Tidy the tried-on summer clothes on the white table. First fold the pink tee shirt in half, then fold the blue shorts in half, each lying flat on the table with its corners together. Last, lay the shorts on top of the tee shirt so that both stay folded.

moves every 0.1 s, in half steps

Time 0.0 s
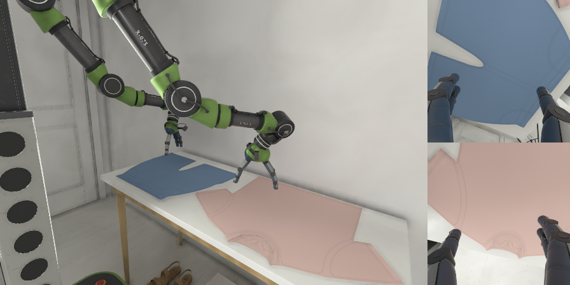C516 R542594447503600502597497475126t500425646i512574647m488574647e476516420 L448593543504600502470503405126t500575645i512426647m488426647e384513509

R496498499t500501500i500499500m500499500 L496498499t500499500i500501500m500501500
R494502498502502501500t500509500i500491500m500491500 L496500492497496497500t500491500i500509500m500509500
R489506494508506503500t500512500i500488500m500488500 L496500480493490496500t500488500i500512500m500512500
R482514490513512500500t500511499i500489499m500489499 L495504466491480490500t500489500i500511500m500511500
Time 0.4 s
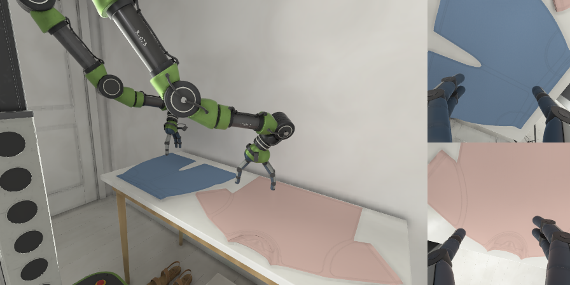C516 R541595447502600505596499472111t500435646i512563647m488563647e476517420 L448594541506600500474501404112t500565646i512436647m488436647e383514508

R475520485516516497500t500510499i500490499m500490499 L497504453493474485500t500489500i500511500m500511500
R472524482520520492500t500511500i500489500m500489500 L494506443494468481500t500489500i500511500m500511500
R470528481520520490500t500512500i500488500m500488500 L494504439497466478500t500489500i500510500m500510500
R470528481518520489500t500512500i500488500m500488500 L494506437499466478500t500494500i500505500m500505500
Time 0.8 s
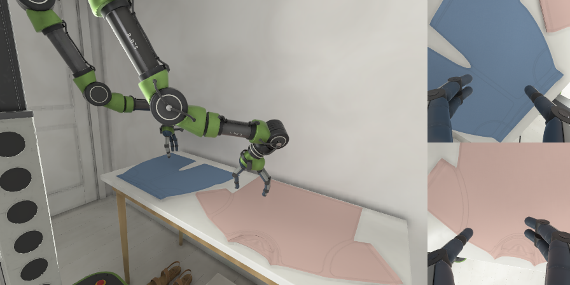C516 R537600444507599515592499461084t500449645i512550647m488550647e468521415 L448595531517599499493500400086t500552646i512449647m488449647e373522500

R472530482518522489500t500512500i500488500m500488500 L494506437499466478500t500498500
R472530482517522487500t500504500i500497500m500497500 L496506437499466478500t500494500i500505500m500505500
R470530483517522487500t500513499i500490500m500490500 L496506437501466477500t500485499i500512500m500512500
R470528483516522484500t500502500i500498500m500498500 L495506435503466478500t500496500i500503500m500503500
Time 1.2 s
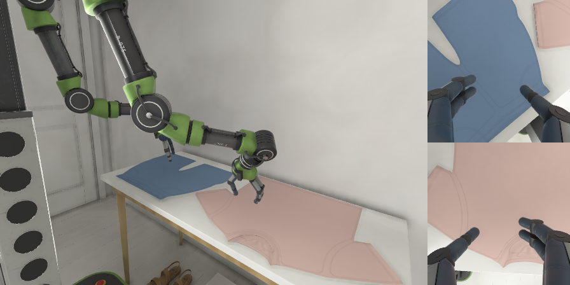C516 R533604441516596523587498450067t500458645i512542647m488542647e457526410 L448596522528596504512500401074t500545646i512454647m488454647e360528489

R470528483516522484500t500511499i500491499m500491499 L495506435503466478500t500505500i500497500m500497500
R470530483514522484500t500498500i500501500m500501500 L495506435503464478500
R470530483514520484500i500501500m500501500 L495508435506464477500
R472530484513520481500 L496508437507466479500
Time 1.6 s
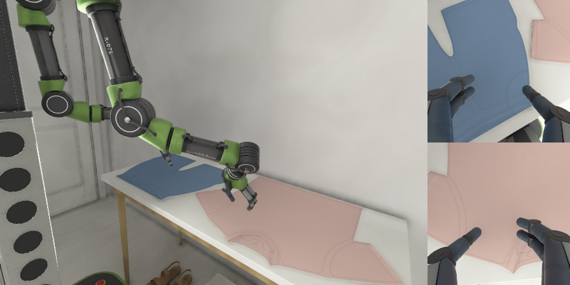C516 R528611438530591530578495438061t500461645i512538646m488538646e445529408 L448597508539591516536500407081t500550646i512451647m488451647e346531479

R472528484511522480500 L496508437509466480500
R471526486510520482500 L497506442509468480500
R473524486510518484500 L495504446508472482500
R479522488507516486500 L497504454507476486500
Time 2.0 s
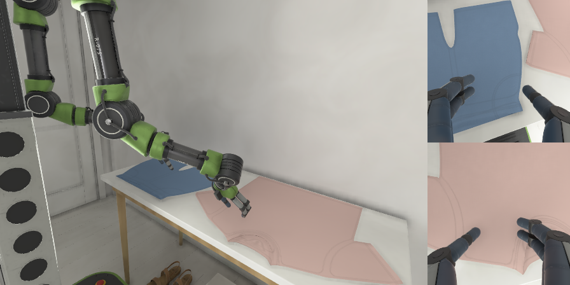C516 R524615436543585531569492428062t500460645i512539646m488539646e434531407 L448598498544585529554500416081t500550646i512451647m488451647e334531474

R482518490505514487500 L498504463506480487500
R487512494503510491500 L498502474505486491500
hold
R496500499
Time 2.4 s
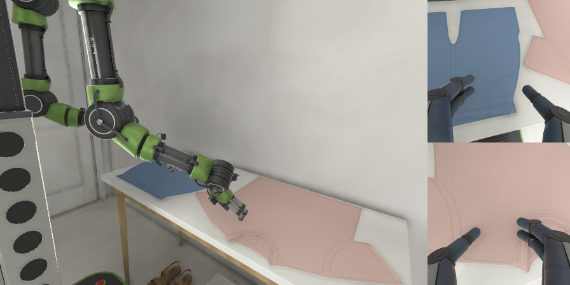C516 R522618434549582530564490424062t500460645i512539646m488539646e429531407 L448599495546582535560500420081t500550646i512451647m488451647e330531473

hold
R498498499
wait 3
R496496501 L496498499
hold
hold
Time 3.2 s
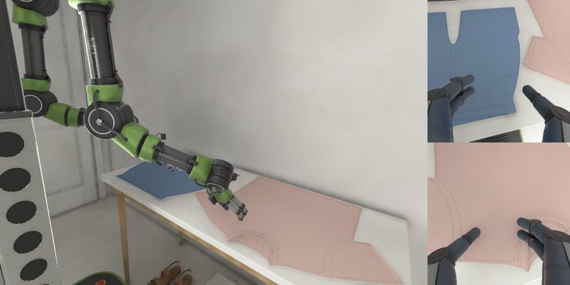C516 R522617435549582530564490424062t500460645i512539646m488539646e429531407 L448599494546582534560500420081t500550646i512451647m488451647e330531473

R498498499
hold
hold
R501516498
R503530497
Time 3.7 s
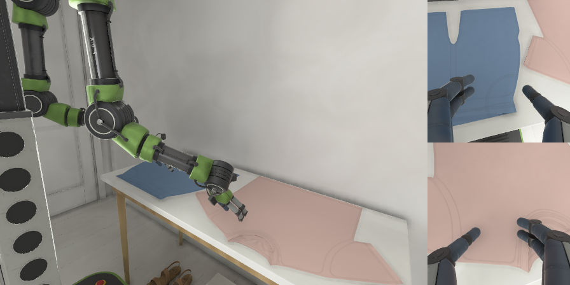C516 R522619434549582530564489424062t500460645i512539646m488539646e429531407 L448599494546582534560500420081t500550646i512451647m488451647e330531473

R506538496
R504536495
R504530495
R499524496
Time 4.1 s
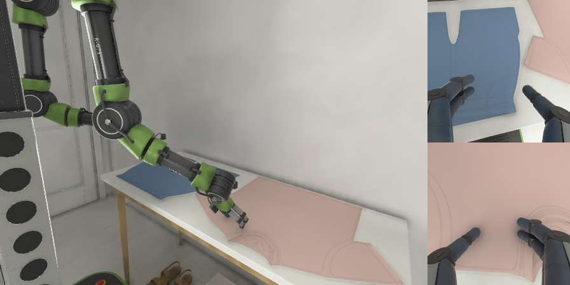C516 R523625434549582530564490424062t500460645i512539646m488539646e434531407 L448599494546582534560500420081t500550646i512451647m488451647e330531473

R501518496
R501514498
R499510497
Rt500501501
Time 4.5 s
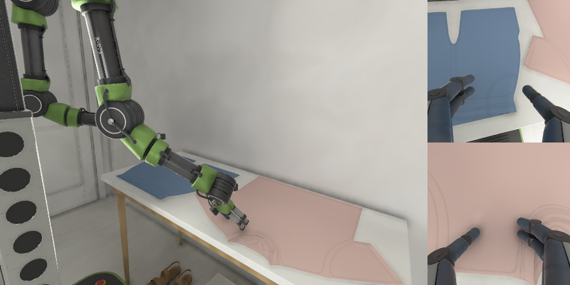C516 R523627434549582531564490424062t500459645i512539646m488539646e437531407 L448599494546582534560500420081t500550646i512451647m488451647e330531473

hold
hold
R478506516496504499500
R457504532496510499500
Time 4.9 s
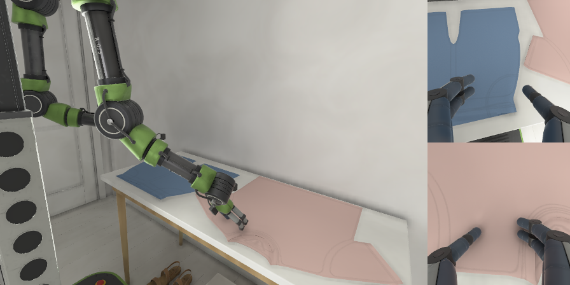C516 R522627435549582530563490423059t500463645i512539646m488539646e436531407 L448599494546582534560500420081t500550646i512451647m488451647e330531473

R439504549498516499500t500499501
R428504556498518499500t500496501
R425504559498518499500t500495501
R423504558498516499500t500493501
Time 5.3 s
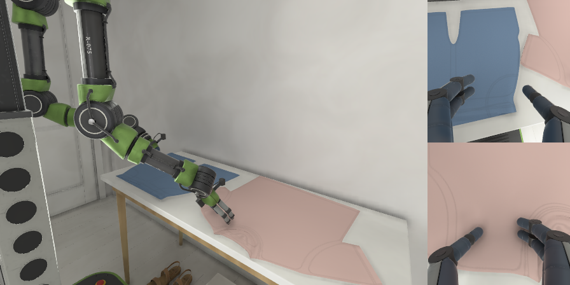C516 R511627444552582524555490417058t500464645i512539646m488539646e422531407 L448599494546582535560500420081t500550646i512451647m488451647e330531473

R423504558500516500500
R424504556500518500500t500492501
R425504557500518500500t500492500
R425504557500518500500t500492500
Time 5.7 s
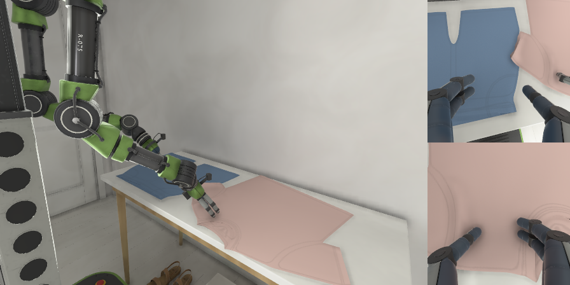C516 R498626454555582518545490411061t500461646i512539646m488539646e412530402 L448599494546582535560500420081t500550646i512451647m488451647e330531473

R425506559500516500500t500493500
R425504557500516500500t500494500
R429500554498516499500
R438490546498514499500
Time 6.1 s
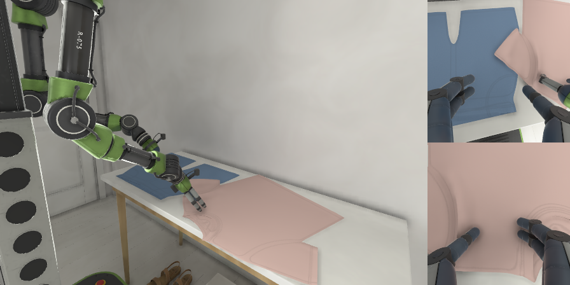C516 R486626463556582512535489407064t500458645i512539646m488539646e410529393 L448599494546582534560500420081t500550646i512451647m488451647e330531473

R457464532500508500500
R479436518
R492424506t500503500
R496432501t500505500
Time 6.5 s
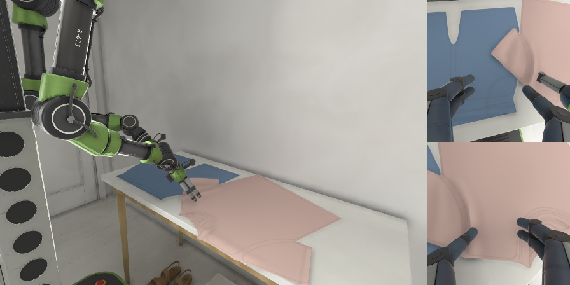C516 R482616467556582511533490406066t500456646i512539646m488539646e409527386 L448599494546582534560500420081t500550646i512451647m488451647e330531473

R499456497
hold
R500494500
hold
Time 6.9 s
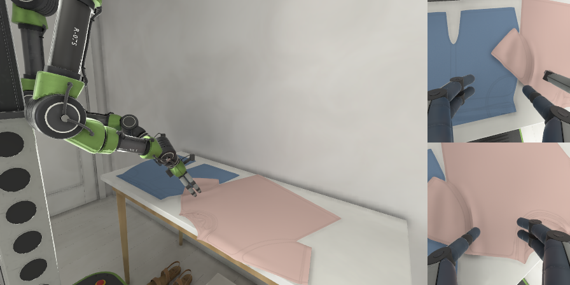C516 R482612466556582511533490406063t500459646i512539646m488539646e408526384 L448599494546582534560500420081t500550646i512451647m488451647e330531473

hold
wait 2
L498498499
hold
Re497510497 Le496510499
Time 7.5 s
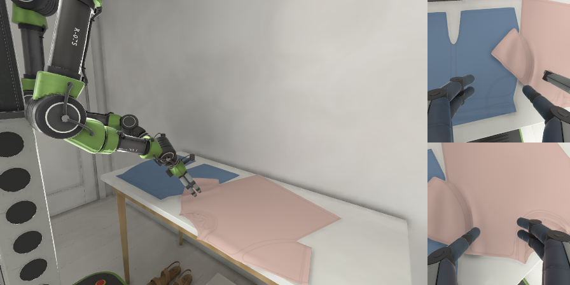C516 R482612467557582511533490406063t500460646i512539646m488539646e408526384 L448598494546582534560500420081t500550646i512451647m488451647e330531473

R498498499e496516494 Le494518498
Re494520492 Le494524500
Re494522492 Le494524500
Re494524492 L498498499e494528500
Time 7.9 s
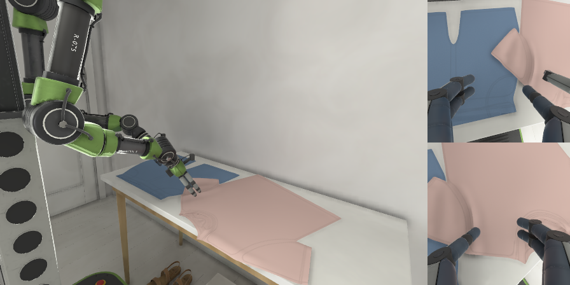C516 R482612467557582511533490406063t500460646i512539646m488539646e407530383 L448598494546582534560500420081t500550646i512451647m488451647e329534473

Re492528491 Le494532500
Re492532491 Le494536500
R500496500e492536491 Le494540500
Re492538491 Le494542498
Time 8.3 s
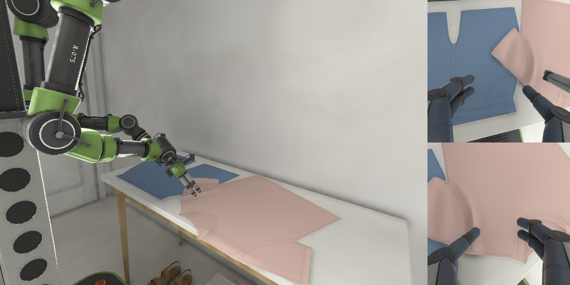C516 R482612467557582511533490406063t500460646i512539646m488539646e405535381 L448598494546582534560500420081t500550646i512451647m488451647e328540473

Re491540490 Le496546499
Re492542491 Le496548499
Re492544491 Le498550499
Re494546492 Le498550499
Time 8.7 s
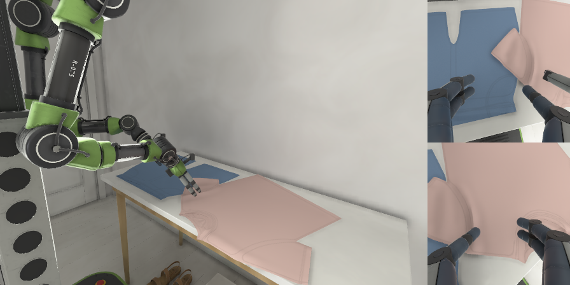C516 R482612467556582511533490406063t500460646i512539646m488539646e404543379 L448598494546582534560500420081t500550646i512451647m488451647e327549473

Re494546492 Le500550500
Re494546494 Le502550501
Re496546494 Le502550501
Re496546494 Le504550501
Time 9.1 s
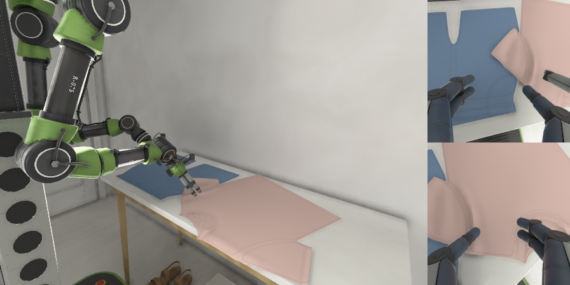C516 R482612467556582511533490406063t500460646i512539646m488539646e403551378 L448598494546582534560500420081t500550646i512451647m488451647e327558473

Re497548497 Le506550502
Re499548497 Le508550503
Re499548497 Le508550501
R500500500e499548497 Le510550501
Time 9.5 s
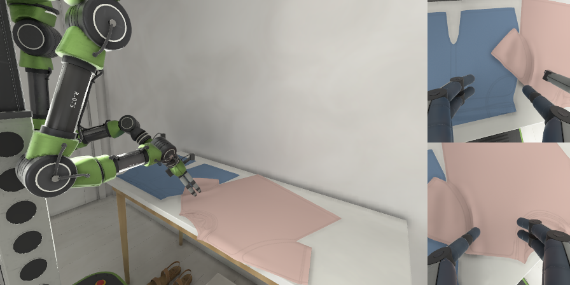C516 R482612467557582511533490406063t500460646i512539646m488539646e402559377 L448598494546582534560500420081t500550646i512451647m488451647e328567473

Re500550500 Le510550501
Re500550500 Le512552502
Re502552501 Le514552503
Re503552503 Le516552503
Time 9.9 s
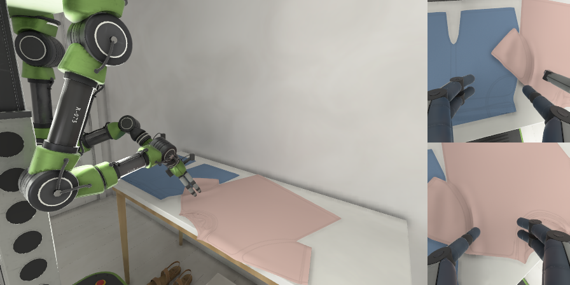C516 R482612467556582511533490406063t500460646i512539646m488539646e402568377 L448598494546582534560500420081t500550646i512451647m488451647e330576473

Re503550503 Le516550503
Re503544503 Le516542503
R498500499e503536503 Le512534502
Re503528503 Le510528501
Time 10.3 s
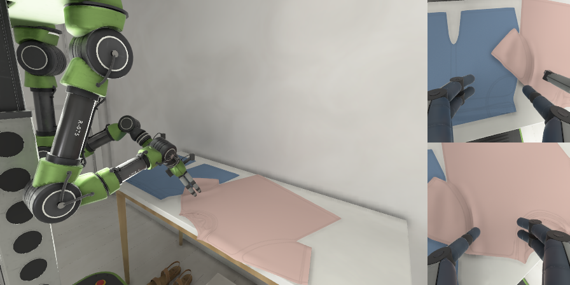C516 R482612467556582511533490406063t500460646i512539646m488539646e403576378 L448598494546582534560500420081t500550646i512451647m488451647e333584474

Re503524503 Le508522501
hold
Re501514503 L501502498e506512502
Le504508501
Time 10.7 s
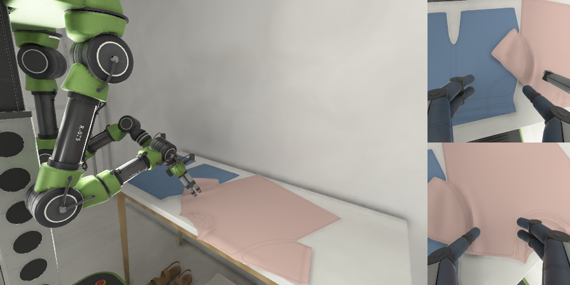C516 R482612467557582511533490406063t500460646i512539646m488539646e403580378 L448598494546582534560500420081t500550646i512451647m488451647e334587474

L498502499
hold
hold
hold
R525498500500496500500t500498500i500503500m500502500 L508504494501504498500
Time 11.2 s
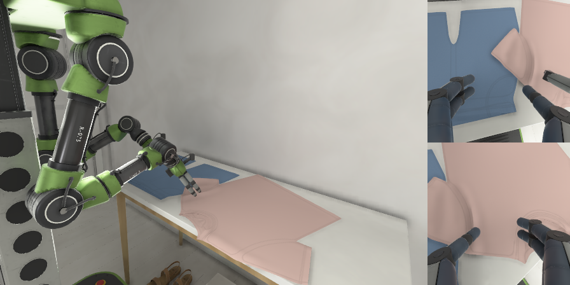C516 R482612467557582511533490406063t500460646i512539646m488539646e403580378 L448598494546582534560500420081t500550646i512451647m488451647e334588474

R554496502500492500500t500490500i500510500m500510500 L518510489501508498500
R589492505499486502500 L530516485503512499500
R609488508501482503500 L538520481503514497500
R623488511501480503500 L544522477506516496500
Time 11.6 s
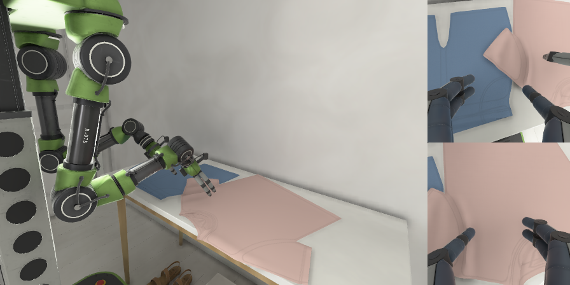C516 R498611468554582516541490409081t500450646i512548646m488548646e407585391 L454601492550581532554501416081t500550646i512451647m488451647e337588475

R627488512500480500500 L547522474506518496500
R629488513500480500500 L548522470506518496500
R628490514500482500500 L549522468504518495500
R628492516500484500500 L548522464504516493500
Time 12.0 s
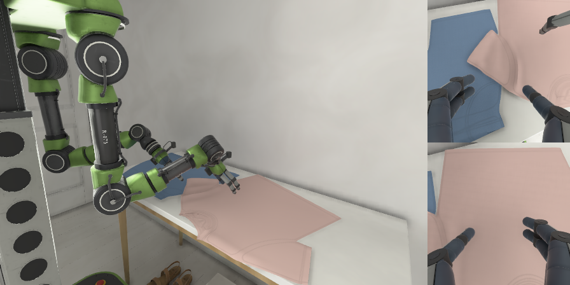C516 R519609471552583522551491414082t500450646i512548646m488549646e425588407 L462605487554579530546502411081t500550646i512451647m488451647e342588476

R626494520500484500500 L552522461504516493500
R625494524502486501500 L553522457505516491500
R626496526503488499500 L554522453505516491500
R624500532503492499500 L555522449507514492500
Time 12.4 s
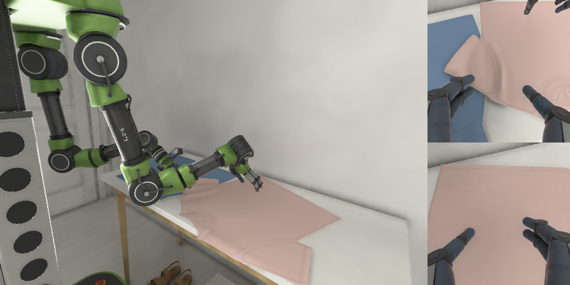C516 R545609476549582528559492420082t500450646i512548646m488549646e448585416 L473610479561575526536504407081t500550646i512451647m488451647e348588476

R622504533501494498500 L559520444508514490500
R617506540501496496500 L562520437508512490500
R615510546 L565520429506510487500
R611516553501504496500 L568520420507508486500
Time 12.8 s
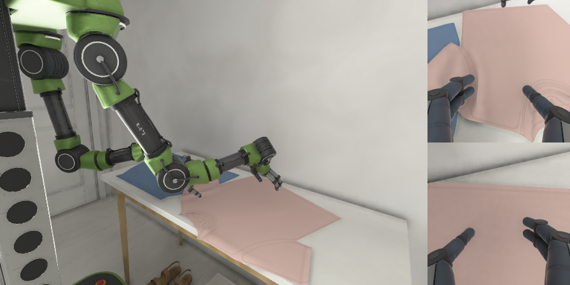C516 R567611484549582530561492421082t500450646i512548646m488549646e468577423 L486614467567569526530506405081t500550646i512451647m488451647e356587475

R605520557504508495500 L568520413509508486500
R589524560504512495500 L565516415509506486500
R573524559502514494500 L558512418509504486500
R552522552502514494500 L547508430506502487500
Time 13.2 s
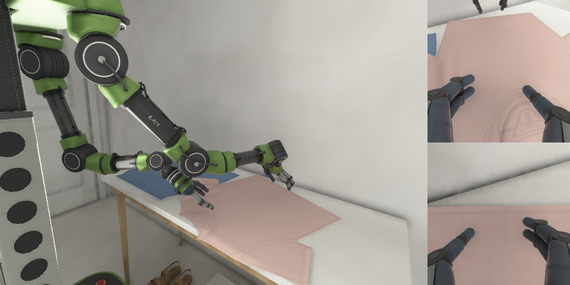C516 R583616495553580527555492417082t500450646i512548646m488549646e482566430 L498617452574562528528510404081t500550646i512451647m488451647e366584471

R535518540502514494500 L537504441506500489500
R517512525501510496500 L521502463
hold
hold
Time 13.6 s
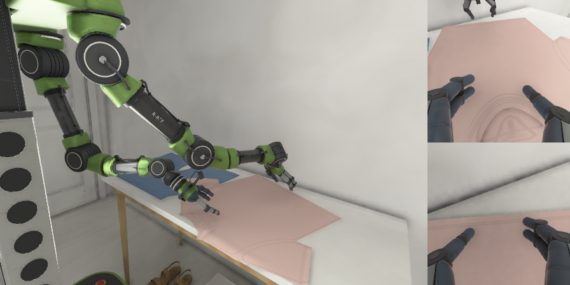C516 R587618499556579525550491414082t500450646i512548646m488549646e486562434 L502617446576559529528511405081t500550646i512451647m488451647e371582468

hold
hold
hold
R499512497499506502500 L497514497500496500500
R499526496498510506500 L497528497500492500500
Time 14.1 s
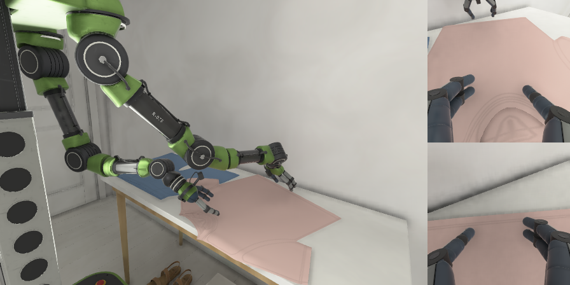C516 R587618499556579524550491414082t500450646i512548646m488549646e486561434 L502618446575559529529511405081t500550646i512451647m488451647e371582468

R500534494497512508500 L498536495500490500500
R500530494498512506500 L498534495500490500500
R499524496498510506500 L498528495500492500500
R498518495499508504500 L497522497
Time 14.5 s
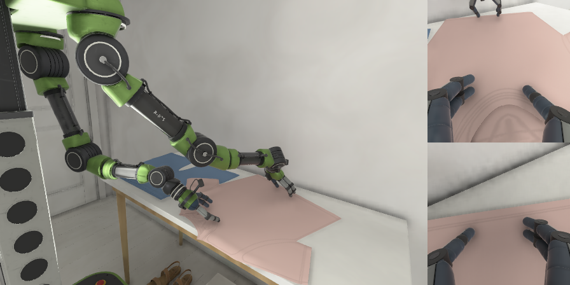C516 R588625498554582519543492410082t500450646i512548646m488549646e488560436 L502625446573559534535511407081t500550646i512451647m488451647e372582466

R499512497499506504500 L497516497501496498500
R499512497497506501500 L497512497
L497508497500498500500
hold
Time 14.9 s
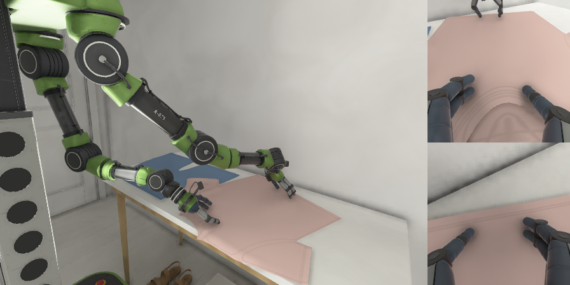C516 R588627497554583517540492409082t500450646i512548646m488549646e489558436 L502627445573558535536510407081t500549646i512451647m488451647e372582466

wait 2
L497504501t500502500
Rt500505500i500495500m500495500 Lt500496500i500504500m500504500
hold
Ri500495500m500495500 Li500504500m500504500
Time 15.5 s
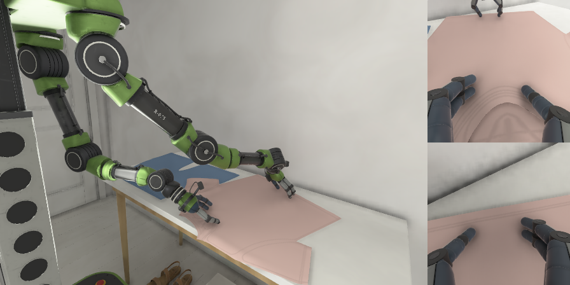C516 R588627497554583517540492409076t500452645i512545646m488546646e489558436 L502627445573559535536510407077t500547646i512454647m488453647e372582466

Rt500505500i500495500m500495500 Lt500495500i500504500m500504500
Rt500505500i500495500m500495500 Li500505500m500505500
Rt500505500i500495500m500495500 Lt500495500
Rt500505500i500495500m500495500 Lt500495500i500505500m500505500
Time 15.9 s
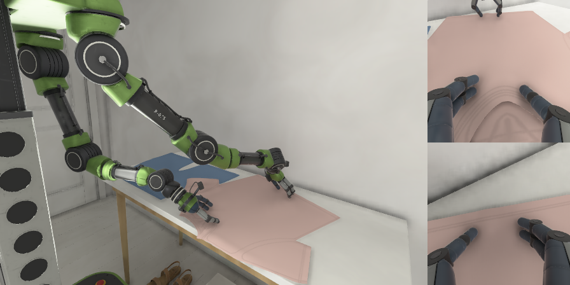C516 R588627497554583517540492409068t500456645i512539646m488542646e489558436 L502627445573559535536510407070t500544646i512459647m488455647e372582466

Rt500505500i500495500m500495500 Lt500495500i500505500
Rt500505500i500495500m500495500 Lt500495500i500505500m500505500
Rt500505500i500495500m500495500 Lt500495500i500505500
Rt500505500i500495500m500495500 Lt500495500i500505500m500505500
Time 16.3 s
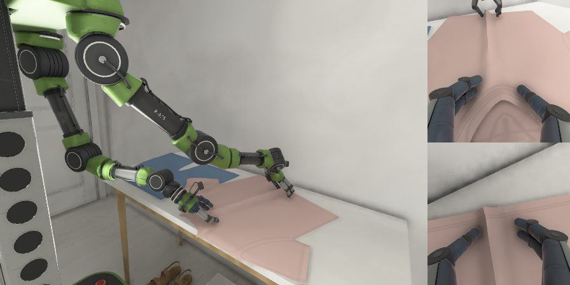C516 R588627497554583516540492409059t500460645i512534646m488538646e489558436 L502627445573559535536511407061t500539646i512465647m488456647e372582466

Rt500505500i500495500m500495500 Lt500495500i500505500
Rt500505500i500495500m500495500 Lt500495500i500505500m500505500
Rt500505500i500495500m500495500 Lt500495500i500506500
Rt500505500i500495500m500495500 Lt500495500i500506500
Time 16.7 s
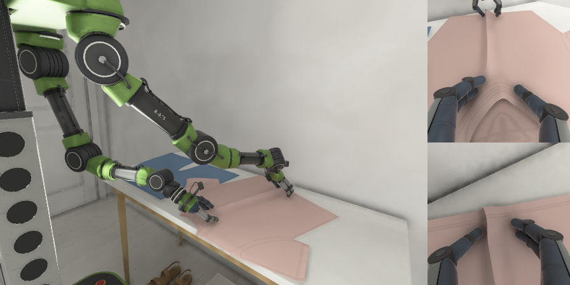C516 R588627497554583516540492409050t500465645i512528646m488535647e489558437 L502627445573559536536511407053t500534646i512471647m488457647e372582466

Rt500505500i500495500m500495500 Lt500495500i500506500m500505500
Rt500504500i500495500m500495500 Lt500495500i500506500
Rt500505500i500495500m500495500 Lt500495500i500506500m500500499
Ri500495500m500500499 Lt500495500i500506500
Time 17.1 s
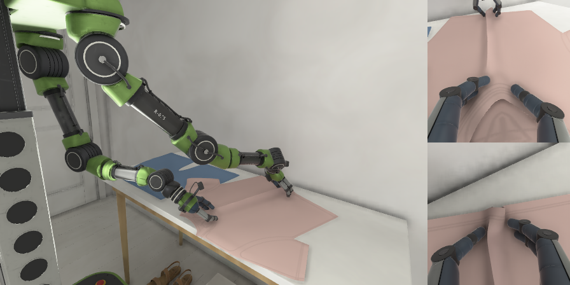C516 R588627497554583516540491409041t500470645i512522646m488533647e489558437 L502627445573559536536511407044t500529646i512478647m488457646e372582466

Rt500505500i500495500m500501500 Lt500494500i500506500
Rt500504500i500495500 Lt500494500i500506500m500501501
Rt500504500i500495500 Lt500494500i500506500m500501501
Rt500504500i500495500 Lt500494500i500506500
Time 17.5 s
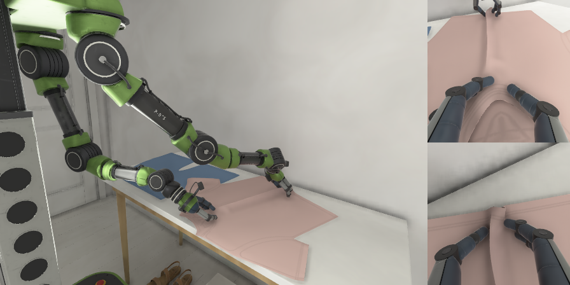C516 R588627497554583516540491409034t500474645i512516647m488534646e489558437 L502627445573559536536511407034t500522646i512485647m488457647e372582466

Rt500504500i500495500 Lt500494499i500506499
Rt500504500i500495500 Lt500494500i500506500
Rt500504500i500495500 Lt500494500i500506500
Rt500504500i500495500 Lt500495500i500505500
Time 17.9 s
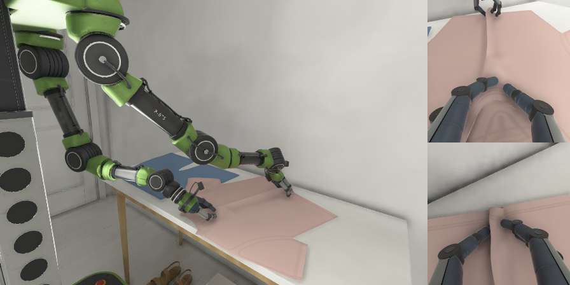C516 R588627497554583516540491409027t500478645i512511647m488534646e489558437 L502627445573559536536511407024t500515646i512492647m488457647e372582466

Rt500505500i500495500 Lt500494500i500506500
Rt500505500i500495500 Lt500494500i500506500
Rt500505500i500495500 Lt500495500i500506500
Rt500505500i500494500 Lt500494500
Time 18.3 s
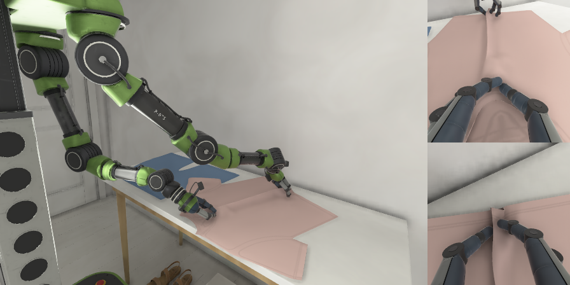C516 R588627497554583516540491409019t500484646i512505647m488534646e489558437 L502627445573559536536511407014t500509646i512498647m488457647e372582466

Rt500505500i500494500 Lt500494500
Rt500505500 Lt500494499
Rt500506500 Lt500495497i500506497m500504500
Rt500507499 Lt500486492i500513493m500513499
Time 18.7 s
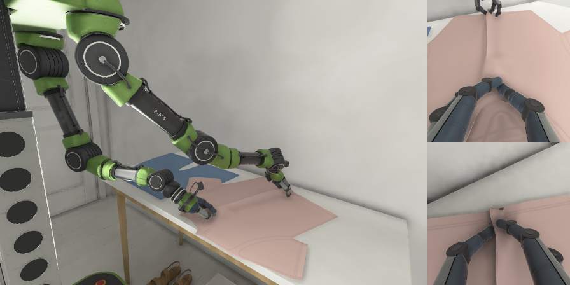C516 R588627497554583516540491409016t500486647i512504648m488534646e489558437 L502627445573559536536511407010t500505645i512498648m488457647e373582466

Rt500507497i500492497m500496500 Lt500478487i500520489m500520497
Rt500516492i500485492m500487498 Lt500477486i500521488m500522497
Rt500524487i500478488m500480496 Lm500517497
Rt500525486i500476487m500479495 Lt500484490m500512498
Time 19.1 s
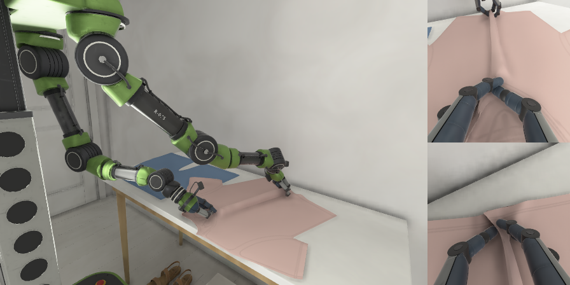C516 R588627497554583516540491409006t500491644i512504648m488524645e489558437 L502627445573558536536511408000t500495641i512500646m488474644e373582466

Lt500484490m500509498
R497502497499498502500t500523487 L496504501
Lt500484490
R498500495500498500500 L495504502500500500500
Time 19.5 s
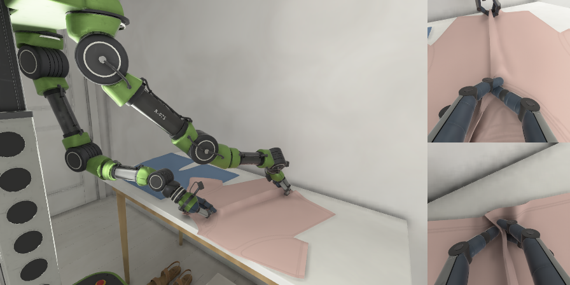C516 R588627497553583516541491409002t500492644i512505648m488517643e489558437 L502627446573558536536511407000t500494641i512499646m488476644e372582466

R498500495498496499500 L495504502501502503500m500507499
hold
L495504502501502503500
R498500495498498499500
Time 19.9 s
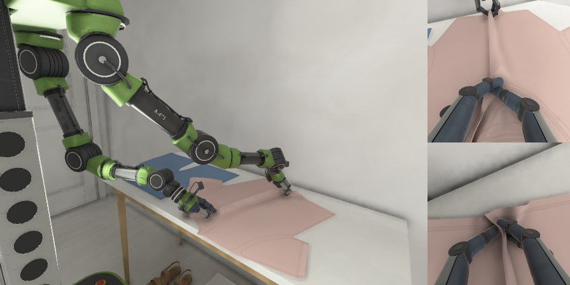C516 R588627497554583516542490410001t500492644i512505649m488516643e489558436 L502627446573559536535513407000t500494641i512500646m488477644e372582466

R498500495498496499500 L494504504502502501500
R498500495498496499500 L494502504502502501500
R498500495498496499500 L494502504503502503500
R498500495496496499500 L495502502503502503500
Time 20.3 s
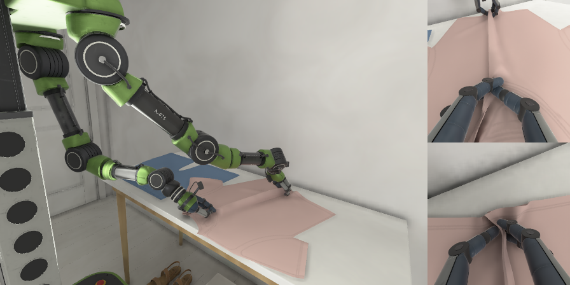C516 R588627496554583517544489411001t500492644i512505649m488516643e490558436 L501627446573558536534514407000t500494641i512500646m488477644e372582466

R498500495496496499500 L497502503503502503500
R499500497496494501500 L497502503504504501500
R499500497496494501500 L496502505504504501500
R499500496496494499500 L494502504504504501500
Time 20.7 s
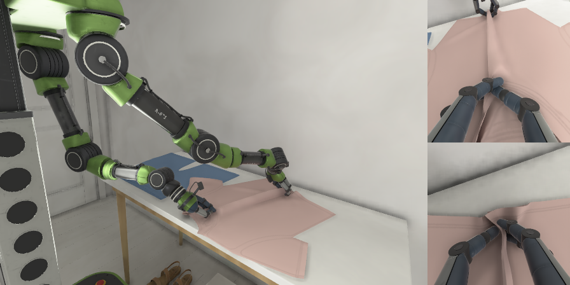C516 R588627496553583517547487413001t500492644i512505649m488516643e490557436 L501627447573558536532517407000t500494641i512500646m488478644e372582466

R498498495496494499500 L495502502505504504500
R498498495496494499500 L495500502505504504500
R499498496494492498500 L497500503505504504500
R499500496494492498500i500475486 L497500503508504503500
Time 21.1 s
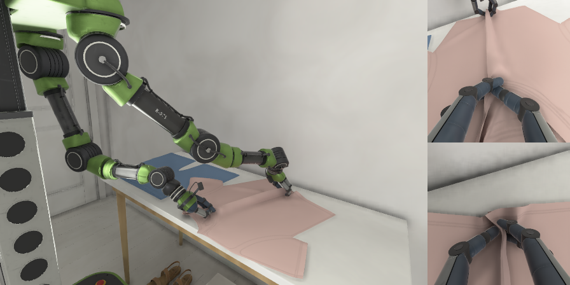C516 R588627495554583517551484415001t500492644i512505649m488516643e491556436 L501627447573559535528521406000t500494641i512500646m488478644e372582466

R499498497492490497500 L497500503508506503500
R497498497492490499500 L497500503509508503500
R497498497492488499500 L497498503509508505500
R497498497492488497500 L497498501511508506500
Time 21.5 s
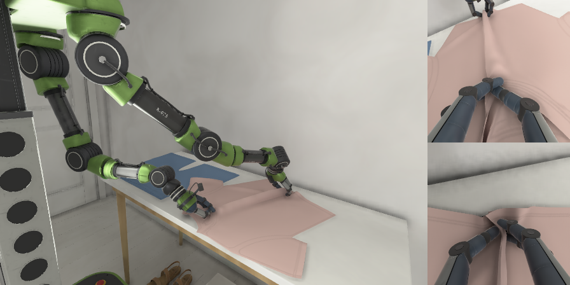C516 R588627495553583516556480420001t500493644i512505649m488516643e492555437 L501627448573559535523527407000t500494641i512499646m488478644e372582467

R499498497492488497500 L497498501513510506500
R499498497494490498500 L497498501511510504500
R499498497 L497496503508506503500
R499498496 L497496501504502501500
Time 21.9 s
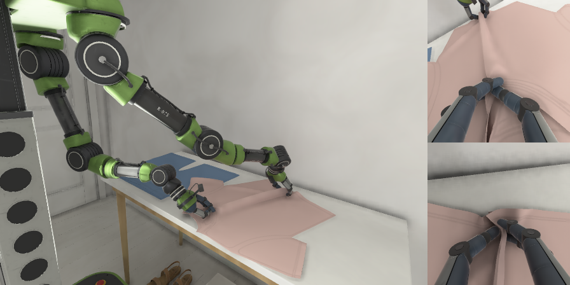C516 R589627494553583517560477424001t500493644i512506649m488516643e493554437 L501627448573559535518533408000t500494641i512499646m488478644e373582467

R499496496 L497496501
Lm500505499
hold
L497498501m500505498
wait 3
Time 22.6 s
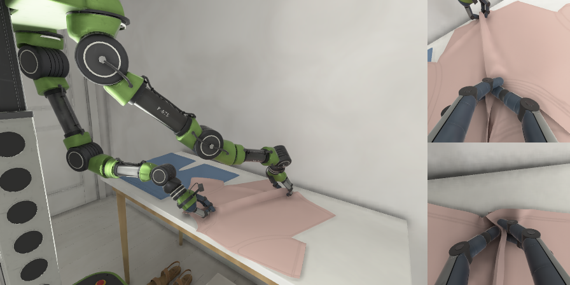C516 R589627494553583517560477424001t500493644i512506649m488516643e493553437 L501627448573559536518534408000t500494641i512499646m488479644e373581467

L498498499
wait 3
R506480494500506500500 L499480515497500503500
R519460488502514501500 L502460532492502506500
R530438481504522501500 L504440550489502509500
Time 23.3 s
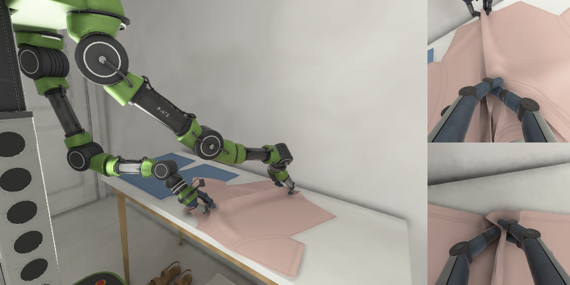C516 R591623493554583515556477420000t500494643i512506649m488516643e493554437 L501623452572561533517532407000t500494641i512499646m488479644e373582467

R535428478506526500500 L505432559486500510500
R535426478506528500500 L508426562487500508500
R534430480506526500500 L510430558487500508500
R529438484506522500500 L508440551489500507500
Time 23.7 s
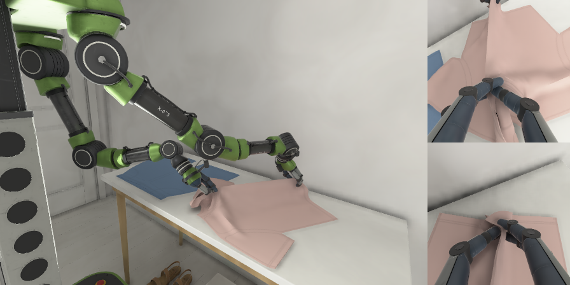C516 R597612489555583509544481412000t500494643i512506649m488516643e495553435 L502612461569567528515525404000t500494641i512500646m488479644e376581471

R522450486505518498500 L507452541
R513466492 L504468525497498503500
R504482495503506499500 L500484513
hold
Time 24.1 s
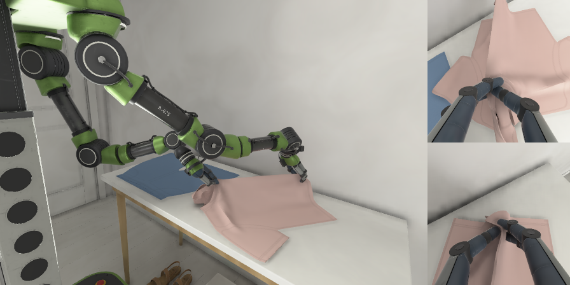C516 R601605487556582507536483408000t500494643i512506649m488516643e495552435 L504606467567570526515522404000t500494641i512500646m488479644e379580473

R496498499500500500500
hold
R497498501
hold
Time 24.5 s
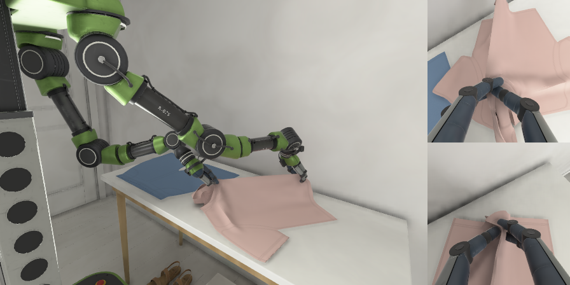C516 R601606487556582507537483409000t500494643i512506649m488516643e495552435 L504606467567570526515522404000t500494641i512500646m488479644e379580473

hold
hold
R506478494502506501500 L504480514496500499500
R517458489504514499500 L510462533494500500500
R527438484507522498500 L518440553492498499500
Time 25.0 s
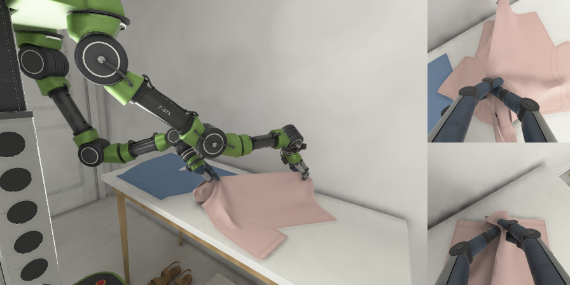C516 R603601486557582505532484407000t500494643i512506649m488516643e496551435 L505602470567570525515520403000t500494641i512500646m488479644e380579474

R529428483508526496500 L523428563490498499500
R530420481508530494500 L527420570488498498500
R530418481511532491500 L530418574489498496500
R530418481510534489500 L532420574489498496500
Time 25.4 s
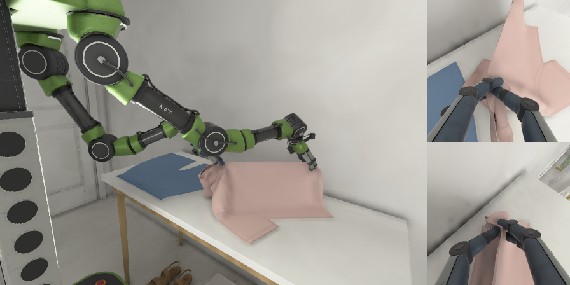C516 R609588483560580499513489401000t500494643i512506649m488516643e497550435 L510588483568571521516513402000t500494641i512500646m488479644e387575479

R527420482511532487500 L532422572489498496500
R527422484512532485500 L534422573486498497500
R525424483510530484500 L536422574488498498500
R525424483510526484500 L538424574488498498500
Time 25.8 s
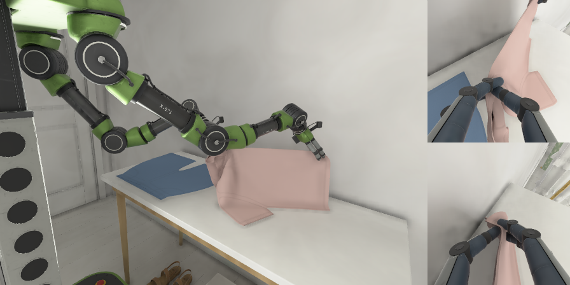C516 R614574480566575492493495400000t500494643i512506649m488516643e497549435 L517575496569571516518505402000t500494641i512500646m488478644e396569487

R524424485507522486500 L540424573491496497500
R526426486506518489500 L545426572
R525426488503512492500 L547426571496498499500
R527428490502506494500 L550428570497498497500
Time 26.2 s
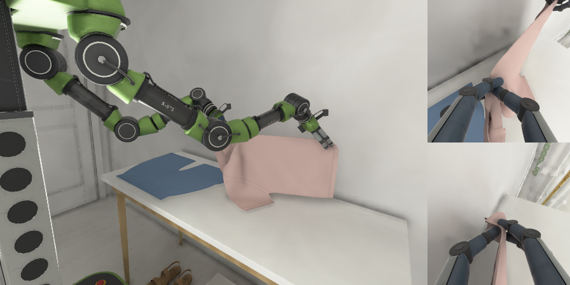C516 R620561478569571488483500401000t500494643i512506649m488516643e500546436 L526562509569571514519500402000t500494641i512500646m488477644e406558495

R526430492 L550430570
R528430499501502498500 L553432569500496494500
R530432504 L555432568503496491500
R533434509 L557434568505494487500
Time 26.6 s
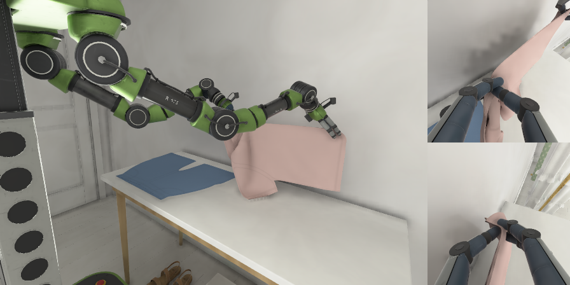C516 R625550478569571487482500402000t500494643i512506649m488516643e505537437 L536550522572568515520500402000t500494641i512500646m488477645e415544502

R534434512 L558436566505492485500
R532440513 L557442562503490484500
R530446512 L553448556503490484500
R523456512 L543458547505490487500
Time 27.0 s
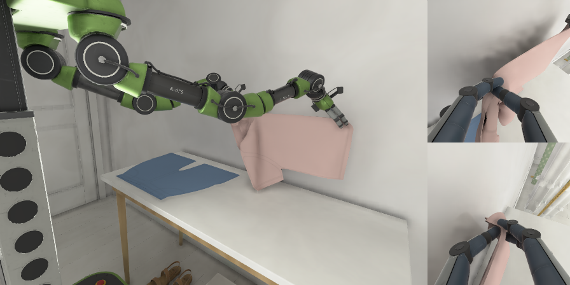C516 R631541480569571487482500402000t500494643i512506649m488515643e510523440 L546541532576562519524499403000t500494641i512500646m488476645e421529507

R518464510 L534466537504492489500
R509476505 L519478524503494492500
hold
hold
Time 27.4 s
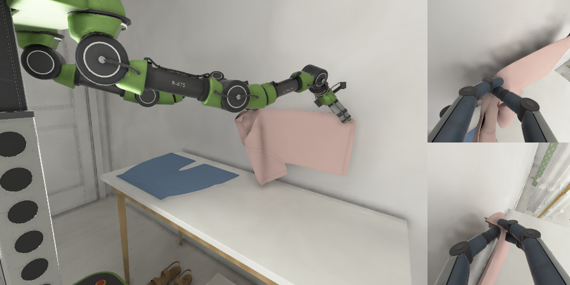C516 R634536482569571487482500402000t500494643i512506649m488515643e512514441 L551536537579558522528500404000t500494641i512500646m488476645e423521509

hold
hold
hold
hold
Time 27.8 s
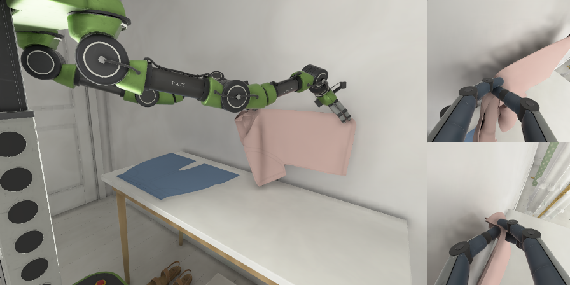C516 R634536482570571487482500402000t500494643i512506649m488515643e512514441 L552536537579557522528500404000t500494641i512500646m488476645e423521509

hold
hold
hold
hold
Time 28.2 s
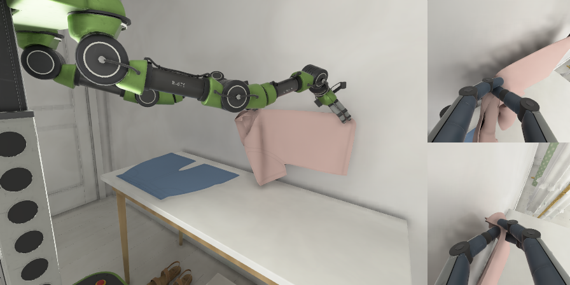C516 R634536482570571487482500402000t500494643i512506649m488515643e512514441 L552536537579557522528500404000t500494641i512500646m488476645e423521509

hold
hold
hold
hold
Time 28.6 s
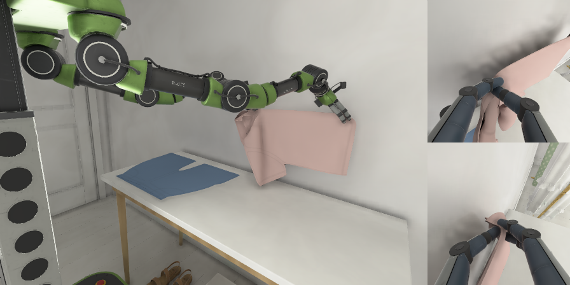C516 R634536482570571487482500402000t500494643i512506649m488515643e512514441 L552536537579557522528500404000t500494641i512500646m488476645e423521509

hold
hold
hold
hold
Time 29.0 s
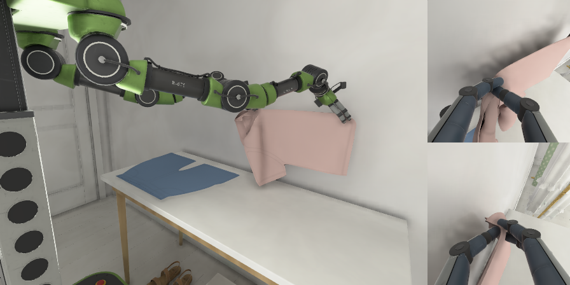C516 R634536482570571487482500402000t500494643i512506649m488515643e512514441 L552536537579557522528500404000t500494641i512500646m488476645e423521509

hold
hold
hold
hold
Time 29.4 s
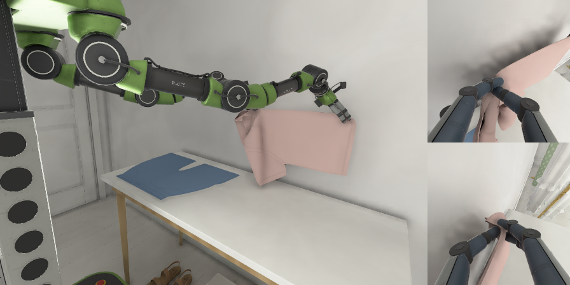C516 R634536482570571487482500402000t500494643i512506649m488515643e512514441 L552536537579557522528500404000t500494641i512500646m488476645e423521509

hold
hold
hold
hold
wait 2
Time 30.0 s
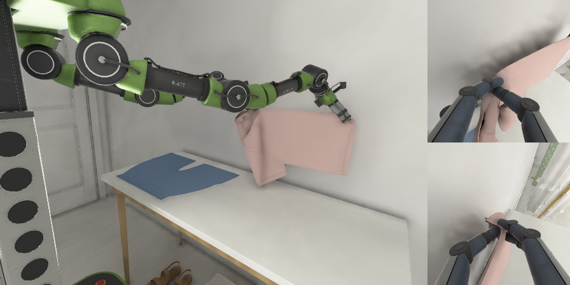C516 R634536482570571487482500402000t500494643i512506649m488515643e512514441 L552536537579557522528500404000t500494641i512500646m488476645e423521509

R486500485500506500500 L484500484500510506500
R476502471500514500500 L474502472498520512500
R465506454500520500500 L466502459499530516500
R459508446498522499500 L460506450498534518500
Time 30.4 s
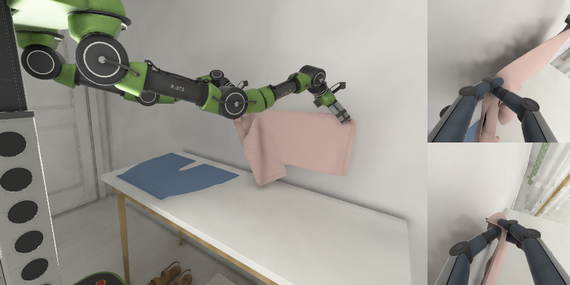C516 R631536478569571483475501403000t500494643i512506649m488515643e511521440 L549537533577562514518500402000t500494641i512500646m488476645e423520510

R454514438498524499500 L454512442498538518500
R451518434500524500500 L449518438499538516500
R448526429500522500500 L447524433500540513500
R446534424499518502500 L444534428501542509500
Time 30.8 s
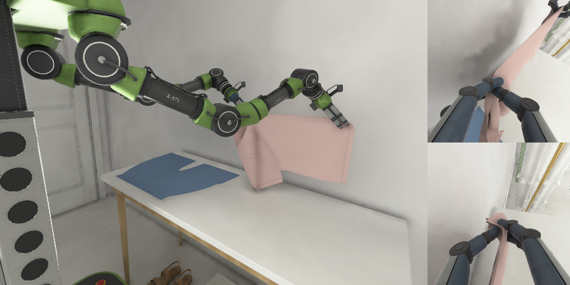C516 R624539466566571473462501408000t500494643i512506649m488515643e506535437 L541540522572569496495500400000t500494641i512500646m488477645e423520510

R444548422499514502500 L444548424501542504500
R444562422499512502500 L444564424501540503500
R445574426498510499500 L447576427499534502500
R448582429498508499500 L447582431500528500500
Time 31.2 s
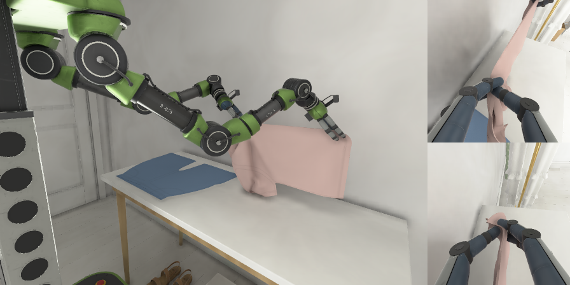C516 R614549453563571468455501411000t500494643i512506649m488516643e498550431 L532550508568570479471500404000t500494641i512500646m488478644e421531506

R451586433498508499500 L450584436500522500500
R453588435499508502500 L451586439500516500500
R456588438499508502500 L455588440499512502500
R457590441500508500500 L457590441499508502500
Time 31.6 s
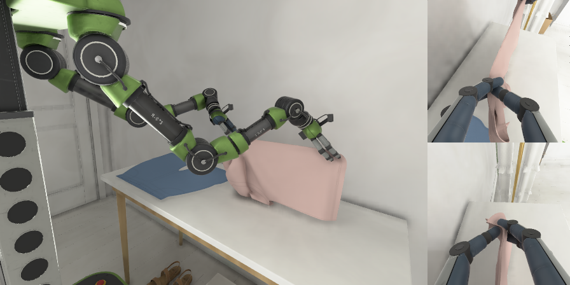C516 R607565441561571465451500413000t500494643i512506649m488516643e488563424 L525566497565570472460500408000t500494641i512500646m488478644e415544501

R457590441502508501500 L457590441501508503500
R455588440503510503500 L457588441503508503500
R454586438505510510500 L455584440505510510500
R454584436509510516500 L455582440507510515500
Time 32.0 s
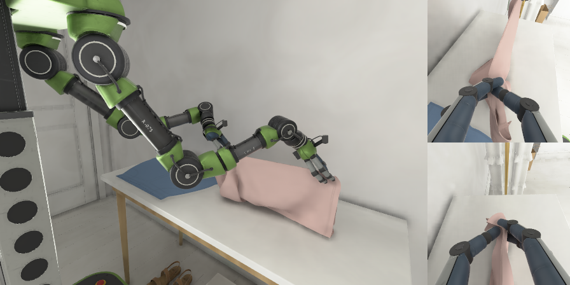C516 R599582430558573463446500416000t500495643i512506649m488516643e478572418 L517582486562573470455500410000t500494641i512500646m488478644e408555495

R455582434512510519500m500495499 L456580436510510520500
R455580434513510517500 L454582436512510521500
R453580435508512513500 L453582435510510514500
R451580434506512508500 L451580434506512508500
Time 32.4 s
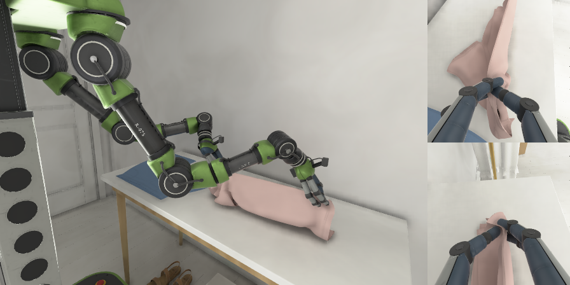C516 R592595419548580465442500419000t500495643i512506649m488516643e472576413 L511595476552580470450500413000t500494641i512500646m488478644e405560489

R449578434503512503500 L450580436501512503500
R451578433502512501500 L451578434499512502500
R449578432500512500500 L449578432500512500500
R450574430498514499500 L448574429500514500500
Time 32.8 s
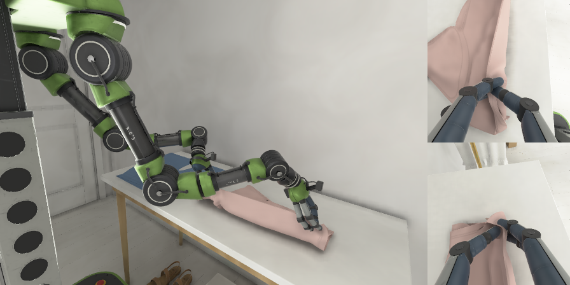C516 R583612406543582463435500424000t500495643i512506649m488516643e462581409 L501612462547582467443500418000t500493641i512500646m488478644e399567483

R449566432498514499500 L449566432500514500500
R453554433500514500500 L453556435500512500500
R459542441500512500500 L458542443500512500500
R466530452500510500500t500520489 L464532452500510500500
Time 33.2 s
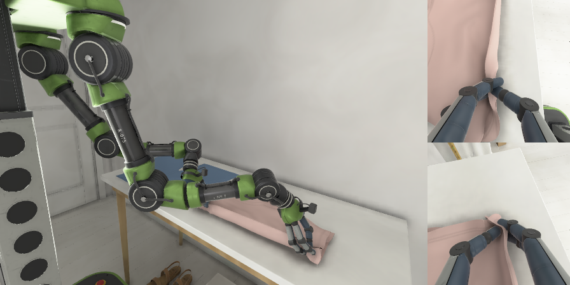C516 R574623394540582459429500430000t500495643i512506649m488515643e453584406 L493623450545582464437500422000t500493641i512500646m488478644e393571479

R476518471 L477518469
R488508485
hold
hold
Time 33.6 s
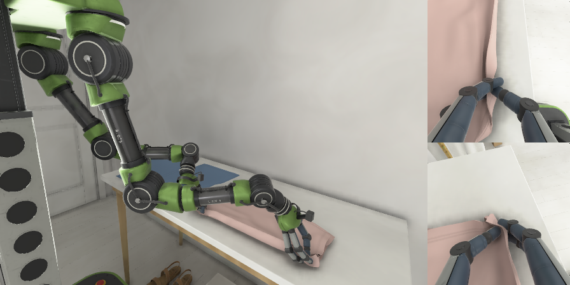C516 R572625390539582458427500432000t500495643i512507649m488515643e451585406 L491625447544582463435500424000t500494641i512500646m488477644e392572477

R498500499
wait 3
Rt500511494i500483491m500500499 Lt500495496i500510494m500503500
Rt500489501i500507497m500511502 Lt500520504i500488500m500494502
Rt500474503i500527498m500520503 Lt500538504i500472501m500486502
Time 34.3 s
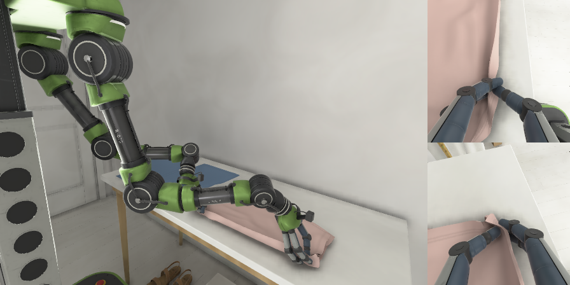C516 R572625390539582458427500432007t500491643i512510647m488521645e451585406 L491625446543582463435500424000t500500642i512497645m488476645e392572477

Rt500467504m500521503 Lt500542504i500467501m500484502
Rt500473501i500524499m500514501 Li500473501m500485502
Rt500486500m500506500 L497500501i500476499m500489501
Rt500495500 Li500480499
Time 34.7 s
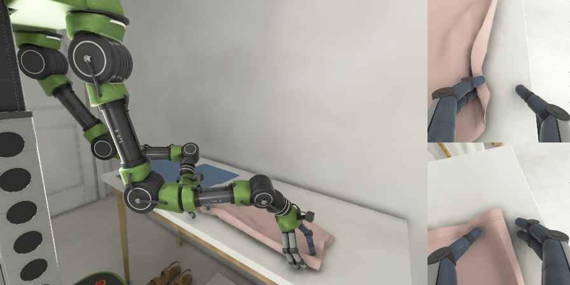C516 R572625390539582458427500432058t500462645i512536647m488538647e451585406 L491625446543582463435500424056t500537646i512469646m488459647e392572477

Li500483499
Ri500501500 Li500487499m500501500
Li500489499m500505500
Li500491500m500507501
R497498497 L496500499i500492500m500509501
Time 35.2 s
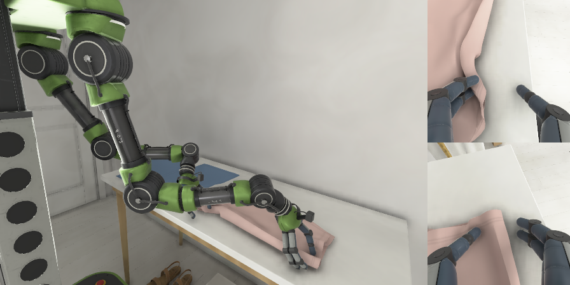C516 R572625390539582458427500432060t500461646i512538646m488538646e451585406 L491625446544582463435500424065t500539645i512459645m488453646e391573477

Li500493501m500511501
R495498496 L495502496m500512500
R495496496 L495500496i500494501m500513500
R495494496 L494498494i500494501m500514499
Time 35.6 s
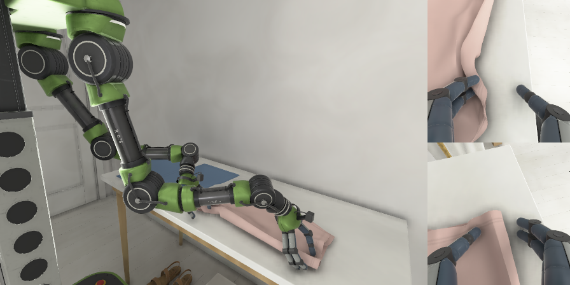C516 R572625389539582458427500432060t500461646i512538646m488538646e451585406 L490625446544582463435501424065t500539645i512459646m488455647e391573477

R496490494 L494494494i500495501m500515499
R494484494 L494486494m500515499
R494470494 L493472496m500514499
R493456496 L493458496m500511498
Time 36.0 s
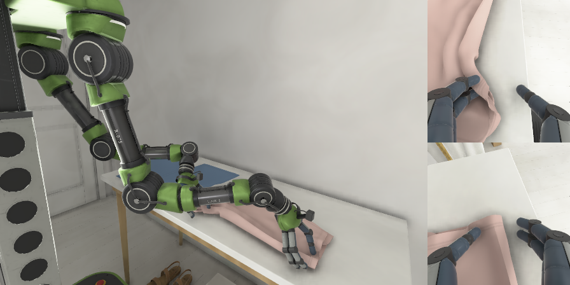C516 R571623388539582458427500432060t500461646i512538646m488538646e450585406 L490623445543582463435500424059t500539645i512460647m488464647e390573477

R495444496 L495444496i500496500
R494436498 L495436496m500505499
R496436499 L496436499i500498500m500502500
R498442499 L498444499i500499500m500501500
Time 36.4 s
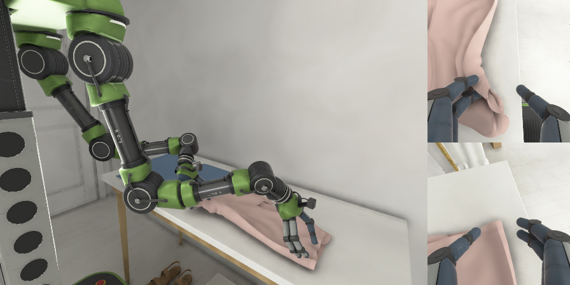C516 R570613388539582458427500432060t500461646i512538646m488538646e451585405 L489613445543582463435500424058t500539645i512458647m488469646e390574477

R498460499 L498462499m500498500
L498480499i500501500m500497500
R498492499 Li500502500m500496500
Lm500496500
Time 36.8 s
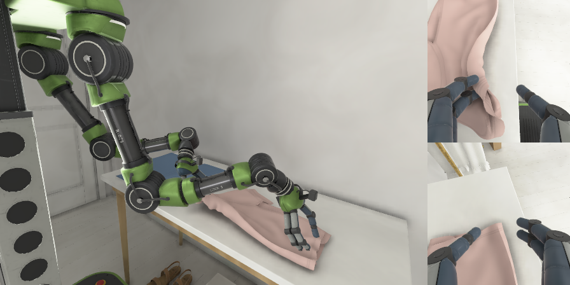C516 R570608388539582458427500432060t500461646i512538646m488538646e452584405 L489608444543582463435500424059t500539645i512458647m488467646e390573477

Li500503500m500496501
Lm500497501
Li500503500m500497501
Li500502500m500498500
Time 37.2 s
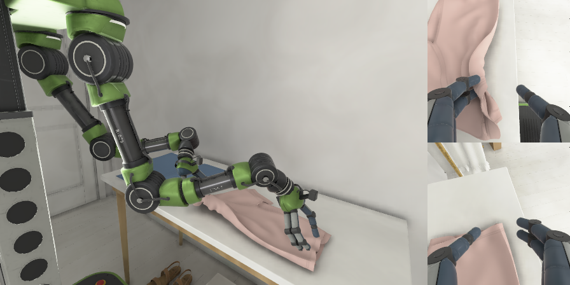C516 R570608388539582458427500432060t500461646i512538646m488538646e452584405 L489608444543582463435500424060t500539645i512461647m488462647e391573477

Li500501500
hold
Lm500501500
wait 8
L492508493t500508500i500493500m500493500
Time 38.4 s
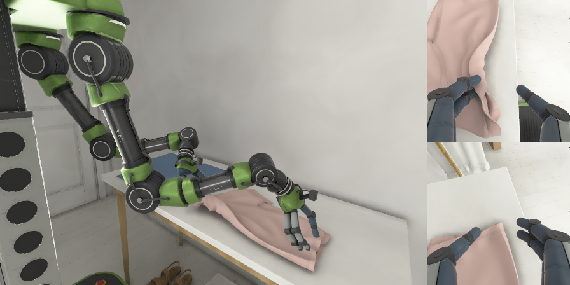C516 R570608388539582458427500432060t500461646i512538646m488538646e452584405 L489608444543582463435500424060t500539645i512462647m488462647e390573477

L487520487t500516500i500484500m500485500
L481538481t500523500i500477500m500477500
L480548478t500520500i500479500m500479500
L480556478t500515499i500484499m500484499
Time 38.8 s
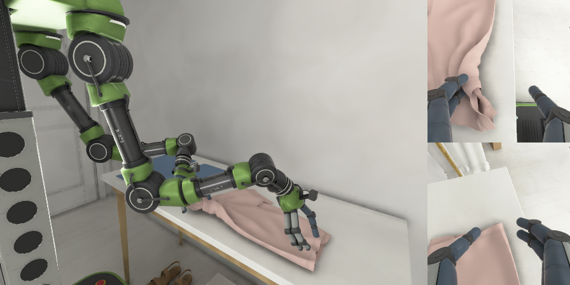C516 R570608388539582458427500432060t500461646i512538646m488538646e452584405 L486615441543582463435500424108t500563646i512438648m488437647e388575476

L482554479m500492499
L484544484t500504500
L487534487
L492520493
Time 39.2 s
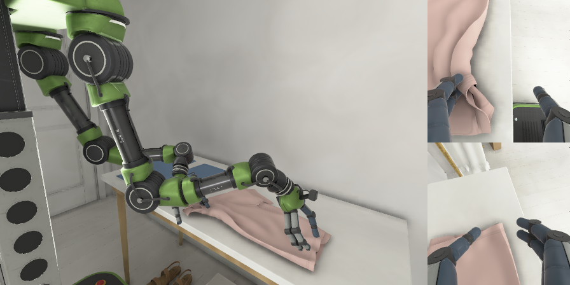C516 R570608388539582458427500432060t500461646i512538646m488538646e452584405 L484623438543582463435500424120t500569646i512432647m488432646e385576474

L497512497
hold
L499500502
L499500504i500499500
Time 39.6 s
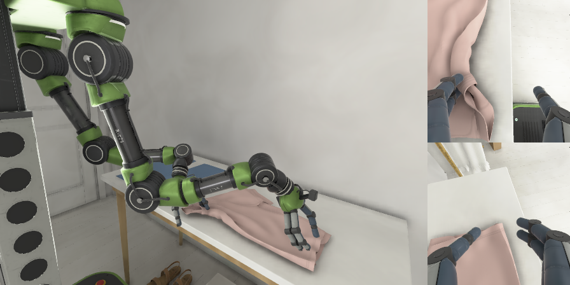C516 R570608388539582458427500432060t500461646i512538646m488538646e452584405 L484624438544582463435500424120t500569646i512433647m488431646e385576474

L501498504
L502498505m500502501
L504496508i500498500
L505496510
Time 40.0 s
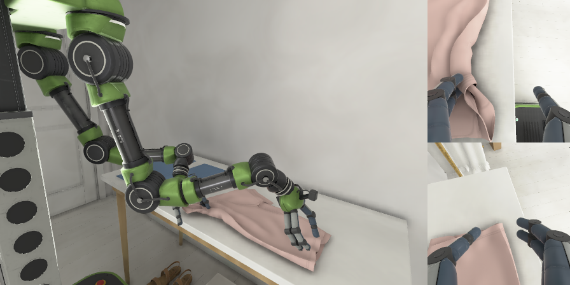C516 R570608388539582458427500432060t500461646i512538646m488538646e452584405 L485624439544582463435500424120t500569646i512432647m488431647e386576475

L507494511
L507492511
L505488510i500499499
L506482508
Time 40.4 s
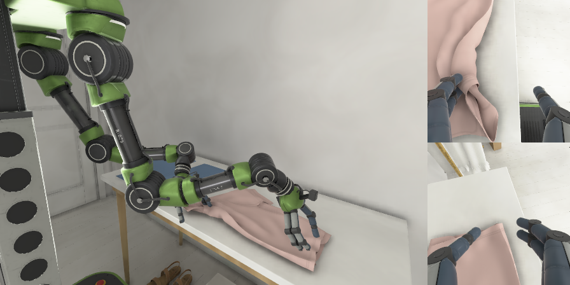C516 R570608388539582458427500432060t500461646i512538646m488538646e452584405 L486623441543582463435500424120t500569646i512431647m488432647e387575475

L506478508i500500499
L504478506i500501500m500500499
L501482504
L499488502m500499500
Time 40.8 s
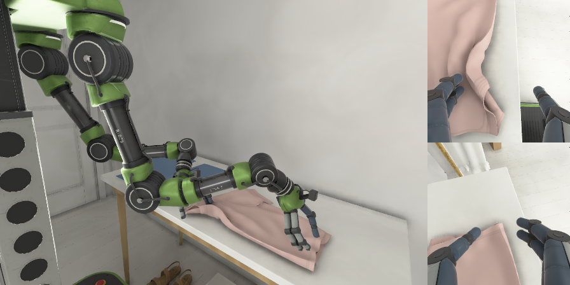C516 R570608388539582458427500432060t500461646i512538646m488538646e452584405 L488619442543582463435500424120t500569646i512432646m488433646e388575476

Lm500499500
L498496499
hold
hold
L517496493497504497500
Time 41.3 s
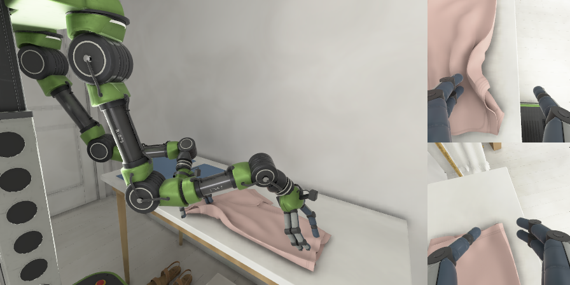C516 R570608388539582458427500432060t500461646i512538646m488538646e452584405 L488619442543582463435500424120t500569646i512432646m488432647e388575476

L535494484493506496500
L533496467488508492500
L511502449482510490500
L482506441481510487500
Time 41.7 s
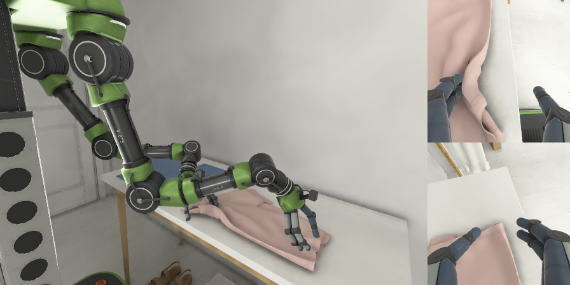C516 R571608388539582458427500432060t500461646i512538646m488538646e452584405 L493619436545576454431497428120t500569646i512432646m488432647e393571475

L463508443480510489500
L450510449480512489500
L445512451480512491500
L441508456482510492500
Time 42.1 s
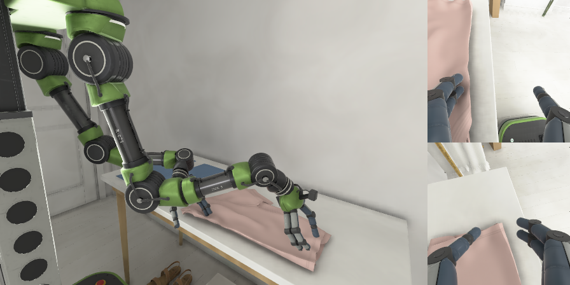C516 R570608388539582458427500432060t500461646i512538646m488538646e452584405 L484621426546567442426494433120t500569646i512432646m488432647e387576474

L438498466486508493500
L441480488491506497500
L444462508
L449452525
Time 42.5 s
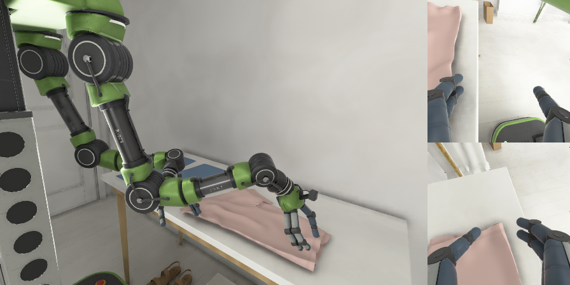C516 R570608388539582458427500432060t500461646i512538646m488538646e452584405 L474616424546563437424492436120t500569646i512432646m488432647e377580474

L453450532500500500500
L455452538502498501500
L459454541506496502500
L462458542508496503500
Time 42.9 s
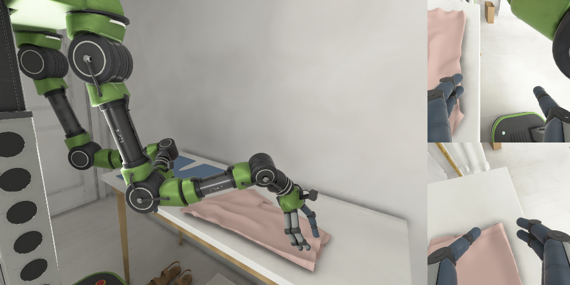C516 R570608388539582458427500432060t500461646i512538646m488538646e452584405 L467609430546564439424492435120t500569646i512432646m488432647e369583475

L467464540508496503500
L478476526
hold
hold
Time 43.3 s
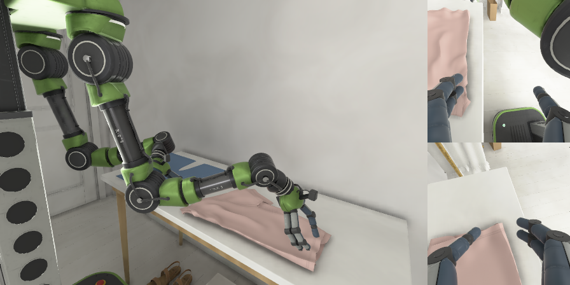C516 R570608388539582458427500432060t500461646i512538646m488538646e452584405 L463604435546567442426494433120t500569646i512432646m488432647e366584476

hold
R484496509500492500500t500501500i500499500m500499500 L510500508501494498500t500496500i500505500m500504500
R469496521500482500500 L522500516501486496500t500488500i500513500m500512500
R454496535497470501500 L537500528500478494500i500513500m500512500
R443496544497462501500 L546500533500474494500t500489500i500512500m500512500
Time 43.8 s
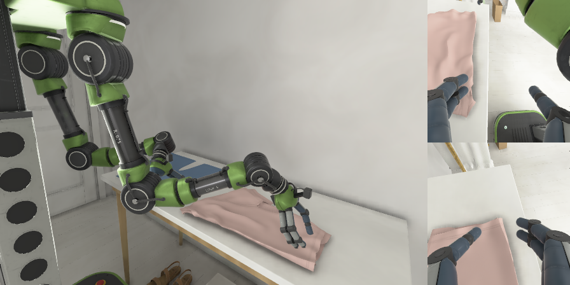C516 R566608391543582462434499425059t500461646i512538646m488538647e448586406 L467604438551566445430495428100t500559646i512443646m488442647e366584477

R439496549497458501500 L553500537501470492500t500489500i500513500m500512500
R436498550497456501500 L557502538503470492500t500489500i500513500m500512500
R436500550497456501500 L557502538503470492500t500489500i500512500m500512500
R434500551497456503500 L557504538503468492500t500489500i500512500m500512500
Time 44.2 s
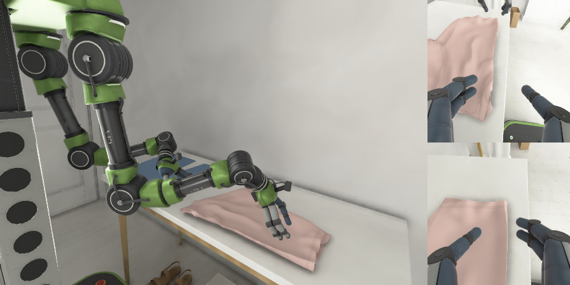C516 R555607400551582473456497410059t500461646i512538646m488537647e437587406 L478605445563564456444498417072t500547646i512458646m488456647e367584477

R434502551497456503500 L557504538503468491500t500489500i500505500m500510500
R434502551499456502500 L557506538503468491500t500496500i500505500m500505500
R436504550499456502500 L557506538503468491500t500495500m500503500
R436504550497456501500 L557508538504468493500t500496499i500504500m500503500
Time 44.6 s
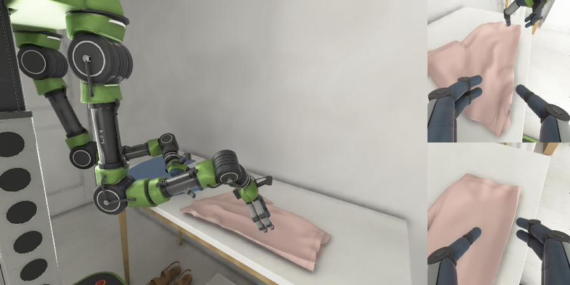C516 R544608410556582486482495402059t500461646i512538646m488537647e428588407 L489606453573561471462502408056t500538646i512465646m488465647e369583478

R436504550497456501500 L557508537504468493500t500497500i500501500m500501500
R436506550497456501500 L555510536504468493500
R436508550497456501500 L555508536507468492500
R436508550498456499500 L557510537507468492500
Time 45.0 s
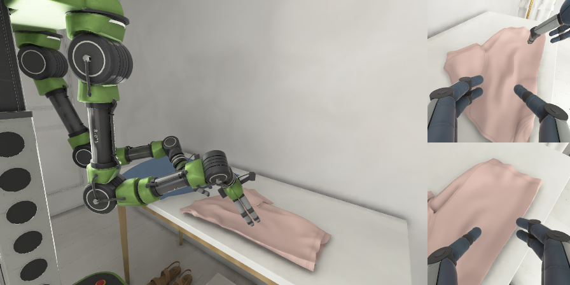C516 R534609418557582498506493400059t500461646i512538646m488537647e420588408 L498608459579559486478506403052t500535646i512466647m488466647e372582478

R436510550498456499500 L557512537506468494500
R438510551497456501500 L557512537506468494500
R438510551496456501500 L557512537506468494500
R438512551497458501500 L555514536508470494500
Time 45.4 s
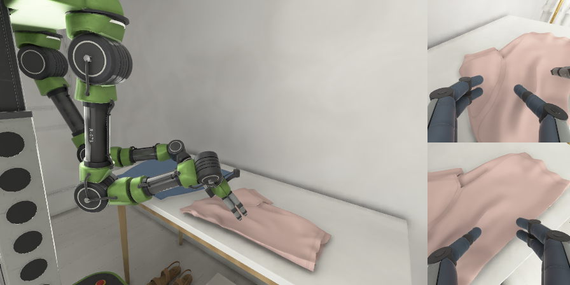C516 R523611427556582512533491406059t500461646i512538646m488537647e414587408 L509610466582556504498510401052t500535646i512466647m488466647e378580477

R442510546498460499500 L552514533508472496500
R448510541498464499500 L547512529506474496500
R457508534498470499500 L538510524505478498500
R465508528500476500500 L529508520505482498500
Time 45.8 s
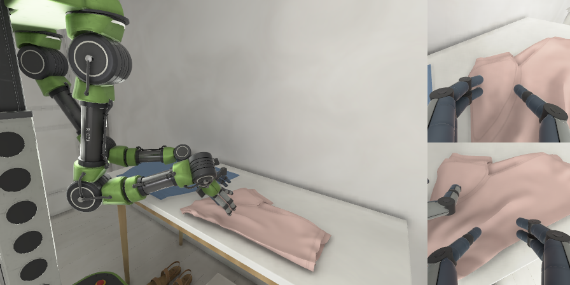C516 R512613436552582525556489418059t500461646i512538646m488537647e409586407 L519613473581554522517514403052t500535646i512466647m488466647e385577476

R478504516500484500500 L517504512
hold
hold
R497498501
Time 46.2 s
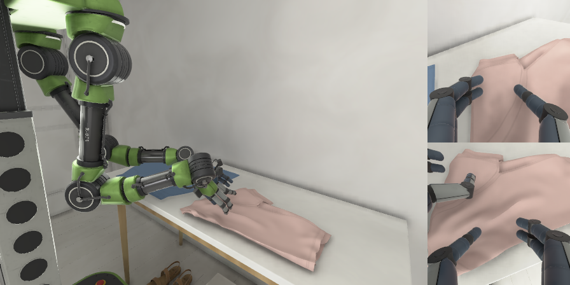C516 R509614439550582529562489422059t500461646i512538646m488537647e409586407 L522614475580553527522516404052t500535646i512466647m488466647e387575476

hold
R498502499 L497502501
R498518499 L497518501
R498536499 L497534501
R498544499 L498544499
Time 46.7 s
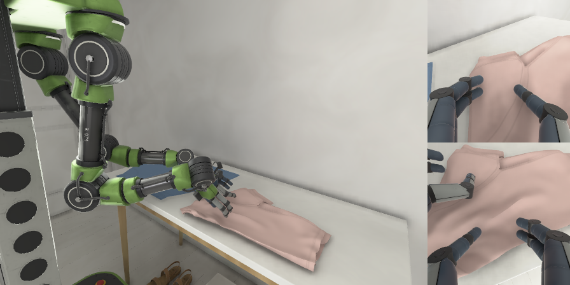C516 R510617439550582528562489422059t500461646i512538646m488537647e408586407 L522617475580553527522516404052t500535646i512466647m488466647e387575476

R498544499 L498544499
R498534499 L498536499
R496526499 L498526499
R496520499 L498520499
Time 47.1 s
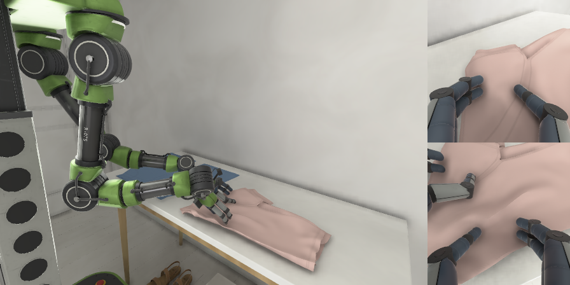C516 R510625439550582528562489422059t500461646i512538646m488537647e407586407 L522624475581553527522516404052t500535646i512466647m488466647e388574476

R496516501 L496516501
R497510501 L496512501
hold
Rt500499500 Lt500501500
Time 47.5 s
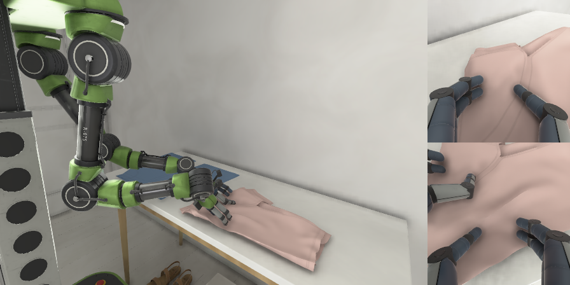C516 R509626439550582529562490422058t500462645i512538646m488538646e407586407 L522626475581553527522515404051t500534646i512466647m488466647e389574476

R498504499
Lt500502499
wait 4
R498504499t500498500 L498502499t500501501
R498506499 L501500503m500501500
L507500504t500502501
L513500511
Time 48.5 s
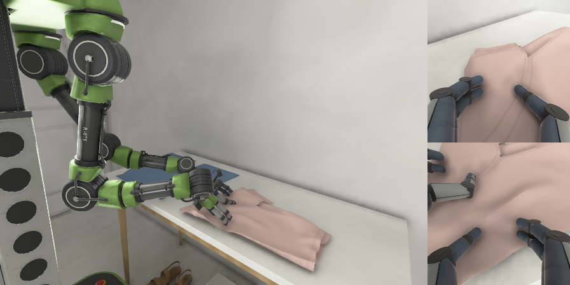C516 R510626439550582529562490422059t500462645i512538646m488537646e407586407 L522626475581553526522515404052t500535645i512466647m488466647e390574476

L521500513
Rt500498501 L524500517
Rm500500501 L528500518m500499500
L528500518t500500501
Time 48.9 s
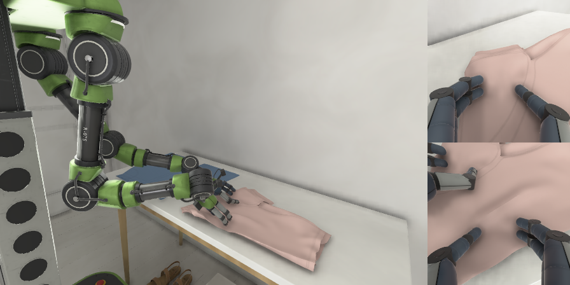C516 R510626439550582529562490422059t500462645i512538646m488537647e407586407 L527626478581553526521515404053t500537646i512466647m488467647e395570477

L528500518
L526500517t500499500
L524500517
L520500515t500498500
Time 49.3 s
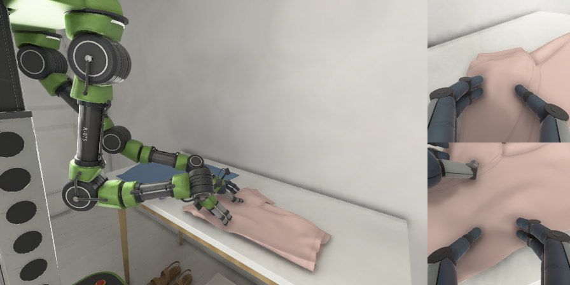C516 R510626439550582529562490422059t500462646i512538646m488537647e407586407 L531626481581553526521515404053t500536646i512466647m488466647e401565479

L511500510
Rm500500499
L501500503
Lt500498500
hold
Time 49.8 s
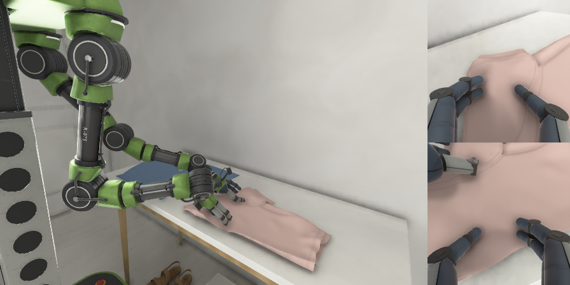C516 R510626439550582529562490422059t500462646i512538646m488537646e407586407 L533626482581553526521515403053t500536646i512466647m488466647e403563479

Lt500498499
R496504499t500495500i500503500m500503500 L499498502t500501499i500497500m500497500
R496488501t500485500i500511500m500513500 L499480502500498500500t500511500i500489500m500487500
R496466501t500474499i500519500m500524500 L496456505t500517500i500486500m500481499
R499446504t500466497i500522500m500528499 L476430513499496504500t500517500m500487500
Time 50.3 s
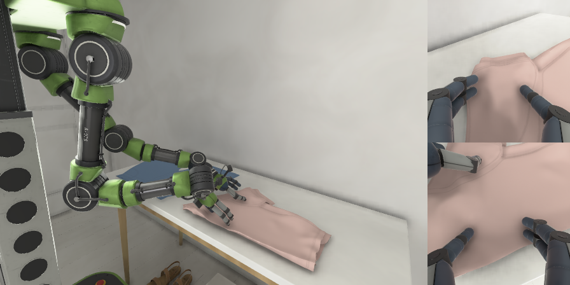C516 R510623439549582529562490422093t500443646i512551647m488554647e407586407 L533622483580554527522515404077t500548646i512455647m488452647e402565479

R501438504t500471497i500526500m500526499 L449418527497494509500t500507500m500495500
R505442510500498500500t500489501m500515500 L420422542494490513500t500499500
R507450515t500498501 L403436554493488514500t500497500m500501500
R512458527502496501500i500503500 L392454556493488514500m500501500
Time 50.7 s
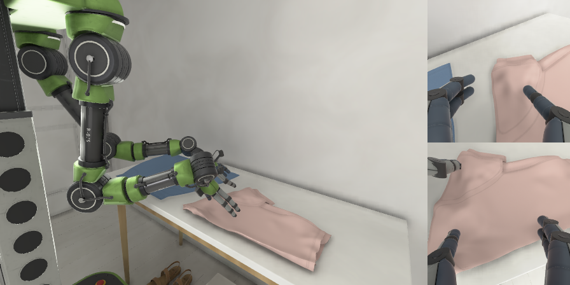C516 R511613441549582529563490423126t500424645i512573647m488574646e410587406 L519609490574561529526513404082t500551645i512452647m488450647e389574481

R515464541 L386466554494488513500
R517466556502496501500 L383474551494488511500
R517470567 L380480548495486509500
R515476573502496501500 L379486545494486511500
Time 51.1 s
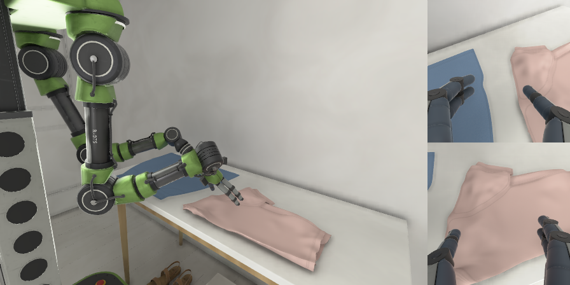C516 R514608451548582530564491424126t500425645i512574647m488574647e417588406 L498604499568566532533511406082t500550645i512452646m488451647e373582482

R513482579502494501500 L378492543494484511500
R506488587 L377498538494484511500
R499490595502494501500 L376502536494482513500
R490492604502494501500 L375504531494482513500
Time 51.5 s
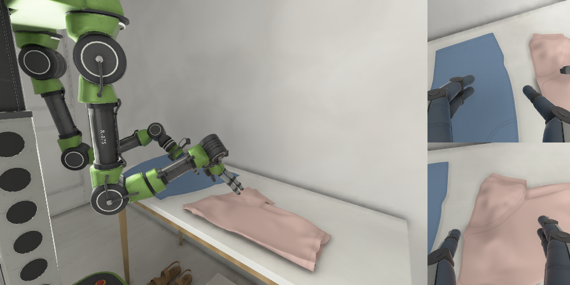C516 R515606467546582532567492426126t500425645i512574647m488574647e425588407 L475604506559572535541510410082t500550645i512452646m488451647e357586480

R483494612501492503500 L375506527494480513500
R476494619501492503500 L376510523492480510500
R471496621501492503500 L382510519492480510500
R466498624502492501500 L389512515495480509500
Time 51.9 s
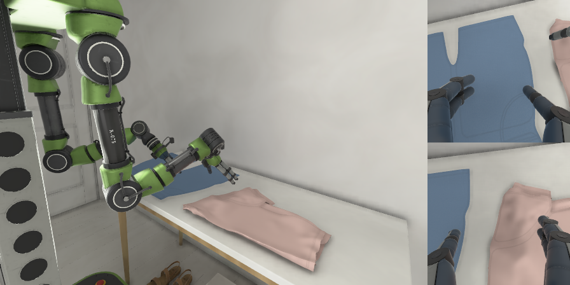C516 R511605489544583534570492429126t500425645i512574647m488574647e432588410 L453606510550578538551509415082t500550645i512452646m488451647e341588476

R464500623502492501500 L399512510496482507500
R462502622502492501500 L405514505496482505500
R458504621504492501500 L410516503496482505500
R457508620504492501500 L417520501497482503500
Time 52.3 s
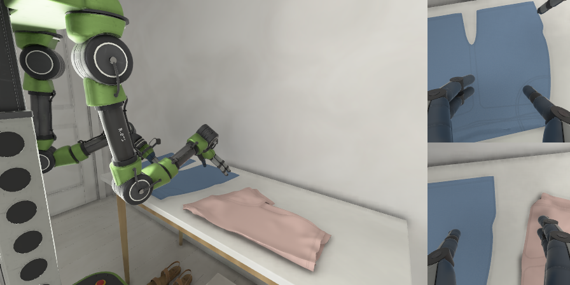C516 R505606508542583536573493432126t500425645i512574647m488574647e437587418 L438608511544580541559509420082t500550645i512452646m488451647e327587470

R453510619504492501500 L423522501497482503500
R451512618502492501500 L430522499497484501500
R450514616502492501500 L440520496497486501500
R446516615502492501500 L451518496497488501500
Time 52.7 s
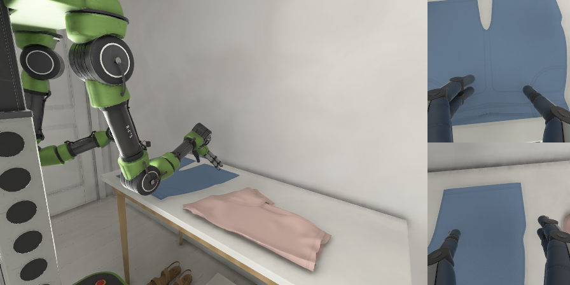C516 R496608530540583539576494435126t500425645i512574647m488574647e441585428 L425612511539581544567508426082t500550645i512452646m488451647e316584464

R442518613502492501500 L461516495497490501500
R441520611502494501500 L470514496499490502500
R440522608502494501500 L476512496499492502500
R438524606502492501500 L480512495499494502500
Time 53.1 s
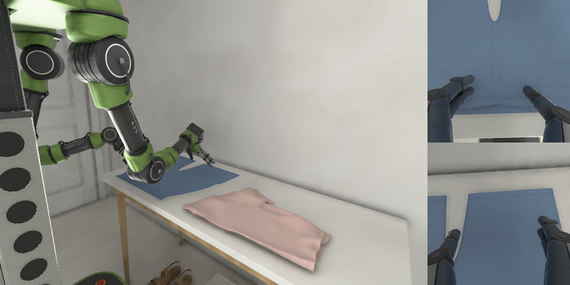C516 R484613553538583541579495439126t500425645i512574647m488574647e442581440 L419615510535582545572508431082t500550645i512452646m488451647e310582462

R437528603502492501500 L484510497497496501500
R438528593502494501500 L488510498499496502500
R444526584502494501500 L491508497
R451522568 L495506496500498500500
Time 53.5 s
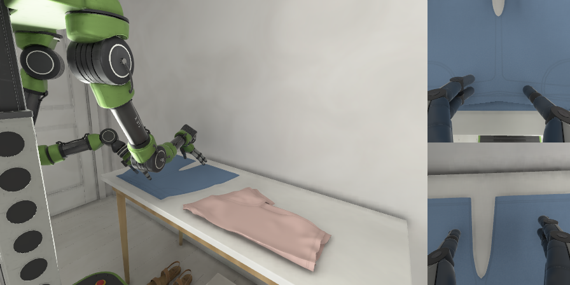C516 R473618570536583543581495442126t500425645i512574647m488574647e441575452 L417617510533583545573508432082t500550645i512452646m488451647e308581461

R460518554
R474512533 L499502497
R487504514502498501500
hold
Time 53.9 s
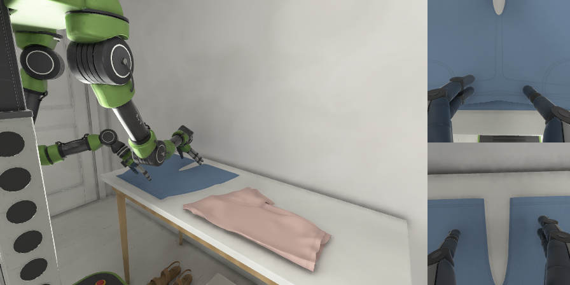C516 R469620576535583544582496442126t500425645i512574647m488574647e441572458 L416618510533583545573508432082t500550645i512452646m488451647e307581461

hold
hold
hold
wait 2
R501498496 L503498499
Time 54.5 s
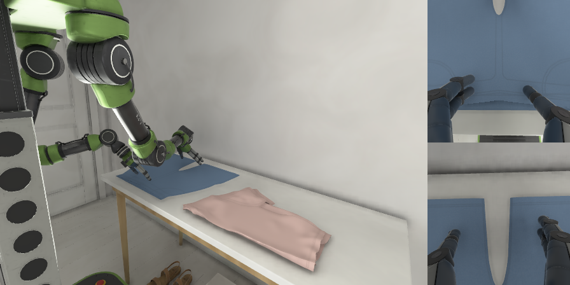C516 R469620576535583544582496443126t500425645i512574647m488574647e441572458 L417618510533583545573508432082t500550645i512452646m488451647e307581461

hold
hold
R501498498
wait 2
Ri500501499m500501499
Rt500493497i500507497m500507497
Rt500483491i500517491m500517491
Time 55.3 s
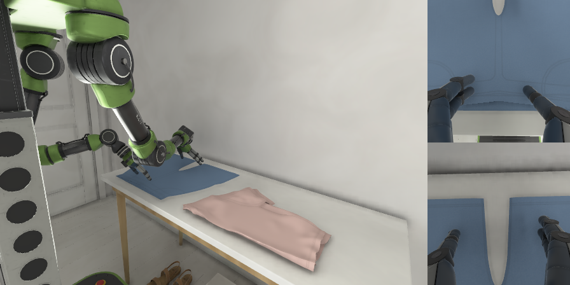C516 R469620576535583544582496443126t500423645i512576646m488576646e441572458 L417617510533583545573508432082t500550645i512452646m488451647e308581461

Rt500477485i500524485m500524485
Rt500480485i500521485m500521485
hold
hold
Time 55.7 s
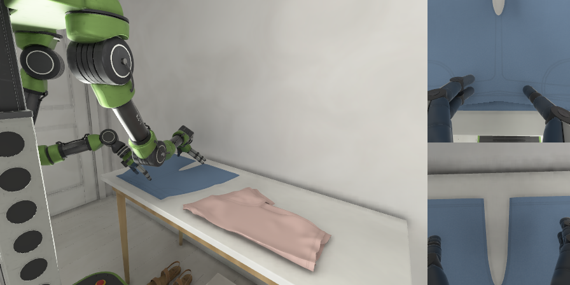C516 R469620576535583544582496443126t500399629i512600631m488600631e441572458 L417617510533583545573508432082t500550645i512452646m488451647e308581461

hold
hold
R498520499m500499500 L501520498
R498540499t500504503i500497503m500497503 L503538499
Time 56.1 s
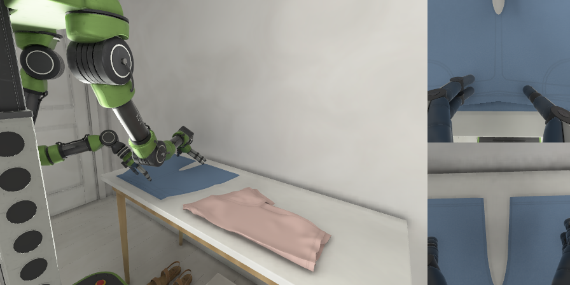C516 R469622576535583544582496443126t500397627i512602629m488600630e441572458 L417619510533583545573508432082t500550645i512452646m488451647e308581461

R496546499i500496503m500497502 L502544501
R497538501m500497503 L502536501
R497528501t500507505i500494504m500492505 L502528501
R498522499t500501501i500501499m500500499 L501522498
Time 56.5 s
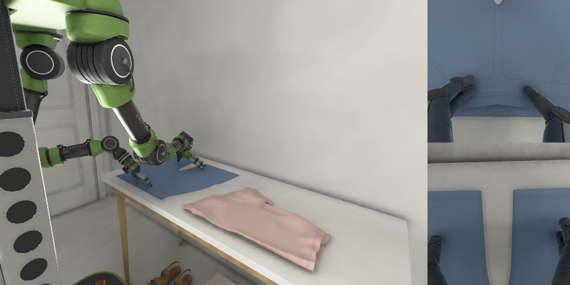C516 R469629576535583544582496443126t500404632i512596633m488595634e441571459 L417626510533583545573508432082t500550645i512452646m488451647e308581461

R499514497t500505503i500498501m500498501 L501514498
Rt500497497i500502498m500504497
Ri500501499
Rt500496497m500503498
hold
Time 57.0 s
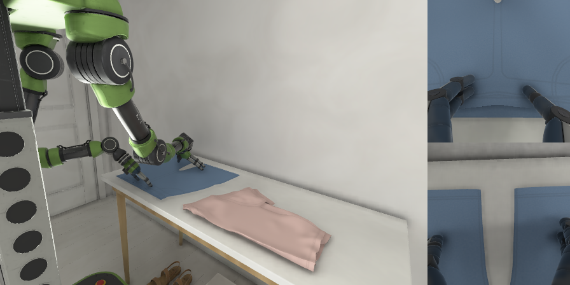C516 R469630576535583544582496443126t500402631i512598632m488598631e441571459 L418626510534583545573507432082t500550645i512452646m488450647e308581460

R499502497498500499500t500496497 Lm500502500
hold
Rt500502502i500496502m500497502
Rt500512509i500488508m500488508
R499500497i500488508m500488508 Lm500503500
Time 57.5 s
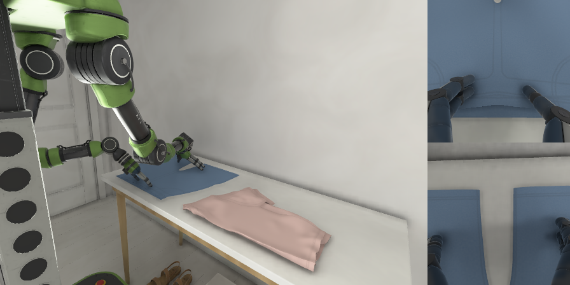C516 R468630576535583544582496443126t500402631i512593634m488597633e441571459 L418626510534583545573507432082t500550645i512452646m488450646e308581460

R498500495i500489507m500488507
Ri500487508m500491506 Lt500501500
R498502493t500507504i500487507m500492505
R498502493t500515509i500488505m500485509 Lt500501501
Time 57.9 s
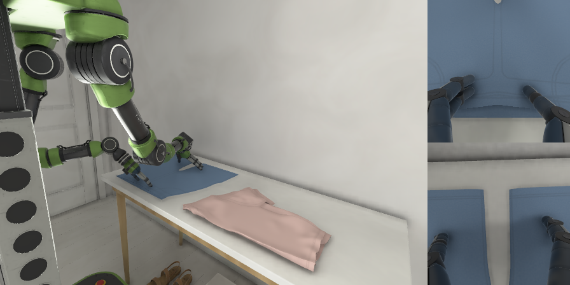C516 R468629576535583544582496443126t500410636i512576645m488589638e441572459 L418626510534583545573507432082t500550645i512452646m488451646e308581460

R498500493498498499500t500517510i500489503m500484510 Lm500503501
R498500493t500515508m500484508
R498504493t500515505i500494500m500483506
R498504495t500514503i500495500m500483504
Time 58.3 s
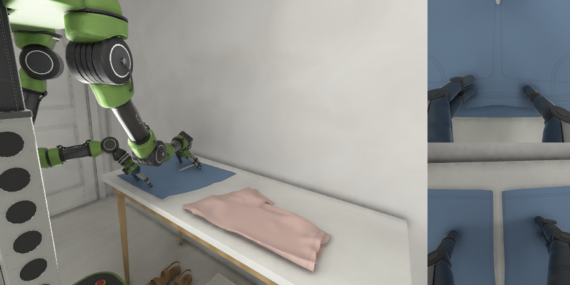C516 R468628575534583544582496443126t500422643i512567647m488579644e440572458 L418626510534583545573507432081t500550646i512452646m488451647e308581460

Rt500509502i500496500m500488503
R499506496498500499500t500509502m500490502 Lt500502500
R499504496498498499500t500508501m500490502
Lm500502500
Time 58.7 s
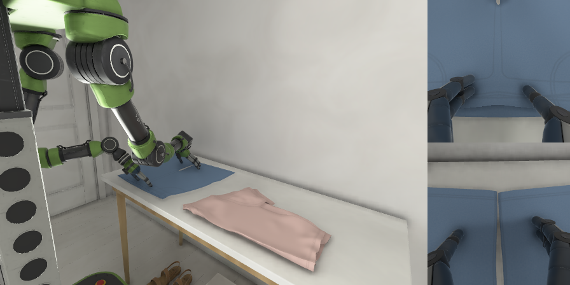C516 R467627575535583544583495444118t500431645i512563647m488570645e440572458 L417626510534583545573507432081t500550646i512452646m488451647e308581460

R499502496t500511503i500493501m500489503
R499502496t500520504i500484502m500482504
R499502496498498499500t500520503i500484501m500482503 Lt500502499
Rt500512501i500492500m500488502
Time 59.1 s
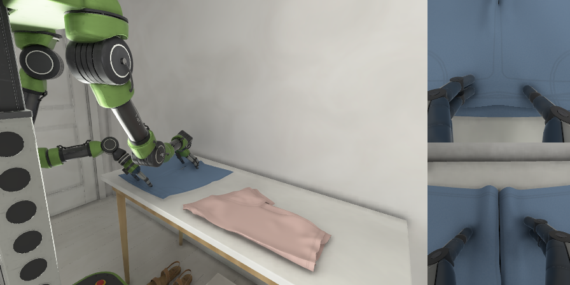C516 R467627575534583544583495445090t500447647i512549648m488559647e440572457 L417626510534583545573507432081t500550645i512452646m488451647e308581460

Rt500505499
R501506496499500497500i500500499m500494500 Lm500502500
Rt500500499i500501499m500495500
hold
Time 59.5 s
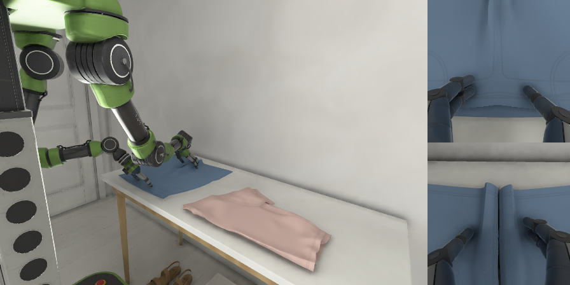C516 R467627575535583544583494445088t500447646i512549647m488556647e440572457 L418626510534583545573507433082t500550645i512452646m488451647e308581461

Rm500496500
R499506497498498499500 Lt500501501m500501500
Rt500500499m500497500
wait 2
Rt500500501m500497500
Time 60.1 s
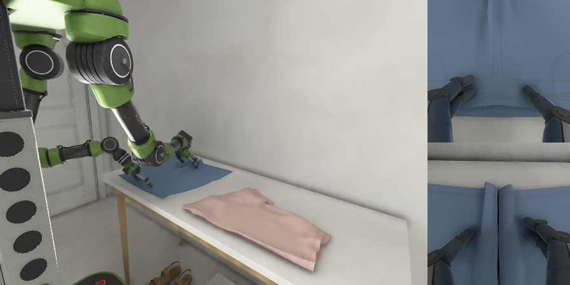C516 R467627575535583544583494445089t500447645i512549647m488556647e440572458 L418626510534583545573507432081t500550646i512452646m488451647e308581460

Rt500501501i500499500
Rt500502501i500498500m500496500 Lt500498500i500504500m500504500
Rt500511500i500492499m500490500 Lt500496500i500505500m500505500
Rt500521499i500485499m500482500 L500506500t500496500i500505500m500505500
Rt500530496i500479498m500475499 Lt500495500i500505500m500505500
Rt500528495i500479497m500474498 Lt500495500i500505500m500506500
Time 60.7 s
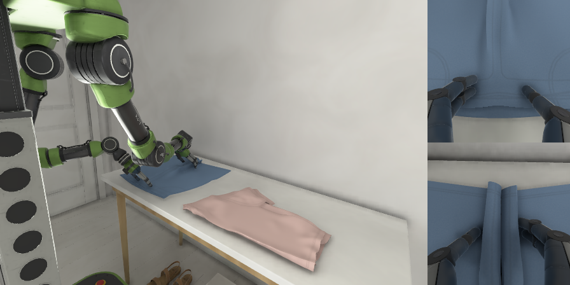C516 R467627574535583544583493445058t500465645i512535646m488544646e440572458 L418626510534583545573507432075t500548645i512457646m488453646e308581460

Rt500524493i500478496m500472496 Lt500495500i500505500
Rt500518494i500481495m500474495 Lt500495500i500505500m500506500
Rt500515496i500484497m500478496 Lt500495500i500505500
Rt500511498i500487498m500484497 Lt500495500i500505500m500506500
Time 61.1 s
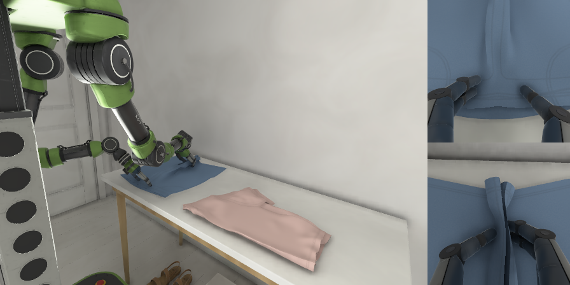C516 R467627574536583543583493445009t500489638i512512642m488519643e440572458 L418626510534583545573507432068t500544645i512463647m488456646e308581461

R499504497t500509498i500489498m500486497 Lt500495500i500505500
Rt500511497i500488497m500485497 Lt500495500i500505500
Rt500512496i500488496m500486497 Lt500495500i500505500m500505500
Rt500513495i500488495m500485496 Lt500495500i500505500m500501500
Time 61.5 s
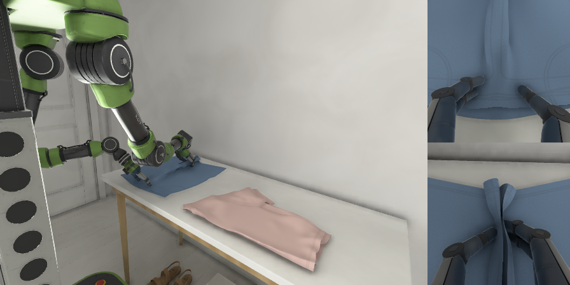C516 R467627574535583544583493445006t500490641i512510644m488516644e440572458 L418626510533583545573507432060t500540645i512468647m488457646e308581461

Rt500514494i500486495m500485495 Lt500495500i500505500
Rm500484495 Lt500495500i500505500
Rm500484494 Lt500495500i500505500
Rt500515493i500485493 Lt500495500i500505500
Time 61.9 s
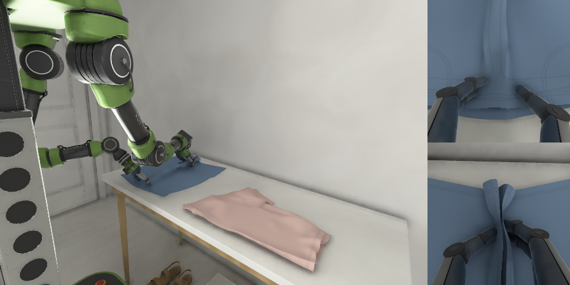C516 R467627574535583544583493445005t500490641i512510645m488515645e440572458 L418626510533583545573507432054t500536645i512474647m488457646e308581461

Rm500484494 Lt500495500i500505500
Lt500495500i500505500
Li500505500
Lt500495500i500505500
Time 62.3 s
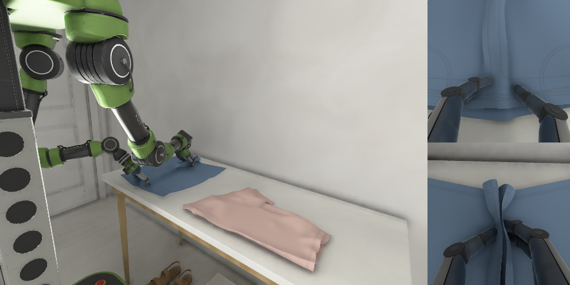C516 R467627574535583544583493445005t500490641i512510645m488515645e440572458 L418626510533583545573507432047t500532645i512480647m488457646e308581461

Li500505500
Lt500495500i500505500
Lt500496500i500505500
Lt500496500i500505500
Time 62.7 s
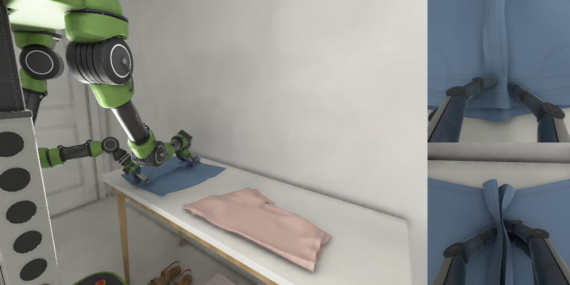C516 R467627574535583544583493445005t500490641i512510645m488515645e440572458 L418626510533583545573508432041t500529645i512485647m488457646e308581461

Lt500496500i500505500
Lt500496500i500505500
Lt500495500i500505500
Li500506500
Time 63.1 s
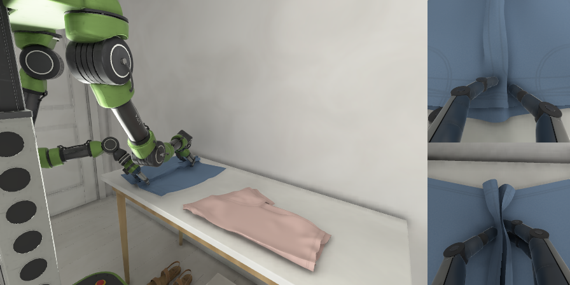C516 R467627574535583544583493445005t500490641i512510645m488515645e440572458 L418627510533583545573508432033t500525645i512491647m488457646e308581461

Lt500495500i500506500
Lt500495500i500506500
Lt500495500i500506499
Lt500495500
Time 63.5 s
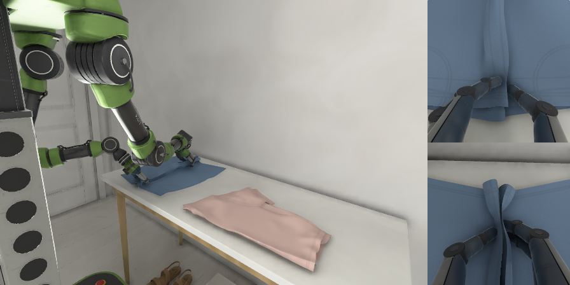C516 R467627574535583544583493445005t500490641i512510645m488515645e440572458 L418627510533583545573508432026t500520646i512497647m488457646e308581461

Lt500495500
Lt500495500
Lt500494500
Lt500494500
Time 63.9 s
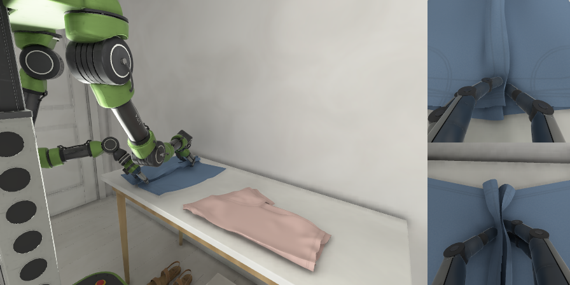C516 R467627574535583544583493445005t500490641i512510645m488515645e440572458 L418626510533583545573508432022t500516646i512498647m488457646e308581461

Lt500495498i500504498m500504500
Lt500486494i500512495m500513500
Lt500477488i500519490m500520498
L499504497t500476487i500521488m500523497
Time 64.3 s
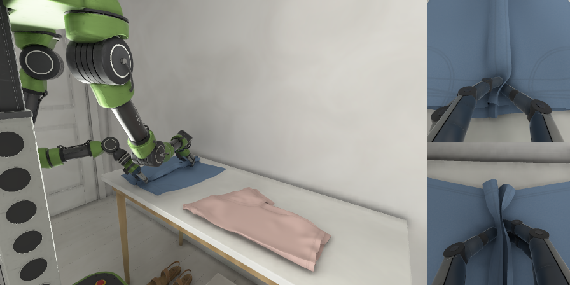C516 R467627574536583544583493445005t500490641i512510645m488515645e440572458 L418626511533583546573508433012t500511644i512498647m488464646e308581461

Lt500478488
L499504497t500478488m500515497
L496504499499502502500
Lt500479489m500508499
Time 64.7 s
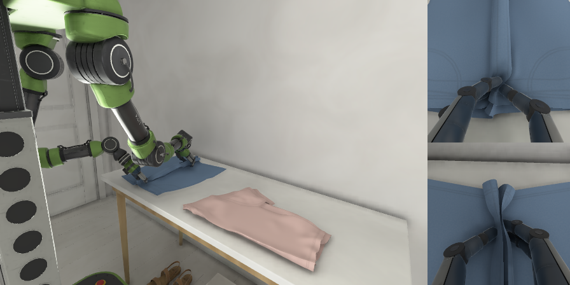C516 R467627574535583544583493445005t500490641i512510645m488515645e440572458 L418626510533583546573508432005t500508643i512497647m488476644e308581461

R499508497500498500500 L496504499499502502500t500479489
L496504499499502502500t500478489m500506499
L496504501499504502500
R501508498499498502500 L496504501501504503500
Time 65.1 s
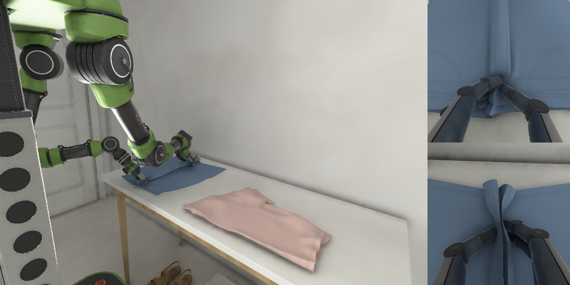C516 R467627574536583544584493446005t500490641i512510645m488515645e440572457 L417626511533583545572509431003t500507644i512496648m488478644e308581460

R501508498497498501500 Lt500478488i500524487m500506499
R501508498498498499500 L496504501501502503500
R498508499498498499500 L496504501501504503500
L496504501501504503500
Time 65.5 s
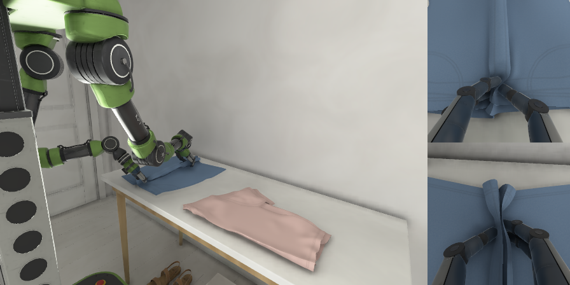C516 R467627574535583543584492447005t500490641i512510645m488515645e440572458 L417626511533583546570511429002t500507644i512495648m488480644e309581460

R501508498500498500500 L496504501501504503500
R501508498500496500500 L496504501501504504500
R501508498498496499500 L494502500501506504500
L496502501501506504500
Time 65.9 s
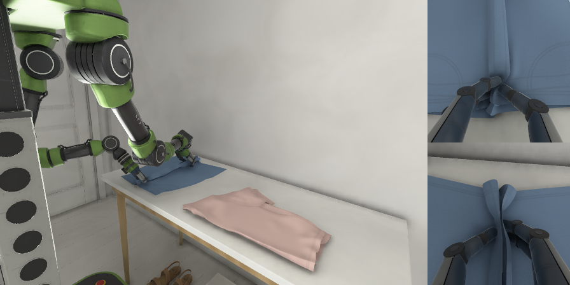C516 R467627574535583544585491449005t500490641i512510645m488515645e440572458 L416626511533583545568512428002t500507644i512495648m488480644e309582460

R500508500498498499500 L496504501501506504500
R499508497498496499500 L496504501502506505500
L496504501502508505500
R499508497498496499500 L496502501502508505500
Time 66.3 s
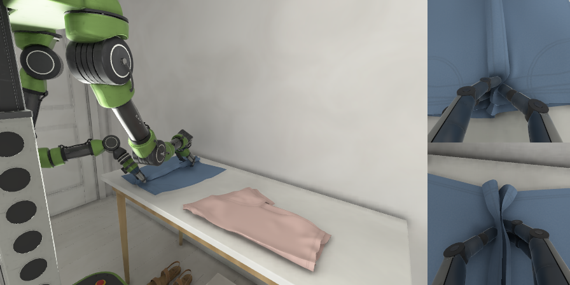C516 R467627574535583544586490450005t500490641i512510645m488515645e440572459 L416626511534583545564515425002t500507644i512495648m488480644e310582460

R501508498498496499500 L494502500504508506500
R501508498499496497500 L494502500504510508500
R501506498499496497500 L496502501504512508500
R499506497499494497500 L496502501504512508500
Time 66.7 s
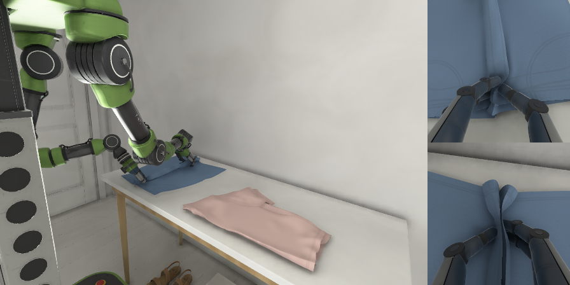C516 R467627575535583544587488452005t500490641i512510645m488514645e441571459 L416626512533583545559519421002t500507644i512495648m488480644e311582460

R499506497496494499500 L496502499506512508500m500504499
R501506498496494499500 L496502499506512508500
R501506498497494497500 L496502501
R501506498497494497500 Lt500478488
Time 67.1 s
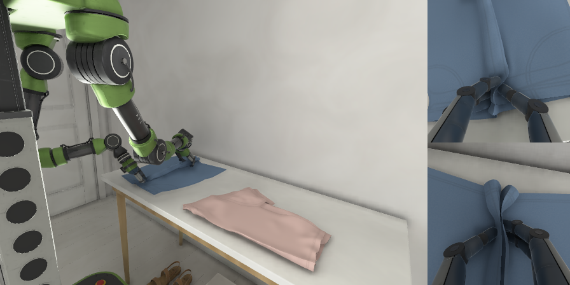C516 R467627575535583544589486456005t500490641i512510645m488514645e441571459 L415626512533583545553523419001t500507644i512495648m488481644e312582460

R499506497497492497500 L496500501
R499506497497492497500m500485494
R501506498495490496500
R501506498496490494500
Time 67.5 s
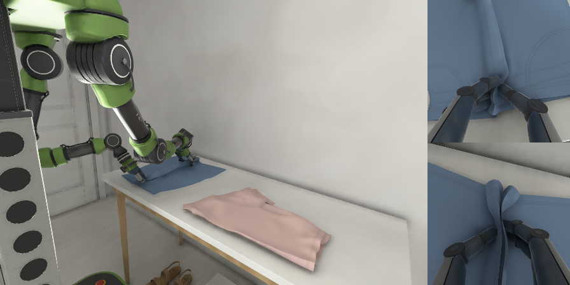C516 R467627575535583544590483460004t500490641i512510645m488514645e441570460 L415626512533583545553523419001t500506644i512495648m488481644e312582460

R501506498494488494500
R499508497494486494500
R499508497494488494500
R499508497493488496500
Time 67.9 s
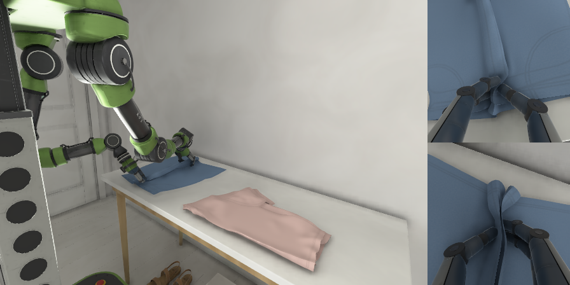C516 R467627575535582544592478468004t500491641i512510645m488513644e441570461 L415626512533583545553523419001t500506644i512495648m488481644e312582460

R499506496495492496500
R501506496
hold
hold
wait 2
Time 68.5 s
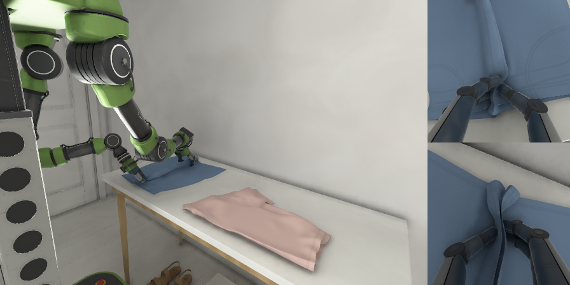C516 R467627575535583544593477471003t500491641i512510645m488512644e441569462 L415626512533583545553523419001t500506644i512495648m488481644e312582460

R499484504501506503500 L492480512498502499500
R496460511503512503500 L483458524497502497500
R492430523507520504500 L476430538496502492500m500504498
R488410530510524508500m500486495 L469416547495502490500
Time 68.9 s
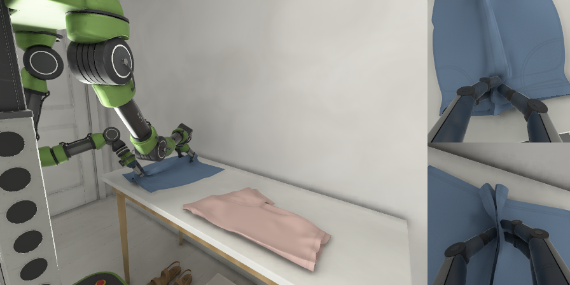C516 R466619577537582543590480462001t500492640i512510645m488511644e441569463 L412618517536583543553520418001t500506644i512494648m488481643e314583457

R486402533512528508500t500514494i500485494 L465408553494500487500
R486402535511530510500 L462406555493496485500m500504499
R486404535511534510500i500484493m500487494 L463408557489492482500
R486406535511536510500t500515493i500483493m500486494 L463410557487488476500
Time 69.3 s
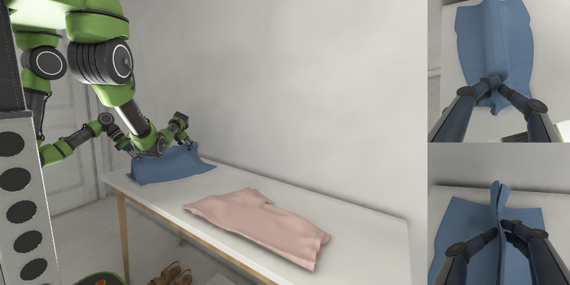C516 R464604583539582542584487447001t500492641i512510645m488511645e439566467 L406604526542581540556511418001t500506644i512494648m488481643e323584453

R486410535511536510500 L463414557484486471500
R484414535511534510500 L464418555483484469500
R484416535511532510500t500516492i500483492m500485493 L463418557483484469500
R483416537510528508500 L460418560487486470500
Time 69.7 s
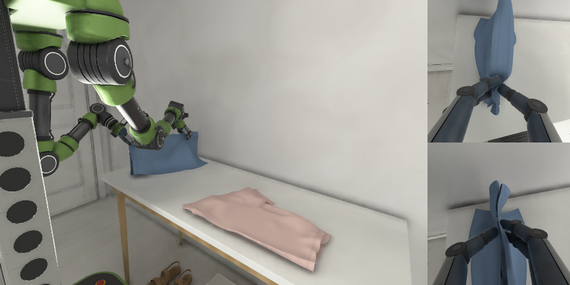C516 R461587591543582538569497428001t500492641i512509646m488511645e437561473 L399587538555575536564489424001t500506644i512494648m488482643e333586457

R482416540507518504500 L458418566495490473500
R481418544504510501500 L458422568501492477500
R478422545 L458426572506488481500
R478426545500500500500 L458430572510484484500
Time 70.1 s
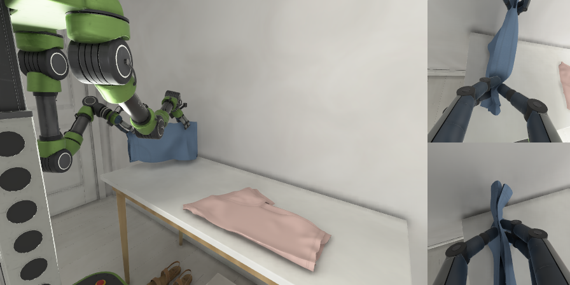C516 R457573599544582537564500423001t500492641i512509646m488511645e435552481 L391573551563567540566480428001t500506644i512494648m488482643e339588469

R478434545500496500500 L459436570511478487500
R479440542500494500500 L461444563511474487500
R482452534502494501500 L469456553508474488500
R485464525502494501500 L476466540507478492500
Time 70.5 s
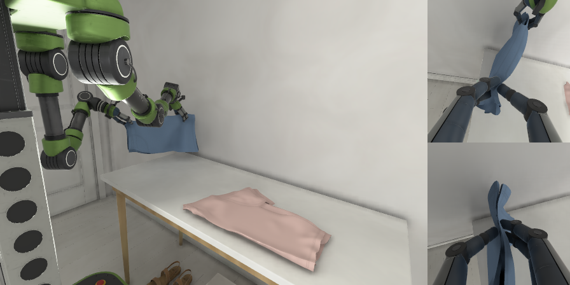C516 R453563607543582538566500425001t500492641i512509646m488511645e434541489 L385563563561559552575478437000t500506644i512494648m488482643e340588477

R491478514 L486480523506486496500
hold
L498496499
hold
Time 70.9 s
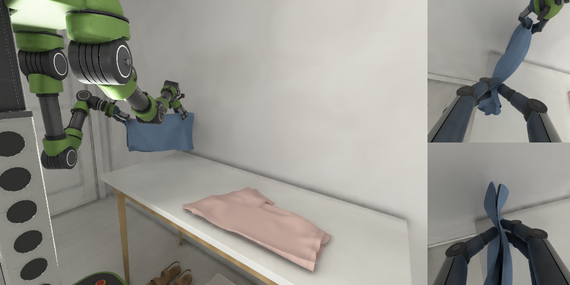C516 R452561608542582539567500426001t500492641i512509646m488511645e434538490 L383562565559558556577479440000t500505644i512494648m488482643e340588477

hold
hold
hold
L501496496
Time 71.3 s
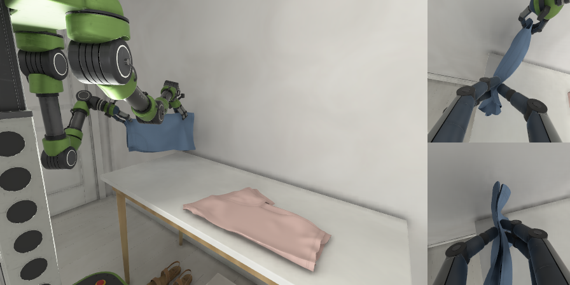C516 R452561608542582539567500426001t500492641i512509646m488511645e434538490 L383562565559558556577479440000t500505644i512494648m488482643e340588477

hold
hold
hold
L499498496
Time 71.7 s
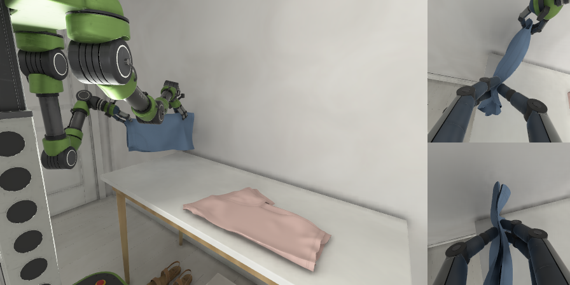C516 R452561608542582539567500426001t500492641i512509646m488511645e434538490 L383561565559558556577479440000t500505644i512494648m488482643e340588477

hold
hold
hold
hold
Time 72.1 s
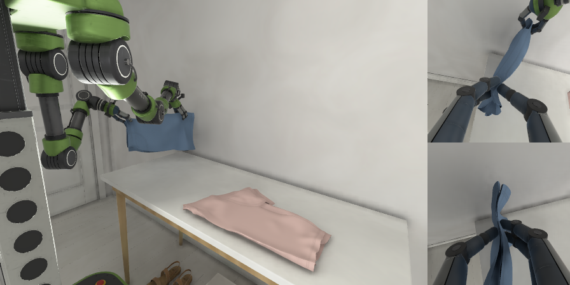C516 R452561608542582539567500426001t500492641i512509646m488511645e434538490 L383561565559557556577479440000t500505644i512494648m488482643e340588477

hold
R505520485503502503500 L506520489493502508500
R513546475507502504500 L513546479486506516500
R522572459509504505500 L523568464483512519500
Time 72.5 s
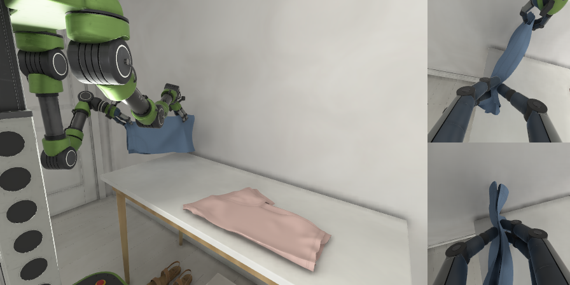C516 R454567606541582540567503426001t500492641i512509646m488511645e434542488 L385567563557564552577480439000t500505644i512494648m488482643e340588477

R533578448509506505500 L532574450483516518500
R538572433508508507500 L539570435489522513500
R546562423508508507500 L543562424496528507500
R550554416511510506500 L548554417499528502500
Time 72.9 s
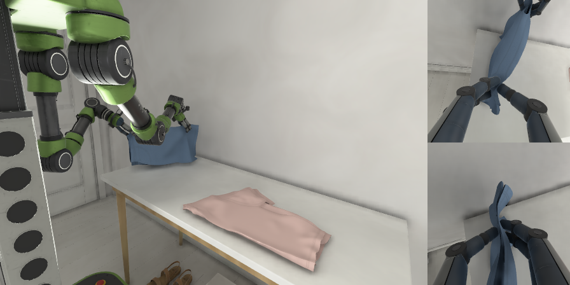C516 R461580595540581543563510423001t500492641i512509646m488511645e437557477 L392579551559571540569481430000t500505644i512494648m488482643e339588469

R551552414511510506500 L548552415499522502500
R550556416508512507500 L550556416496510505500t500479488
R547560419508512507500 L549560419492498512500
R546566423508512507500 L548564421490490518500
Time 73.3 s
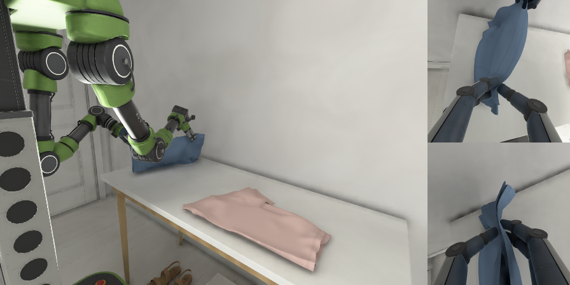C516 R470590580540580545557517420001t500492641i512509646m488511645e439570462 L401590537557575534567482428000t500505644i512494648m488482643e334586456

R545570424508512507500 L545566424489488520500
R544572426508510507500 L545568424490490516500
R544572426508506507500 L544570426492494510500
R544572426509498505500 L544572428
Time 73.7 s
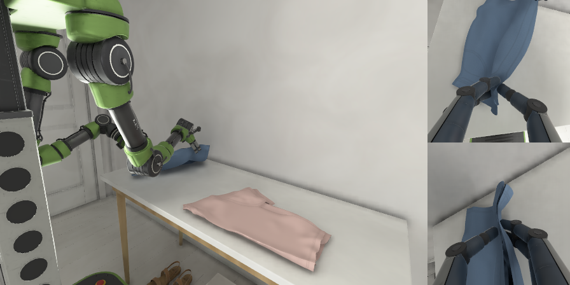C516 R478603567538580547552524418001t500492641i512509646m488511645e439578448 L410603524548581533572485432000t500505644i512494648m488482644e323583450

R542574426511492504500 L541572430497502501500
R542574426511490504500 L541574430499506502500
R542572428511490504500 L542572428500506500500
R540566431509494503500 L540566431500502500500
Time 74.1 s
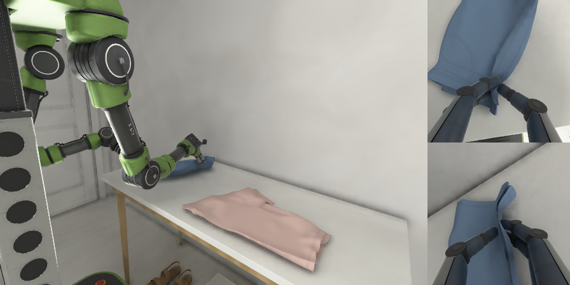C516 R486616555533577555556531423001t500492642i512509646m488511645e439583435 L418616512548582532571486431000t500505644i512494648m488482644e312581452

R539558435509500505500 L537558435498496499500
R534546444505504504500 L532546443498490499500
R526534454501508503500 L527534452501488498500
R516520472 L517520470501490498500
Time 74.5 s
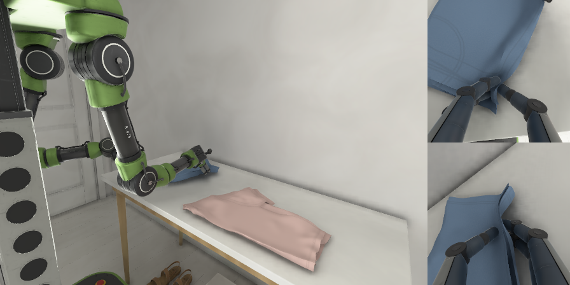C516 R492625545533576556553534423001t500492641i512510646m488511645e439585427 L423624502546582534575486435001t500505644i512494648m488480643e306580460

R507510486
Ri500482491 L500506494
hold
hold
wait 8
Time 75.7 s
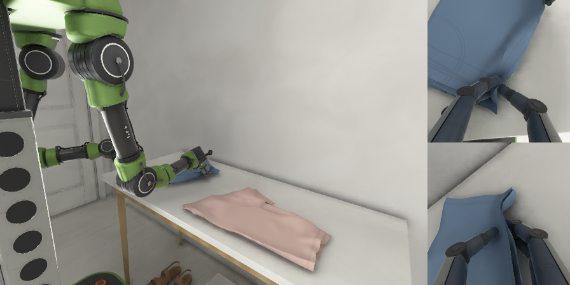C516 R492625544533576556553534422001t500492641i512510646m488510645e438585426 L424624501546582535575485436001t500505644i512494648m488480643e305580462

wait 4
R499498497495498496500 L498502499501504503500i500525487
R498496499492498493500t500505498i500493496m500496497 L498496499503508503500t500492495i500512493m500499501
R498494499487498489500t500483503i500515500m500516501 L498494499505514504500t500516502i500486499m500488503
R500494500484498486500t500469505i500523501m500529502 L500494500506516506500t500529502i500468498m500481503
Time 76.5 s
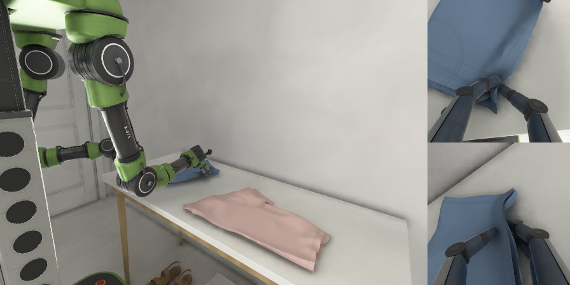C516 R492625544535577553554529421007t500489642i512513646m488513645e438585427 L424624501546582535573488432005t500508643i512492648m488478644e305581462

R500492500482498485500t500466503i500531500m500530501 L500496500508518507500t500536502i500468499m500480503
R501492498480498485500t500478501i500521500m500519500 L500496500510518508500i500476499m500483501
R499496497479498487500t500491500m500513500 L499498497512518508500t500511499i500489499m500488500
R499496496479496487500t500498500m500505500 L501498498512518508500t500503500m500491500
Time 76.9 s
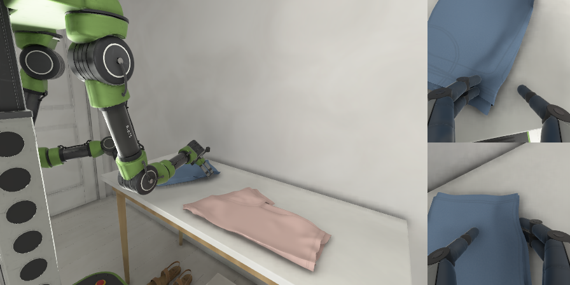C516 R493624544541579545557516420066t500458646i512540647m488540646e439585429 L424623501546582534566494425063t500541646i512462647m488459647e307581462

R502496494480496489500i500501500m500501500 L501498498510518508500i500499500
R503496492482496492500 L501498498509516505500m500497500
R505496491484498492500 L499498496507514504500m500499500
R506496489487498494500m500499500 L499498496505510504500m500501500
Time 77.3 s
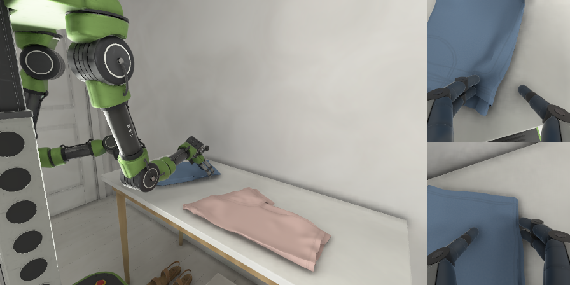C516 R493624543546581537560503420068t500457646i512542646m488543647e439584432 L424623501546582534558502418068t500542646i512459647m488454647e309582462

R506492487491498497500 L501496496505508504500m500502500
R507490486494498498500 L501492496503506503500m500503500
R507486486496500499500 L504486495m500504500
R507482486 L502480494m500504500
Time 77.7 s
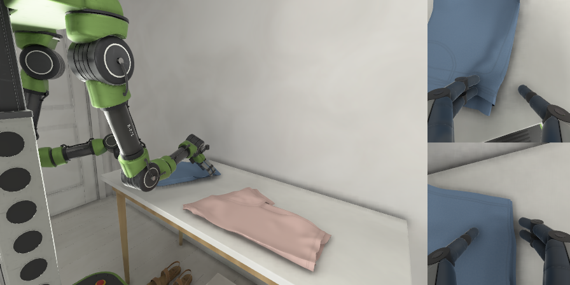C516 R495623541547582533561497421068t500457646i512542646m488543647e440584432 L424623500546582534554506416067t500542646i512460647m488456647e310582463

R506474487 L502474494
R506468489 L499470496
R503466491 L501468496
R503466492 L501468498
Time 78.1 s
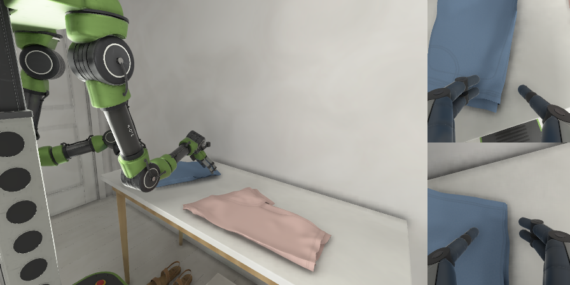C516 R496617539548582532560496420068t500457646i512542646m488543647e440584432 L425617500546582534553505416065t500542646i512460647m488459647e311583464

R502472494 L501472498
R501480496 L499480497
L499488497
hold
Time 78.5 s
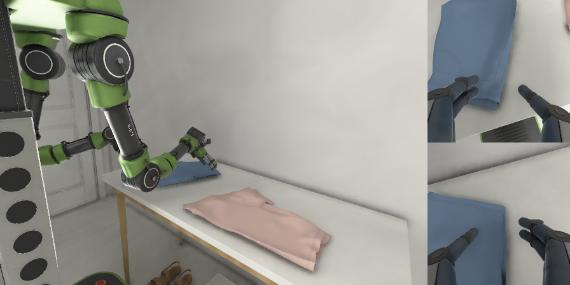C516 R496614538548582532560496420068t500457646i512542646m488543647e440584432 L425613499546582534553506416065t500542646i512460647m488459647e311583464

hold
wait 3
R498498499 L498500499
R497498501 L497500501
hold
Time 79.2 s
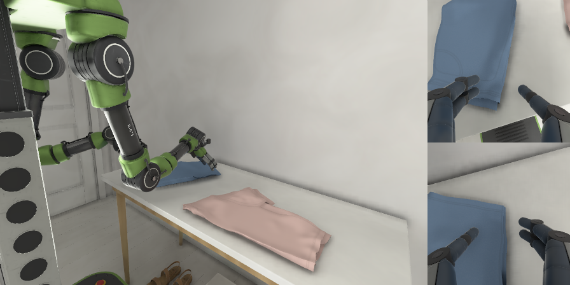C516 R496614538548582532560496420068t500457646i512542646m488543647e440584432 L425613500546582534553505416065t500542646i512460647m488459647e311583464

hold
hold
R496500501498500499500 L501502503502506501500
R490500503 L501502509503514503500
R484506505497498501500 L501506515505522504500
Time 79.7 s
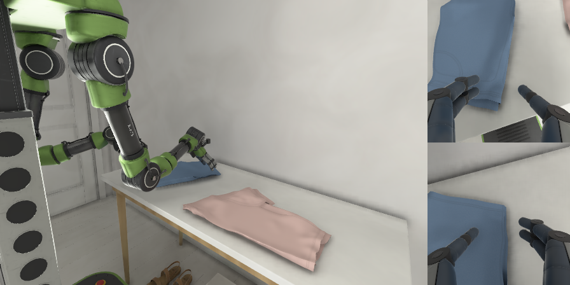C516 R496614539548582532560496420068t500457646i512542646m488543647e440584432 L425613500546582534552506415065t500542646i512460647m488459647e312583464

R481512506496498501500 L502512520506526506500
R481522506 L502526518506526506500
R484532505 L501536515504524506500
R489540502498500499500 L501542511503516503500
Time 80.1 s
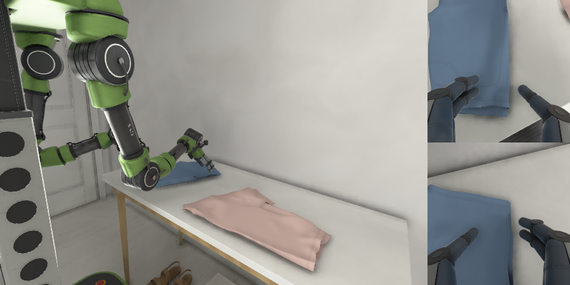C516 R493618540547583530561494421068t500457646i512542646m488543647e439584433 L425618504548583529536511407065t500542646i512460647m488459647e318585463

R494540500 L501542504
R496534499 L500536500502502501500
R499528497 L498528499
R499522497 L498522499
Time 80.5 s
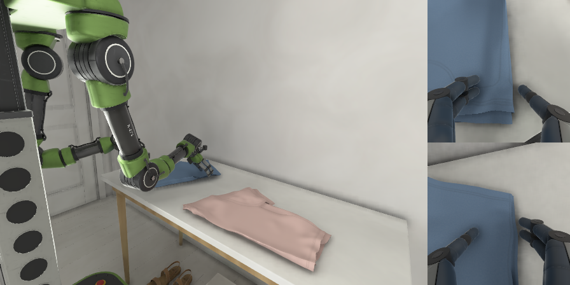C516 R492624540548583529561493421068t500457646i512542646m488543647e439584432 L426624504549583528532512406065t500542646i512460647m488459647e318585463

R500518500 L499518497
hold
L499506497
hold
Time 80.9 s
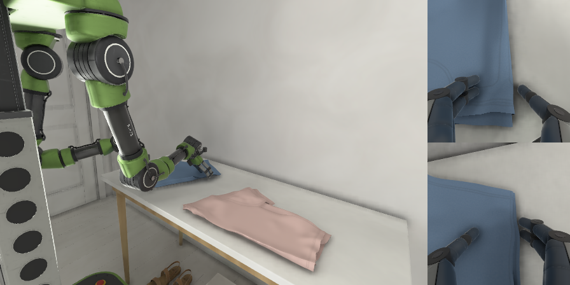C516 R492626540547583530561494421068t500458646i512542646m488543647e439584432 L426626504549583528533512406065t500541646i512460647m488459647e318585463

R501502498t500499500 L498506499
hold
Rt500504500i500496500m500496500 Lt500496500i500504500m500504500
Rt500505500i500495500m500495500 Lt500495500i500505500m500505500
Rt500505500i500495500m500495500 Li500505500
Rt500505500i500495500m500495500 L498504499t500495500i500505500m500505500
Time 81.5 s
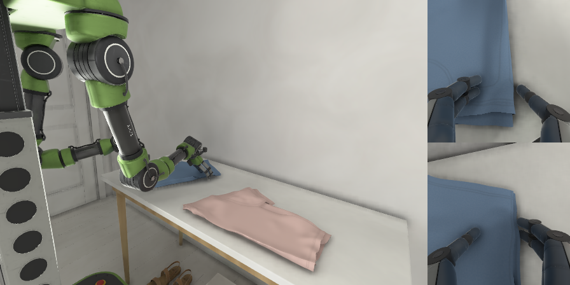C516 R492626540547583530561494421061t500460645i512538647m488538647e439584432 L426626504549583528533512406060t500539646i512464647m488460647e318585463

Rt500505500i500495500m500495500 Lt500495500i500505500m500505500
Rt500505500i500495500m500495500 Lt500495500i500505500
Rt500505500i500495500m500495500 Lt500495500i500505500m500501500
Rt500505500i500495500m500495500 Lt500495500i500505500
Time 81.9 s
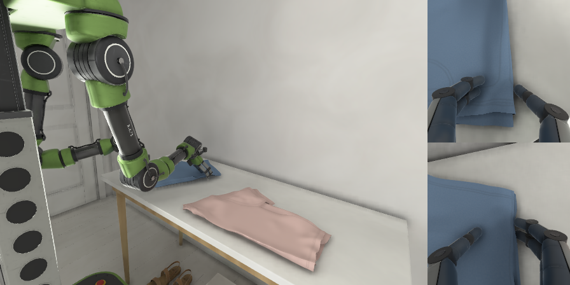C516 R492626540547583530561494421053t500463646i512533647m488533647e439584432 L426626505549583528533512406052t500534646i512469647m488461647e318585463

Rt500505500i500495500m500495500 Lt500495500i500505500
Rt500505500i500495500m500495500 Lt500495500i500505500m500501500
Rt500505500i500495500m500495500 Lt500495500i500505500
Rt500505500i500495500m500495500 Lt500495500i500505500
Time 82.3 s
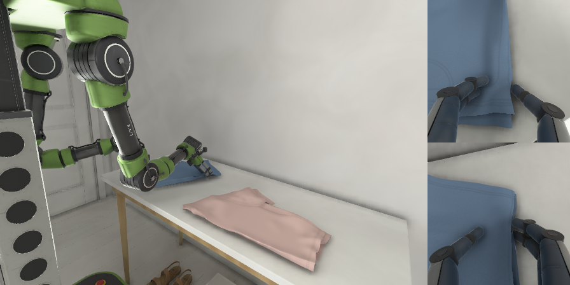C516 R492626540547583530561494421045t500466646i512529647m488527647e439584432 L426626505549583528532513406044t500529646i512475647m488460646e318585463

Rt500505500i500495500m500495500 Lt500495500i500505500
Rt500506500i500495500m500495500 Lt500495500i500505500
R499504497i500495500m500495500 Lt500495500i500505500m500501500
Rt500506500i500495500m500495500 Lt500494500i500505500
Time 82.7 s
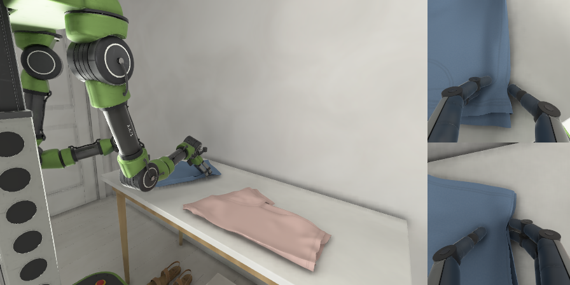C516 R492626540548583530561494421036t500470646i512525647m488522647e439584432 L426626504549583528532513406036t500524646i512481647m488460646e318585463

Rt500506500i500495500m500494500 Lt500494500i500505500
Rt500506499i500495500m500494499 Lt500494500i500506500
Rt500506499i500495500m500493499 Lt500494499i500506499m500501500
Rt500506499i500496500m500493499 Lt500494499i500506499
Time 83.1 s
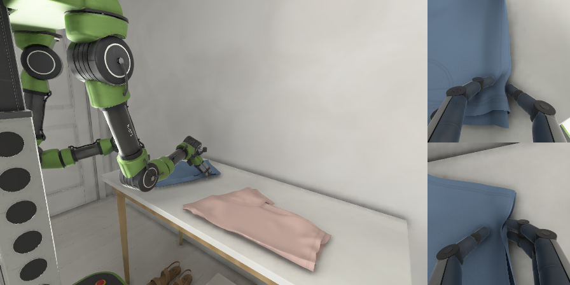C516 R492626540548583530561493421026t500476645i512519646m488519647e439584432 L426626504549583528532513406028t500518646i512486647m488460646e318585463

Rt500505500i500496501 Lt500494499i500506499
Rt500504500i500496500m500494499 Lt500495500
Rt500504500i500495500 Lt500495500i500505500
Rt500505500i500495500m500494500 Lt500495500i500505500
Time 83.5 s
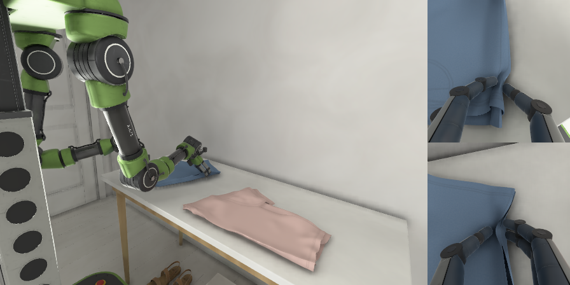C516 R492626540548583530561493421018t500481645i512515646m488516647e439584432 L426626504549583528532513406022t500513646i512489647m488460646e318585463

Rt500505500i500495500 Lt500494500i500506500
Rt500505500i500495500m500494499 Lt500494499i500507499
Rt500505500i500495500m500493499 Lt500493499i500507499
Rt500505500i500495500m500492499 Lt500497499i500508499m500501500
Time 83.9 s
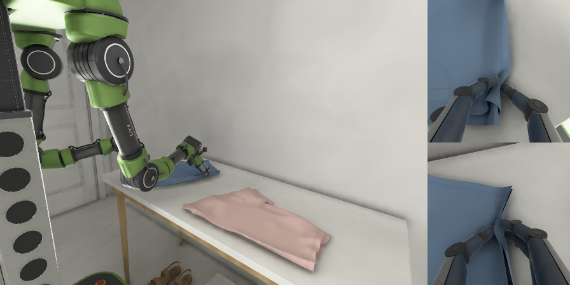C516 R492626540548583529561493421009t500487646i512510647m488515647e439584432 L426626504549583528532513406017t500510647i512492648m488459646e318585463

Rt500505500i500495500 Lt500489495i500510496m500508500
Rt500505500i500494500m500492499 Lt500480489i500518491m500516498
Rt500506500i500494500m500492499 Lt500473484i500523487m500523496
Rt500506500i500493499m500491499
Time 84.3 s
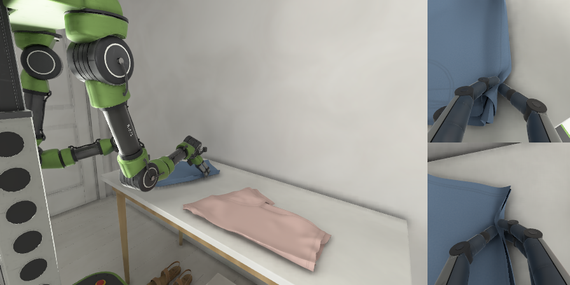C516 R492626540548583529561493421003t500490646i512506648m488513648e439584432 L426626504549583528533513406011t500507645i512492648m488465646e318585463

Rt500502499 Lt500476486i500525487
Rt500509496i500491496m500491496 Lt500476486
Rt500519490i500484492m500483492 Li500526487m500511498
Rt500527485i500477488m500477489
Rt500529483i500476486m500475488
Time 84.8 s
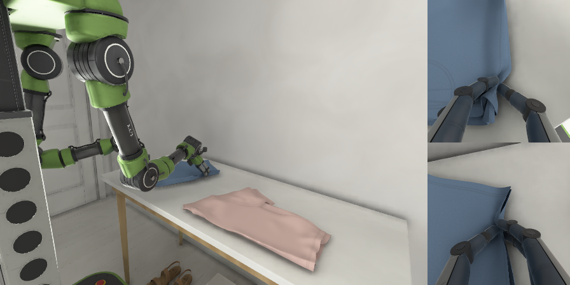C516 R492626540548583530561493421000t500492646i512505648m488512648e439584432 L426626505549582528533513406005t500505644i512492648m488473645e318585463

hold
L499504497499502502500t500476486
R498504499499498502500 L499504497499504502500
L499504497501504503500
R498504499500496500500 L498504499501504503500i500527487
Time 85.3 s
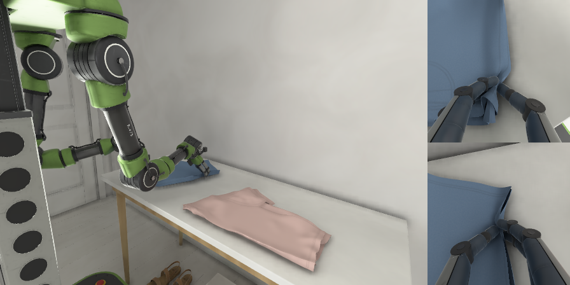C516 R492626540547583530562493422000t500492646i512505648m488512648e439584432 L426626504549583528531514406005t500505645i512491648m488474645e318585463

R498504499498496499500 L499504497501504503500
L499504497501506503500
R498504499498498499500 L499504497503506503500t500475485
R498504499498498499500 L498504499503508503500
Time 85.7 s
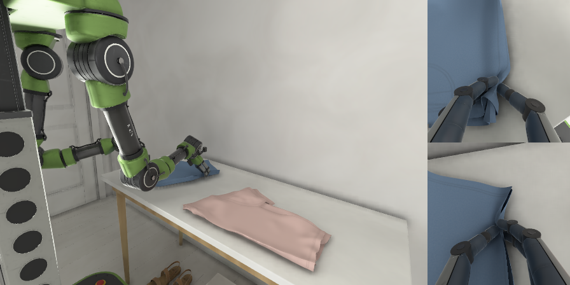C516 R492626540548583530563491423000t500492646i512505648m488511648e439584433 L426626504549583528527516405004t500504645i512491649m488474645e319585464

R498504499498496499500 L499504497503508503500m500510497
R498504499498496499500 L499504497503508503500i500528486
R498504499498496499500 L499504497505508504500m500510498
R498504499498496499500 L499502497505510504500
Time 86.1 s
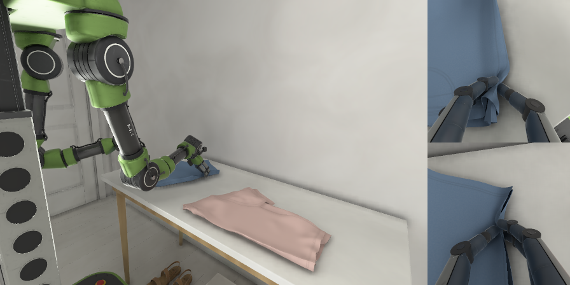C516 R492626540548583530565490424000t500492646i512505648m488511648e439584433 L426626504549583528522519404004t500504645i512491649m488475644e319585464

R498504499496494499500 L499502497505510504500
R498504499496494499500 L499502497505510504500
R498502499496494499500 L499504497505510504500
R499502497496492499500
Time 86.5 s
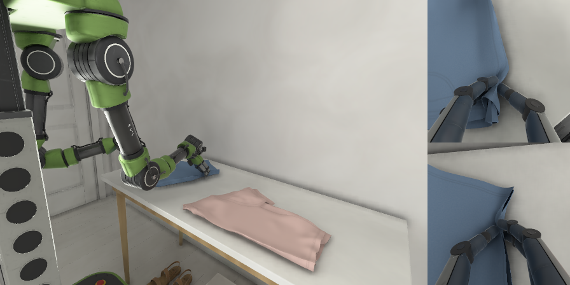C516 R492626540547583530567488427000t500492646i512505648m488511648e439583434 L426626504549583528516523404004t500504645i512491649m488476645e320585465

R499502497494492498500
R499502497495490496500
R498502499495490496500
R498502499493488496500
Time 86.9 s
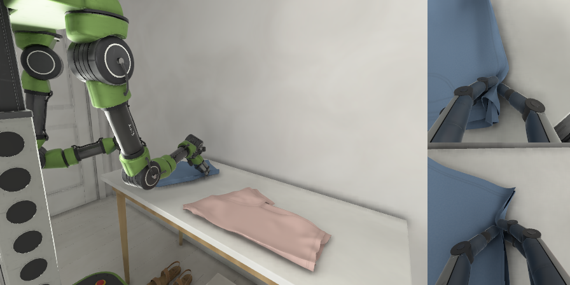C516 R492626540547583530571485431000t500492646i512505648m488511648e440583434 L426626504549583528515523404004t500504645i512491649m488476645e320585465

R498502499491486495500 L498502499
R499502497489482494500i500475487
R499502497489480494500
R499502497491486495500
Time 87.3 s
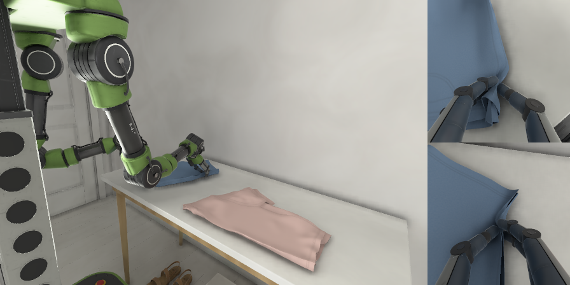C516 R492626541547583530577478440000t500492646i512506648m488511648e441583436 L426626504549583528515523404004t500504645i512491649m488476645e320585465

hold
hold
hold
R501478498501508503500 L498478499498498499500
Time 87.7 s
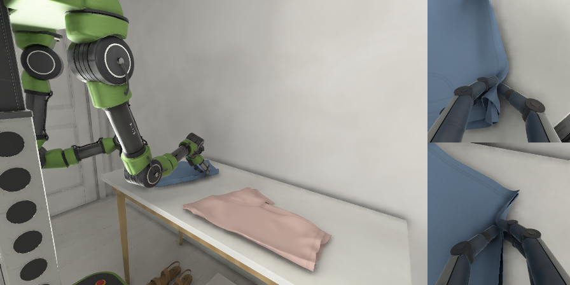C516 R492626541548583530578476442000t500492646i512506648m488511648e441582436 L426626504549583528515523404004t500504645i512491649m488476645e320585465

R503452499503518503500 L500452500496494499500
R508422501508528503500 L505422504493488496500
R511402499510534501500t500523488i500479490m500481492 L508404507492484493500i500529486
R516390495512538502500t500517492i500484492m500486494 L511394512490482492500
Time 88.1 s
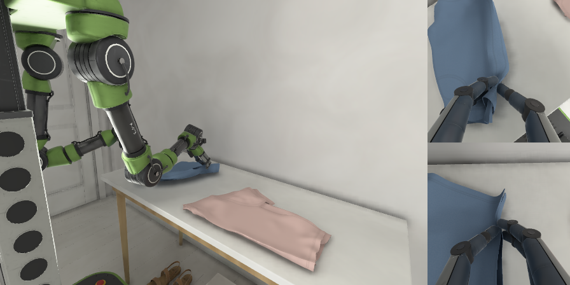C516 R493612541551582525567481428000t500491646i512506649m488510648e441582437 L427612505549582528523519405003t500504645i512491649m488476645e322586465

R523388493514540503500t500515493i500485493m500487495 L514390515490482492500
R534390486513540505500 L520392515488484492500t500475485
R543394481513540505500 L526394515488484492500
R553398469515538505500 L535400516487488494500m500509497
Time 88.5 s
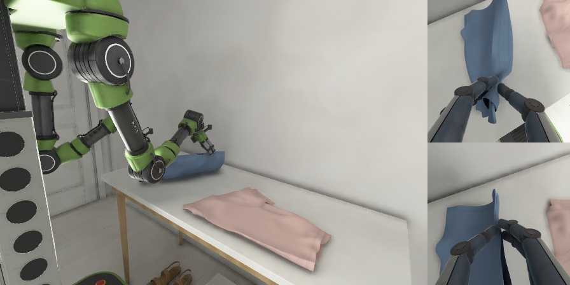C516 R500593538554582519547489412000t500491646i512506649m488510648e443580441 L431593509551582527534510406003t500504645i512491649m488476645e330587470

R561402464516538503500 L542404514487490494500
R568410456514536503500 L548408514487496494500
R574414451512532502500 L552414514487500494500
R576420446508528501500 L558422516491506495500
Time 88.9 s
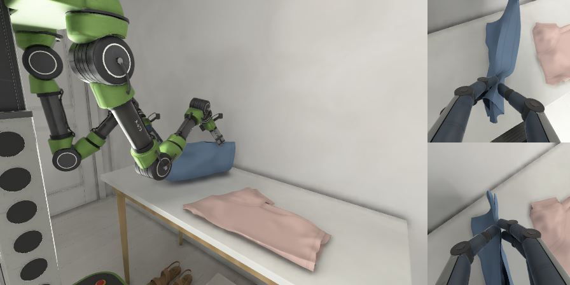C516 R512577530555582514528498404000t500491646i512506649m488510648e448578443 L440577511553582522536501407003t500504645i512491649m488476645e346588479

R577426442506524502500 L561428514495510496500
R571436442502522501500 L561438513499512497500
R566446444500518500500 L556446509501512496500
R555458451501514498500 L549458506503512492500
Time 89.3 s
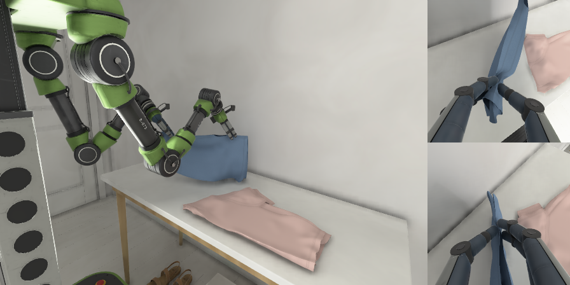C516 R525566521556582509515500401000t500491646i512506649m488510648e455575445 L451567514556581517529500404003t500504645i512491649m488476645e362584489

R543466460501512498500 L539466505503510492500
R524478472 L525480502
L510490501501502496500
hold
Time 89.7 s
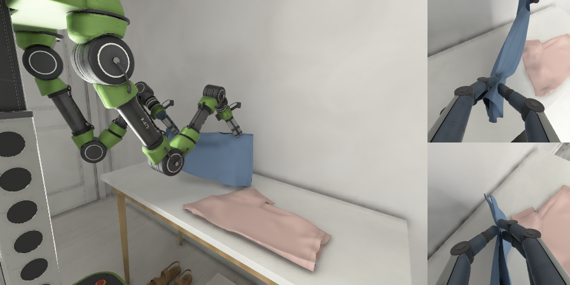C516 R530563516557582506511500401000t500491646i512506649m488510648e458574445 L455563515560579516526500403003t500504645i512491649m488476645e367582492

hold
hold
hold
hold
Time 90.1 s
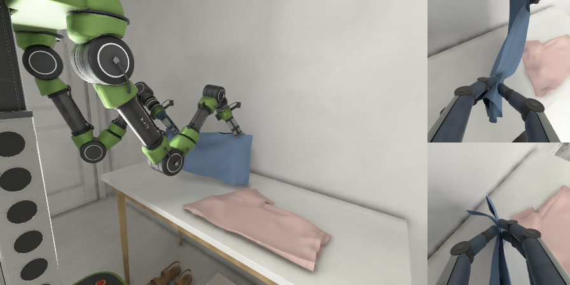C516 R530563516557582506511500401000t500491646i512506649m488510648e458574445 L455563515560579516526500403003t500504645i512491649m488476645e367582492

R498498499
L496498499
hold
hold
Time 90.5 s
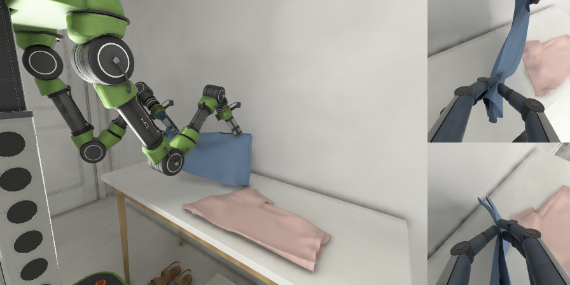C516 R530563516557582506511500401000t500491646i512506649m488510648e458574445 L455563515560579516526500403003t500504645i512491649m488476645e367582492

hold
hold
hold
hold
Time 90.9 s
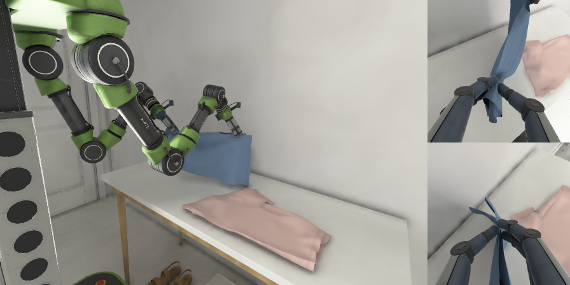C516 R530563516557582506511500401000t500491646i512506649m488510648e458574445 L455563515560579516526500403003t500504645i512491649m488476645e367582492

hold
hold
hold
hold
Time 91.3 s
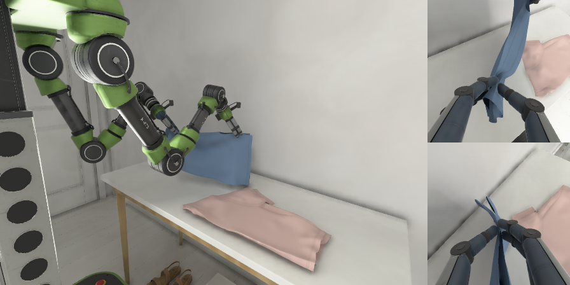C516 R530563516557582506511500401000t500491646i512506649m488510648e458574445 L455563515560579516526500403003t500504645i512491649m488476645e367582492

hold
hold
hold
hold
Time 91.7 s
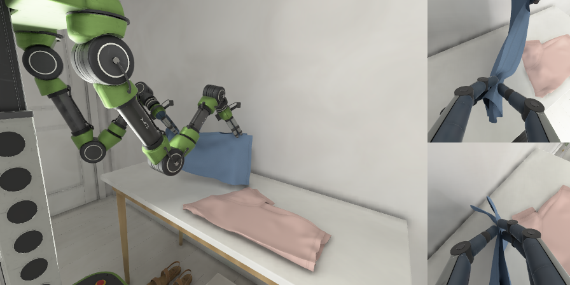C516 R530563516557582506511500401000t500491646i512506649m488510648e458574445 L455563515560579516526500403003t500504645i512491649m488476645e367582492

R504474499 L503480503501494492500
R513452498500502500500 L511460510503490486500
R535432491500506500500t500517492i500484493 L533440522504490482500
R555432481500510500500t500516493i500485493 L555434530505494485500
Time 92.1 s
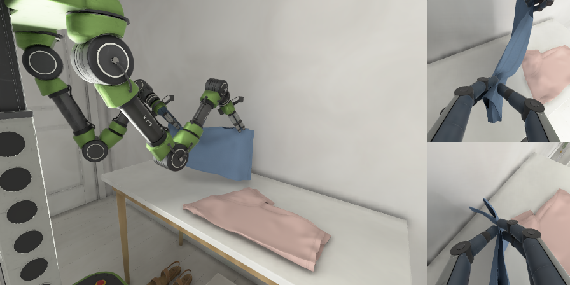C516 R533557516557582506510500400000t500491646i512506649m488510648e462571448 L458558517564574520530499405003t500504645i512490649m488476645e369582493

R578442463500514500500 L581444528504504489500
R591460451500516500500 L597458520502514494500
R599474441500520500500 L606470511501522498500
R600482437500520500500 L610478506501526498500
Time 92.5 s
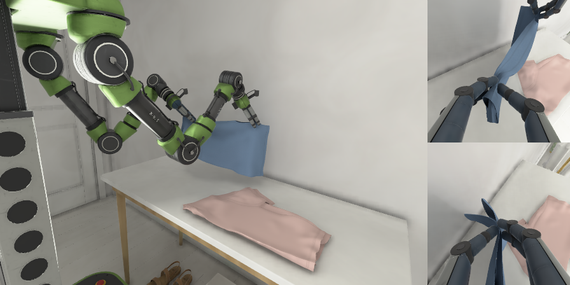C516 R551548507557582499498500400000t500491646i512506649m488510648e472564450 L477549521569571515522500402003t500504645i512490649m488476645e382574500

R598488436501524498500 L613484505499526497500
R596492436499526497500 L614490505496522499500
R594496437499528497500 L615494504492518499500
R590498440501532498500t500517492 L615498504487512500500
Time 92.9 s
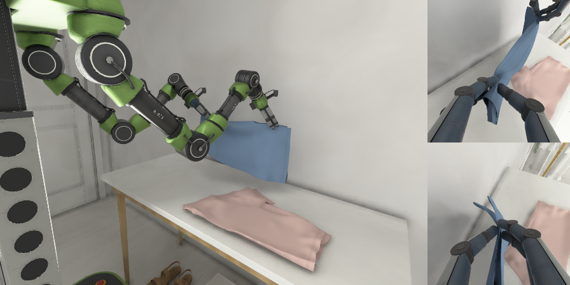C516 R569548496556582490482500402000t500491646i512506649m488510648e481560447 L498548522570571503509496400003t500504645i512490649m488477645e396563505

R588500439500534500500t500516493 L616498502482506498500
R586500441500534500500 L616498500479502499500
R587500439501532498500t500518491i500483492m500486494 L616498495481500500500
R587502439501530498500t500520490i500482491m500484493 L615498493485498499500
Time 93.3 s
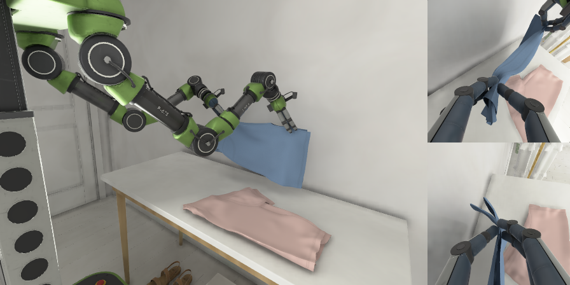C516 R586548485553582478462500407000t500491646i512506649m488510648e489554445 L520548522570571494507484401003t500504645i512490649m488477645e408550509

R585502438499524497500t500523488i500480490m500482492 L612500488489496494500
R583506436499518497500t500525486i500478488m500480490 L611502483496492488500
R582512435501514498500t500527484i500476487m500478489 L611508479498486480500
R577522436501512498500t500525486i500478488m500480490 L607516478498480474500
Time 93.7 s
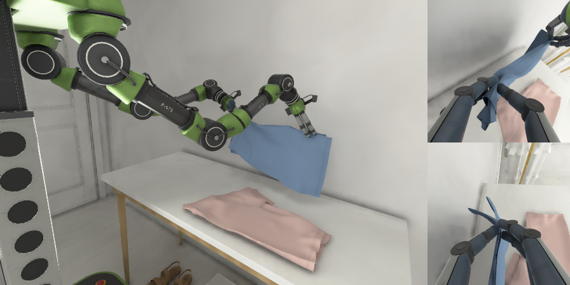C516 R602551474550582472451500413000t500492646i512506648m488510648e496547442 L542548520575565495511480403003t500503645i512490649m488477645e418535508

R562542437501512498500t500527484i500476487m500478489 L586532470500482477500
R540562438501512498500t500528484i500475487m500477489 L560544461500488483500
R504570438501510498500t500526486i500477488m500479490 L516552453501502490500
R473568436498508499500t500520490i500482491m500484493 L480556447500514494500
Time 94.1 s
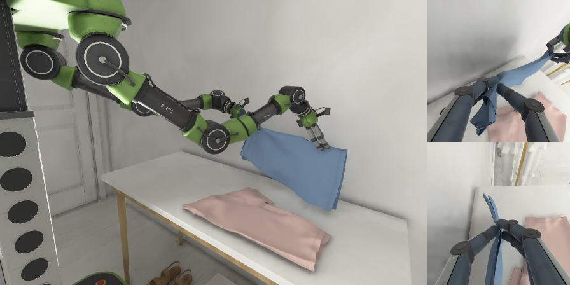C516 R608562463548582469445500416000t500492646i512506648m488510648e498548436 L552556513581558498513479403003t500503645i512490649m488477645e422531503

R451554439498508499500t500515493i500486493m500488495 L455550446499528497500
R445538443 L446538448501536498500
R448528448500506500500t500518491i500483492m500486494 L447530450506540502500
R453526452500506500500t500520490i500481491m500484493 L450532453511542506500
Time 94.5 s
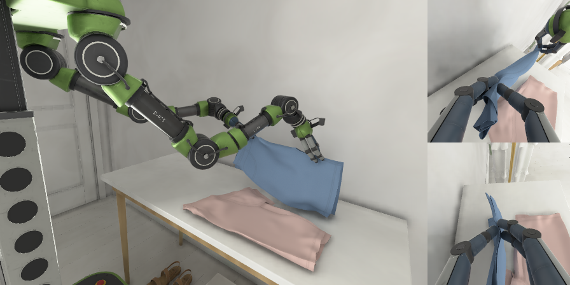C516 R599570453547582467442500418000t500491646i512506649m488510648e490560430 L544564503579558482492481402003t500503645i512490650m488477645e418538502

R462520457500506500500t500519491i500482492m500485494 L459526459516540508500
R466516465t500515493i500485493m500488495 L466522465522538510500
R468514470500504500500 L469520468524534510500
R467516467500506500500 L465522467524534510500
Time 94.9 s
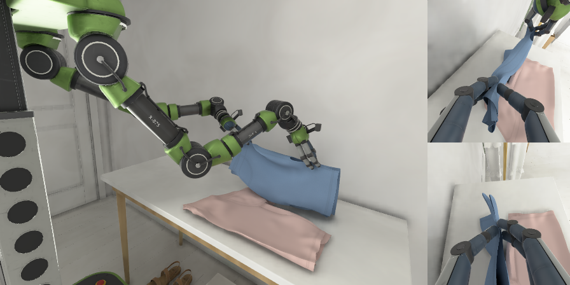C516 R594573446546582466440500420000t500491646i512506649m488510648e484566427 L538569496570566473470492405002t500503645i512490650m488477645e421534502

R459524459500506500500 L457536458523532508500
R452534450500508500500 L450550449517528506500
R445548443500508500500 L443570444509520503500
R445558443500510500500 L444580443504514501500
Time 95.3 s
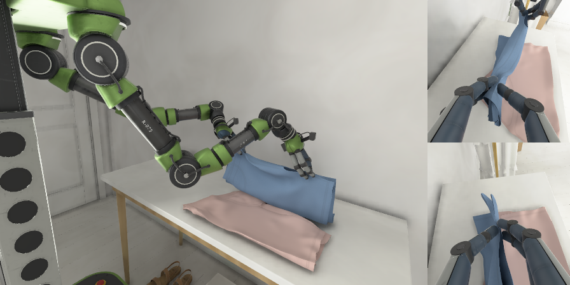C516 R586581437544582464436500423000t500491646i512506649m488510648e477572422 L530579487564570468456500410002t500503645i512490650m488477645e419539498

R444566443500510500500 L442586442502510501500
R444570441498510499500 L442584440500508500500
R441574437498510499500 L440582439500510500500
R440578435498510499500 L439580437500510500500
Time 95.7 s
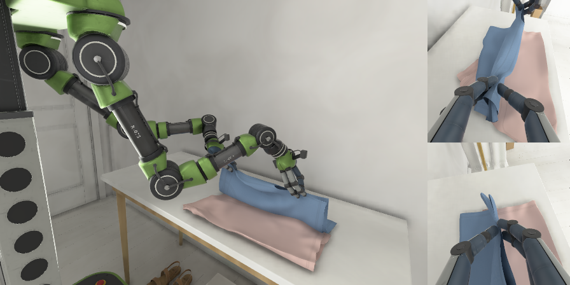C516 R576594426542582461432500427000t500491646i512506649m488510648e464580417 L520595476561571465450500413002t500503645i512490650m488477645e411554492

R439580437500504500500 L439578437500510500500
R439580437500498500500 L440578435500512500500
R438578434500492500500 L439576437500512500500
R438578434500490500500 L439574437500512500500
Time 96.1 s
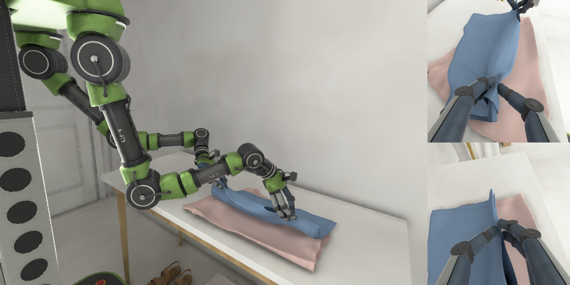C516 R565609414543582462433500426000t500491646i512506649m488510648e449585411 L510609464559571461444500417002t500503645i512490650m488477645e402563487

R439572437500492500500 L439568437500512500500
R442564440 L442562440500512500500
R450550449500504500500 L450550449500510500500i500530485
R459536459498508499500 L459538459500508500500
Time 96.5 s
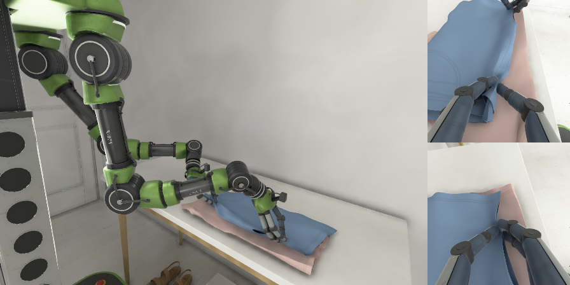C516 R556620404543582462434500425000t500491646i512506649m488510648e436588408 L500620454556571457439500421002t500503645i512490650m488476645e395570482

R473520474 L473522474
hold
R495502496500502500500
R498498499
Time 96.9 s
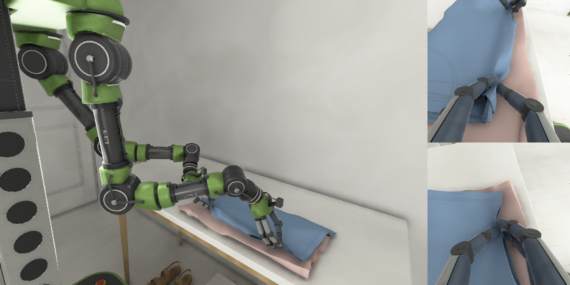C516 R554622401542582461432500427000t500491646i512506649m488510648e432588407 L498622452556571456438500422002t500503645i512490650m488476645e392572481

hold
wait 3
R498496499t500512495i500489495m500491496 L498498499t500480488i500525487m500507498
R498494499t500495499i500506499m500506499 L498496499t500505500i500501497m500494502
R498492499500498500500t500474500i500526499m500525500 L497494497t500533503i500472499m500478502
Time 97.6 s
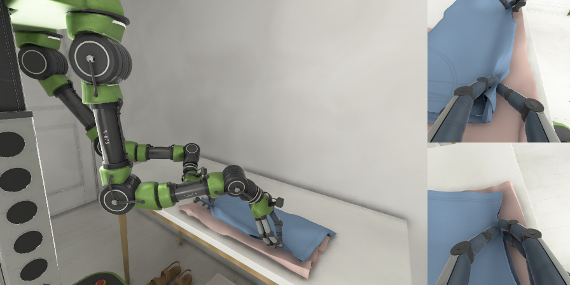C516 R554622401542582461432500427000t500491646i512507649m488510648e433588407 L498622452555571456438500422003t500503645i512490650m488476645e392572481

R496490499499498502500t500467500i500530499m500532500 L495492496501502498500t500548502i500464499m500472502
R496490499499496502500t500471499i500525499m500526499 L495492496501504498500t500541500i500467499m500477500
R496492499497496503500t500485499i500518499 L495492496503504497500t500525497i500476497
R496494499497494503500i500510499 L495492496503504497500t500510498m500495499
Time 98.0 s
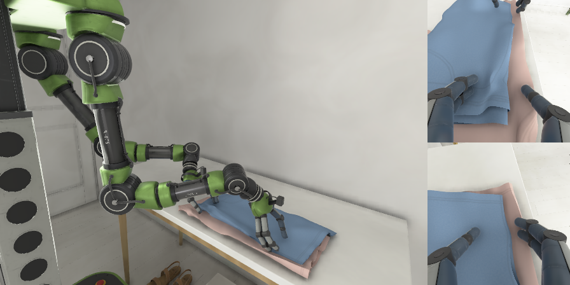C516 R554620401542582461433499425061t500459646i512535648m488539647e433588407 L497621451555571456437501423077t500548647i512457648m488449647e392572481

R498494499497494503500 L492494493506506496500i500493499m500499500
R496494499497494503500m500501500 L492494493506506496500
R496494499497494503500 L492496493504506495500
R496494499497494501500 L493496496503506497500
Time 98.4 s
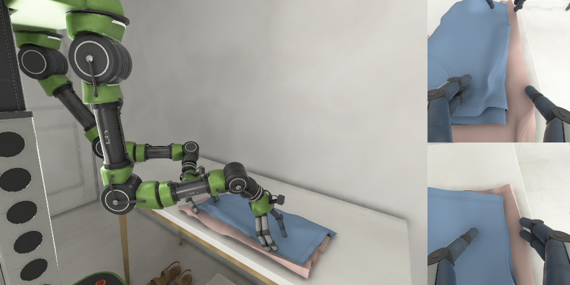C516 R553620401542582461436496423069t500456646i512543647m488543646e434588407 L497620450556571456434505425090t500554645i512447647m488447647e391573480

R496494499497494501500 L493498496
L495496496503502499500
L497496497503502499500
R498496499 L496496499
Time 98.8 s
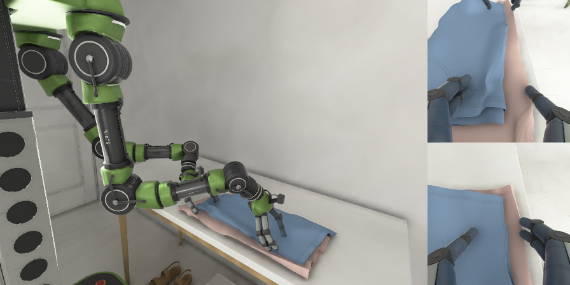C516 R553619401542582461439494421070t500456646i512543647m488543646e434588407 L496620449555571456433507426090t500554645i512447647m488447647e391573480

R498494499
R498492499 L497496501
R498492499 L497494501
R498490499 L498492499
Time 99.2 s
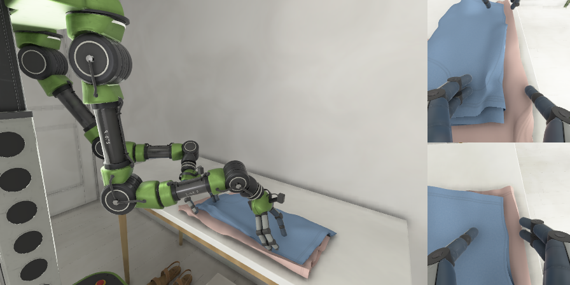C516 R553619401542582461439494421070t500456646i512543647m488543646e434588407 L496620449555571456432507427090t500554645i512447647m488447647e391573480

R498490499 L498490499
R498488499 L496488499
R498486499 L498488499
R498484499 L498488499
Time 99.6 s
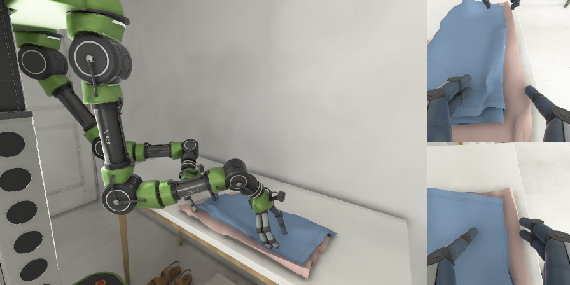C516 R553617401542582461439494421070t500456646i512543647m488543646e434588407 L496618449555571456432507427090t500554645i512447647m488447647e391573480

R498484499 L498488499
R498484499 L498486499
R497484501 L497488501
R497486501 L497488501
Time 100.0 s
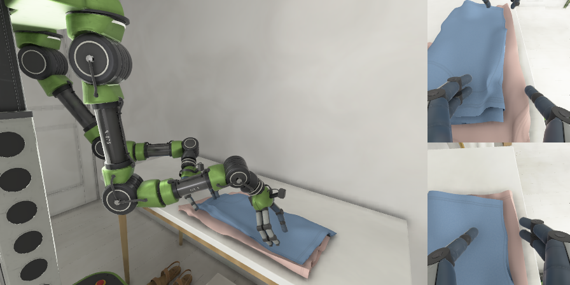C516 R553614401542582461439494421070t500456646i512543647m488543646e435588407 L496616449555571456432507427090t500554645i512447647m488447647e391573480

R498488499 L497490501
R498492499
L496496499
hold
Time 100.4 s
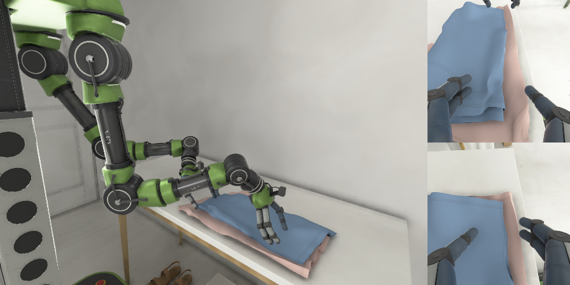C516 R553613401542582461439494421070t500456646i512543647m488543646e435588407 L496615449555571456432507427090t500554645i512447647m488447647e391573480

hold
L498498499
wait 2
R496496501
hold
L497496501
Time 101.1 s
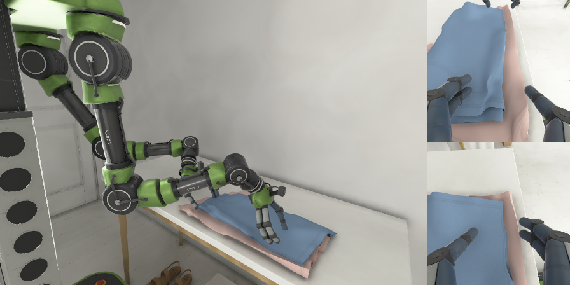C516 R553613401542582461439494421070t500456646i512543647m488543646e435588407 L496615449555571456432507427090t500554645i512447647m488447647e391573480

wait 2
L498498499
hold
R496486499500498500500t500491500i500509500m500509500 L493486502500498500500
R496462499t500490500i500510500m500510500 L484464509499494502500
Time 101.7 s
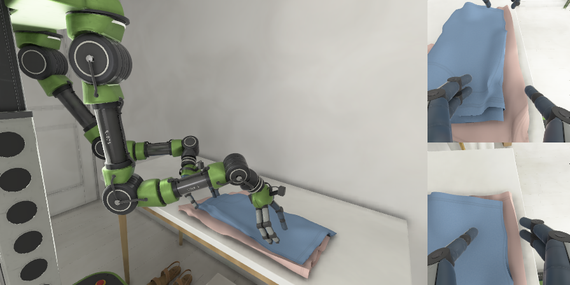C516 R553613401542582461439494421073t500454646i512545647m488545647e435588407 L496614450555571456432507427090t500554645i512447647m488447647e391573480

R495434496501496498500 L468440519501488503500
R494412494501496498500 L454418529501482504500
R490402492501494496500 L439410536502478507500
R489402490501492496500 L428408543501474509500
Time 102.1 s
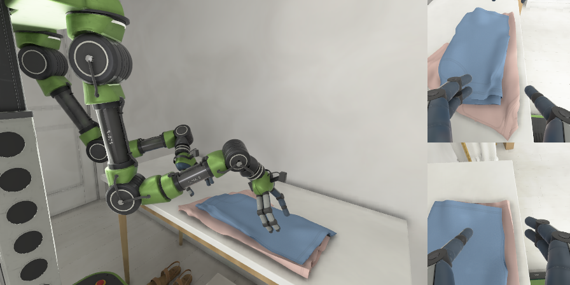C516 R552599400544582463441495419089t500447646i512552647m488552647e438587407 L489601454557573462440506420090t500554645i512447647m488447647e383577480

R489406490501492496500 L420416549501470511500
R489414490501490496500 L414424553499466510500
R489424490501490496500 L414434553499466510500
R489438490501492496500 L419446551499468510500
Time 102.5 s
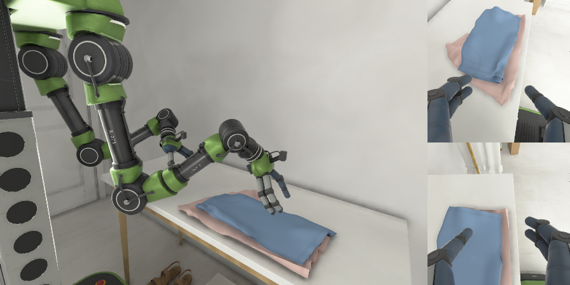C516 R551583399549581467446498416089t500446646i512552647m488552646e443587406 L474587464559576474457502410090t500554645i512447647m488447647e372582481

R491452490501492496500 L429458546499472510500
R492464493501494496500 L440470539499476508500
R493476496501496498500 L457482527500482506500
R495486496501498498500 L474490514
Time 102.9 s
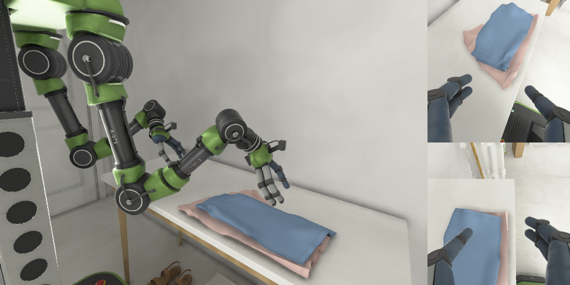C516 R550576397552580469449499414089t500446646i512552647m488552646e445586405 L463581471558579482471500404090t500554645i512447647m488447647e365584481

hold
hold
hold
hold
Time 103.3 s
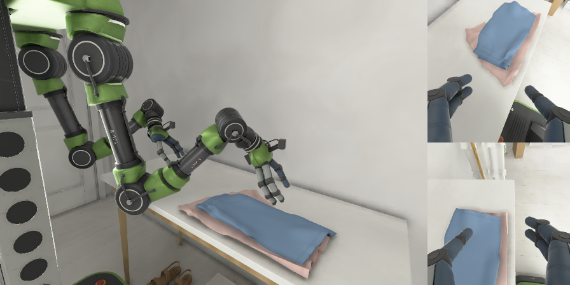C516 R550576397552580469450500414089t500446646i512552647m488552646e446586405 L462581471558580483473500404090t500554645i512447647m488447647e364585481

hold
hold
hold
hold
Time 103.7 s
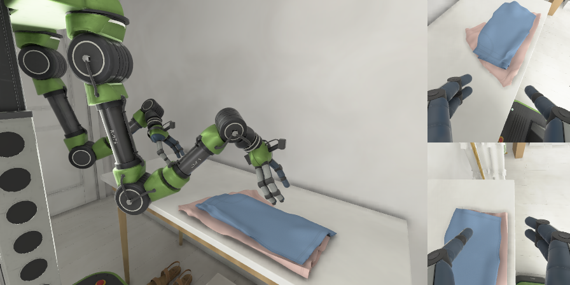C516 R550576397552580469450500414089t500446646i512552647m488552646e446586405 L462581471558580483473500404090t500554645i512447647m488447647e365585481

hold
hold
hold
hold
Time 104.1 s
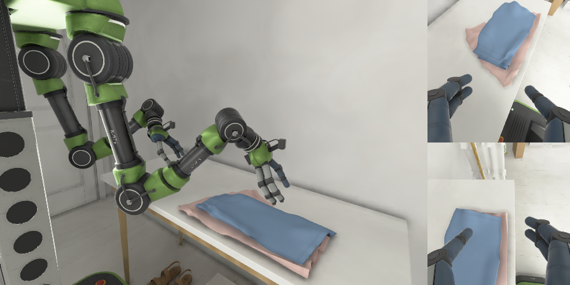C516 R550576397552580469450500414089t500446646i512552647m488552646e446586405 L462581471558580483473500404090t500554645i512447647m488447647e365585481

done
